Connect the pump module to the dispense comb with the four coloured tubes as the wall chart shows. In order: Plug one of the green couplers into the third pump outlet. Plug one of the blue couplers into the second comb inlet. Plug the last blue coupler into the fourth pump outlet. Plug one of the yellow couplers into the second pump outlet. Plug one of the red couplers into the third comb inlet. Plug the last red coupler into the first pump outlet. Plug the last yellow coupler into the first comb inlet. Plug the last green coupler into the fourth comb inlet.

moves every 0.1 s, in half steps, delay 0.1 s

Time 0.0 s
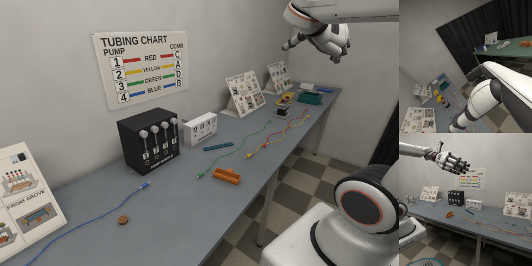C527 R597511442504546588600499495136t521485675i530648677m506649678r482650673l460647646e609496294

hold
Ri499500500m500497500
Ri497500500m500473498r500485502l500497502
Ri494500500m501438479r501441491l502469509
Ri493500499m502424446r502417458l508424494
Rm503446440r503431425l510415454
Rm502478458r502470441l507447436
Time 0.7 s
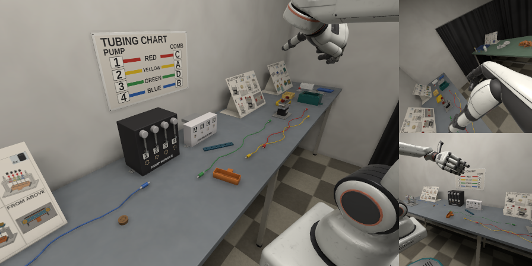C527 R597512442504547588600500495110t521484675i524647677m507583653r483587660l463607655e609496294

Rm501496484r501494472l501486451
Rm500499491l500500482
Rm500500494r501500497l501500495
Rr501500497l501500497 B499504500
Rr500500497 B496514500
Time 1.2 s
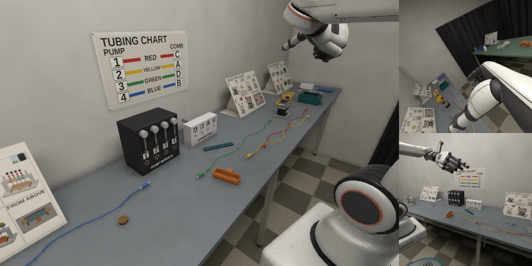C527 R597512442504547588600499495097t521484675i522643678m509562607r486556600l470554589e609496294

Rr500500497l501501498 B492528500
Rr500500497l500501499 B489541500
Rl500501499 B487550500
Rr500501498l500501499 B485554500
R500500500 B485557500
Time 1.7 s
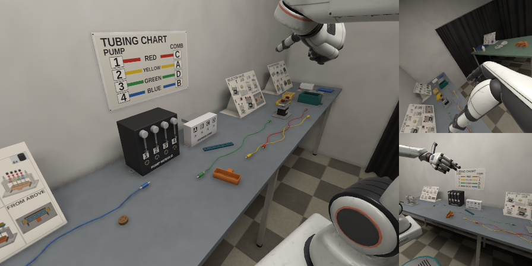C527 R586512429504547588600500495097t521484675i522643678m509562606r486556595l470555585e597496281

B485555500
B487548501
B490538501
B493527500
B496514500
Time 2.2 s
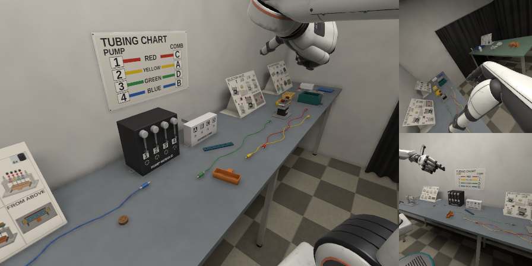C527 R567511407505546589600499495097t521484675i522643678m509562606r486557594l470556585e579496259

hold
hold
hold
hold
hold
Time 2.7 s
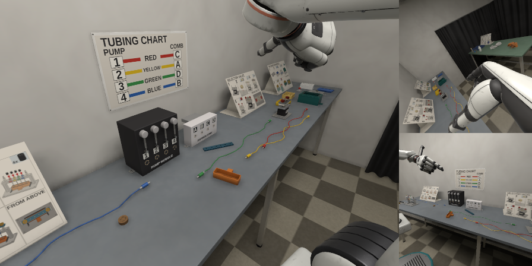C527 R565512405504547588600499495097t521484675i522643678m509562606r486557594l470556585e577496256

hold
R494500513499496496500t500501500i500501500
R488500526499490492500t500506501i500495500
R478500544500484486500t500511501i500490500
R470500557499480480500t500515501i500488500
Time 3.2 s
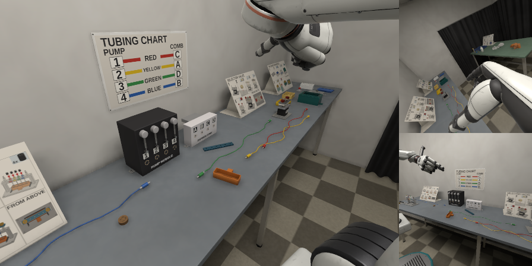C527 R563512407503547588600496499094t522487676i522642678m509562606r486557594l470556585e576496257

R462502570499476478500t500513501i500489500
R460504573499472478500t500513500i500488500
R458508571499472478500t500512500i500489500
R456514569499472478500t500510500i500489500
R454520568497470478500t499510500i499488494
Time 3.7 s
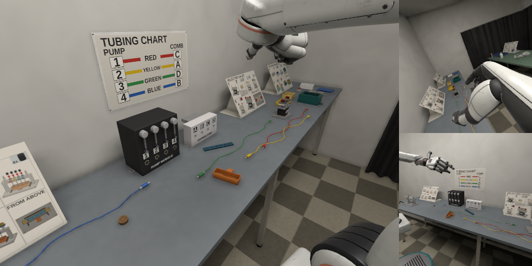C527 R553513425492550586595477521062t522508677i522621678m509562606r486557594l470556585e569492266

R453526564495468479500t500509498i500488488
R456530555495470481500t500509494i501489480
R453538554495470481500t500509488i502490484
R455544549495470482500t501509484i502490492
R454548545493468483500t500504491i502490498
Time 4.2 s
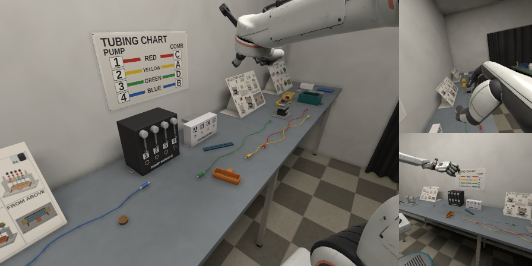C527 R539522442480558579579462548036t522524671i523601658m509562606r486557594l470556585e563489277

R458552541492468485500t501506490i500495500
R457556537490468485500t501510494i500496500
R460560530490470485500t502510495
R461562524490470487500t501508499
R462566518490468487500t500499499i500496499m500500499r500500499
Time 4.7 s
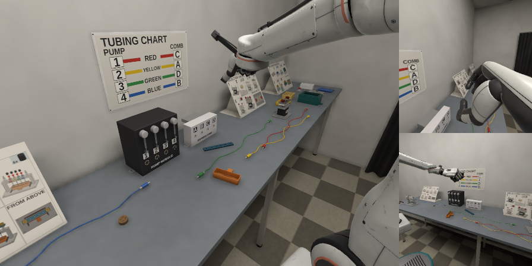C527 R527538453468569565554457572018t523538655i524592657m509562606r486557594l470556585e559488289

R464570514488468488500t500503497i501491496m500500496r500500496l500500497
R469574507486468490500t501502500i500500499m500501500r499500500l501500500
R470572502487468492500t501505499i500498499m500501500r500500499l501500500
R473574496487468492500t500501502i499504502m500500503r500500502l500500502
R476572491487468492500t500500501
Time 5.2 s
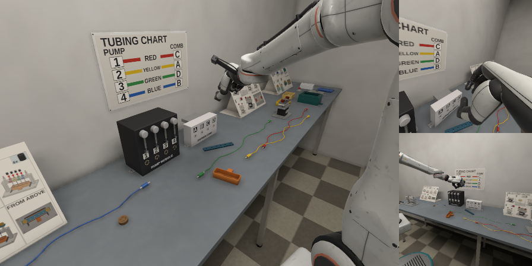C527 R517559455460580544525463590012t524542654i525589655m509562604r486557593l470556584e557489301

R480574485485468492500
R483576478483468494500
R488576472483468496500
R491576469483468496500
R495580464483468496500
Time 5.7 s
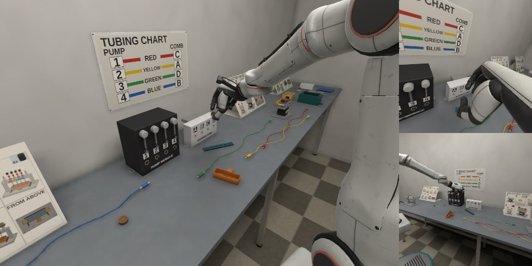C527 R511581449456588519494476597012t524543655i525591656m509562606r486557594l470556585e556491313

R498588460483470496500
R500592460484472498500
R502592459484474500500
R504592461484476500500
R505592463486478500500
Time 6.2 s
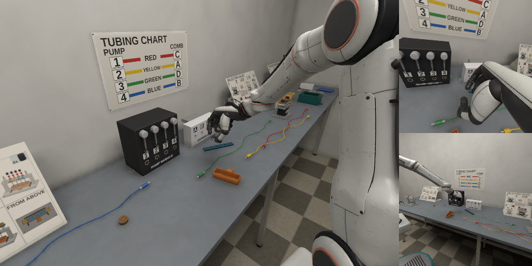C527 R510605438456590493467491594012t524543655i525591656m509562606r486557594l470556585e557496326

R505578467488482502500
R504562473490486503500
R503542481494490503500
R502528488498494500500
R503512491
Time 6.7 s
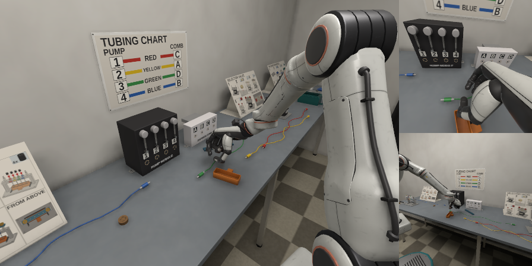C527 R511625429457587477452500588012t524543655i525591656m509562606r486557594l470556585e558503339

R501502496
hold
hold
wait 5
R501496496
hold
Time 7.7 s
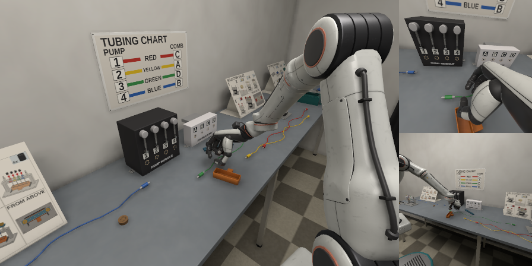C527 R511627428458588476452500587012t524543655i525591656m509562606r486557594l470556585e558504340

hold
hold
R489506492
R475516483498498500500
R462526475
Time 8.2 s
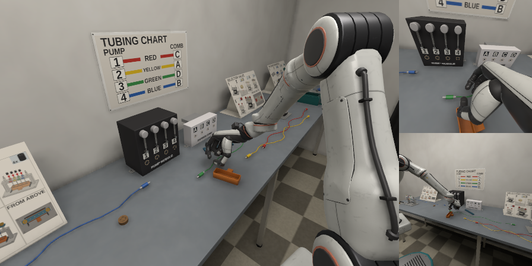C527 R509627427458587476451500587012t524543655i525591656m509562606r486557594l470556585e558504340

R458530474
R464528477
R476526485
R486526490
R491526491500498502500
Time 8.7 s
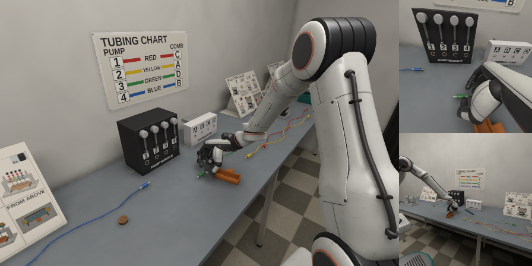C527 R500636422458587475451501587012t524543655i525591656m509562606r486557594l470556585e554505342

R495522495
R497520496500500500500
R499510496
R500502498
hold
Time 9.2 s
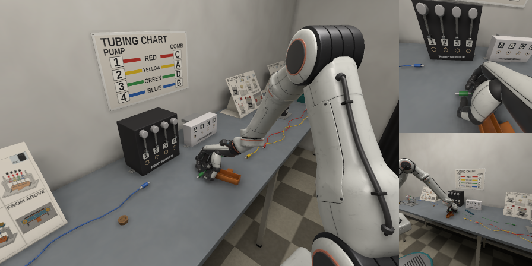C527 R499641421458587474450501587012t524543655i525591656m509562606r486557594l470556585e553508345

hold
R500500498
hold
R502500498
R502500498
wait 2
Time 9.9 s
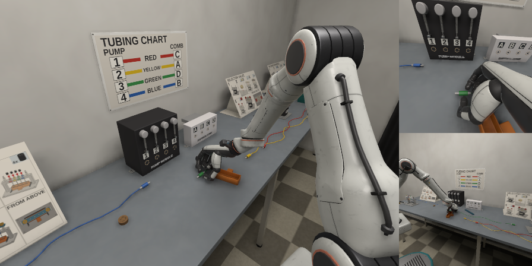C527 R499641421458587475450501587012t524543655i525591656m509562606r486557594l470556585e553508345

R500500498
hold
R502500498
Ri500501500
hold
R500500498
Rt500503500i500498500
Rt500505500i500496500
hold
Ri501496500
Rt500502500i501496500
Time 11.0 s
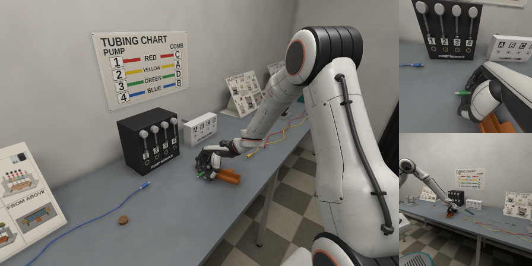C527 R499642421458587475450501587007t525547654i525588656m509562606r486557594l470556585e553508345

Ri500496500
Rt499502500i500496500
Rt499503500i500496500
Rt500499500i499500500
Rt500502498i500497498m500500498r500500498l501500499
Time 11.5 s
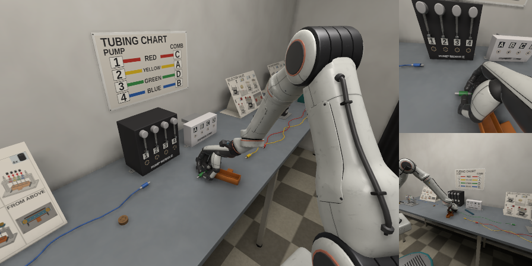C527 R499642421458587475450501587002t525549655i526583657m509562606r486557594l470556585e553508345

Rt500506497i501494497m500499495r500500496l501500496
Rt501509496i502491496r500500496
Rt501505498i501496498m500500495r500500496l501501496
Rt500503500i500498500m500500495r500500496l501501496
Rr500500496
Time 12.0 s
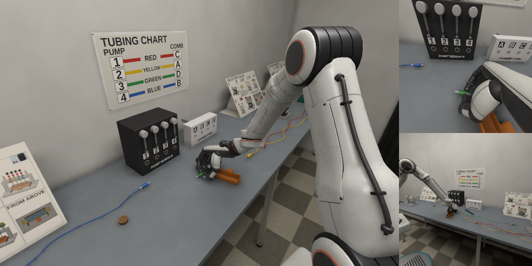C527 R499642421458587475450501587000t525551653i526581655m509561600r486557589l470556581e553509345

Rt500503499m500500496r500501496l500501497
Rt500505498i501496498m500500496r500501496l500501497
Rt500504499m500500496r500501496l500501497
Rm500501496r499501496l500501497
Ri500496499
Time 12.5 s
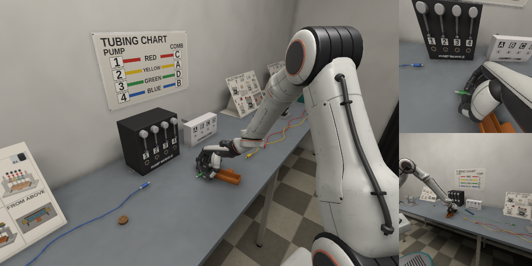C527 R499642421458587475450501587000t525551654i526581656m509561593r486558583l470558575e553508345

R502496498m500502498r499502498l500501498
R502482498t500505498m500502498
R500466498500502500500t501504498r500502499
R500454498500512498500t501505498i501495498r500502499
R499452496498524498500
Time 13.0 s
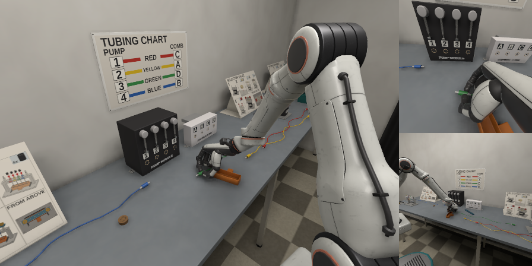C527 R499638421458587475451501587000t525551654i526581657m509564589r486560580l469559572e553507343

R497456496498532498500t500506498i501494497
R495464497497534496500t500507497i501493496
R495468497497536496500t501508497i502492496
R497466494498538498500t501509496i501491496
R495468495498536498500t502510495i502490495
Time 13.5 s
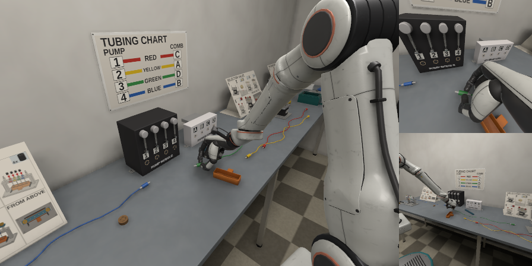C527 R498627422454588486479504598000t525551654i526581656m509564589r486561579l469559572e552498329

R493470497498534498500
R491472497498536500500t501511495
R490476498498536500500
R484478498496536501500
R480482499496536501500
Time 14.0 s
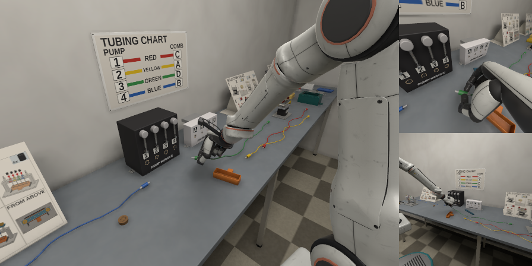C527 R496619422451587501514506599000t525551654i526580656m509564589r486561579l469559572e550493316

R478486499496538501500
R474492502496536501500
R468498503494534501500
R462502506492536503500
R461508510492534503500
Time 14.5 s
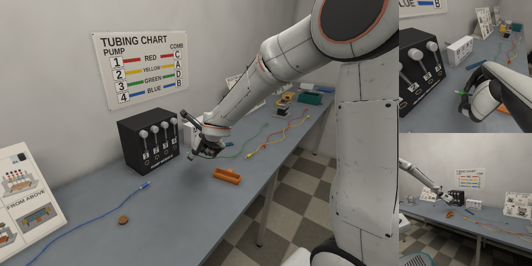C527 R490616423453587515547511587000t525551654i526580656m509564589r486561579l469559572e546493313

R456514515494532501500
R454520519494526501500
R455526525496520503500
R460530528498512502500
R462530528500506500500
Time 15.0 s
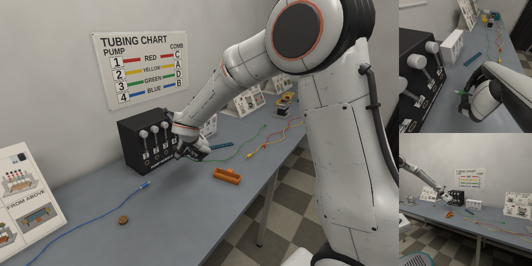C527 R478621429456587523569517570000t525551654i526580656m509564589r486561579l469559572e534498322

R473522522
R482516515
R491506507502500502500
Rt501507497i501494497
Rt501505498i501496499
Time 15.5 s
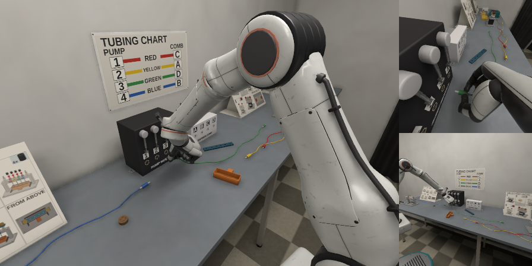C527 R471627434457587524571517568000t525551654i526580656m509564589r486561579l469559572e527504329

hold
hold
hold
hold
hold
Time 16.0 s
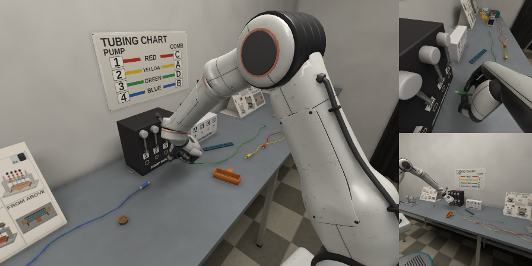C527 R471627434456587524571517568000t525551655i526581657m509564589r486561579l469559572e528504329

hold
hold
hold
R504498499
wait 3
R491500507498502498500
R482502517
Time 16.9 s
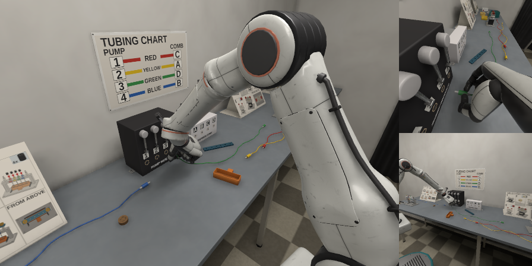C527 R471627435457587524571517568000t525551655i526581657m509564589r486561579l469559572e528504329

R481504521498502498500
R485504518498502498500t501506498i500494497
R484500515498500498500t501505498i500495497
R488500512
R489498510
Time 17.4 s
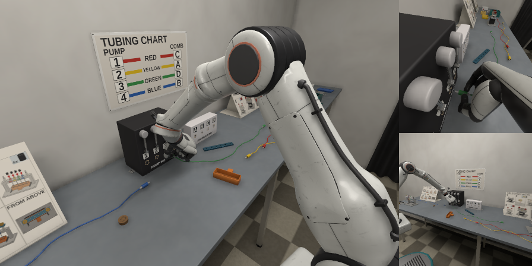C527 R466628440459588522572517567000t526551655i526581657m509564589r486561579l469559572e524508333

R493498507
R495496505
R496498503
R498498502
R499498504
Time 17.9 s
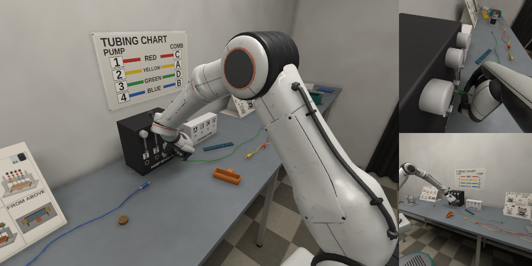C527 R463628442459588522572517567000t526551655i526581657m509564589r486561579l469559572e522510334

R499498504
R496498503
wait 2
Rt501506497i501494497
Rt501508497i501493497
Rt502510495i502490495m500500501
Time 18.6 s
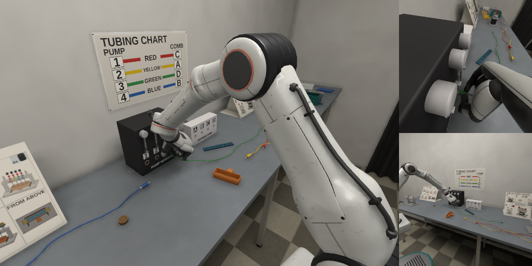C527 R463628442459588522572517567000t525551655i526581656m509564589r486561579l469559572e522511335

Rt502517492i503484491m500500502r500500501l501500501
R500498502t503522489i504480488m500500501
R498498502500498500500
R496498503i504480488m500500499r499501499
R495496505500496502500t503522488l500500499
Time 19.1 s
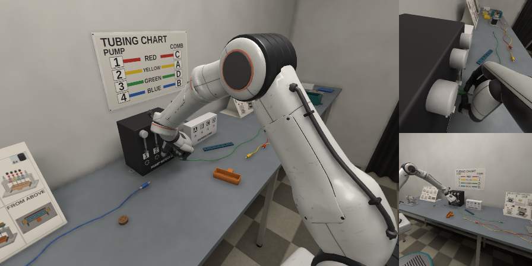C527 R462628442458588522572517567000t525552655i527580656m509564590r486561580l469559573e522511335

R491496507
R491496507500496502500
R489494508
R487494510
R485494510
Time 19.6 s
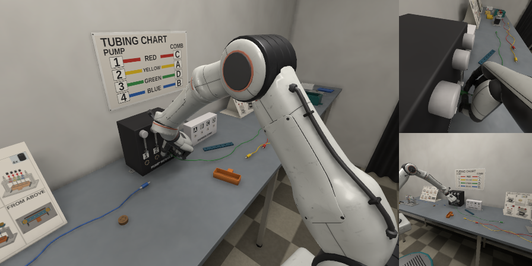C527 R461628443457588521570518569000t524552655i527580656m509564589r485561580l469559572e522511336

R484494513502498500500
R485496510
hold
R487496508
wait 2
R493496505
R498498502
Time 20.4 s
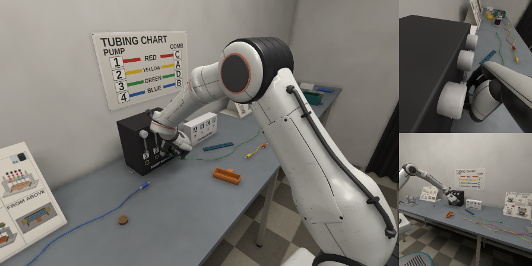C527 R460628444457588521570517569000t522553654i527580657m509564589r485561580l469559572e521512336

R502498500
R506500497
R506500497
hold
Rt503519490i502481489m500500499
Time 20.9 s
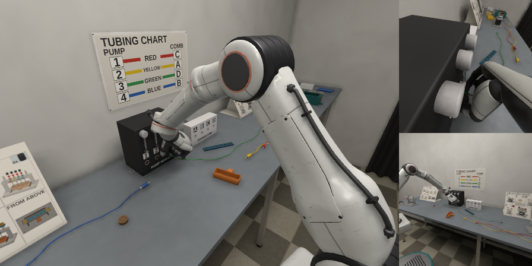C527 R460628444457588521569517570000t523552654i527580657m509564589r485561580l469559572e521511336

Rt503522488i503479487
hold
Rt502521488
Rt502510495i501490495
Rt501500500i502499500
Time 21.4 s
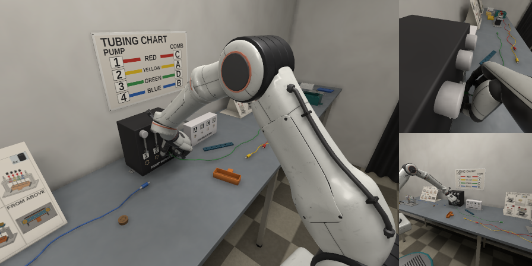C527 R461628444457588521569517570000t523552655i527580657m509564588r485561580l469559572e521511336

Rt501499500i502501500
Rt501498500i502502500
Rt501498500i501503500
Rt500497500i501504500
Rt500493500i499507500m500498507r500500504l500499502
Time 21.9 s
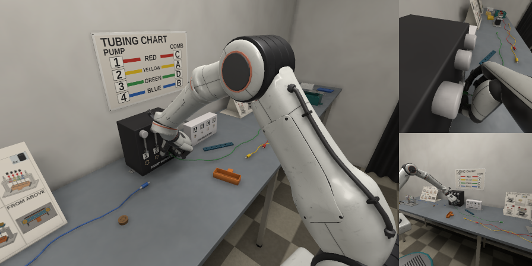C527 R461628444457588521570517570002t524550655i530582657m509564588r485561580l469559572e522511336

Rt500494500i497505500m500499508r500497508l501497508
Rt500498500m500499508r500498505l501498505
Ri497501500m500500509r500497507l501498508
Rm500500508r500498506l501499506
Rm500500506r500499506
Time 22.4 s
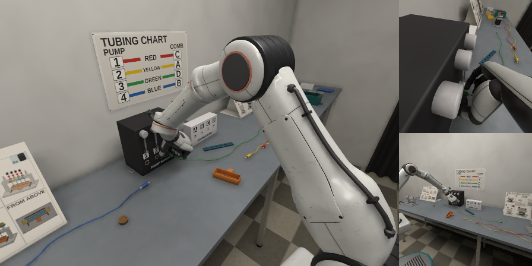C527 R461628444457588521570517570010t524544655i526588657m509562599r485559587l469556579e522511336

Ri499500500
Rr500500502
hold
R507490495
R514478488
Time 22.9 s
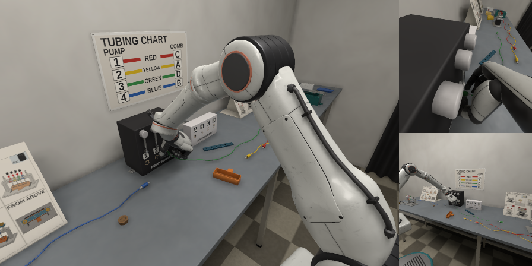C527 R461628444457588521569517570010t524545655i525589657m509562605r486557594l470555584e521511336

R521466481498502500500
R529462475498506498500
R536458468499512496500
R542460459497520494500
R541462449497528492500
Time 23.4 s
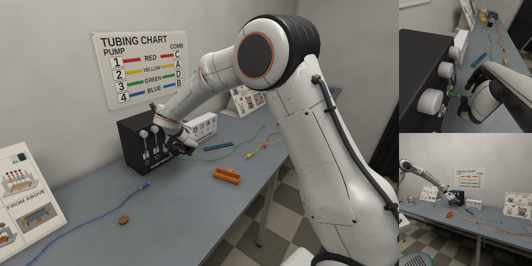C527 R469619437460589524575517565010t524545655i525589657m509562605r486557594l470555584e526505330

R532466443497532492500
R509472436497532490500
R481482430499532490500
R453492428500530490500
R435500429500526490500
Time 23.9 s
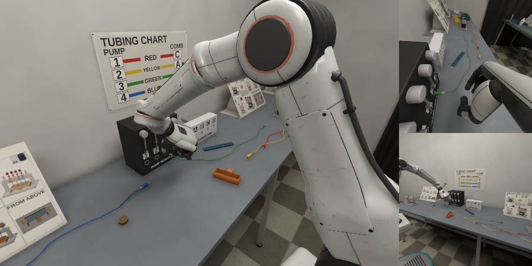C527 R471611421475591533591511540009t524545655i525589657m509562605r486557594l470555584e526501321

R425506428503526491500
R423514429503528493500
R423524429505530493500
R427534434507530493500
R434542439507532495500
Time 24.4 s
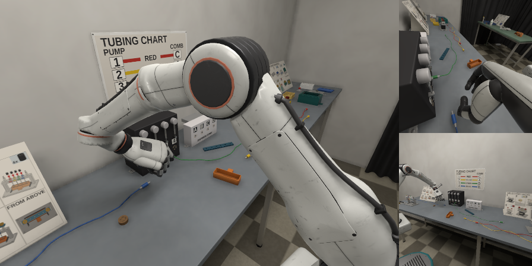C527 R452614403492591541599503513009t524545655i525589657m509562605r486557594l470555584e508511320

R441548446508532497500
R453548456508528499500
R462544465506524501500
R474532478505518503500
R485520484502510502500
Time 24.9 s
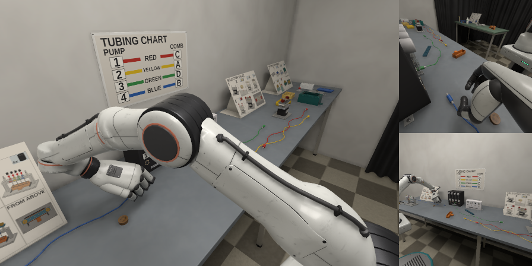C527 R439626391507587548599500486009t524545655i525589657m509562605r486557594l470555584e489532320

R493510491500506502500
R497504496500502502500
hold
hold
hold
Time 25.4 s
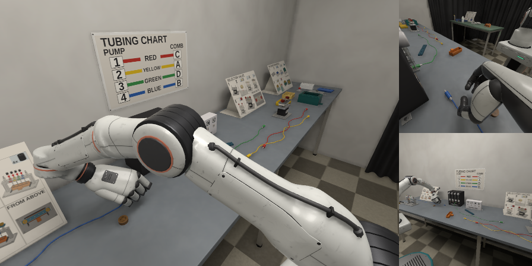C527 R437628390508587549598501482009t524545655i525589657m509562605r486557594l470555584e486537321

hold
hold
R504504516500498500500t500497500i500503500
R507512533500494500500t500496500
R511522549500492500500
R510524555500492502500
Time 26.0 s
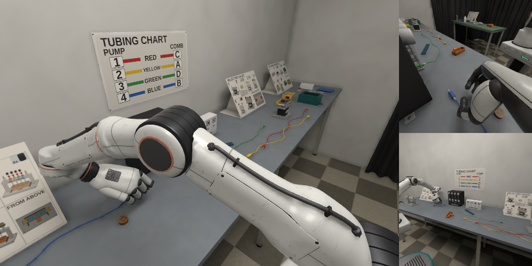C527 R438631395507587549599500485014t524542655i525592657m509562605r486557594l470555584e486538322

R509524545500492502500
R507524531
R505524518
R504524512500498500500
R503522508
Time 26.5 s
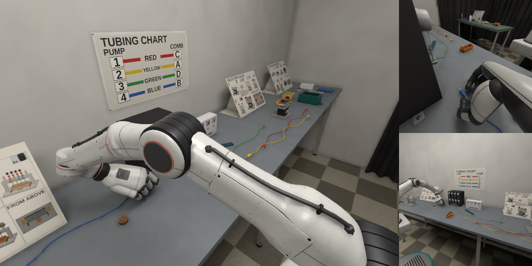C527 R439638404505587549599500489015t524541655i525592657m509562605r486557594l470555584e486543327

R505520505
R504512501
hold
Ri499501500
Ri499502500
Rt500504500i500498500
R502502500t499505500i500496501
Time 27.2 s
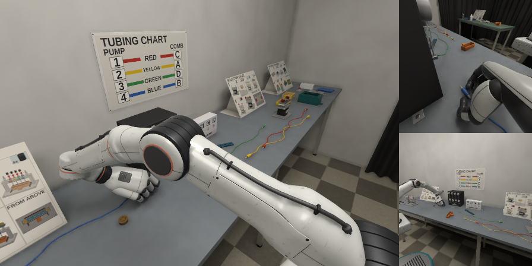C527 R439641405504587549599501490014t525541654i525592656m509562605r486557594l470555584e486545328

hold
Ri500496501
Rt500502501i501496501
Ri501496501
R504502499t500503500i500495500
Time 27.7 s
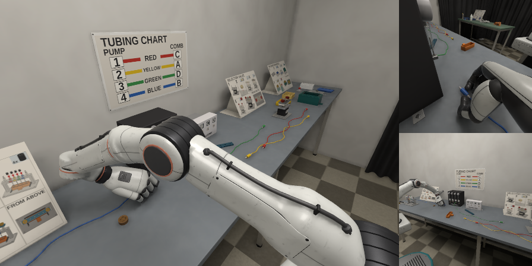C527 R439641405504587549599501490006t525546654i526585656m509562605r486557594l470555584e485546328

Rt500500499i500499499
Rt500504498i500496498m500500498r500500497l501500498
Rt500507497i501493497m500499495r500500496l501501496
Rt500509497i501492497r500500496
Rt501509497i502492497m500500495r500500496l501501496
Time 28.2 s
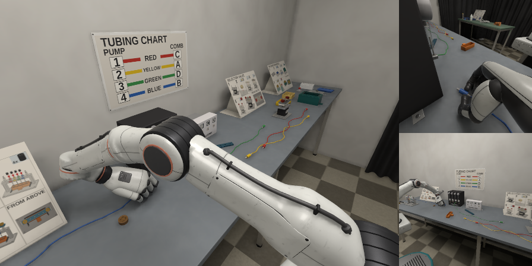C527 R439642405504587549599501490001t525549653i526581655m509561601r486557590l470556581e485545328

Rm500500495r500501496l501501497
Rt501508498i501492497r500501496l501501497
Rt501508498m500500496r500501496l500501497
Ri501491496m500500496r500501496l500501497
Rt502509497m500500496r500501496l500501497
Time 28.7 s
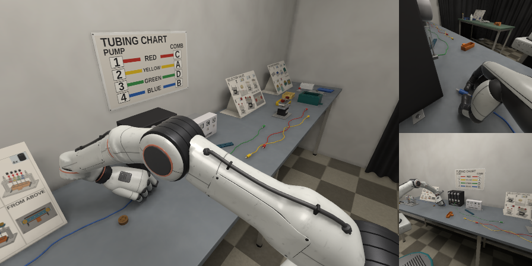C527 R439642405504587549599501490000t524550653i526581656m509561594r486558584l470558576e485545328

R504498499m500501497r500501496l500501497
R504482499
R504464499500498500500m500502498r499502498
R514448502494494501500t502508497m500502498
R529442506486488502500t501507498i501493497r499502499
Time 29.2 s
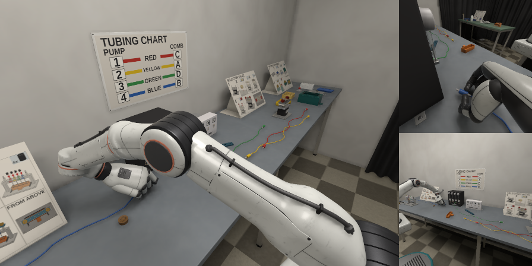C527 R439637405504588548600501491000t524551653i526581656m509563590r486560580l469559573e486543327

R546436511480480503500t502508497i502492496
R556436512477476506500t502509497i502491495
R563438515477476508500
R568440520477474509500t502509497i501490495
R575446529480474513500
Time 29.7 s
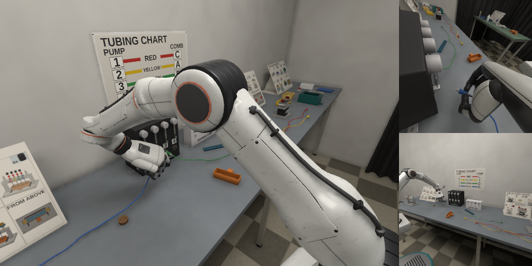C527 R452621408490595530599506512000t524551654i526581656m509564589r485561580l469559573e502520326

R581456538482474515500
R587470552484476517500
R588484562486478516500
R589496568491478518500
R585502568494480517500
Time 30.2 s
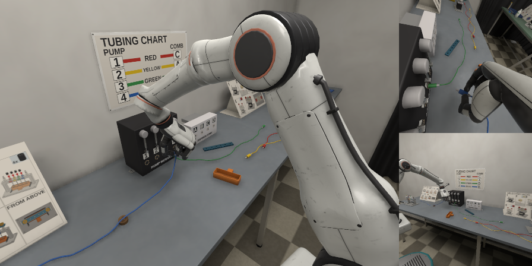C527 R474613420470595510591525533000t524551654i526580656m509564589r485561580l469559572e524504326

R585504568500482514500
R583504568504482514500
R583506566506482513500
R585506566510482513500
R582506564514484510500
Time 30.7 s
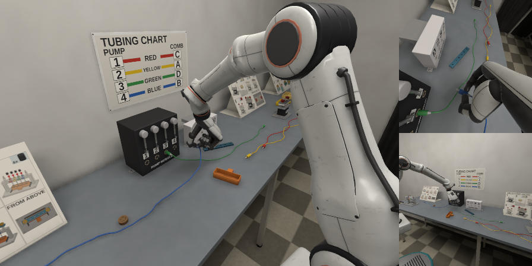C527 R496615439456590503578537550000t524551654i526580656m509564589r485561580l469559572e538501331

R582506564517484508500
R582506564519484505500
R583506566521486503500
R578506563524486500500
R574506562524488498500
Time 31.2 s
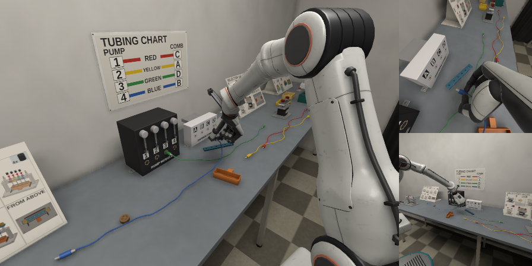C527 R518617457450586508566532567000t524551654i526580656m509564589r485561580l469559572e548502336

R558510560522490497500
R533514558520492497500
R504518552514496496500
R483522551510498497500
R466524545
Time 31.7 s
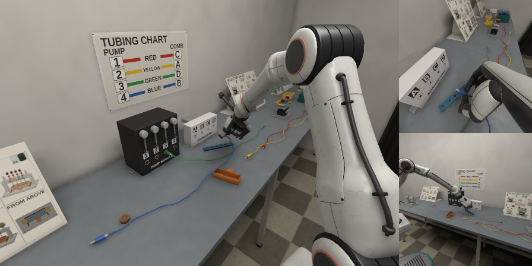C527 R527620474451586517560519577000t524551654i526580656m509564589r485561580l469559572e552508345

R457524537
R453522535
R454520533
R463516526
R474512518
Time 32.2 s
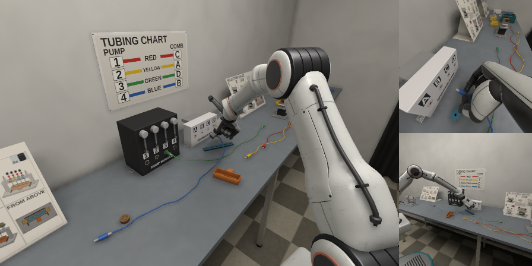C527 R517627484451585518560518578000t524551654i526580656m509564589r485561580l469559573e547517354

R487504508
Rt502506498i501493497
R500498498502500500500i501494497
Rt503504499i501495498l500500499
Rt502504499
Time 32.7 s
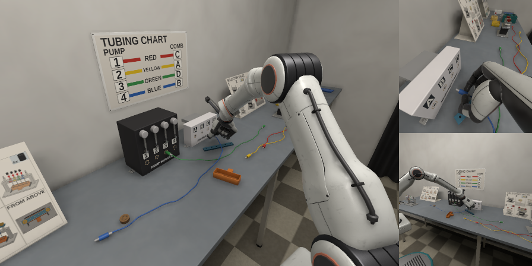C527 R514628486451585518560518578001t524551654i526581657m509564589r485561580l469559572e546520356

hold
Rl501500500
hold
hold
R490496503500494498500
R481496511500488498500
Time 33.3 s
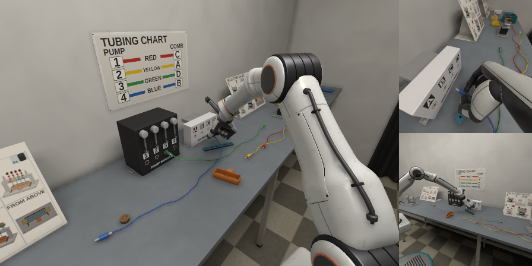C527 R514628487451586518560517578001t525550655i526581657m509564589r485561579l469559572e546520356

R477496511500488498500
R481496511500488498500t501505498i501495497
R483496511500490498500
R487496508500494500500
R489496506500496500500
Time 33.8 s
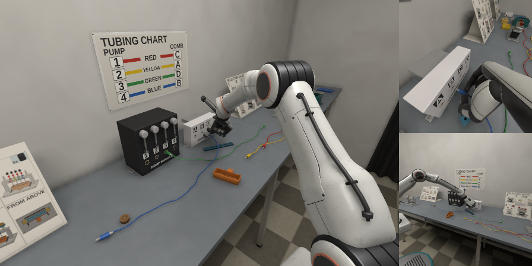C527 R509628490452587512552517584001t525550655i526581657m509564589r485561579l469559572e544525359

R493496505
R494498503
R496496503
R496498503
R496498503
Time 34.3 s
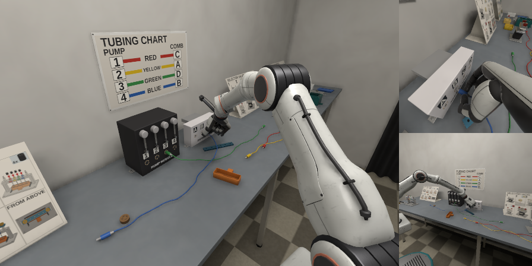C527 R507628492452587512551517584001t525550655i526581657m509564589r485561579l469559572e544526361

R496498501
R494496503
Rt501506498i501494497
Rt501507497i501493496
Rt501508497i501492496
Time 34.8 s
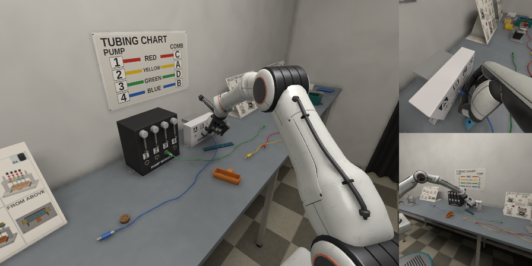C527 R506628492452587512551517584000t525551654i526580656m509564589r485561579l469559572e543527361

Ri502491496
Rt502509496i502491495
hold
R503496493t502510496i502490495
R510496488
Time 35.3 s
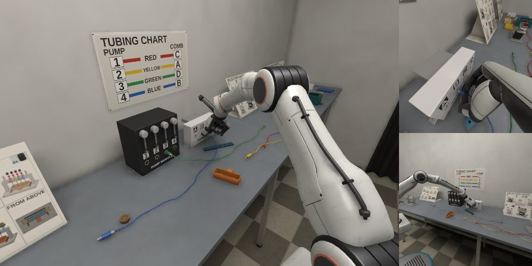C527 R506628492452587512551517584000t525551654i526580656m509564589r485561579l469559572e543527361

R519498481t501509496i501492496
R527498476t501506498i500495498
R527496476t501505498i500496498
R523498478
R516498485i501496498
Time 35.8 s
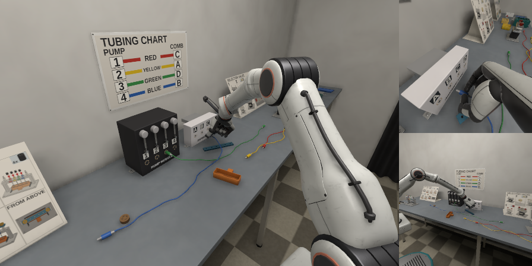C527 R512627487452587512551517584000t525551655i526579656m509564589r485561579l469559572e546523358

R509498491
R505498493
hold
hold
hold
hold
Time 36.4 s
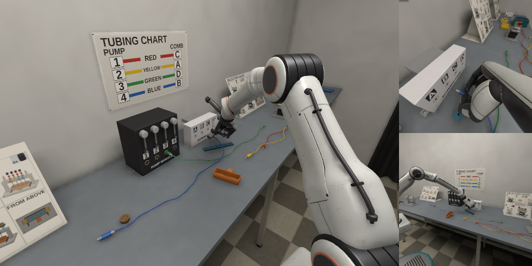C527 R514628485452587512551517584000t525551655i526579656m509564589r485561579l469559572e547521357

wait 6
R489496506495504495500
R480496513492508489500
R476496518492508489500t501506497
R480496515492508489500t501507497i501494498
R484496513495508491500t501508496i501493497
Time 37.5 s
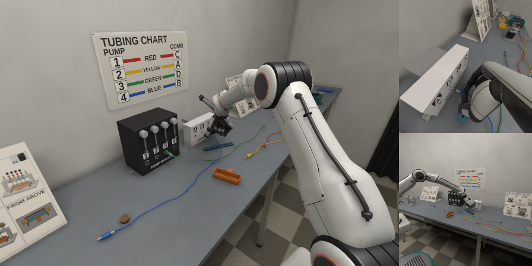C527 R510628489458590509556518581000t525551655i526579656m509564589r485561579l469559572e543525359

R485496510497506492500t501509495i501492496
R489498508t501510495
R491496507t502511495i502491496
R492498503
R494498503t501508496i501494497
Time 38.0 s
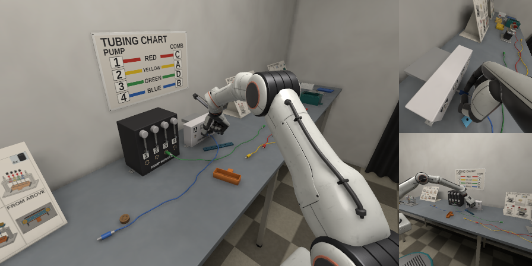C527 R507627492462592508560518578000t525551655i526579657m509564589r485561579l469559572e540530362

R496496503t500505497i500497498
R496498503
R496498501
R496498501t501505498
hold
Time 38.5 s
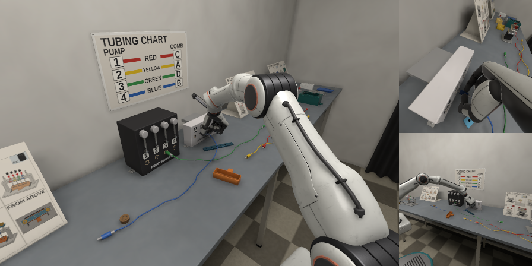C527 R506627493462592508560518578000t525551655i526580656m509564589r485561579l469559572e539532363

R498498500i501495498
Rt501506497i501494497
Rt501507497i501493497
Rt502510495i502491495m500500501l501500501
R498498498t502517492i503485492m500499502r500500501
R498498498500502500500t503522488i504480488m500499501
R496498499500506500500
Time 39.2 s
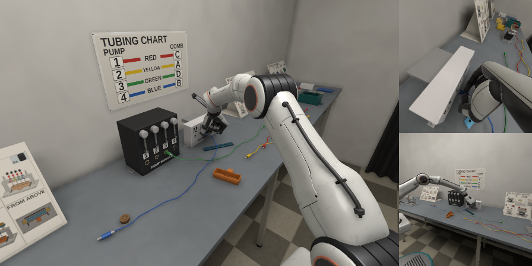C527 R506627493462592508560518578000t525552655i526580657m509564590r485561580l469559572e539532363

R494498501500510498500t503522488i504479487m500501499r500500499
R490496501500510498500
R486494502500508498500
R486496504498508498500
R487496506500508500500
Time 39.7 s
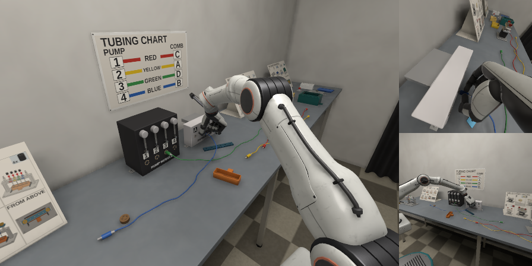C527 R505628494464593510567518572000t524552655i526580657m509564589r486561580l469559573e537534364

R485496508500506500500
R483494509
R483494509
R485494506
R485494506
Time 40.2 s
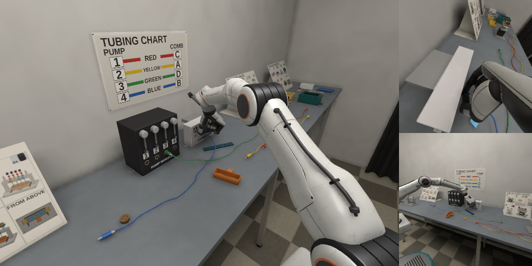C527 R503628495465593511570518569000t522553654i526580657m509564589r486561580l469559573e535538365

hold
hold
hold
R492496501
R498496500
R502496498
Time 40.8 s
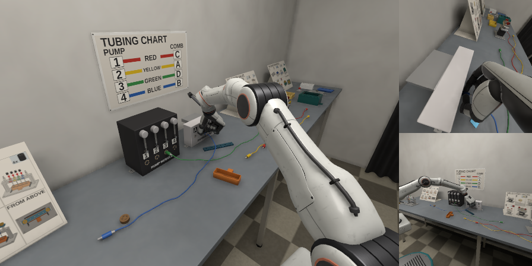C527 R503628495465593511570518570000t521553654i526580657m509564589r486561580l469559573e535538365

R505496495
hold
R503496495
hold
hold
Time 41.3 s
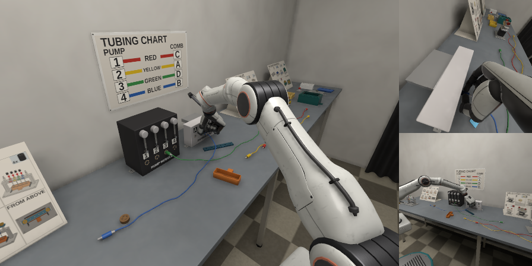C527 R503628495465593511569518570000t522552654i527580657m509564589r486561580l469559573e535537365

Rt503516492i502483491
Rt501506497i501494497
R504498497t500499500i501500500
Ri501502500
Rt500498500i500502500
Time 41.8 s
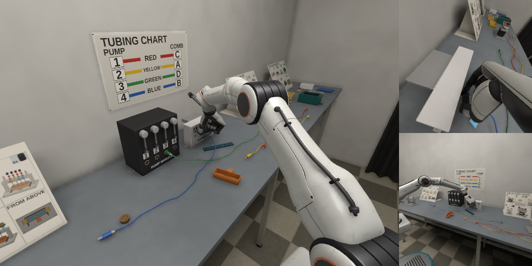C527 R504627495465593511569518570000t522551655i526580658m509564589r486561580l469559573e535537365

Rt500498500i500503500
Rt500494500i499506499m500499502r500499502l500499502
Rt501493500i499506499m500499508r500498506l500500504
Rt502496500m500497511r500498504l500498504
Ri499502500m499498510r500498509l501497508
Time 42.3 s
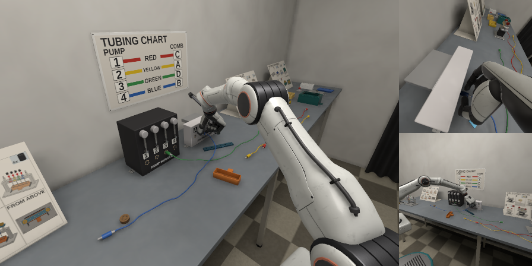C527 R504628495465593511569518570010t523545654i526588656m509563595r486559584l468559575e535537365

Rm499499507
Rr500499506l501499505
Rm500501503r500500503l501500503
Rr500500502
hold
R501496496
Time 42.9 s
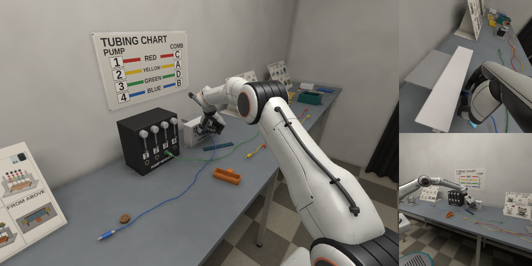C527 R504628495465593511569518570010t524544654i525589657m509562605r486557593l470555584e535537365

R509484491
R518470485
R527460478
R534458469500502498500
R544454459501504494500
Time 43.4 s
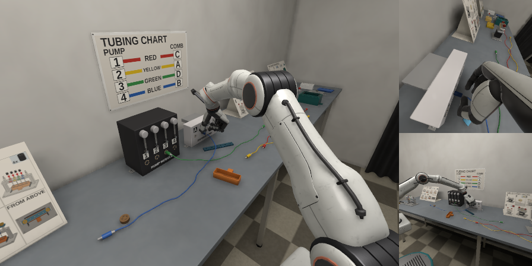C527 R508622491465593512570518570010t524544654i525589657m509562605r486557593l470555584e538530362

R551454446501504492500
R540458427501502492500
R517464412500500490500
R486476407500494490500
R462490407500488490500
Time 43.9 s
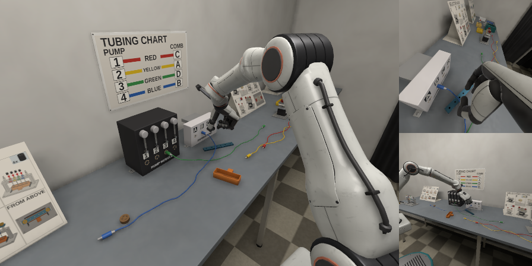C527 R517611473472595515572511569010t524544654i525589657m509562605r486557593l470555584e542511346

R448498409499486492500
R440500408499484494500
R440500410501484494500
R440500410501482494500
R440500412501480496500
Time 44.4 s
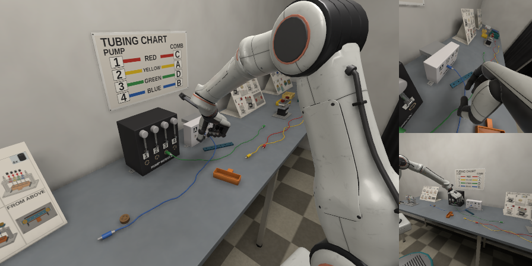C527 R503610448476596514562504578010t524544654i525589657m509562605r486557593l470555584e540500330

R443502414502480498500
R443502414500478498500
R442500410500478500500
R444500411502478500500
R442502412502476502500
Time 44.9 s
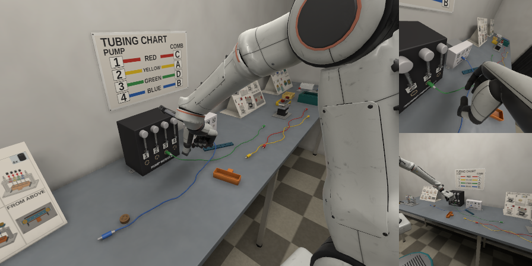C527 R486611424476596512546500589010t524544654i525589657m509562605r486557593l470555584e541494315

R443502414502476502500
R445500413502476502500
R445500413503476504500
R443502414501474504500
R442502412501474504500
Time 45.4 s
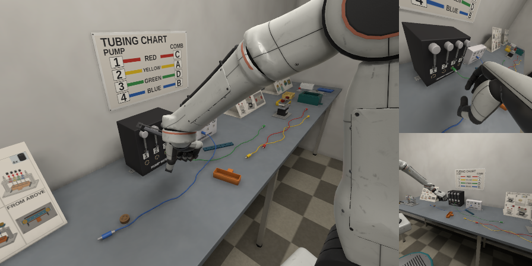C527 R470611400473596511525496597010t524544654i525589657m509562605r486557593l470555584e544491304

R443502414501474504500
R442504412501472506500
R445506413499472506500
R445516415496474503500
R445526419496474501500
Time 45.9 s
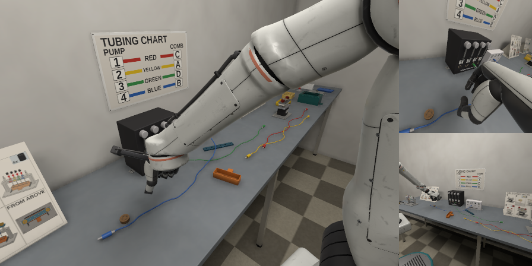C527 R454613376468595506501494600010t524544654i525589657m509562605r486557593l470555584e547489297

R448538425496476501500
R451546430494478499500
R459548443493480497500
R467544456493484497500
R479532471494490499500
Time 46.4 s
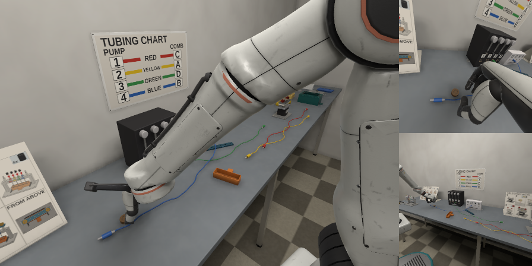C527 R442624357471596496481498598010t524544654i525589657m509562605r486557593l470555584e539491298

R487520482496494501500
hold
R500500498
hold
hold
hold
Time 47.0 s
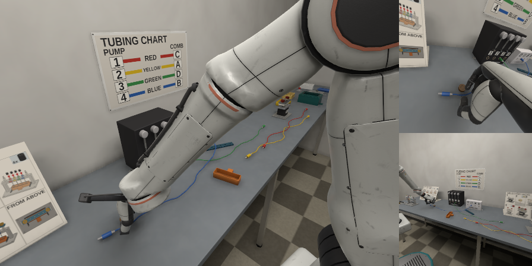C527 R439628353471596493477500597010t524544654i525589657m509562605r486557593l470555584e534492299

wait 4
R504500501
hold
hold
hold
R488506498502498500500t500498500i500502500
R473514494502498502500
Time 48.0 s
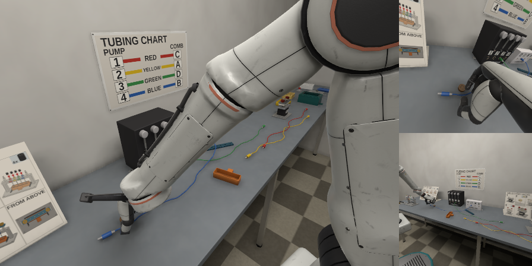C527 R439628354471596493477500597010t524544654i525589657m509562605r486557593l470555584e534492300

R460524488503498504500
R454528487503498504500
R462528490503498504500
R477526493
R487524496
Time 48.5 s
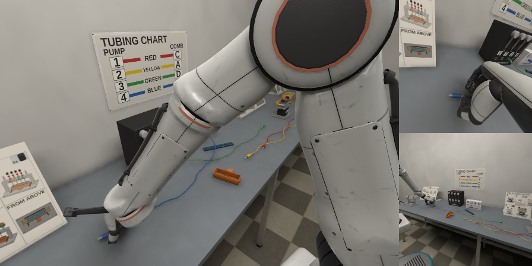C527 R429635351470595494475498597013t524543654i525591657m509562605r486557593l470555584e523497302

R491524497503500504500
R495522497
R498516498500500502500
R500508500
hold
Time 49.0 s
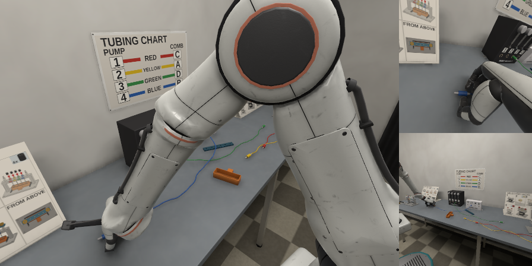C527 R426642350469595495475497597013t524543654i525591657m509562605r486557593l470555584e517500303

Rt500499501
hold
Rt500503501i500497500
Rt500504501i500495500
Ri500495500
Rt499503501i500495500
Ri500495500
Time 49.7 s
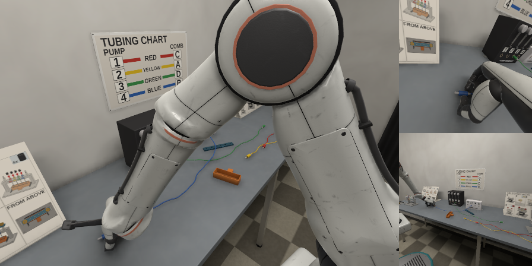C527 R426642350468595495475497597007t525546654i525587657m509562605r486557593l470555584e517500303

Ri501494500
Rt500503500i501494499
Rt499503500i500498499
Rt500501499i500498498
Rt500505498i501494497m500500496r500500497l500501497
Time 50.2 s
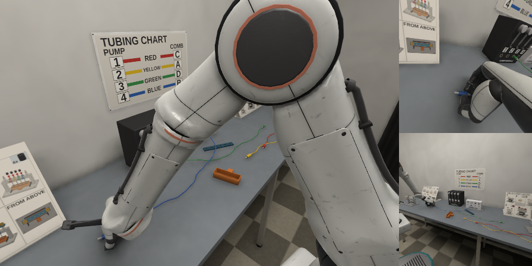C527 R426642350468595495475497597002t525548654i526582657m509562605r486557593l470555584e517500303

Rt501508496i502491495r500500496l501501496
Ri502491496m500500495r500500496
Rt500510496i501491496m500500495r500500496l501501496
Rr500500496
Rm500500496r500501496l500501497
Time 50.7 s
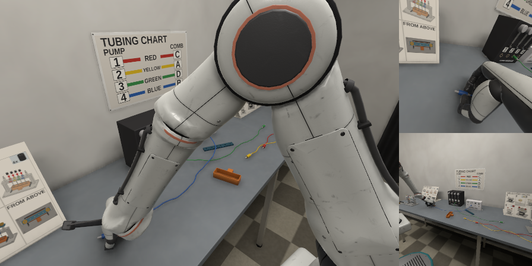C527 R426642350468595495475497597000t526549653i526579656m509562598r486558588l470557579e516500303

Rm500500496r500501496l500501497
Rm500500496r500501496l500501497
Rm500500496r500501496l500501497
Rm500501496l500501497
R502498502r499502498
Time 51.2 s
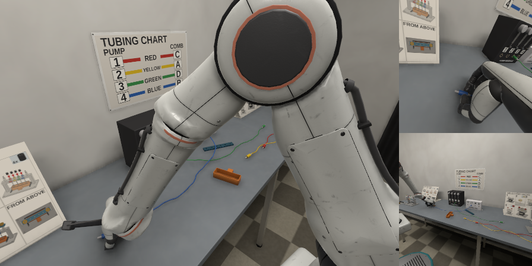C527 R426642350468595495475497597000t525549654i526579656m509562592r486559582l469559574e516500303

R502488500
R504472501t500508497i501493497m500501499r499502498
R509454505500502500500t500505498i501496498m500501499
R514440512500506502500t500504499i501497499
R524430527501512506500
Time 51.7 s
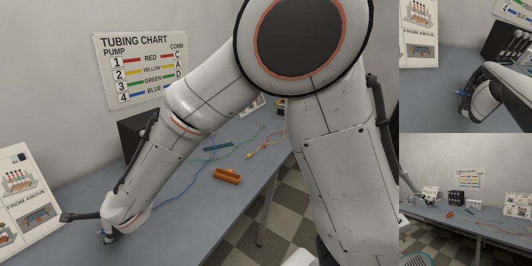C527 R426635351468595496476496597001t525549654i526580656m509564589r485561579l469559572e521498302

R534422539503516506500t500506498i501495498
R544424550503520506500t500507497i501493497
R549430557501524506500t500508496
R555448569498526502500t500509496i501492496
R560468578496528499500i502491495
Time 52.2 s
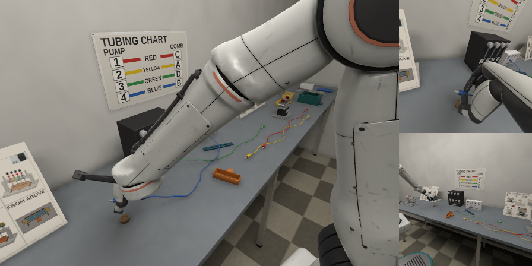C527 R437615365462592503495494600001t525550654i526580657m509564589r485561579l469559572e537492299

R563488582493530497500t501510496
R563500586493532497500t501511496i502490496
R563506584493532495500
R565508583491532495500
R563504584491530497500
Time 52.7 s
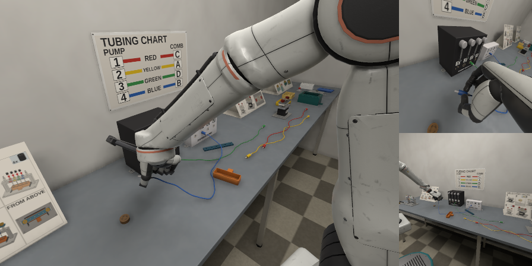C527 R453614387466594507523501597000t525550655i527579657m509564589r485561579l469559572e539491302

R563504586491530497500
R565506585491530497500
R565506583490530500500
R563506582490530501500
R565506583490530503500
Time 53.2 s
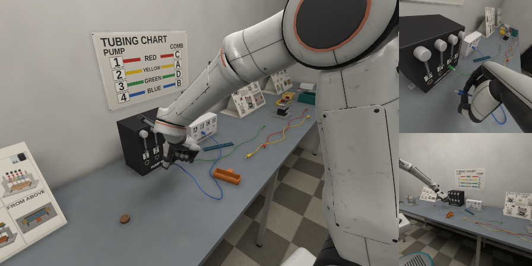C527 R471616411468595506549511586000t525550655i527579657m509564589r485561579l469559572e537494312

R563506582490528503500
R561506580490526503500
R547510572493520505500
R532514564495516505500
R512520555498512502500
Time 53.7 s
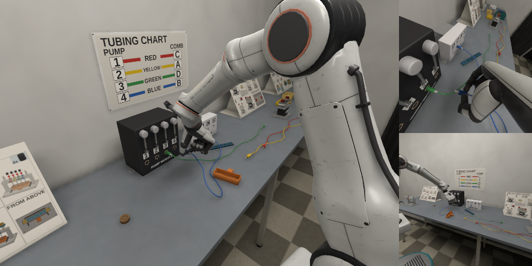C527 R486619432464593504566522571000t525550655i527579657m509564589r485561579l469559572e536499325

R497526549500510502500
R482530541500506502500
R473530534
R475524524
R482516515
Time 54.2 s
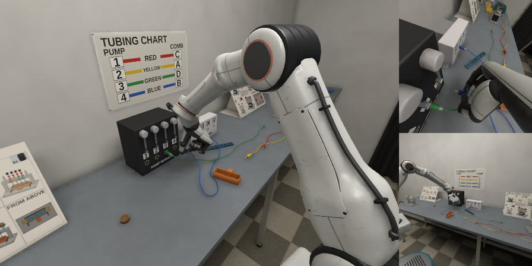C527 R482627444463593504570525567000t525550655i527579657m509564589r485561579l469559572e531508337

R491506505
Rt501509495i501492496
Rt501506497i500495498
Rt501505497i500496498
hold
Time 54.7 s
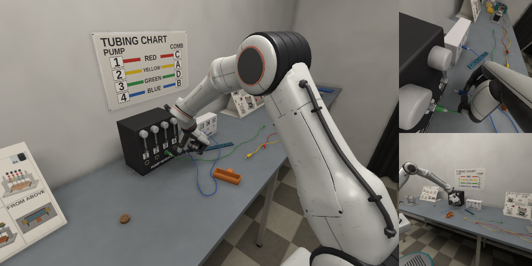C527 R480628446463593505570524567000t526550655i526580658m509564589r485561579l469559572e529510339

hold
Rt500505498
hold
hold
R493496505498500498500
R482496513495502495500
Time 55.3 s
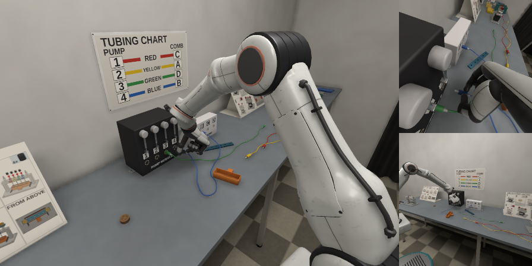C527 R480628446463593505570524567001t526550654i526580658m509564589r485561579l469559572e529510339

R478498515495500493500
R480498515495500495500i501494497
R486498512495500497500t500507497i501493496
R487498510t500508497i501492496
R491498507t500509496i501491496
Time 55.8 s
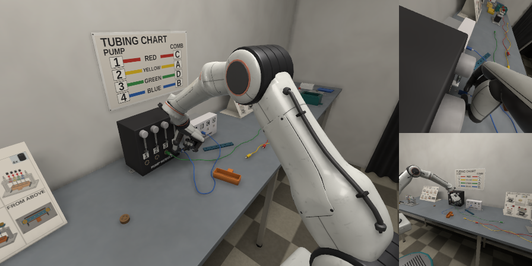C527 R475628450468595500572524566001t526550654i526580657m509564589r485561579l469559572e524516344

R493498505t500508496i502492496
R495496505t500506497i501493497
R496498503t500504498i501495498
R496498503
R496498503
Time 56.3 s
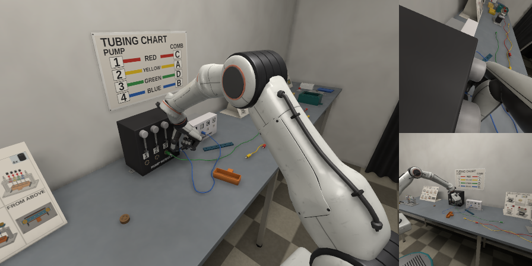C527 R473628451468595500571524566001t526550654i526580657m509564589r485561579l469559572e523518345

R496498503
R496498503
R498498502500500500500
Rt500505498i501495497
Rt500506498i501494497
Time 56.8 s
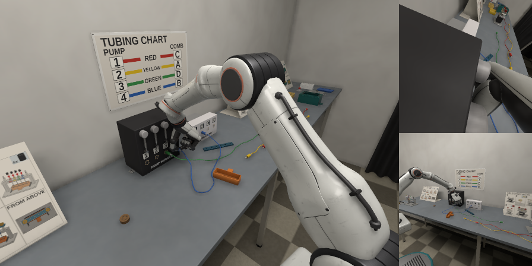C527 R472628452468595500572524566000t525550654i526580657m509564589r485561579l469559572e523519346

Rt500507497i501493496
Rt501510496i502490495m500500501r500500501
Rt502516492i503484491l501500501
R500496500t503521489i504480487
R498496500500498500500r500500499
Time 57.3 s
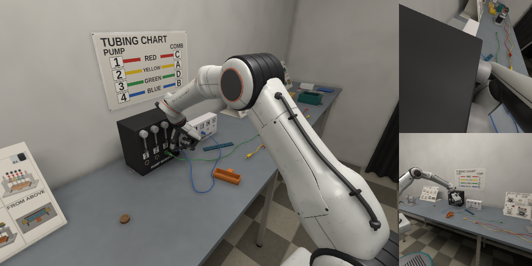C527 R472628452468595500572524566000t525551654i526579657m509564590r486561580l469559573e522519346

R496496503500496502500t503523489i504480488
R493496505m500500499l500500499
R491494507502496500500i503479488r500501499
R491496507502496500500
R489496508
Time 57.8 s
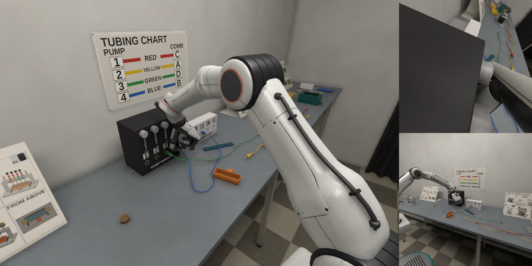C527 R471628453468595499570524567000t525552655i527579657m509564589r486561580l469559572e522520346

R487496508500498502500
R485496510
R485498510
R485496508
R485496508502498500500
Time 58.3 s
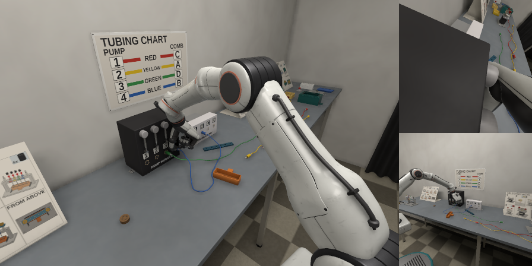C527 R470628454467594499569525568000t523552655i526579657m509564589r486561579l469559572e522521348

hold
hold
hold
R492496503
R498498498
R501498496
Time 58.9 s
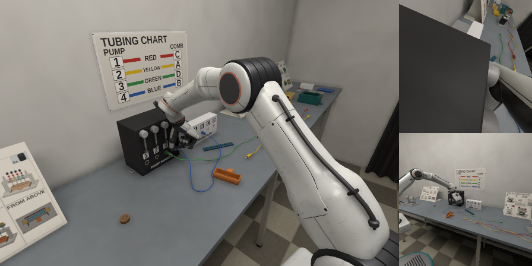C527 R470628455467594500569524568000t522552654i526579657m509564589r486561579l469559572e522521347

R505498493
hold
R503498495
Rt503521488i504478486
hold
Rt502516491i503483490
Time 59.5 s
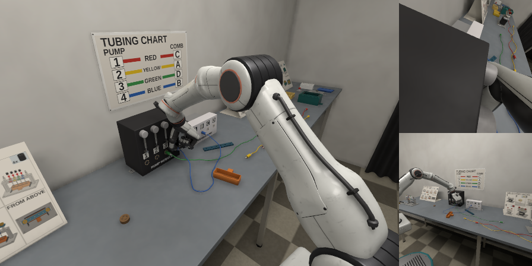C527 R470628454467594500569524569000t524552655i527579657m509564589r486561579l469559572e522520347

Rt500506497i500494497
Rt500499500i499500500
Rt500499500i500501500
Rt500498500i500502500
Rt500498500i500502500
Rt500494500i500507499m500499503r500499502l500499502
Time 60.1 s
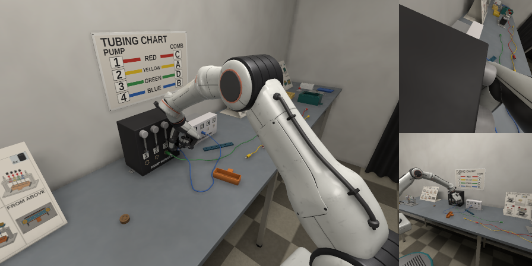C527 R470628454467594500568524569002t524550655i526581658m509564589r486561579l469559572e522520347

R502500498t500493500i499509499m500499508r500500505
Rt501496500i499506499m500499508r500498505l501497507
Rt501500500m500500509r500497509l501499504
Ri500499500m500499508l501498507
Rm500498506r500501505l501499506
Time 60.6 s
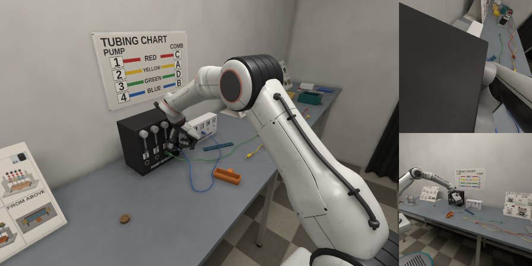C527 R470628454467595499569524569011t524544655i525590657m509563598r486559586l469557578e522520347

Rm500500503r500500503
Rm500500502r500500503
Rr500499502l501500501
R504496497r500499501
R511484492
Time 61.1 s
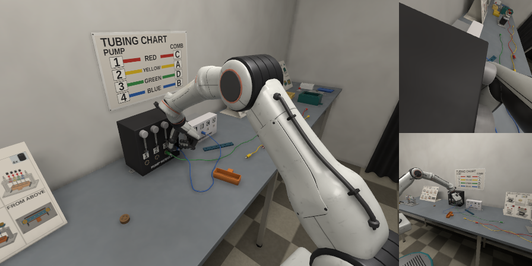C527 R470628454467595499569524569009t524545655i525589657m509561605r486558593l470555584e522520347

R518470485
R527460478504496497500
R534458471508492497500
R541458464512484496500
R550460458517478493500
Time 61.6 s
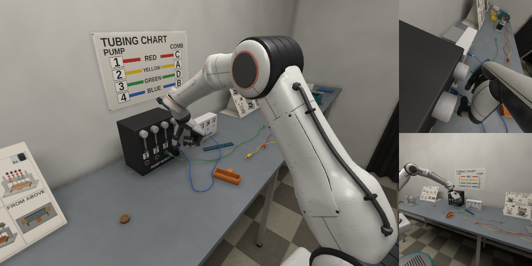C527 R477619448469595502565520573009t524545655i525589657m509561605r486557593l470555584e527512340

R561466461519476495500
R570468465522472497500
R578476480520474501500
R586484495519478503500
R593494510517480504500
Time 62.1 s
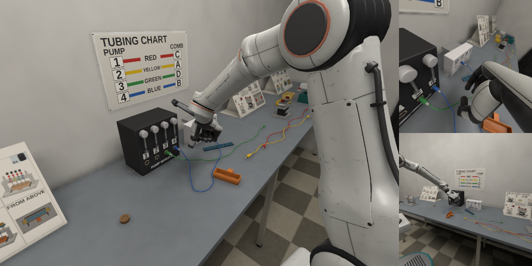C527 R495611441469594513545502589009t524545655i525589657m509561605r486557593l470555584e541497323

R592498519513482506500
R578500519509486507500
R563498515507490505500
R557498516507492503500
R555496518507492503500
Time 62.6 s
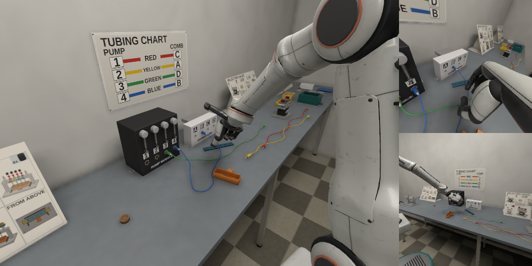C527 R516611445462591517531495595009t524545655i525589657m509561605r486557593l470555584e551494321

R553498516505492503500
R551498515503492506500
R551496515501490506500
R560498519503488506500
R579500525503484506500
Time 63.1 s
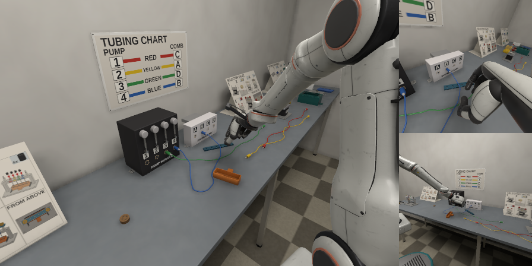C527 R529611450456588516522493597009t525545655i525589657m509561605r486557593l470555584e557495324

R594502530503480508500
R596508530501476508500
R592518531499472506500
R585528530497470505500
R577536529496468503500
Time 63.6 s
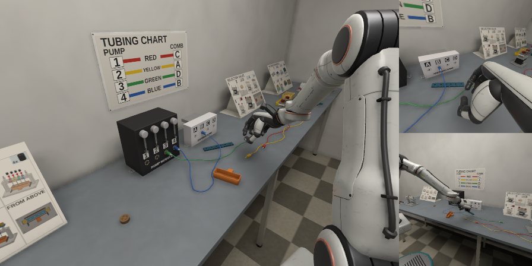C527 R554615457449586505499494600009t524545655i525589657m509561605r486557593l470555584e569503338

R571540526496466499500
R558540522495468497500
R543536516495474497500
R530528512497482496500
R519518505499488496500
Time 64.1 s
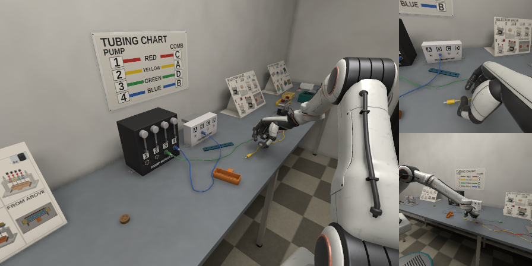C527 R570626462452586485470500595009t524545655i525589657m509561605r486557593l470555584e583523355

R512508502499494496500
hold
R500498498502500500500
hold
R500498498
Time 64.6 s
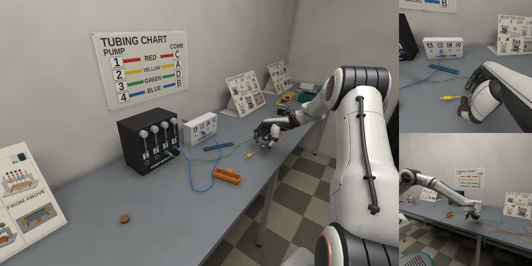C527 R572628463454587483466501594009t525545655i525589657m509561605r486557593l470555584e585528359

R500498498500500500500
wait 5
R497496496
hold
R497496496
hold
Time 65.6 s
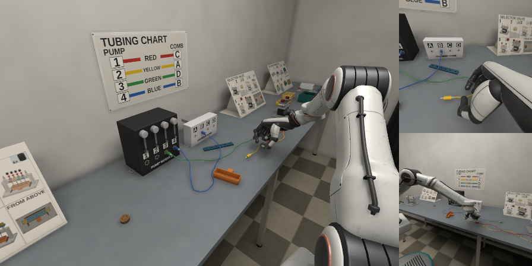C527 R572628463454587483466501594009t525545655i525589657m509561605r486557593l470555584e585527358

hold
R487506492t500498500i500502500
R474514486500498500500t500497500
R459524480500496500500t500498500
R454528477500494500500
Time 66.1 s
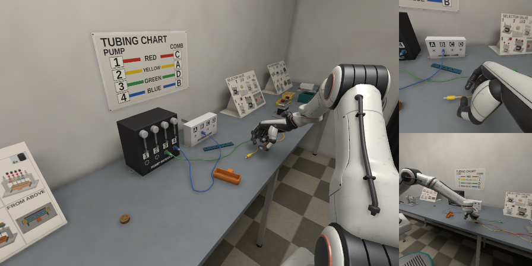C527 R568630461454587482465501594012t524543655i525591657m509561605r486557593l470555584e583527358

R461528480
R476524485
R484524490500498500500
R489524492
R491522495
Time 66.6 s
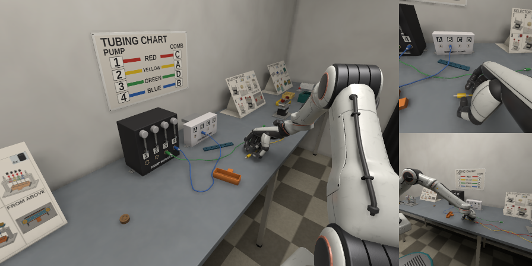C527 R560638457455587480462501592013t524542655i525591657m509561605r486557593l470555584e580527359

R495520495
hold
R499502496502500500500
Ri499501500
hold
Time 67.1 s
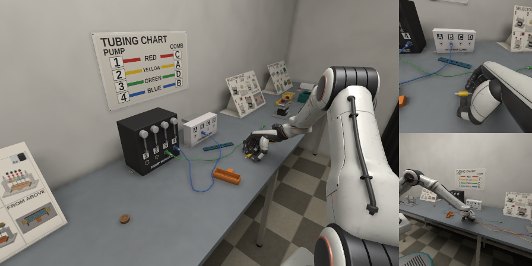C527 R559642457455587481462500592012t525543654i525591656m509561605r486557593l470555584e580528360

Rt500503500i500498500
Rt499505500i500496500
hold
Ri500496501
Ri500496501
Rt499502501i500496501
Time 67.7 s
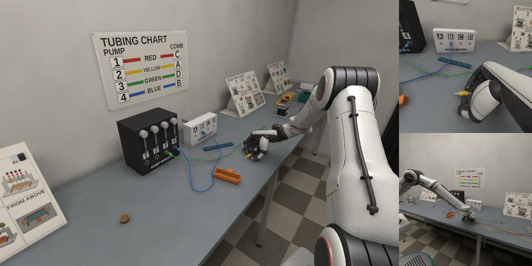C527 R559642457455587481462500592005t525547654i525586656m509561605r486557593l470555584e580528360

Rt500503500i501495500
Rt500503500i501495500
Rt500499500i500499500
Rt500503498i500497498m500500498r500500499l500500499
Rt500507497i501494496m500500495r500500496l500500496
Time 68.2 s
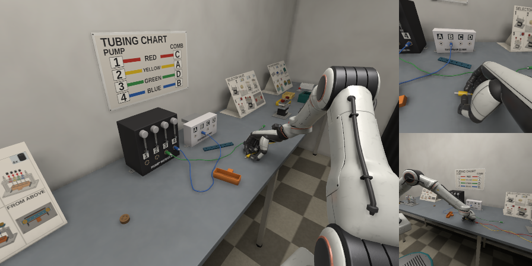C527 R559642457455587481462500592002t525549654i526582657m509561605r486557593l470555584e580528360

Rt501510496i502491495l501500496
Rm500500495r500500496l501501496
Rt500509497i501492497m500500495r500500496l501501496
Rr500500496
Ri501492497m500500496r500501496l500501497
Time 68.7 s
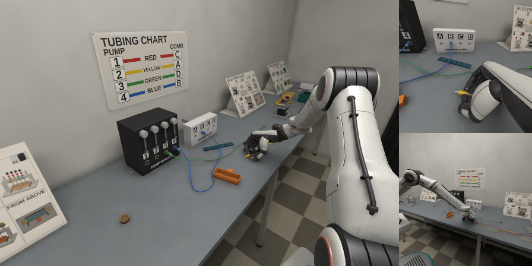C527 R559642457455587481462500592000t526550654i526580655m509562597r486557587l470556578e580528360

Rt500510496i502491496m500500496r499501496l500501497
hold
Rm500501496r499501497l500501497
R500498498
R500482498m500501498r500502498l500501498
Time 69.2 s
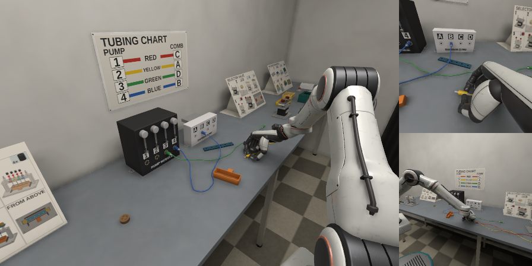C527 R559642457455587481462500592000t526550654i527580656m510562591r486558582l469558574e580528360

R497464496500502500500m500502498r500502498l500501499
R491448493500508500500t500509496i501492497
R484440488498516502500t500508496i501493497r500502499
R475434483498526500500t500507497i500494498
R468436478498534500500t500508497i501493497
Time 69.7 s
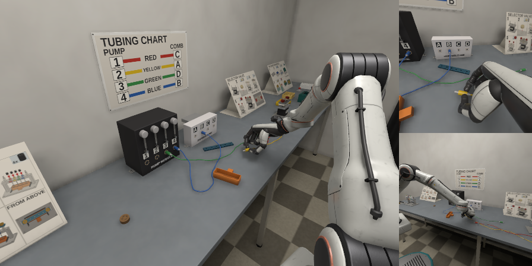C527 R557630456452587485471501596001t525550654i526580656m510564589r486561580l469559572e578520355

R460436476500536500500t500509496i501492496
R458440474500536500500t501510495i502491495
R447448470500536500500
R436460465500536498500t501511495i502490495
R423474459498534498500
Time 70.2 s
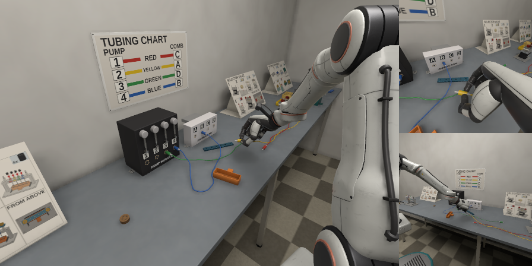C527 R545615450449586502506501600000t525551654i526580656m510564589r486561580l469559572e567502336

R415488456496532501500
R408498453496530499500
R406504453498526498500
R408508453498524498500
R408510451497524496500
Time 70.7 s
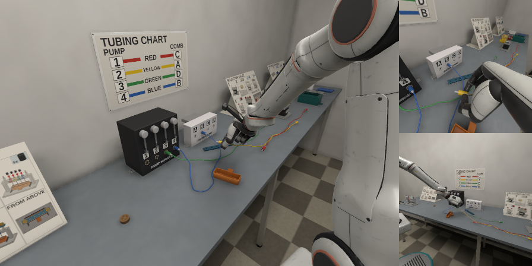C527 R521613439453587515536503593000t525551654i526580656m510564588r486561580l469559572e556493319

R408510453501522496500
R406512453502520498500
R404510452502520498500
R406508453502520498500
R406510455504520497500
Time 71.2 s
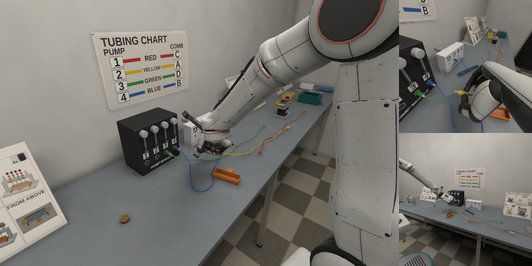C527 R496615427460588527556500583000t525551654i526580656m510564588r486561580l469559572e546492313

R409510459504520497500
R418514468504518497500
R426518481502514500500
R437522497502510502500
R443526509502508502500
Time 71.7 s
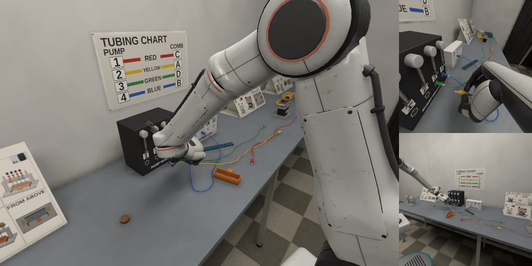C527 R474619419468587537570495571000t525551654i526580656m510564588r486561580l469559572e531497316

R452530517
R459532522500502500500
R471526521
R482516517
R493506509
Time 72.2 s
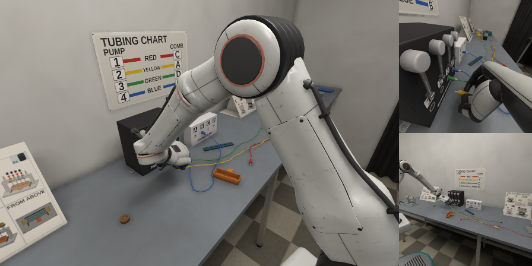C527 R462627425470587539573494569000t525551654i526580656m510564588r486561580l469559572e519505323

R498500502t501510496i501492497
Rt501509496i501493497
Rt501506498i501496499r499501499
R502498500500500502500t500505497
hold
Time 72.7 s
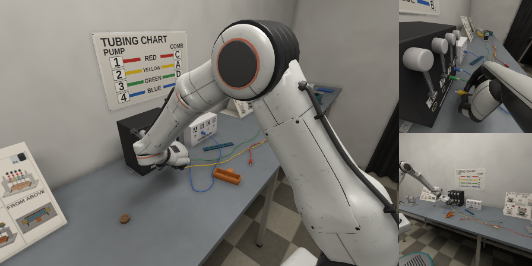C527 R462628425469587539572495569000t525551655i526581657m510564588r486561579l469559572e518507324

hold
hold
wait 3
R504498499
R506498501
hold
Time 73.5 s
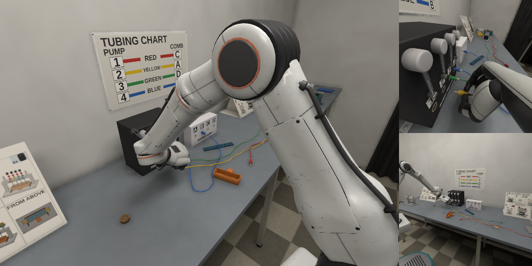C527 R462628425469587539572495569001t525551654i526581657m510564588r485562579l469559572e518506324

R502498500
hold
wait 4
R493498507500502498500
R484498513497504496500
R482500515495504497500
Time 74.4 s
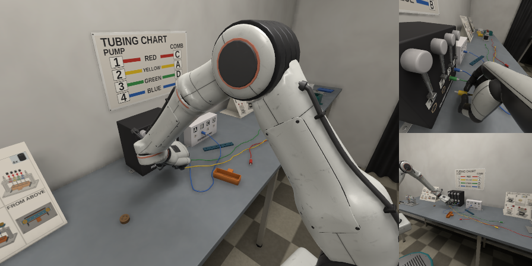C527 R461628426469587539573495568001t525551654i526581657m510564588r485562579l469559572e517507325

R484500513497504496500
R486500512t501506498i501493497
R487498510498502500500t501505498i501494497
R491498507
R493496507500500500500
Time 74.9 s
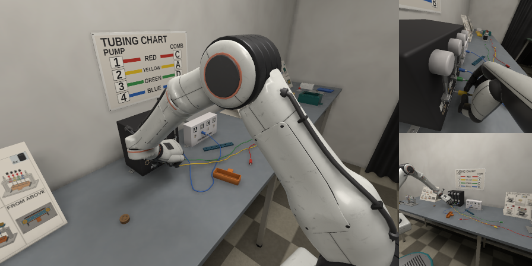C527 R457628430473589537575495566001t525551655i526580657m510564588r485562579l469559572e513511328

R497498505
R497498505
R499498504
R498498502
R498498502
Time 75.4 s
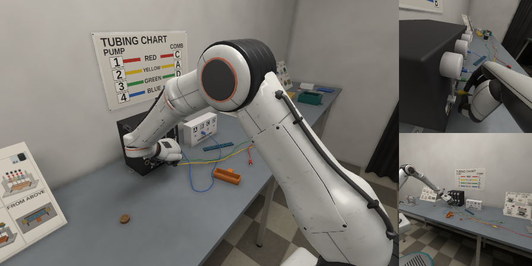C527 R455628432473589537575495566001t525550655i526580657m510564588r485562579l469559572e512513329

R496498503
hold
Rt501506498
Rt501507497i501494497
Rt501508497i501493496
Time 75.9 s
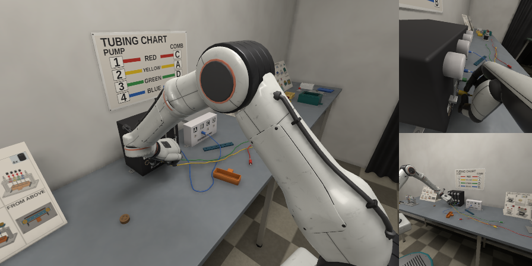C527 R454628432473589537575495566000t525551654i526580657m510564588r485562579l469559572e512513329

Rt502511496i502490495m500499501r500499500
R500496502t503517492i503484491m500499502r500499501l501500501
R500494502t504522489i504480488
R499494504500498500500
R497494505500496500500t504523488i504479488m500500499r500501499
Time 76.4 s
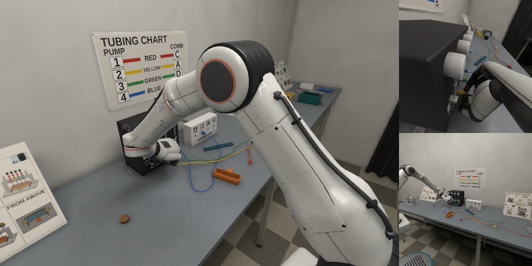C527 R454628432473589537575495566000t525551655i526579657m510563590r485561580l469559573e512513329

R495494507500496500500l500500499
R493494507500496500500
R491494507500496500500
R489494510502496502500
R488494512
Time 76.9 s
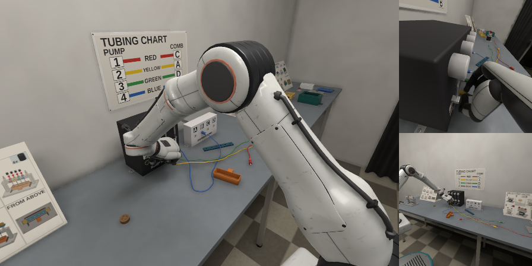C527 R453628433473589536572494569000t524552655i526580657m510563589r486561579l468559572e512513329

R486494512
R485496510500498500500
R485496510t504522488
R485496510
hold
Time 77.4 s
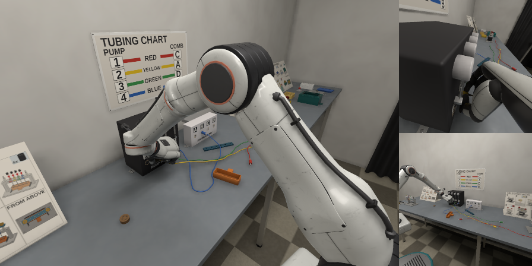C527 R452628434472589536572494570000t522552654i526580657m510563589r486561579l468559572e512514330

hold
R493498505
R498498502
R502498500
R506498497
R506500497
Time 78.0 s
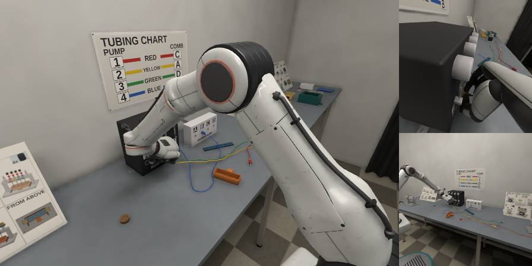C527 R452628434471589536571494570000t522552654i526580657m510563589r486561579l468559572e512513330

Rt504520489i504480487m500501499
hold
Rt504522488i504479486
Rt503517491i503484490
Rt501506497i501494497
Rt500499500i500501500
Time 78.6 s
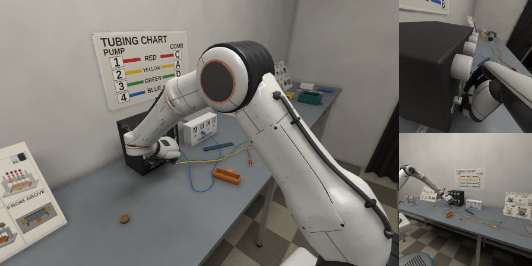C527 R452628434472589536571494570000t523552655i526580657m510564588r486561579l468559572e512513330

hold
Rt500498500i500502500
Rt500498500i500502500
Rt500494500i499507500m500499503r500499502l500499502
Rt501492500i499509499m500498509r500500505
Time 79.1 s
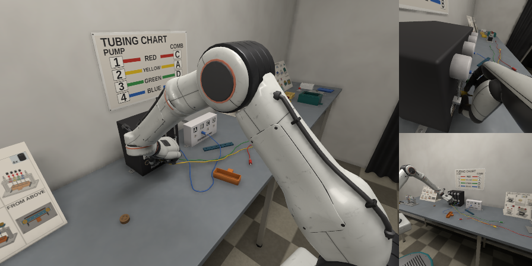C527 R452628434472589536571494570003t523549655i526583657m510564588r486561579l468559572e512513330

Rt501496500i499506499m500497510r500497508l501497507
Rt501500500i500501500m499498510r500499504l501499504
Rm499500508r500496506l502498507
Rm500500503r500498507l501499506
Rm500501503
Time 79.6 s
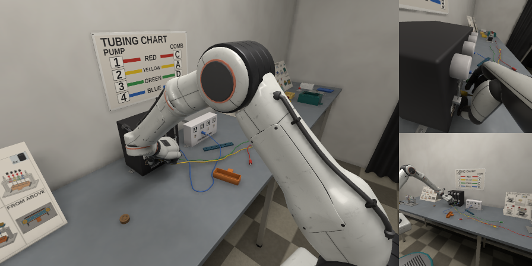C527 R452628434472589536571494570010t524545655i525589657m509561603r486557589l469556580e512513330

hold
Rl501500501
R504494497m500500501
R511484492
R518472485
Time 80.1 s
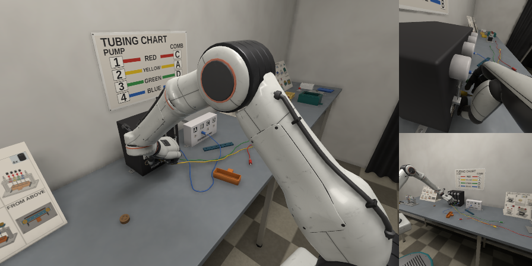C527 R453627434472589536571494570009t524545655i525589657m509562605r486557593l470555584e512513329

R527462480498490498500
R531462477498480498500
R535466479498474498500
R533474479497466496500
R532476481497464496500
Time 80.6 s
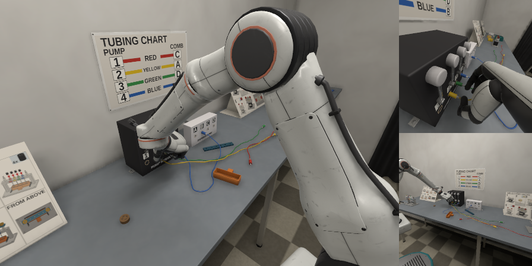C527 R460619428468590530558494581009t524545655i525589657m509562605r486557594l470555584e522503323

R531478479496464499500
R531480479498464500500
R533480477498464500500
R533482475498462498500
R531484475500462498500
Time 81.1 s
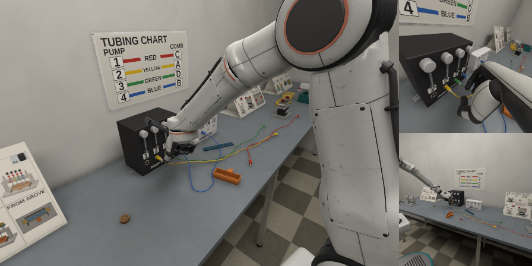C527 R467613421461591515526495596009t524545655i525589657m509562605r486557594l470555584e537495316

R530488473498464500500
R529490475498466500500
R520492483500474502500
R512498488500484502500
R511502490498490500500
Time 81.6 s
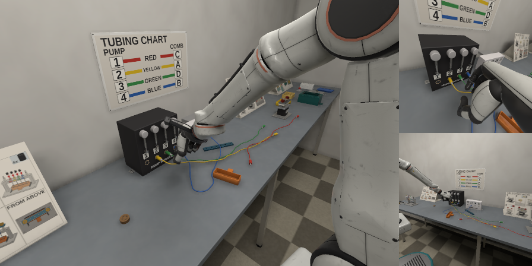C527 R473611414459591503496495600009t524545655i525589657m509562605r486557594l470555584e546492310

R509502491498492498500
R509498491498492498500
R509498491498490498500
R509498493498490498500
R510498488498486500500
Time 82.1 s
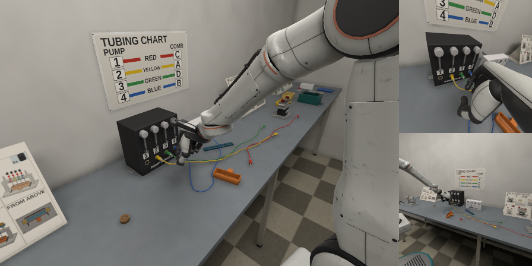C527 R476611411460591498487496599009t524545655i525589657m509562605r486557594l470555584e548491309

R519498477500474500500
R524500470500464500500
R526502468498462498500
R524504468496464499500
R524506470496464501500
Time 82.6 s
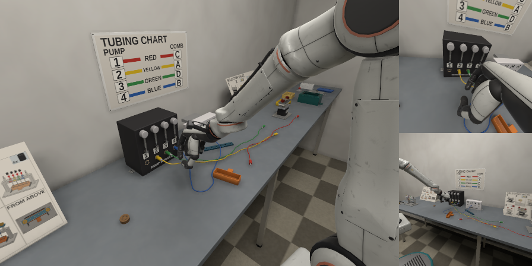C527 R481611404463592487460497592009t524545655i525589657m509561605r486557594l470555584e551491309

R522508470496462501500
R522508470496460501500
R520506473496462501500
R518508473494462501500
R518510473494462501500
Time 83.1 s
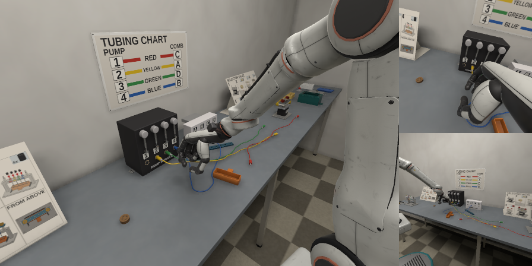C527 R487613395470591472431499572009t524545655i525589657m509562605r486557594l470555584e552492314

R518510475496462501500
R517508475496462501500
R515508476494462501500
R513508478494462501500
R513510478494464501500
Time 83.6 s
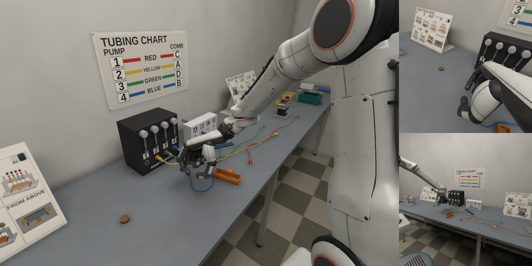C527 R492616388482590460410501543009t524545655i525589657m509561605r486557594l470555584e552495323

R513508478494466501500
R511508482496470503500
R506506487498478502500
R504502489498486500500
R503500493498490500500
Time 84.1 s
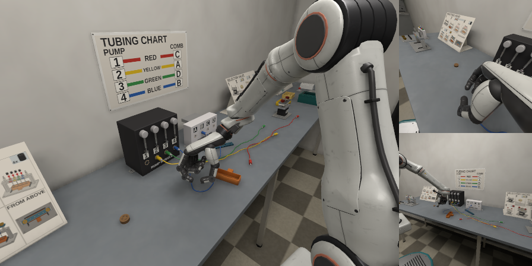C527 R495618383493589455401501517009t524545655i525589657m509561605r486557594l470555584e550499331

R502500498498496500500
hold
R502498498
hold
B500498500
B502492500
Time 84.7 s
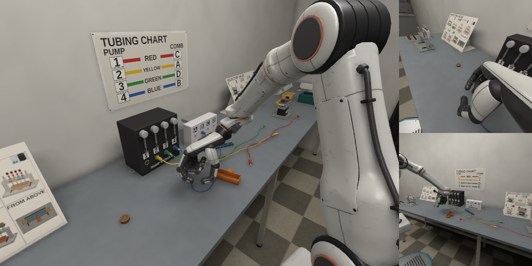C527 R495618382494588453401501514009t524545655i525589657m509562605r486557594l470555584e550500333

B505483500
B507473500
B509464500
B512456500
B513450500
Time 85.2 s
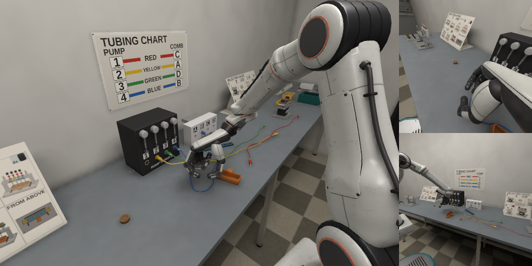C527 R503618391494588454401501514009t524545655i525589657m509562605r486557594l470555584e557500341

B514444500
B516441500
B517436501
B517436500
B517434500
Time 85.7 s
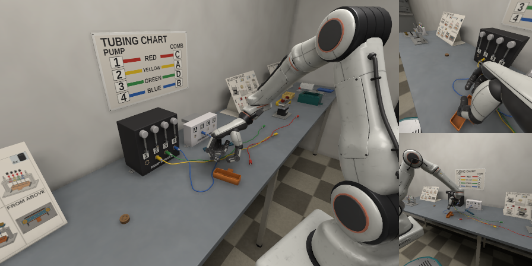C527 R524618416494588453401501514009t524545655i525589657m509562605r486557594l470555584e578500366

B516437500
B516438500
B515442500
B514448500
B512457500
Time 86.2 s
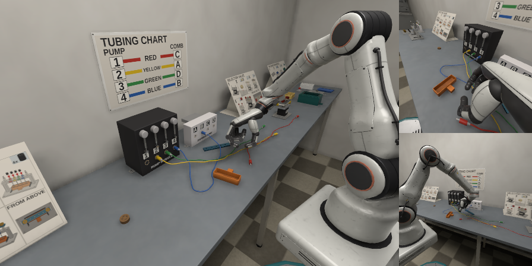C527 R547618443494588453401501514009t524545655i525589657m509561605r486557594l470555584e601500393

B509464500
B507471500
B505480500
B503490500
hold
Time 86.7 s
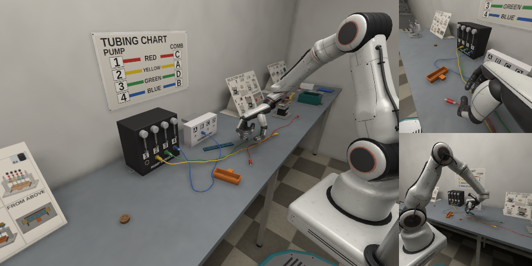C527 R560618458494588453401501514009t524545655i525589657m509561605r486557594l470555584e614500408

hold
hold
hold
Rt500499500
Rt500497500i500502500
hold
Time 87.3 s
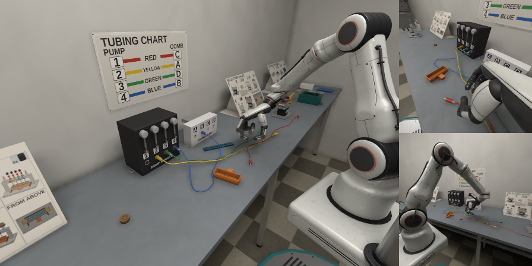C527 R560618458494588453401501514010t524544655i525589657m509562605r486557594l470555584e614500408

hold
hold
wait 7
R500512488
R499528478
R497544466
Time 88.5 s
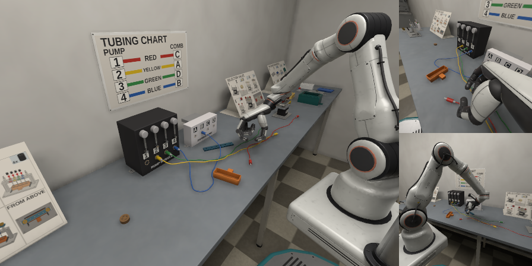C527 R560620456494588453401501514013t524542655i525591657m509562605r486557594l470555584e614500408

R496554460500502502500
R498552462
R500544470500500500500
R499536478
R500530484
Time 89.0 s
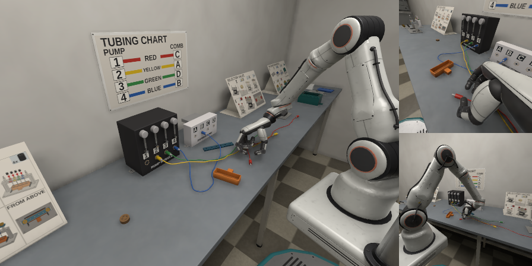C527 R559634447493588453401500515013t524542655i525591657m509562605r486557594l470555584e612502411

R500526488
R501524492
R501524494
R501520494
R499510496
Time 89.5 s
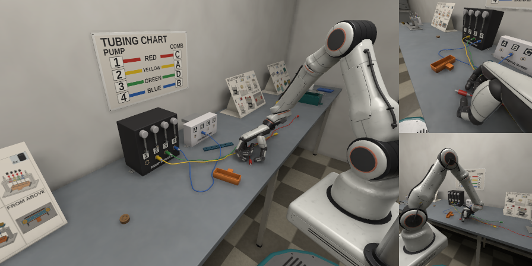C527 R558641445493588453401500515013t524542655i525591657m509562605r486557594l470555584e611504415

hold
Ri499501500
hold
Rt499504500i499498500
R502502498t499505501i500496501
hold
Rt499503500i500496500
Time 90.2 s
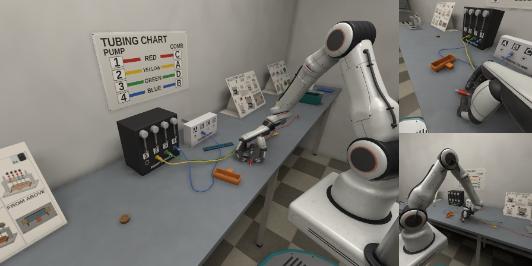C527 R558641445493588453401500515009t525545654i525589656m509562605r486557594l470555584e611505415

Ri501495500
hold
Rt499502500i500496500
Rt499503501i500496501
Ri500496501
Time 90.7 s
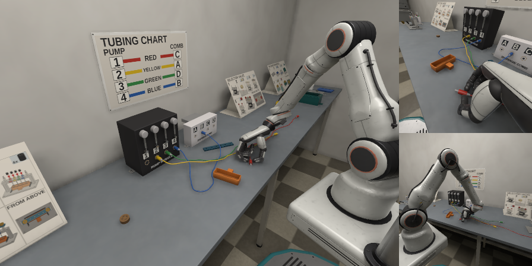C527 R558642445493588453401500515003t525548654i526583656m509562605r486557594l470555584e611505415

Rt500499500i500499500
Rt500503498i501497497m500500499r500500498l500500499
Rt500507497i501494496m500500495r500500496l500500496
Rt501509496i502491495r500500496l501501496
Ri501492496m500500495r500500496l501501496
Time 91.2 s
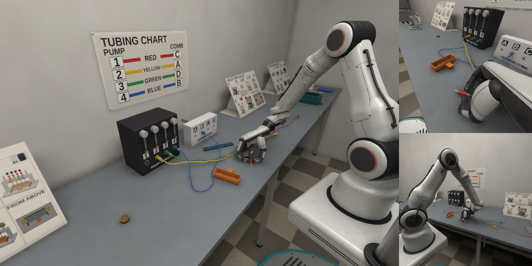C527 R558642445493588453401500515000t525549654i526580656m509562603r486557592l470555583e611505415

Rt500509497i501491496m500500496r500500496l501501496
Rm500500496r500501496
Rm500500496r500501496l500501497
Rt501509497m500500496r500501496l500501497
Rm500500496r500501496l500501497
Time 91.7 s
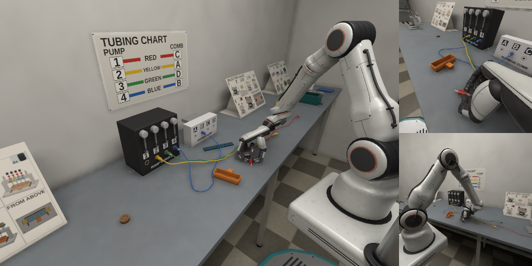C527 R558642445493588453401500515000t525550653i526580656m509562596r486557585l470557577e611505415

R500498498m500500496l500501497
R500482498m500501497r499502498l500501498
R497466496t500507497i501493497m500502498r499502498l500501498
R482456491502508500500t500504498i501496498m500502498
R461454482504516497500t501503499r500502498
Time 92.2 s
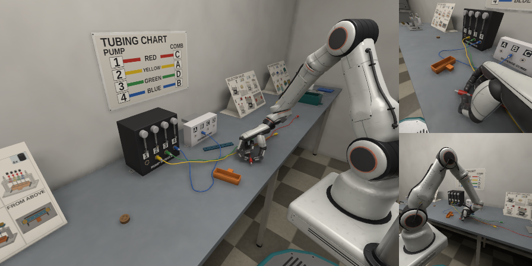C527 R558638445493588453401500515000t525551654i526580656m509563590r486559581l469559573e611503413

R437458471504524497500t501504499
R420462464504530497500t501505498i501495497
R411464459506530497500t501507497i501494497
R409464457506530499500t501508497i501493497
R411464459505530503500i501492496
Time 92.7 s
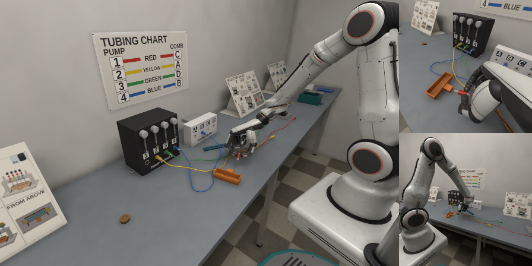C527 R539628437486590459407503537001t525550654i526580656m509564589r486561579l469559572e610494394

R411464461505530505500t501509496i502491495
R421466471503534504500
R435470483501536504500t501510496i502490495
R453474497499538504500
R471482508497538505500
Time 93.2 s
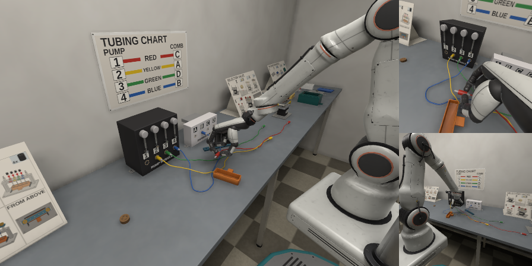C527 R516619430474591467422501563000t525551654i526580656m509564589r486561579l469559572e610490379

R485486520496536503500
R494488529496536503500
R503492534496536501500
R510494537494538501500
R514494542496538501500
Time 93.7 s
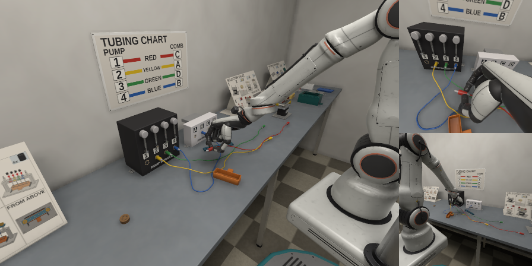C527 R511616436463589474449503586000t525551654i526580656m509564589r486561579l469559572e612490376

R521498545496536499500
R523498547496534499500
R526500549496534499500
R526500549496534499500
R527500548494536499500
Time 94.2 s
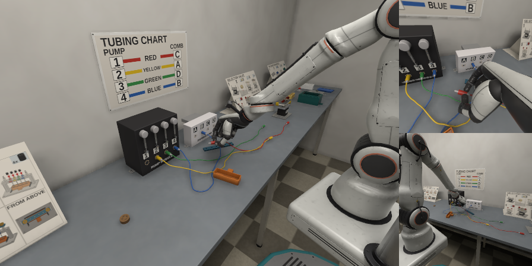C527 R516616449455588484481508598000t525551654i526580656m509564589r486561579l469559572e612490376

R527500548494536499500
R528500550496536499500
R528500550496536499500
R526500551496536501500
R526500551494538501500
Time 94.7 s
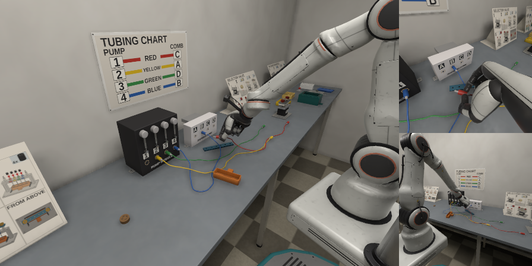C527 R523617463451587495515514598000t525551654i526580656m509564589r486561579l469559572e609490379

R526500549494538501500
R526502549496536501500
R524502549496536501500
R520504552494536501500
R514510553494534501500
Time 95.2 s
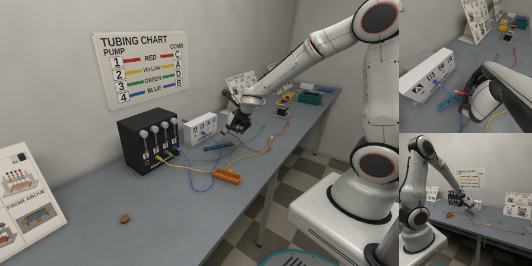C527 R530618478450586507548520586000t525551654i526580656m509564589r486561579l469559572e605492384

R502518552496528501500
R490524552498522500500
R481528545500514500500
R473530536500508500500
R476526526
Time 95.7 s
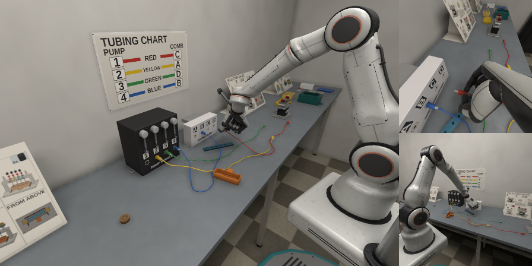C527 R529623492452586515566524571000t525551654i526580656m509564589r486561579l469559572e595498395

R480518517
R491506507502500502500
Rt502507497i501493497
Rt502506498
R502498500t501504499i500496499
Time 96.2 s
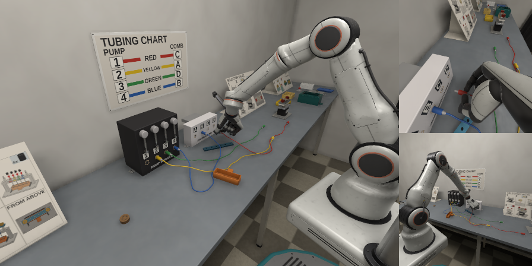C527 R524628497452586516567524570000t525551654i526580656m509564589r486561579l469559572e590503400

Ri501496498
hold
hold
hold
hold
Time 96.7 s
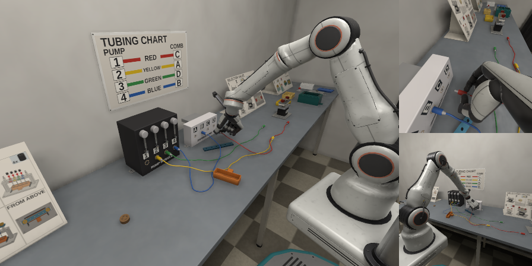C527 R524628497452586516567524570001t525550654i526580657m509564589r486561579l469559572e590503400

R491498505500498500500
R479498511500496500500
R476498514500496500500
R477498511500496500500
R481498511
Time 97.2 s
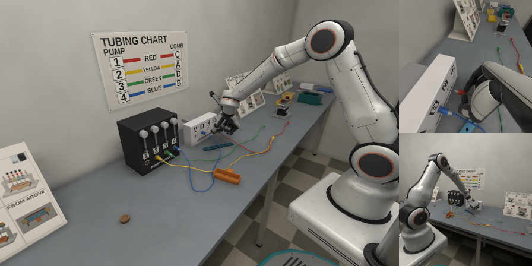C527 R520628499452586515566524571001t525550654i526580657m509564589r486561579l469559572e588504402

R485498510500498500500
R489498508500498502500
R493498505
R497496505
R497496505
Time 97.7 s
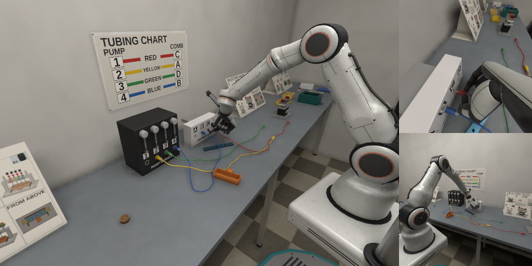C527 R516628502451586514564524573001t525550654i526580657m509564589r486561579l469559572e586506404

R498498502
R498500502
R496498503
R495498505t502506498i501494497
Ri501493497
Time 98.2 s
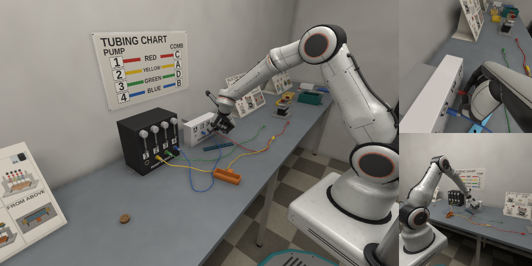C527 R515628503451586514564524573000t524551654i526580657m509564589r486561579l469559572e586507404

Rt502507497i501492497
Rt502508497i501491496
Rt501505497i501495497
Rt501504498i501496498
hold
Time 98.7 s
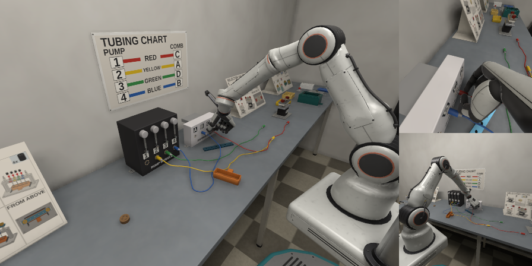C527 R514628503451586514564524573000t526551654i526579657m509564589r486561579l469559572e585508405

R502496500
hold
hold
hold
R502496500t500507497i501494497m500500501r500500501l501500501
R502496502500502500500t501510496i502491495
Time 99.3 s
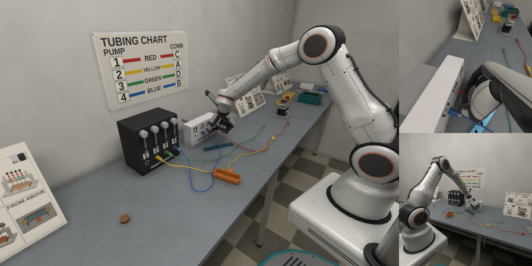C527 R515628503451586514564524573000t526550654i526579657m509564589r486561579l469559572e585507405

R500496502l500500501
R498494502500504498500t501511495i501490495r499500499
R494494503500504498500t502513494i502488493
R493496505500504500500t503515493i503486492m500500499
R491496507500504500500t503517492i503484491l501500500
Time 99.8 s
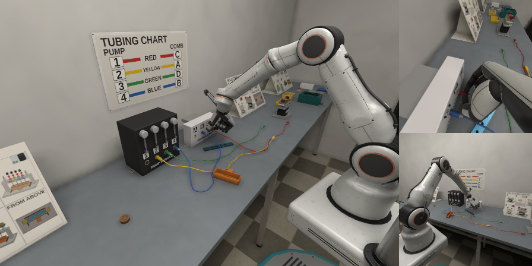C527 R514627504453587515567524571000t525551655i526580657m509564590r485561580l468559573e585508405

R491496507500504500500t503519490i503481489
R489496508t504521489i504480488
R487496510t505522488i505479486
R487496510i504478486
R486496512
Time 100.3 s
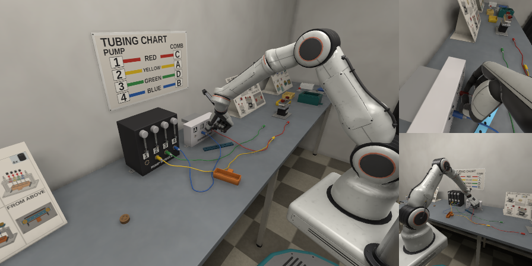C527 R513627505453587516569524569000t523552654i526580657m509564589r485561580l469559572e583510406

hold
Rt504521489
hold
hold
R497494505
R500496502
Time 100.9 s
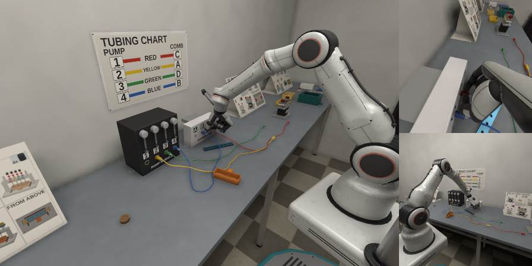C527 R512628506453587516569524569000t522552654i526580657m509564589r485561580l469559572e582510407

R506496499
R508498497
R508498497
Rt504520490i503480487r500501499
Rt504521489
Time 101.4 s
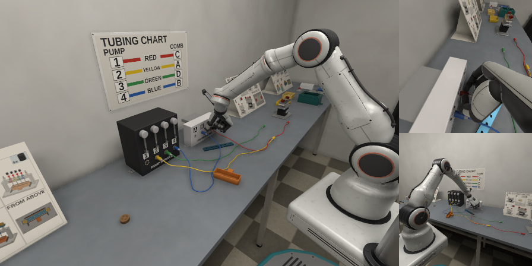C527 R512628506453587516568524569000t523552654i527579658m509564589r485561580l469559572e583510406

Rt504522488i503478486
Rt503517492i502483490
Rt501506498i500494497
R504496499500500500500t499499500i498500500l500500501
Rt500499499i494502500l500500501
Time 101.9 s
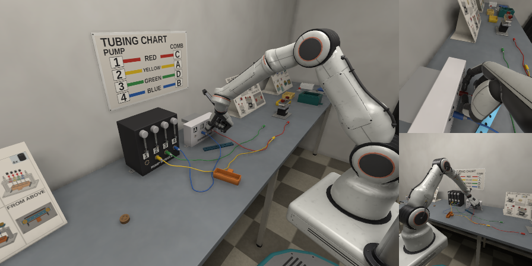C527 R513627506453587516568524569000t523551655i532579658m509564589r485561579l469559572e583510406

Rt500498499i499503500l501500500
Rt500497500i499504500l501500500
Rt500494500i498508499m500499503r500499502l501499501
Rt500494500i497507499m500499508l500500504
Rt501497500m500499508r500497508l500499505
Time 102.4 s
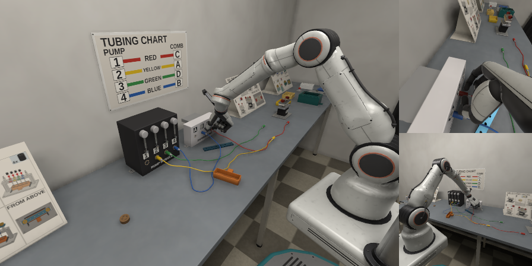C527 R513628505453587516568524569007t523546655i527586657m509563591r486561580l469559573e583510406

Ri498501500m500500509r500498505l502496506
Rm499500508r500498509l502497507
Rm499499507r500499507
Rm500500503r500499506
Rm500500502l500500502
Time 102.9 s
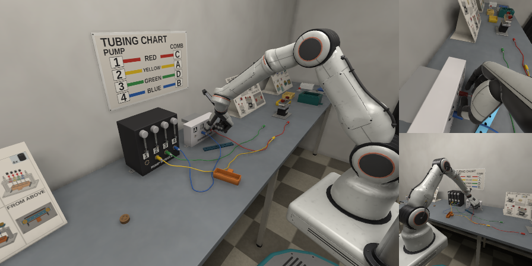C527 R513628505453587516568524569010t524544655i525589657m509562604r486557592l470556583e583510406

hold
R502496498
R509484493
R520470485
R529460477
R538458470500502498500
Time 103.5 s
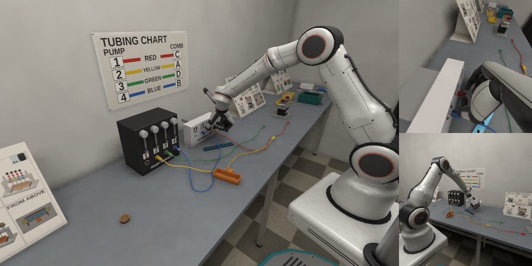C527 R515624504453587516568524569010t524544655i525589657m509562605r486557594l469555584e585507404

R550454458499506496500
R563454450499510496500
R580460464499516494500
R593468484499522492500
R598482509499526494500
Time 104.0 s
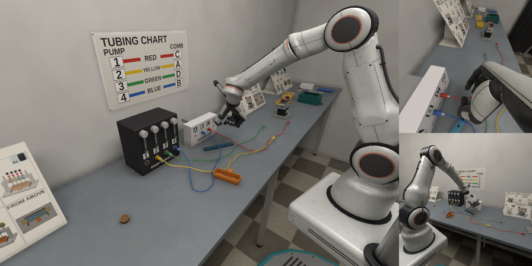C527 R530613494457588521574522563010t524544655i525589657m509562605r486557594l469555584e597497392

R601492527499530494500
R601500539499532492500
R596500544501530492500
R596502546501532492500
R596502546501532492500
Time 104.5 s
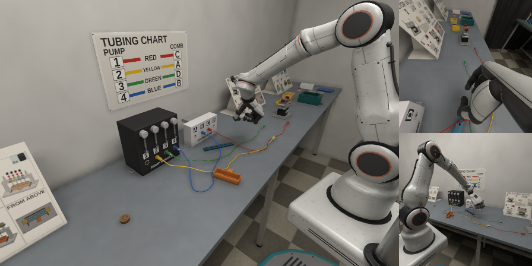C527 R557610501468590530589517541010t524544655i525589657m509562605r486557594l469555584e602495393

R596502548503532491500
R596502546505532493500
R594502545505532493500
R594500547505532493500
R594502547505532493500
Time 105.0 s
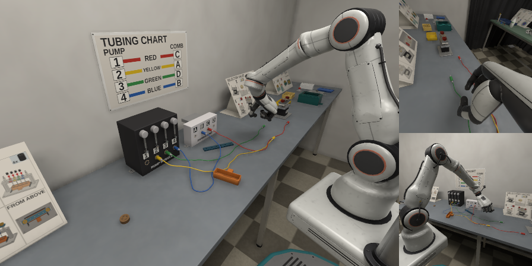C527 R584611515483591539598512514010t524544655i525589657m509562605r486557594l469555584e604498401

R594502547505532493500
R594504547505532493500
R596506546507532493500
R592514545507532493500
R590522545505532493500
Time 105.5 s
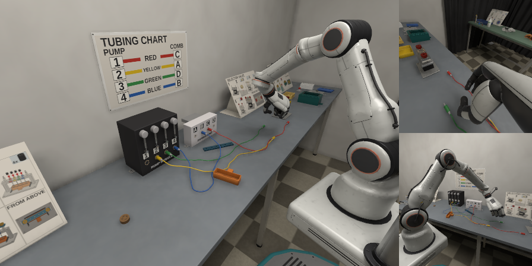C527 R611612528500589545599507485010t524544655i525589657m509562605r486557594l469555584e606505414

R585538544505530493500
R579548541505528491500
R563548531503524491500
R550544523503518493500
R533534515503512495500
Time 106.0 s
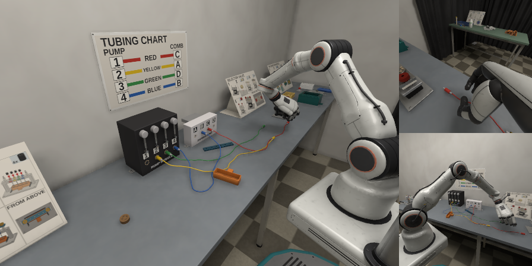C527 R634622539518588545591502459010t524544655i525589657m509562605r486557594l469555584e609519431

R522520509502508498500
R511508504502504498500
hold
hold
hold
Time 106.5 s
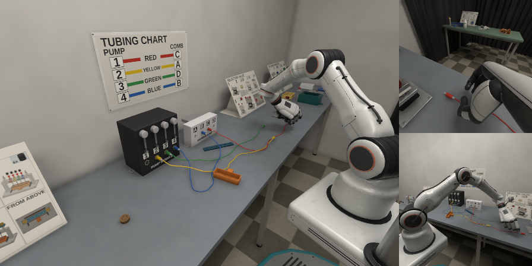C527 R640628542524587544588500452010t524544655i525589657m509562605r486557594l469555584e610526436

hold
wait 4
R497498496
hold
hold
hold
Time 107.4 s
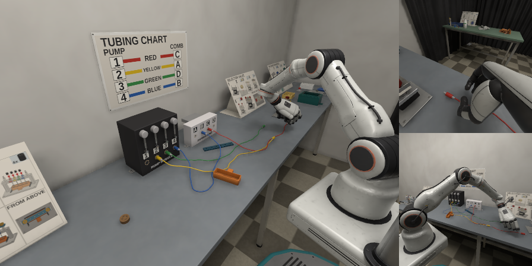C527 R639628542524586544588500452010t524544655i525589657m509562605r486557594l469555584e609526436

R503502506500502500500t500498500i500502500
R506508515500506500500
R512514525498512498500
R515518530498514498500
R515522532500514500500
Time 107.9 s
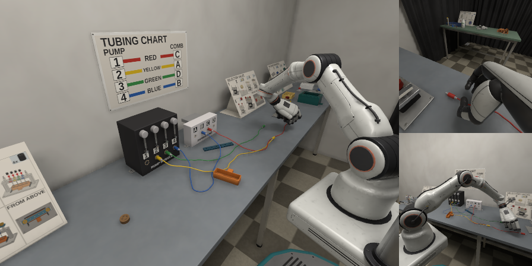C527 R641630545526587542586499448013t524543655i525591657m509562605r486557594l469555584e609531440

R516522528502514502500
R513520520504510501500
R508520515504506499500
R506522511502504500500
R505524507
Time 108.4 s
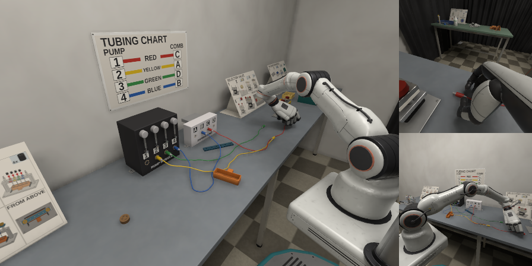C527 R644636552530587539579500439013t524543655i525591657m509562605r486557594l469555584e610547448

R505522503
R502518502
hold
Ri499500500
Ri499501500
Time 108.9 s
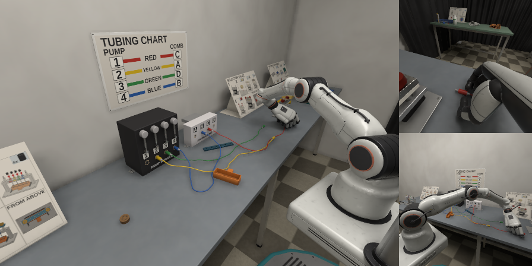C527 R645641554531587539579500438012t524543655i525590657m509562605r486557594l469555584e610553449

hold
Rt500503500i500497500
Rt500505500i500495500
R500500498
Rt500503500i501495500
Rt500502500i501495500
hold
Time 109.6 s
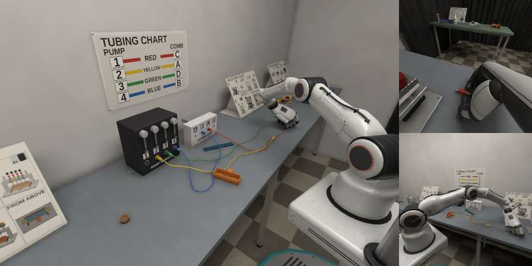C527 R645641554531587540579500438006t525547654i525586656m509562605r486557594l469555584e610553449

Rt499503500i500495500
Rt499503500i500495500
Rt500499500i499500500
Rt500502498i500497498m500500499r500500499l501500499
Rt501506497i502494496m500500495r500500496l501501496
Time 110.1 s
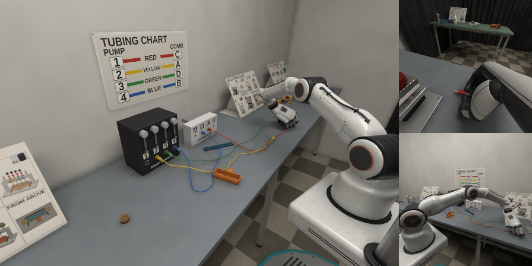C527 R645641554531587540579501438001t525549655i526581657m509562605r486557594l469555584e610553449

Rt501510496i502491495
Rt500507497i501494497m500500495r500500496l501501496
Rt500505499i500496499m500500496r500500496l501501497
Rt500503499m500500496r500501496l501501497
Rm500500496r500501496l500501497
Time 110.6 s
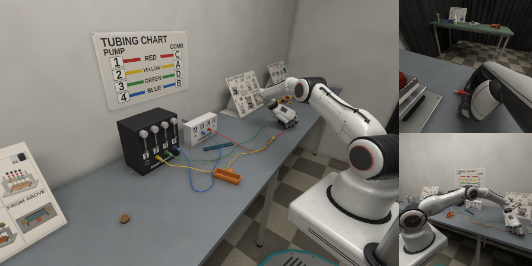C527 R645641554531587540579500438000t525550654i526580656m509562598r486557588l470557579e610553449

Rm500500496r500501496l500501497
Rm500500496r500501496l500501497
Rm500500496r500501496l500501497
R500496498
R500482498m500501497r499502498l500501498
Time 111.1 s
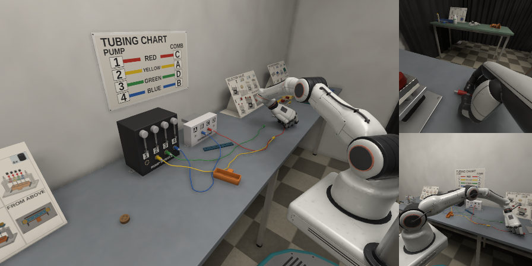C527 R645641554531587540579500438000t525550654i526580656m509562592r486558582l469559574e610553449

R497464496
R486450486500498500500
R472444474496496499500m500501500r500502499
R451440459494492499500t501504499
R437440447494488499500t501506498i501495497
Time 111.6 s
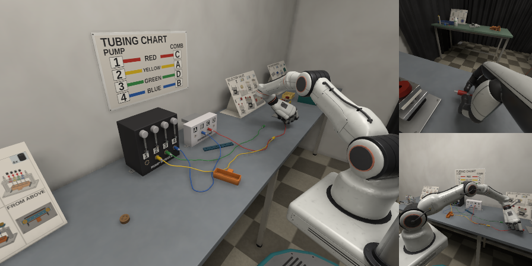C527 R642632551530587539580500440001t525550654i526580656m509563589r486560580l469560572e609544446

R433440441493488497500t501507498i501494497
R428440440493488497500t501508497i502493496
R428448440496486499500i502492496
R426456436496484499500t501509496i502491495
R423468433493484497500
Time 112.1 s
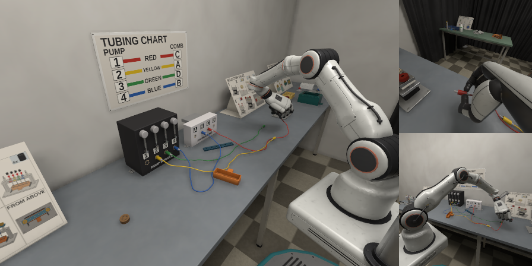C527 R623617536526588540587496451000t525551654i527580656m509564589r486561579l469560572e603523432

R419478433491484497500t501510496i501490495
R419490433491482497500
R417498430491480495500
R419502429491480495500
R419502431491480497500
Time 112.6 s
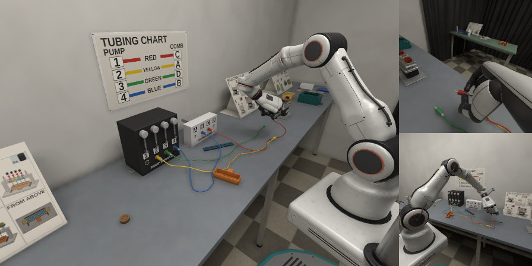C527 R601612518522589539594490468000t524551654i526580656m509564589r486561579l469560572e596512418

R419502431493480497500
R419504431493480497500
R419504431493478497500
R419502431493476497500
R419500431496476499500
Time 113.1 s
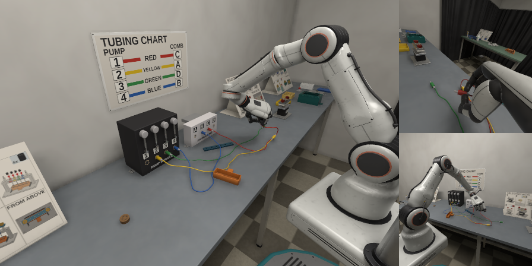C527 R578613499518591538598485488000t524551654i526580656m509564589r486561579l469560572e589507407

R421502433498478498500
R423502433498476498500
R421504431496476499500
R421502433498476500500
R421502431498476500500
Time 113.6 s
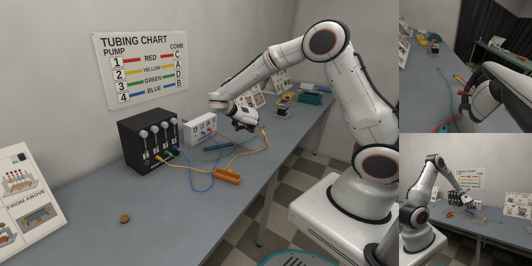C527 R555614481512591540598482511000t524551654i526580656m509564589r486561579l469560572e583504396

R423502431498476502500t502509496i502491496
R421502433498476502500t502510496
R421500433500478502500
R421500433501478504500i501490495
R421502433499478504500
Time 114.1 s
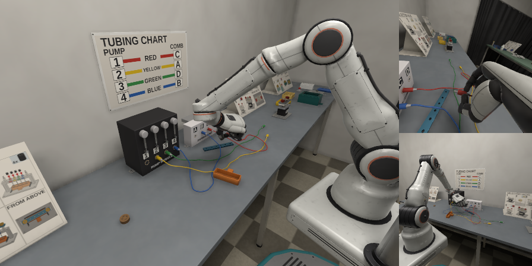C527 R532615462504591542593481533000t525551654i527580657m509564589r486561579l469560572e577504385

R423502435499478504500
R421502433501478506500
R421502433501480506500
R421502433499480506500
R421502433499480508500
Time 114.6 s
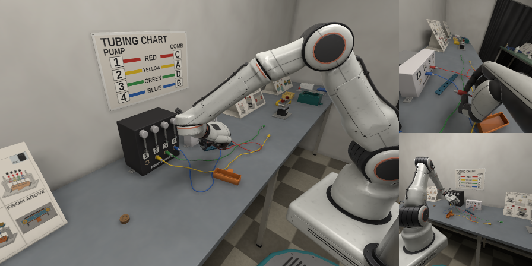C527 R509616444493590543585483550000t525551654i526580656m509564589r486561579l469560572e570507377

R423502435499482508500
R421502435499484508500
R421502435500484510500
R421500435500484512500
R424500437500484512500
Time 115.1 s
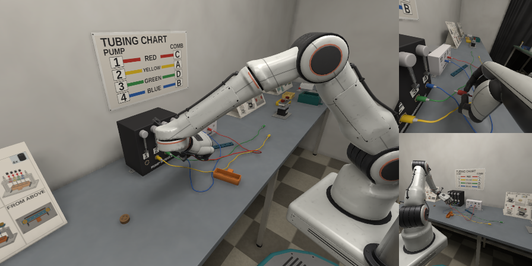C527 R486617425481589541577488563000t525551654i526580656m509564589r486561579l469560572e563512368

R426502440500486510500
R435506455499488508500
R441512470499490508500
R448518490499494508500
R450524503499496506500
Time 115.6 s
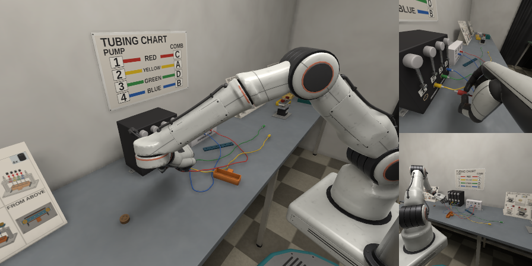C527 R465619411470587539570493571000t525551654i526580656m509564589r486561579l469560572e556519362

R454530517499496504500
R459532524
R471524525
R483514519
R494506511
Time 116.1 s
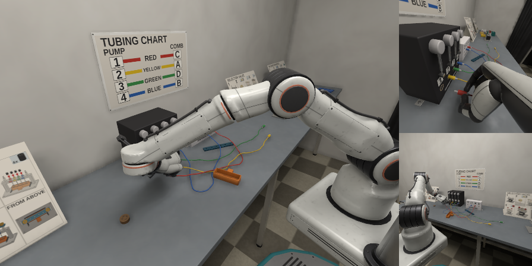C527 R453627414468587538569494572000t525551654i526580656m509564589r486561579l469560572e548531363

Rt502508496i502492496
Rt501505498i501495498
Rt501504498i501496498
hold
hold
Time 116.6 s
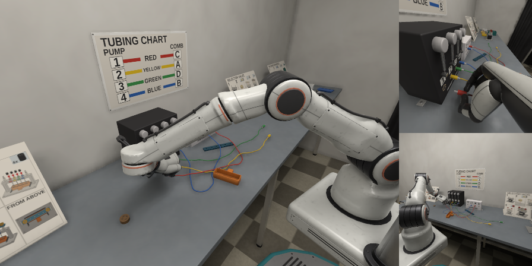C527 R452628415467587537569495573000t525550654i526580657m509564589r486561579l469560572e547532364

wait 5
R504496501
hold
hold
hold
R495498507
R488498516500502500500
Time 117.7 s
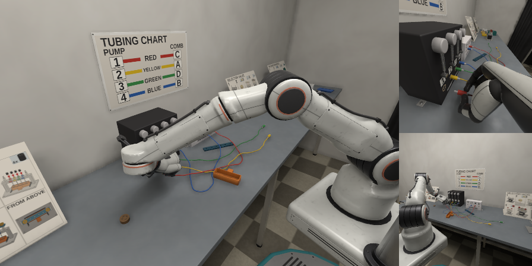C527 R452628416467587537569495573000t525550654i526580657m509564589r486561579l469560572e547531364

R487498518498502498500
R488496516t501505498i501495497
R488496516i501495498
R490498514
R493496509
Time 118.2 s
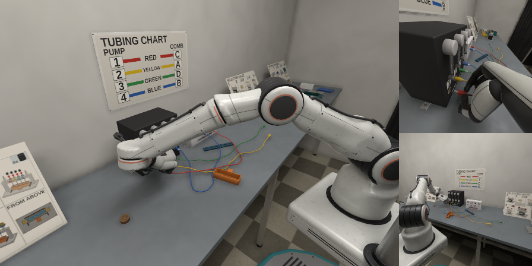C527 R448628420468587537569495572000t525550654i526580657m509564589r486561579l469560572e545536366

R495496505
R497496505
R497498505
R497498505
R498498502
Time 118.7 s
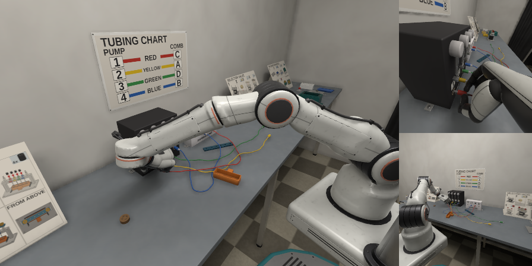C527 R446628422468587537569495572000t525550654i526580657m509564589r486561579l469560572e544539367

R498498502
R498496502
hold
R500498502
Rt501506498i501494497
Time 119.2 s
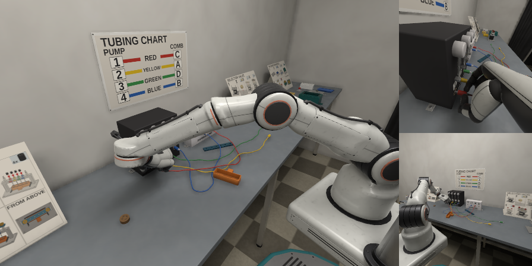C527 R445628422468587537569495572000t525550654i526580657m509564589r486561579l469560572e543540367

Rt501507498i501493496
Rt501508497i501492495
Rt502511496i502489494l501500501
R500496502500502500500t503518492i503483490m500500501r500499501l501499501
Rt503521489i504480488
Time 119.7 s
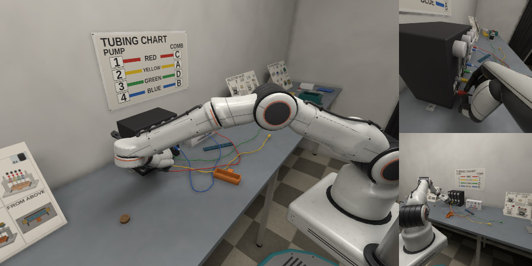C527 R445628423468587537569495572000t525551654i526580656m509564589r486561579l469560572e543540367

R500498502t504522489i504479488
R499496504r499501499
R497496507m500500499l500501499
R493496509i503479487
R493496509
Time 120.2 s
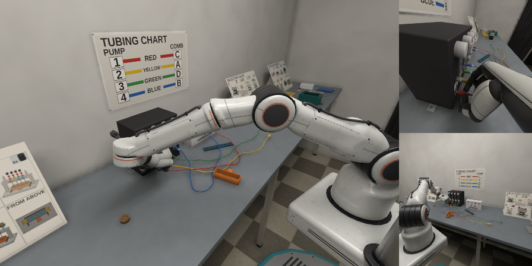C527 R444628423468587537570495571000t525551655i527579657m509564590r485561580l469559573e542541368

R491496509
R490498512
R488496514
R488496514
R488496514
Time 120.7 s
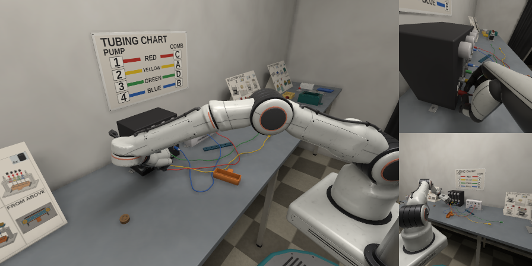C527 R443628424469587537570495571000t524552654i526580657m509564589r485561580l469560572e541544368

hold
R492496513500500500500
hold
hold
R495496509
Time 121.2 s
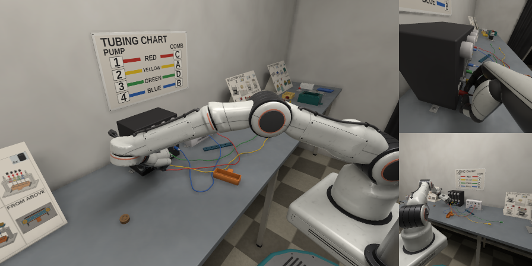C527 R442628424469587538571495571000t522552654i526580657m509564589r485561580l469560572e541545368

R501496504
R504496499
R508496497
Rt504521488
hold
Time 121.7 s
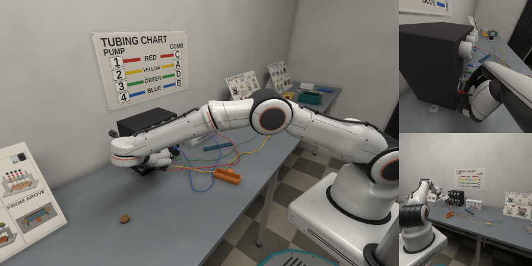C527 R443628424468587538570495571000t523552655i527579657m509564589r485561580l469560572e541543368

hold
Rt502511495i502489494
Rt501500500i500499500
Rt500499500i500501500
R504498497t500498500i499502500
Rt500498499i500502499
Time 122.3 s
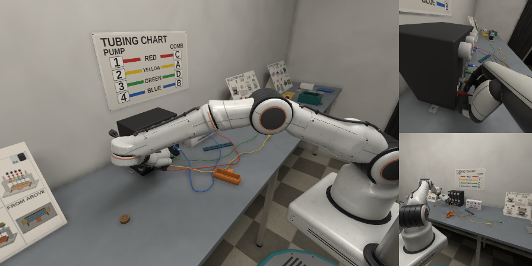C527 R443628424469587537570495571002t524549655i527581657m509564589r485561580l469560572e541543368

Rt500498499i500503499
Rt500494500i499508500m500499506r500497504l501498504
Rt500497500m500499508r501496505l500498504
Rt501498500i499504500m500499508r500498509l501497508
Ri499500500m500500508r500500506l500499505
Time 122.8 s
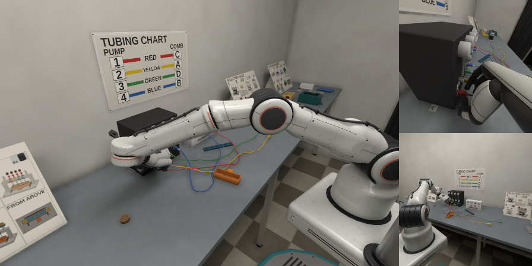C527 R443628424469587537570495571010t523545654i526589657m509563596r486558584l469558576e541543368

Rm500499508r500500504l500500504
Rr500500503l501500502
Rm500500503r500500503l501500502
Rr500500503l501500502
Rr500500503l500500502
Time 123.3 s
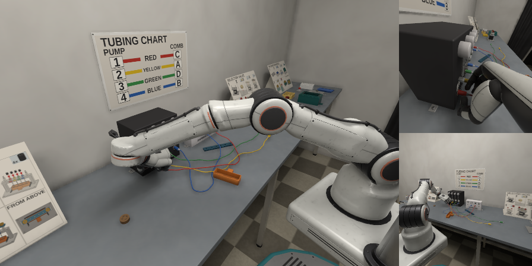C527 R443628424469587537570495571010t524545654i525589657m509562604r486558591l469557582e541543368

R508490497r500499502
R515478490l501499501
R522466483l501499501
R531460475m500500501
R541456465500496498500
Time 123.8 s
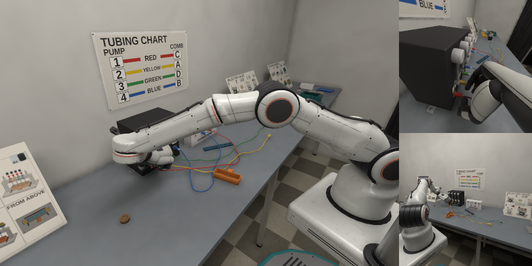C527 R446623421468587537570495571010t524545654i525589657m509562605r486557594l470556584e544538367

R552454456499494496500
R569456461501496494500
R585460473501498494500
R591468499499502494500
R595480524499508492500
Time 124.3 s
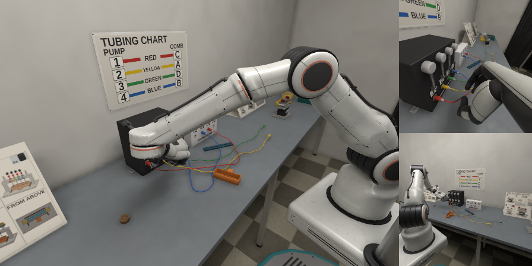C527 R464612412469588536567493574009t524545654i525589657m509562605r486557594l470556584e557518363

R593492543499510492500
R589498551499512494500
R587498556499516496500
R586498558501516496500
R588500558501518496500
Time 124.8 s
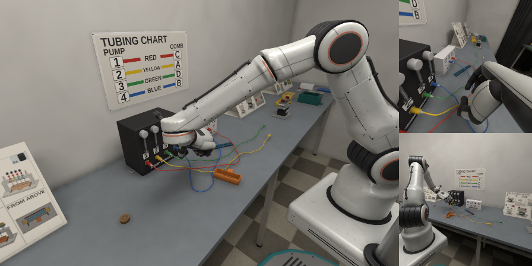C527 R489610425476589538573491567009t524545654i525589657m509562605r486557594l470556584e571506367

R587500556499518496500
R588500558500518498500
R588498558502518500500
R587498556502520500500
R585500556500522500500
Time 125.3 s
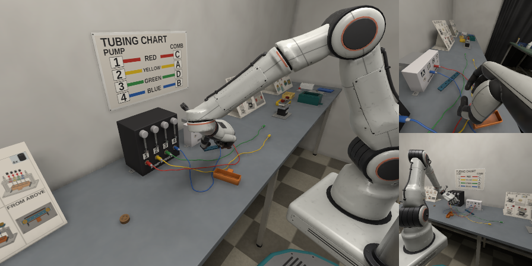C527 R513611440482589541583491555009t524545654i525589657m509562605r486557594l470556584e581499373

R587500556500522500500
R587500556502522502500
R587500556502524502500
R589500557502526502500
R585498556503524504500
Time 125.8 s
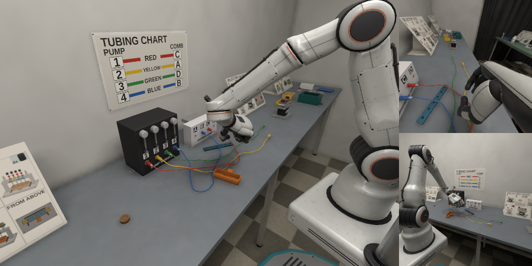C527 R537611456489589544593493537009t524545654i525589657m509562605r486557594l470556584e590496378

R587498556503526504500
R587498556503528504500
R589500557505528503500
R585502556505526505500
R585502556505528505500
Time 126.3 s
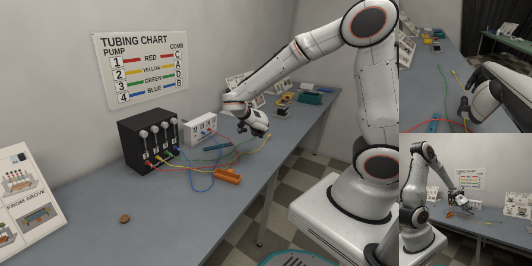C527 R561611471495588548599498514009t524545654i525589657m509562605r486557594l470556584e597494383

R587508556505530503500
R585520556502528502500
R579532553502526500500
R572540550502526500500
R565546543500522500500
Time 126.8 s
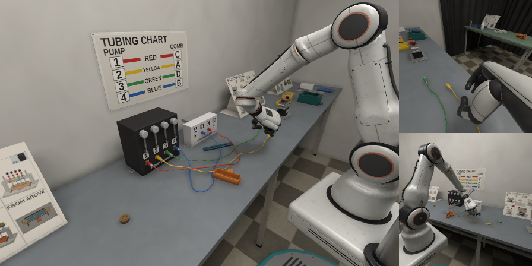C527 R584617486505587549599501488009t524545654i525589657m509562605r486557594l470556584e599496392

R552544535500518498500
R538536525500512498500
R525524517500508498500
R515514508
R504504501500502500500
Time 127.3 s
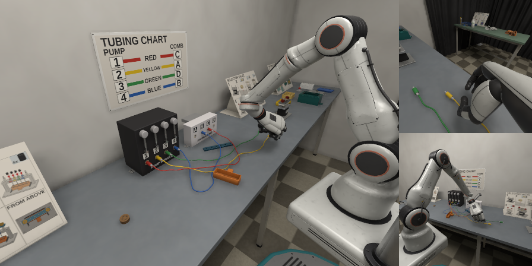C527 R596627493511587547597500476009t524545654i525589657m509562605r486557594l470556584e597502404

hold
hold
hold
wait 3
R504508514t500498500i500502499
R508516529
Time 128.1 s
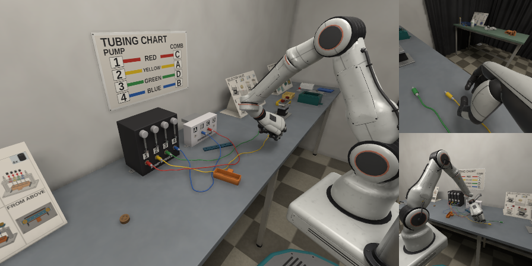C527 R596627494512587547597500475010t524545654i525589657m509562605r486557594l470556584e596502405

R510524543i500502500
R511528547
R510528537502500500500
R508526525
R504526516
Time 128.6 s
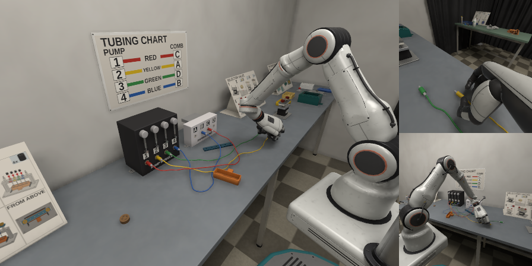C527 R598635505512587547597500475012t524543654i525591657m509562606r486557594l470556584e594509414

R503524510
R505522503
R502518502
R502512502
hold
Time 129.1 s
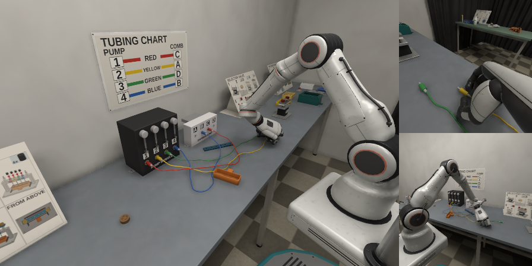C527 R599641507512587547597500475012t524543654i525591656m509562606r486557594l470556584e593513418

hold
Rt500503500i500498500
Rt500506500i500496500
Ri500496500
Ri500496500
Ri501496501
Rt500501500i501496500
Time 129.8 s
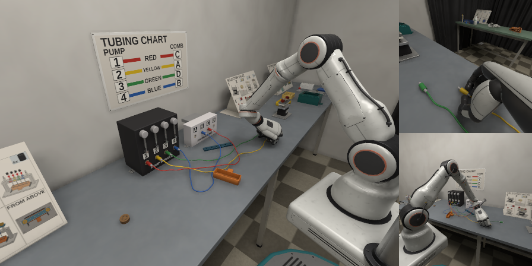C527 R599641507512587547597500475005t525548654i525587656m509562606r486557594l470556584e593513418

Rt500502500i501495500
Rt500500499i500499499
Rt500504498i500496497m500500496r500501497l500500498
Rt501508496i501493495m500499495r500500496l501500496
Rt501505498i501495498r500500496l501501496
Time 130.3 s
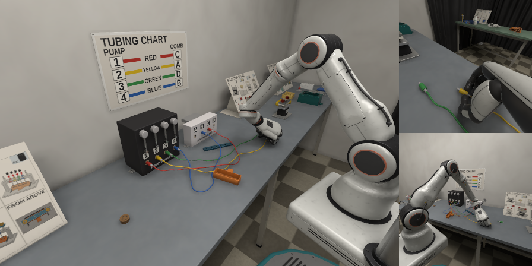C527 R599642507512587547597500475002t525549654i526583656m509562605r486557593l470556584e593513418

Rt500502500i500498500m500500495r500500496l501501496
Rm500500495r500500496l501501496
Rt500503500i500497500m500500496r500501496
Rm500500496r500501496l500501497
Rt501504499i501496499m500500496r500501496l500501497
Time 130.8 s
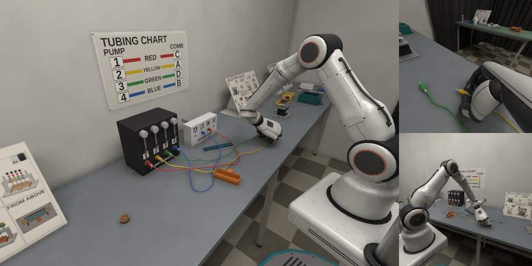C527 R599641507512587547597500475000t524551654i526582656m509561596r486557586l470557577e593513418

Rt501505498i501495498m500500496r500501496l500501497
R500496498t501506497i501494497m500501496r499501497l500501497
R500484498t501507497i501493497r499501497
R500466498t501506498i501494498m500502498r499502498l500501498
R495448495502496502500t501503499i500497499m500502498
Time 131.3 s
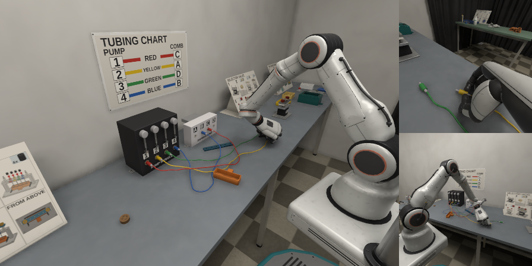C527 R598640507512587547597500475000t524551654i526581656m509562590r486559581l469559573e593513418

R486438490502490502500r500502499
R471426482504482501500t501504498i501496498
R458420476507478503500
R447424470509472503500t501505498i501495497m500500501
R436438463506468501500t501506498i501494497
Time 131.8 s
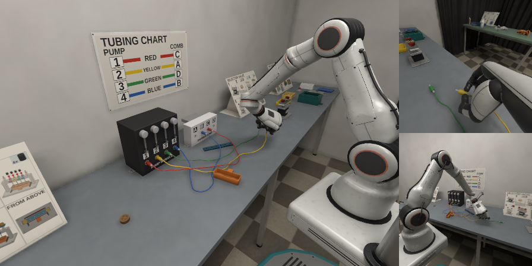C527 R592622504504586552599503487000t524551654i526581657m509564588r486561579l469559572e598502404

R425460461502466500500t501507497i501493496
R419478460500466498500t501508496i501492496
R417496458499466496500t502509496
R415504456497466496500
R410508455497464496500t502508498
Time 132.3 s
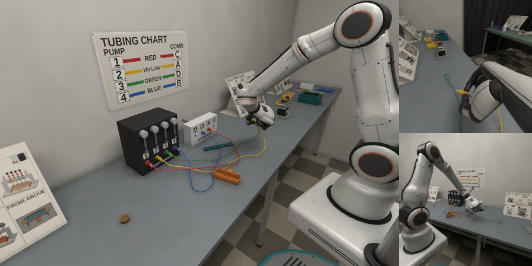C527 R570612493489584553598501519000t524552653i526581656m509564589r486561579l469559572e600495390

R411508457497464496500t502509497i502491496
R413508456497466496500
R413508456498466498500t502510496i502490496
R413506458498466498500
R413506458498468498500
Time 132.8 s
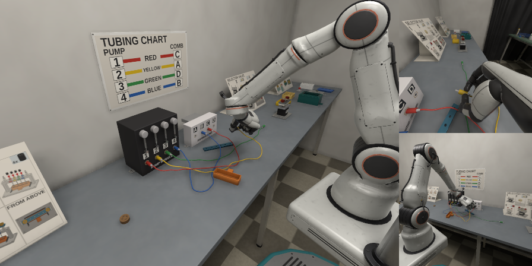C527 R544615481477586545587497550000t524552654i526580657m509564589r486561579l469559572e595495385

R415508460500470498500
R422510465500472498500
R430512476500476500500
R440514489498482500500
R450520501498488500500
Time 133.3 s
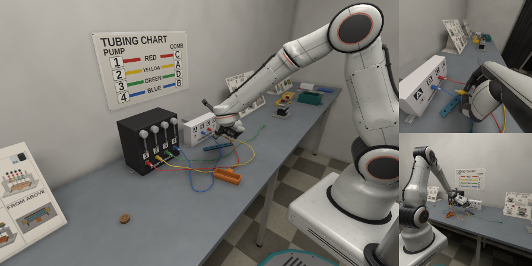C527 R521618471469587538570495571000t524552654i526580657m509564589r486561579l469559572e588497383

R453526513500492502500
R459530520500496502500
R463528524500498502500
R475522522500498502500
R486514514
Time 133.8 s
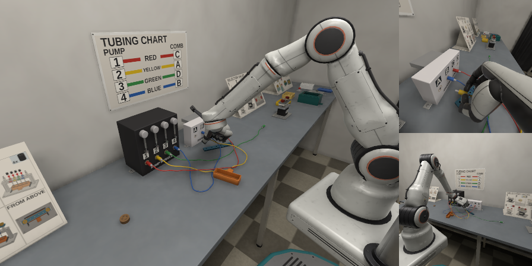C527 R507625474467587535566495575000t524552654i526580657m509564589r486561579l469559572e578504388

R495506509
Rt502507497i501493496m500500499
Rt502504499i500496498
hold
Rt502504498
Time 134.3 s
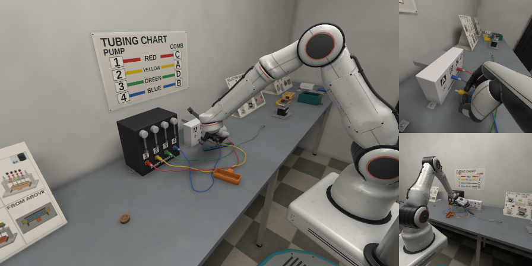C527 R505628476466587535565495576000t525552654i526581657m509564589r486561579l469559572e576506390

hold
hold
hold
hold
R493498505500498498500
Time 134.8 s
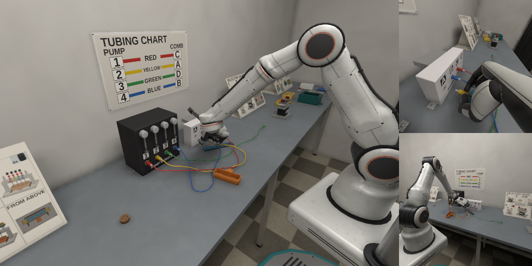C527 R505628476466587535565495576000t525551654i526581657m509564588r486561579l469559572e576506390

R484498513498496498500
R482498515498494498500
R484496515498494498500
R486494512500496498500
R487496510
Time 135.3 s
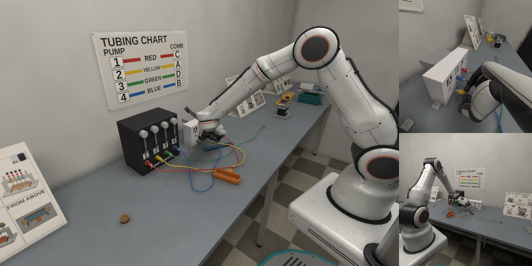C527 R501628479466588532562495578000t525551654i526581657m509564588r486561579l469559572e574508391

R491498507500498500500
R495498507
R497496505
R496496503
R496498503
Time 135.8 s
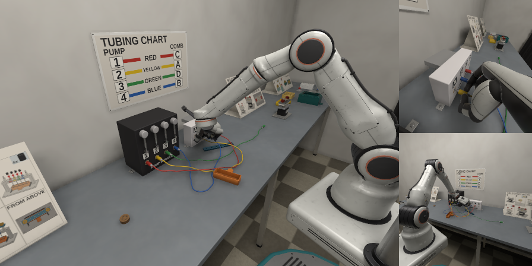C527 R498627481467589532561495579000t525551654i526581657m509564588r486561579l469559572e573510393

R499498504
R499498504
R499498504t500505498i501495497m500500501
R498498502t500506498i501494497
Rt501507498i501493497
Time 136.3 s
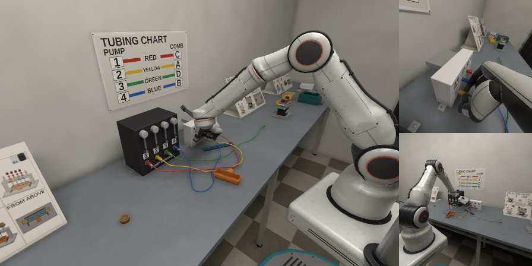C527 R497627482467589532561495579000t525551654i526580657m509564588r486561579l469559572e572510393

Rt502508497i502492496
Rt502509496i502491495
Rt502510496i502490495
R506496497
R511496492
R522498485t501508496i501492496
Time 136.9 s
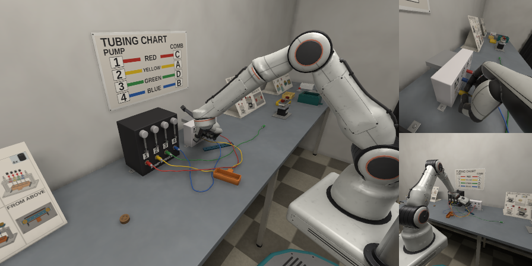C527 R497627482466589532561495579000t525552655i526580657m509564589r486561579l469559572e572510393

R529498479t501505497i501495497m500500499
R529496477t501504498i501496498
R525498480t501505497i501495497
R518498485t501506497i501494497
R511500492t501504498i501496498
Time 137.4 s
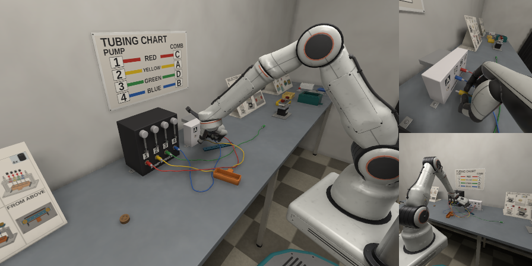C527 R503627477466588532561495579000t525552654i526580657m509564588r486561579l469559572e576506390

R508498497
hold
Ri500496498
hold
hold
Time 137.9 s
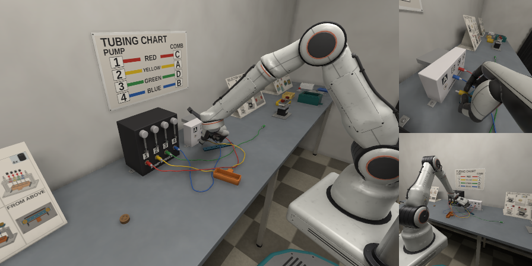C527 R504627476466589532561495579000t525552654i526580657m509564588r486561579l469559572e577506390

hold
hold
R493498507498504498500
R484500513498508498500
R482500515497508496500
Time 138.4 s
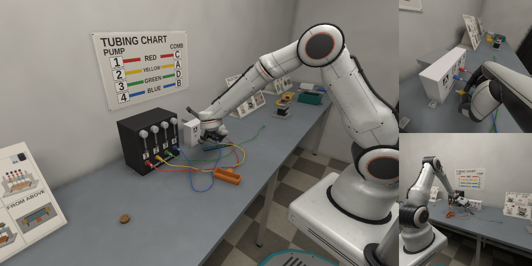C527 R503627477468589532563495578000t525551654i526580657m509564588r486561579l469559572e576506390

R484500515497506496500t501506498i501495498m500500501
R486498514498504498500t501507497i501494497
R488498512500504500500t501508497i501493497
R491498509t501506497i501494497
R495498505t501504498i501496498m500500499
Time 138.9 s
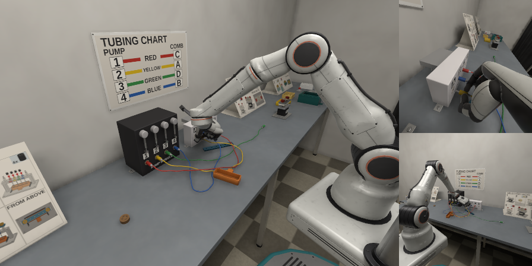C527 R499628481472590532567495574000t525552654i526580657m509564589r486561579l469559572e571511393

R497498505
R499498504
R499498504t500504498
R496498503
R496498503
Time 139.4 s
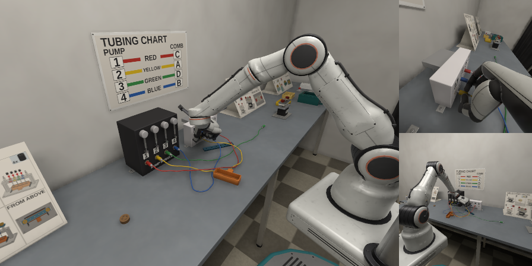C527 R497628483471590532567495574000t525552654i526580657m509564588r486561579l469559572e570512394

R498498502
R500496502
Rt501505498i501495497m500500501
Rt501507497i501494497
Ri501493496
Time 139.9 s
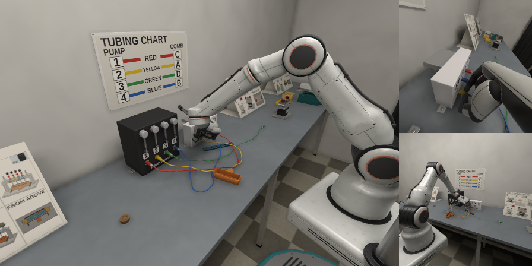C527 R497628483471590532567495574000t525552654i526581657m509564589r486561579l469559572e569513394

Rt502511495i502490495l500500501
Rt503517492i503484491m500499501r500500501
R500496500t503521489i504480488
R498496502500502500500
R496494503500504500500t504522488i505479487m500501499r499501499
R494494503500504502500
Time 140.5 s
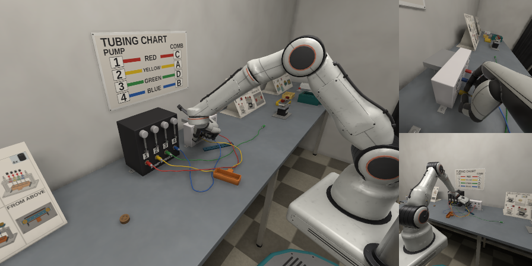C527 R496628483472590532567495574000t524552654i526581657m509563590r486561580l468559573e569513394

R491494505500504502500
R491496507500504500500
R491496509500504500500
R488494512
R488494512
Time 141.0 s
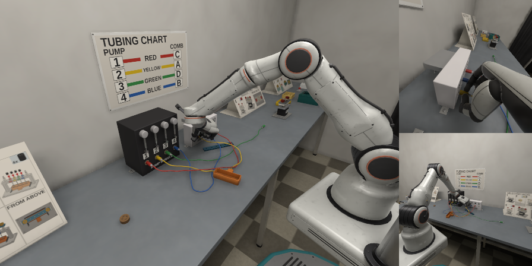C527 R495628484473590533570495571000t523553654i526581657m509564589r485561580l468559573e567515395

R486494512
R487494510
R487494510t505521489
hold
hold
hold
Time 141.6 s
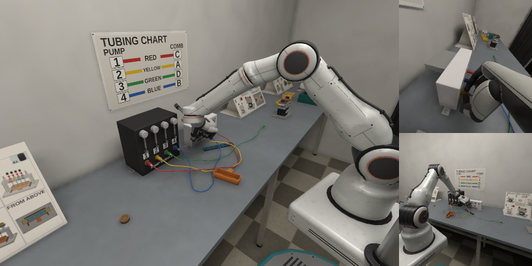C527 R494628485473590533571495571000t521553654i526581657m509564589r485561580l468559573e566517396

R495494505
R498496502
R504496499
R508496497
hold
R506496497
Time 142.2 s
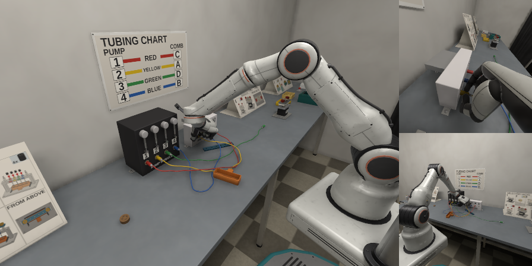C527 R494628485473590533570495571000t522553654i526581657m509564589r485561580l468559573e567516395

hold
hold
Rt503516492i503484491
Rt501506497i501494497
Rt500499500i500501500
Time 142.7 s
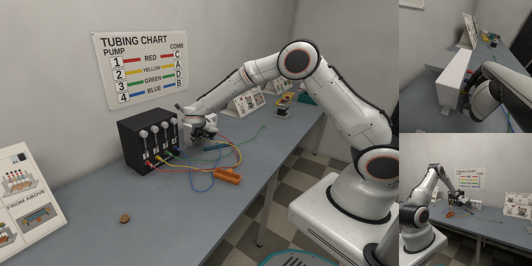C527 R494628485473590533570495571000t523553654i526580657m509564589r485561580l468559573e567516395

Ri500502500
Rt500498500i500502500
Rt500497500i500503500
Rt500494500i499506499m500499502r500499502l500499502
Rt501494500m500499508r500500505l500500504
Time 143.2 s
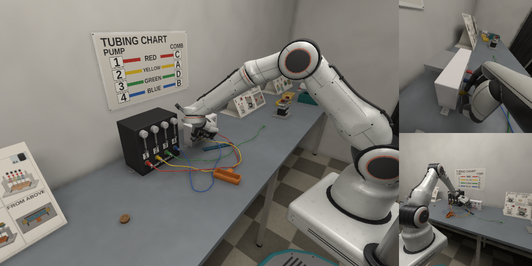C527 R495627485473590533570495571002t523550654i526583657m509564589r485561580l468559573e567515395

Rt501496500i499504500m500499508r500499506l501499505
Rm499500509r500499504l502497508
Rt501500500m499499508r501496506l502497505
Rm500498506r501497505l501498504
Rm500499504r500498505l500500503
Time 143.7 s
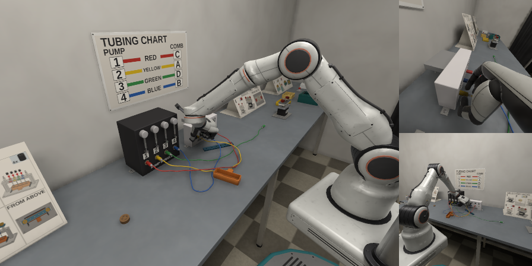C527 R495627485473590533570495571010t524544654i525589657m509562601r486559588l469556581e567515395

hold
Rm500501502r500500503
R504496499l501500501
R511486492
R518472485
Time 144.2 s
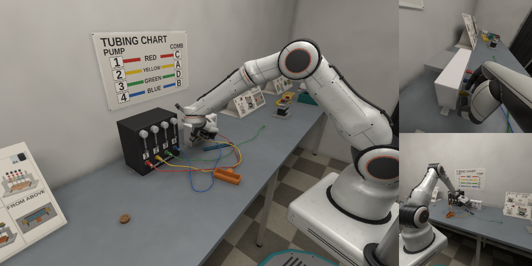C527 R495627484473590533570495571010t524545654i525589657m509562605r486557594l470556584e567515395

R527462478
R534460473500502500500
R547456463500504500500
R558456457498508500500
R574458467498512500500
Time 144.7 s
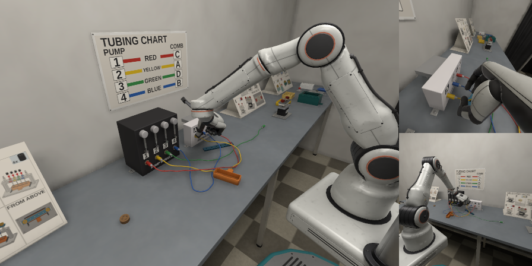C527 R504617476473590534571495570010t524545654i525589657m509562605r486557594l470556585e576506389

R589466485500518500500
R593478512500526500500
R590488537498530500500
R587498554498532500500
R586500560500532500500
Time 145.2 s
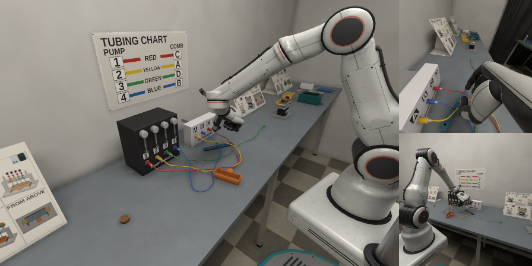C527 R527610478479590539584497554010t524545654i525589657m509562605r486557594l470556585e588498386

R584500560502532500500
R584502560502534500500
R582502559502534502500
R582502561504534501500
R584502560504534501500
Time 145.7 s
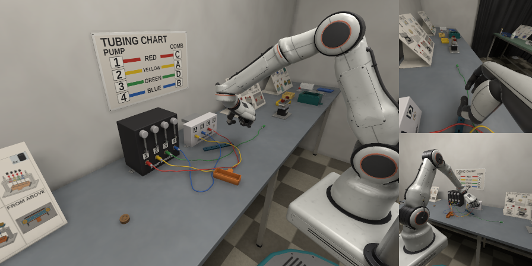C527 R551611495490589544597498525010t524545654i525589657m509562605r486557594l470556585e590500394

R582502561504532501500
R582502561507532503500
R581506557507532503500
R579516557504532501500
R577526557504532499500
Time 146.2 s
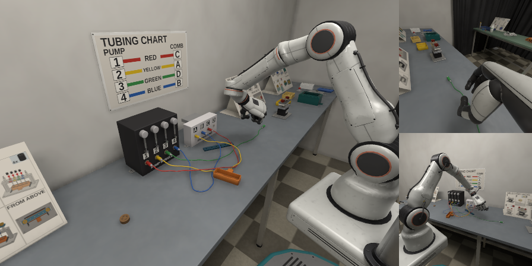C527 R574612512502587549600501495010t524545654i525589657m509562605r486557594l470556585e592505406

R573538554504532499500
R566544549502528500500
R554544538502522500500
R543542530502518500500
R527530520502512500500
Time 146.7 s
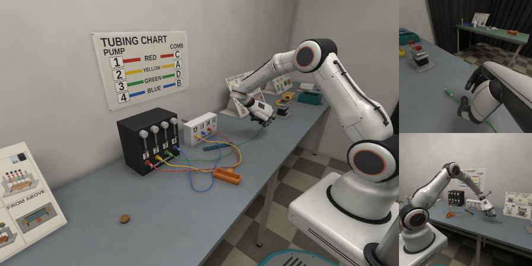C527 R592624526515587547595501469010t524545654i525589657m509562605r486557594l470556585e592517422

R518518511502508500500
R509506505
hold
hold
hold
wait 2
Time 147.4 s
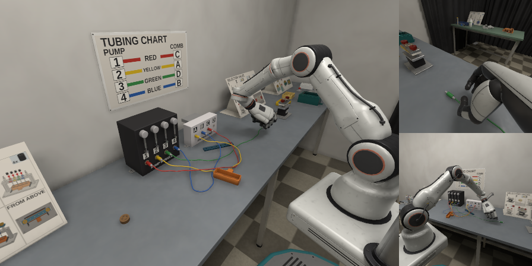C527 R595627528517586547593501464010t524545654i525589657m509562605r486557594l470556585e592521426

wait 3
R500500498
hold
hold
R502498498
hold
R502498500t500497500i500502499
R506506511
R512514525498498500500i500501500
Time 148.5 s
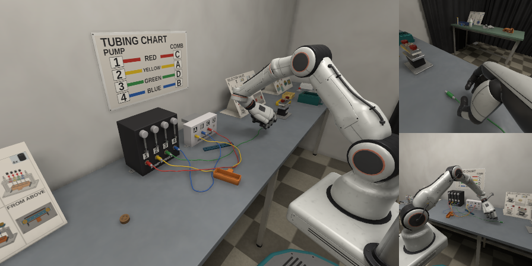C527 R595628528517586547593501464012t524543654i525590656m509562605r486557594l470556585e592521426

R518524538498496500500
R523528545500496500500
R519528536500496500500
R512526525
R506524515502498500500
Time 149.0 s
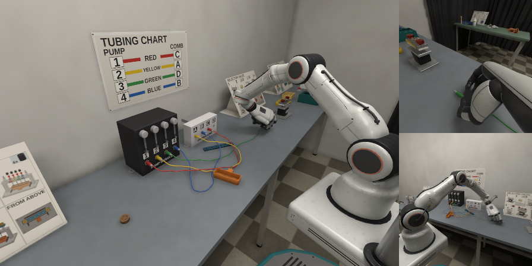C527 R599635538516587546594500467013t524542654i525591657m509562605r486557594l470556585e592529433

R505524509
R503522504
R502520502
R500510500
hold
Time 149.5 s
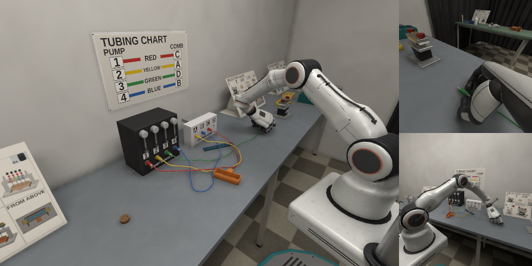C527 R600641541516587547595500467013t524542654i525591656m509562605r486557594l470556585e592534436

hold
Rt500506500i500495500
hold
hold
Ri501496500
Ri501496500
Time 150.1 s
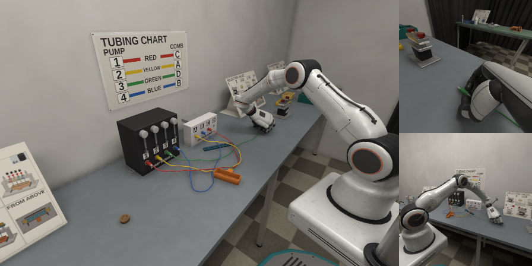C527 R600641541516587547595500468005t525548654i525586656m509562605r486557594l470556585e592534436

Rt499501500i500496500
Rt500503500i500499500
Rt500501499i500499499m500500499r500500499
Rt501504498i501495498m500500496r500501497l500500497
Rt501508497i502491496m500499495r500500496l501500496
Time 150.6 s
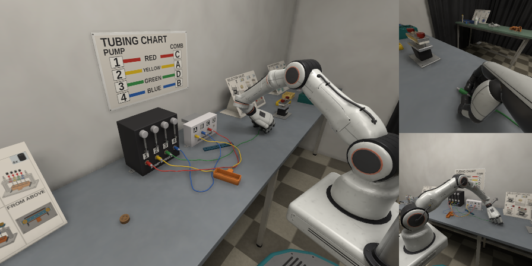C527 R600641541516587547595500468003t525549654i526583656m509562605r486557593l470556585e592534436

R502498500t500508497m500500495r500500496
Rt500506498i500494498m500500495r500500496l501501496
Rt501503499i500497499m500500496r500500496
Ri500497499m500500496r499500496l501501497
Rm500500496r499501496l500501497
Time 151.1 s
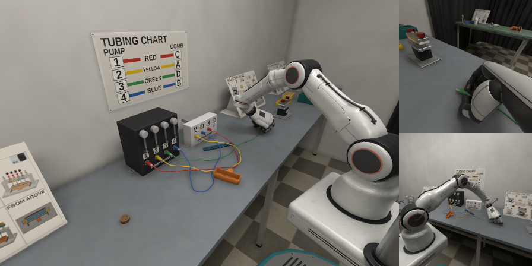C527 R600641541516587547595500468000t524550653i526581656m509562597r486557587l470557578e592534436

Rt501503499m500500496r500501496l500501497
Rm500500496r500501496l500501497
R500490498m500501496r500501497l500501497
R500474498
R497454496500496500500t501504499i501496498m500502498r499502498l500501498
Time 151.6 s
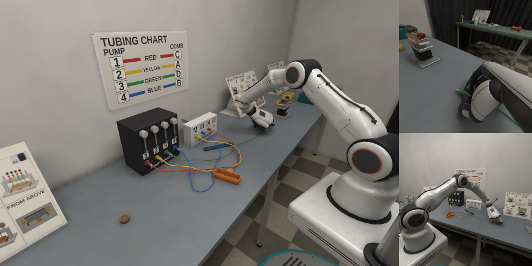C527 R600640541516587547595500468001t524550654i526581656m509562590r486558581l469559573e592534436

R493438491500490502500
R485426484499480506500t501505499i501495498r499502499
R476418475500472510500t501506498i501494498r500502499
R469424468500468510500t501507497i501493497
R462440465499466508500t501508497
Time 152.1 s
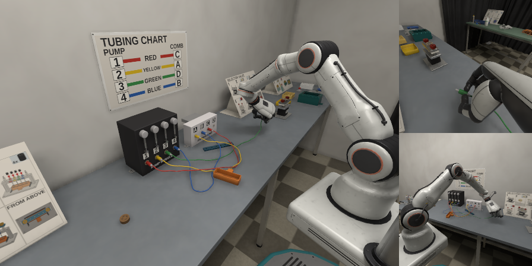C527 R595622537503587549599506485001t524550654i526581656m509564589r486561579l469559572e596518426

R454458462497466509500t502509497i501492496
R447472457495464507500t502510496i501491495
R443486454495464507500t502509496
R440496452495464507500t502510496i502490495
R438504451495464507500
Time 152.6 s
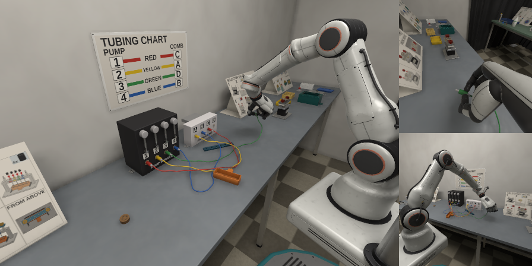C527 R579614525481588543597512519000t524551654i526580656m509564589r486561579l469559572e600504409

R438504451497464507500
R436504449497464509500
R434504449497464509500
R434506449497464509500
R432508450497464509500
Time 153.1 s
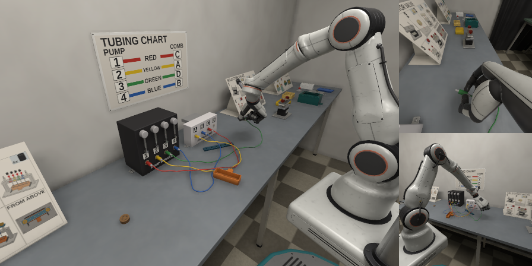C527 R560616511463587531584518550000t524551654i526580656m509564589r486561579l469559572e602498399

R435508455497466509500
R438512465499470508500
R442518480499478508500
R447526496499484504500
R451530511499488504500
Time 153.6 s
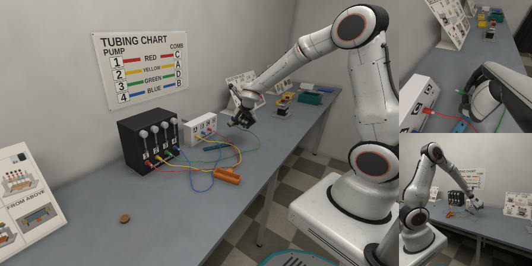C527 R541620502451585519567523570000t524551654i526580656m509564589r486561579l469559572e602497395

R459532520
R467528523500498502500
R479520519
R490510512
R497502505
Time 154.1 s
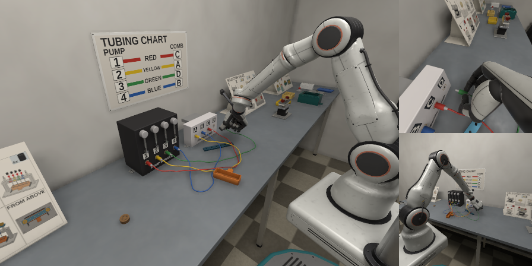C527 R531628506449585516563525573000t524551654i526580656m509564589r486561579l469559572e594502403

R500498502t503508496i502492496
Rt503505498i501495498
Rt502504498i500496498
hold
hold
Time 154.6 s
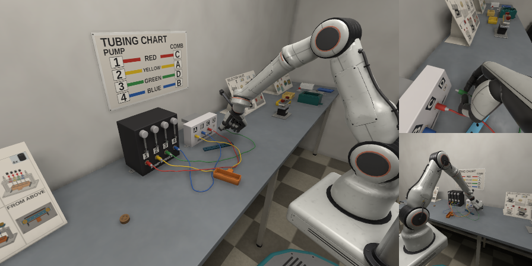C527 R531628507449584516564524573000t525551654i526581657m509564589r486561579l469559572e594503404

Rt501505499
hold
hold
hold
R493498507502496500500
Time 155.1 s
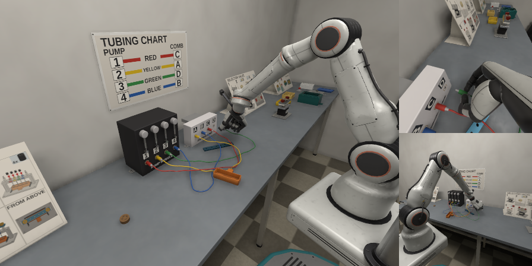C527 R531628507449584516564524573000t525551655i526581657m509564589r486561579l469559572e594503404

R486498514502492500500
R484498515500492500500
R484496515500492500500
R486496512500494500500
R489498510500496500500
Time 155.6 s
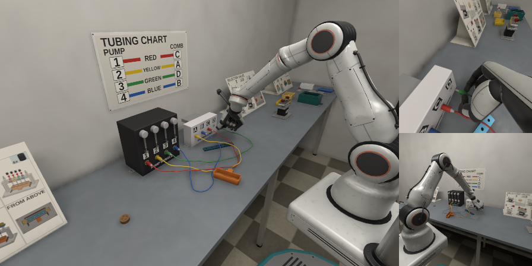C527 R527628510448585513559524577000t525551655i526581657m509564589r486561579l469559572e592505406

R491498507
R493496507
R494498503
R496498503
R498498502
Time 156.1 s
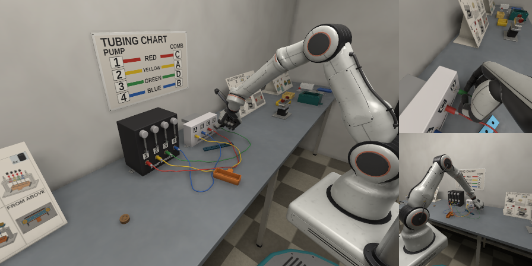C527 R524628512448585512558524578000t525551655i526581657m509564589r486561579l469559572e591507408

R498498502
R496498503
R496498503
R498498502t501505498i501495498
hold
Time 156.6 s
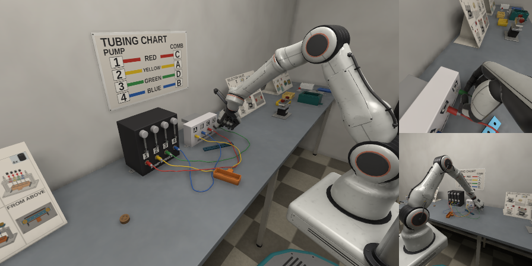C527 R523628513448585513558524578000t525551655i526581657m509564589r486561579l469559572e590507409

Rt501506497i501494497
Rt502507497i501493497
Rt502510495i502490495m500500501r500500501l500500501
Rt503516492i503484491m500499502
R498498500500502500500t503521489i504480488m500500501
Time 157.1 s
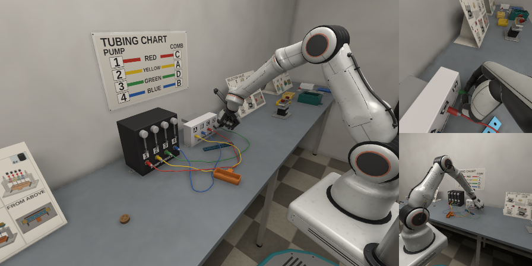C527 R523628514448585513558524578000t525552654i526581657m509564589r486561580l469559572e590507409

R498498500498506498500i504479488l501500500
R496496501498510498500r499500499
R490494501500510498500m500500499
R488494502500510498500t504520489
R486496504500510498500i503478487
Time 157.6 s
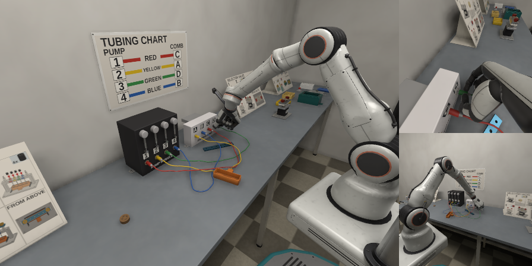C527 R523628514451586515564524573000t524553654i528581657m509564589r485561580l469559572e589508409

R487496506500508498500
R487496508
R485496510500502500500
R484494513
R485496510
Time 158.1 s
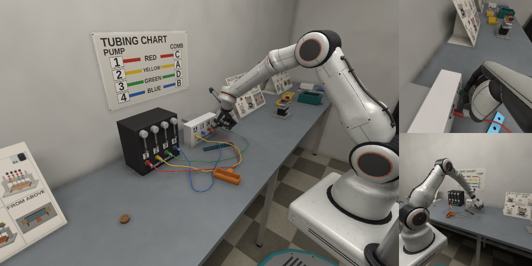C527 R521628515453586517569524568000t523553654i526580657m509564589r485561580l469559572e586511410

R487494510
hold
hold
R493496505
R496496503
R502496498
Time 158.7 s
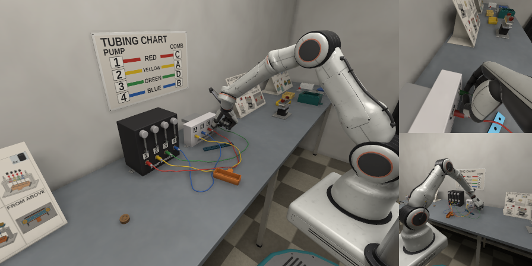C527 R521628515452586517569524569000t522553654i526580657m509564589r485561580l469559572e586511411

R505498495
hold
Rt504521489r500501499
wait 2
R504498497t503519490i504481489
Rt502514493i503486492
Rt501505498i501495498
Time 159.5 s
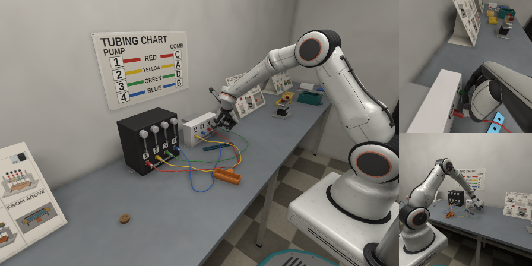C527 R521628515453586517568524569000t523552654i526580657m509564589r485561579l469559572e586510410

Rt500499500i500501500
Rt500499500
Rt500498500i500502500
Rt500498500i500502500
Rt500494500i499506499m500499502r500499502l500499502
R502498500t501493500i499507499m500499508r500500505l500500504
Rt501496500i499505500m500497510r500497508l500499505
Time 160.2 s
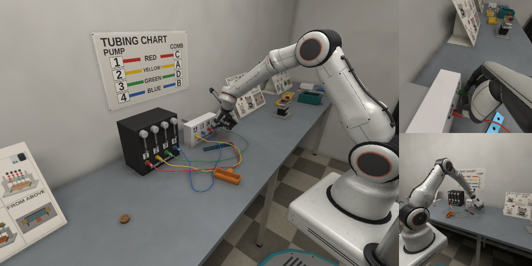C527 R522628515453586517569524569005t523548655i526584657m509564589r486561580l469559573e586510410

Ri500501500m500498510r500499504l501497508
Rm500500508r500496506
Rr500498507l501499503
Rr500498505l501500502
Rm499500502r500500503l501500502
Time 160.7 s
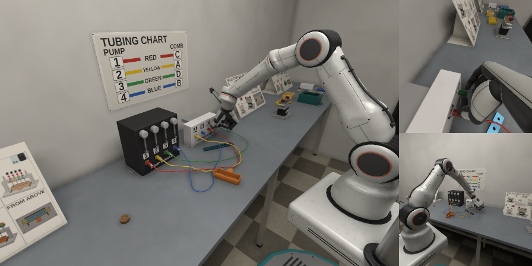C527 R522628515453586517568524569010t524544655i525589656m509561604r486557591l469556582e586510410

Rr500501501
R504496497t500497500i499503500l501499502
R509486493t499492500i498508500
R516474487t499487502i498513502
R525462480t499490502
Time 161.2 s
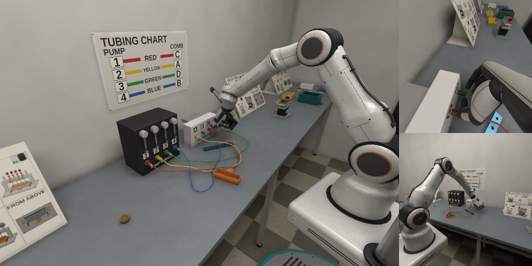C527 R523626514453586517569524569018t524539655i524595657m508561606r486557594l470555585e587509409

R532458473
R543456463498500498500
R554456455495498497500
R561452448495498497500
R565446446495500497500
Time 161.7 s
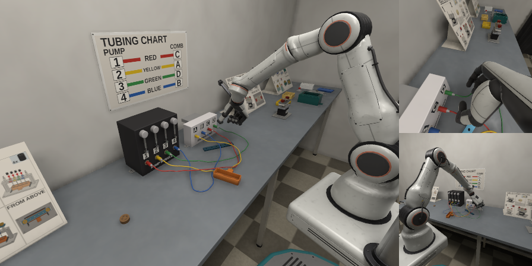C527 R534615504453587516568524569030t523531656i523602658m508561606r486557594l470555585e596500400

R565444446
R563442446
R563438446500500500500
R557440449500500502500
R548450458500498502500
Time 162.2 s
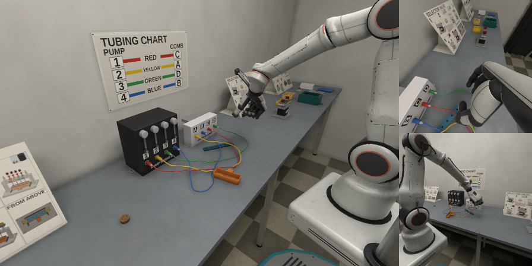C527 R551599490454587517569524569030t523531656i523602658m508561606r486557594l470555585e612490380

R541458465
R529470475500500500500
R516482485
R509492493
hold
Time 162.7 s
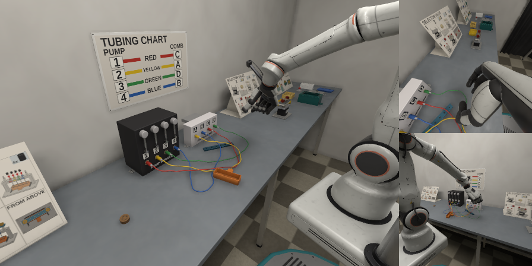C527 R559590483453586517568524569030t523531656i523602658m508561606r486557594l470555585e622488367

hold
hold
hold
hold
hold
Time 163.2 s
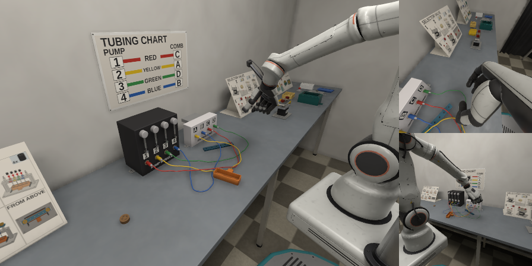C527 R559590483453587517568524569030t523531656i523602658m508561606r486557594l470555585e623488366

hold
hold
hold
hold
hold
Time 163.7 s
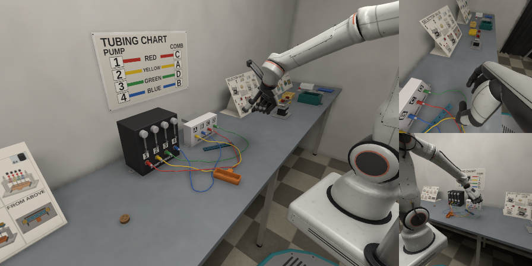C527 R559590483453587517568524569030t523531656i523602658m508561606r486557594l470555585e623488367

done
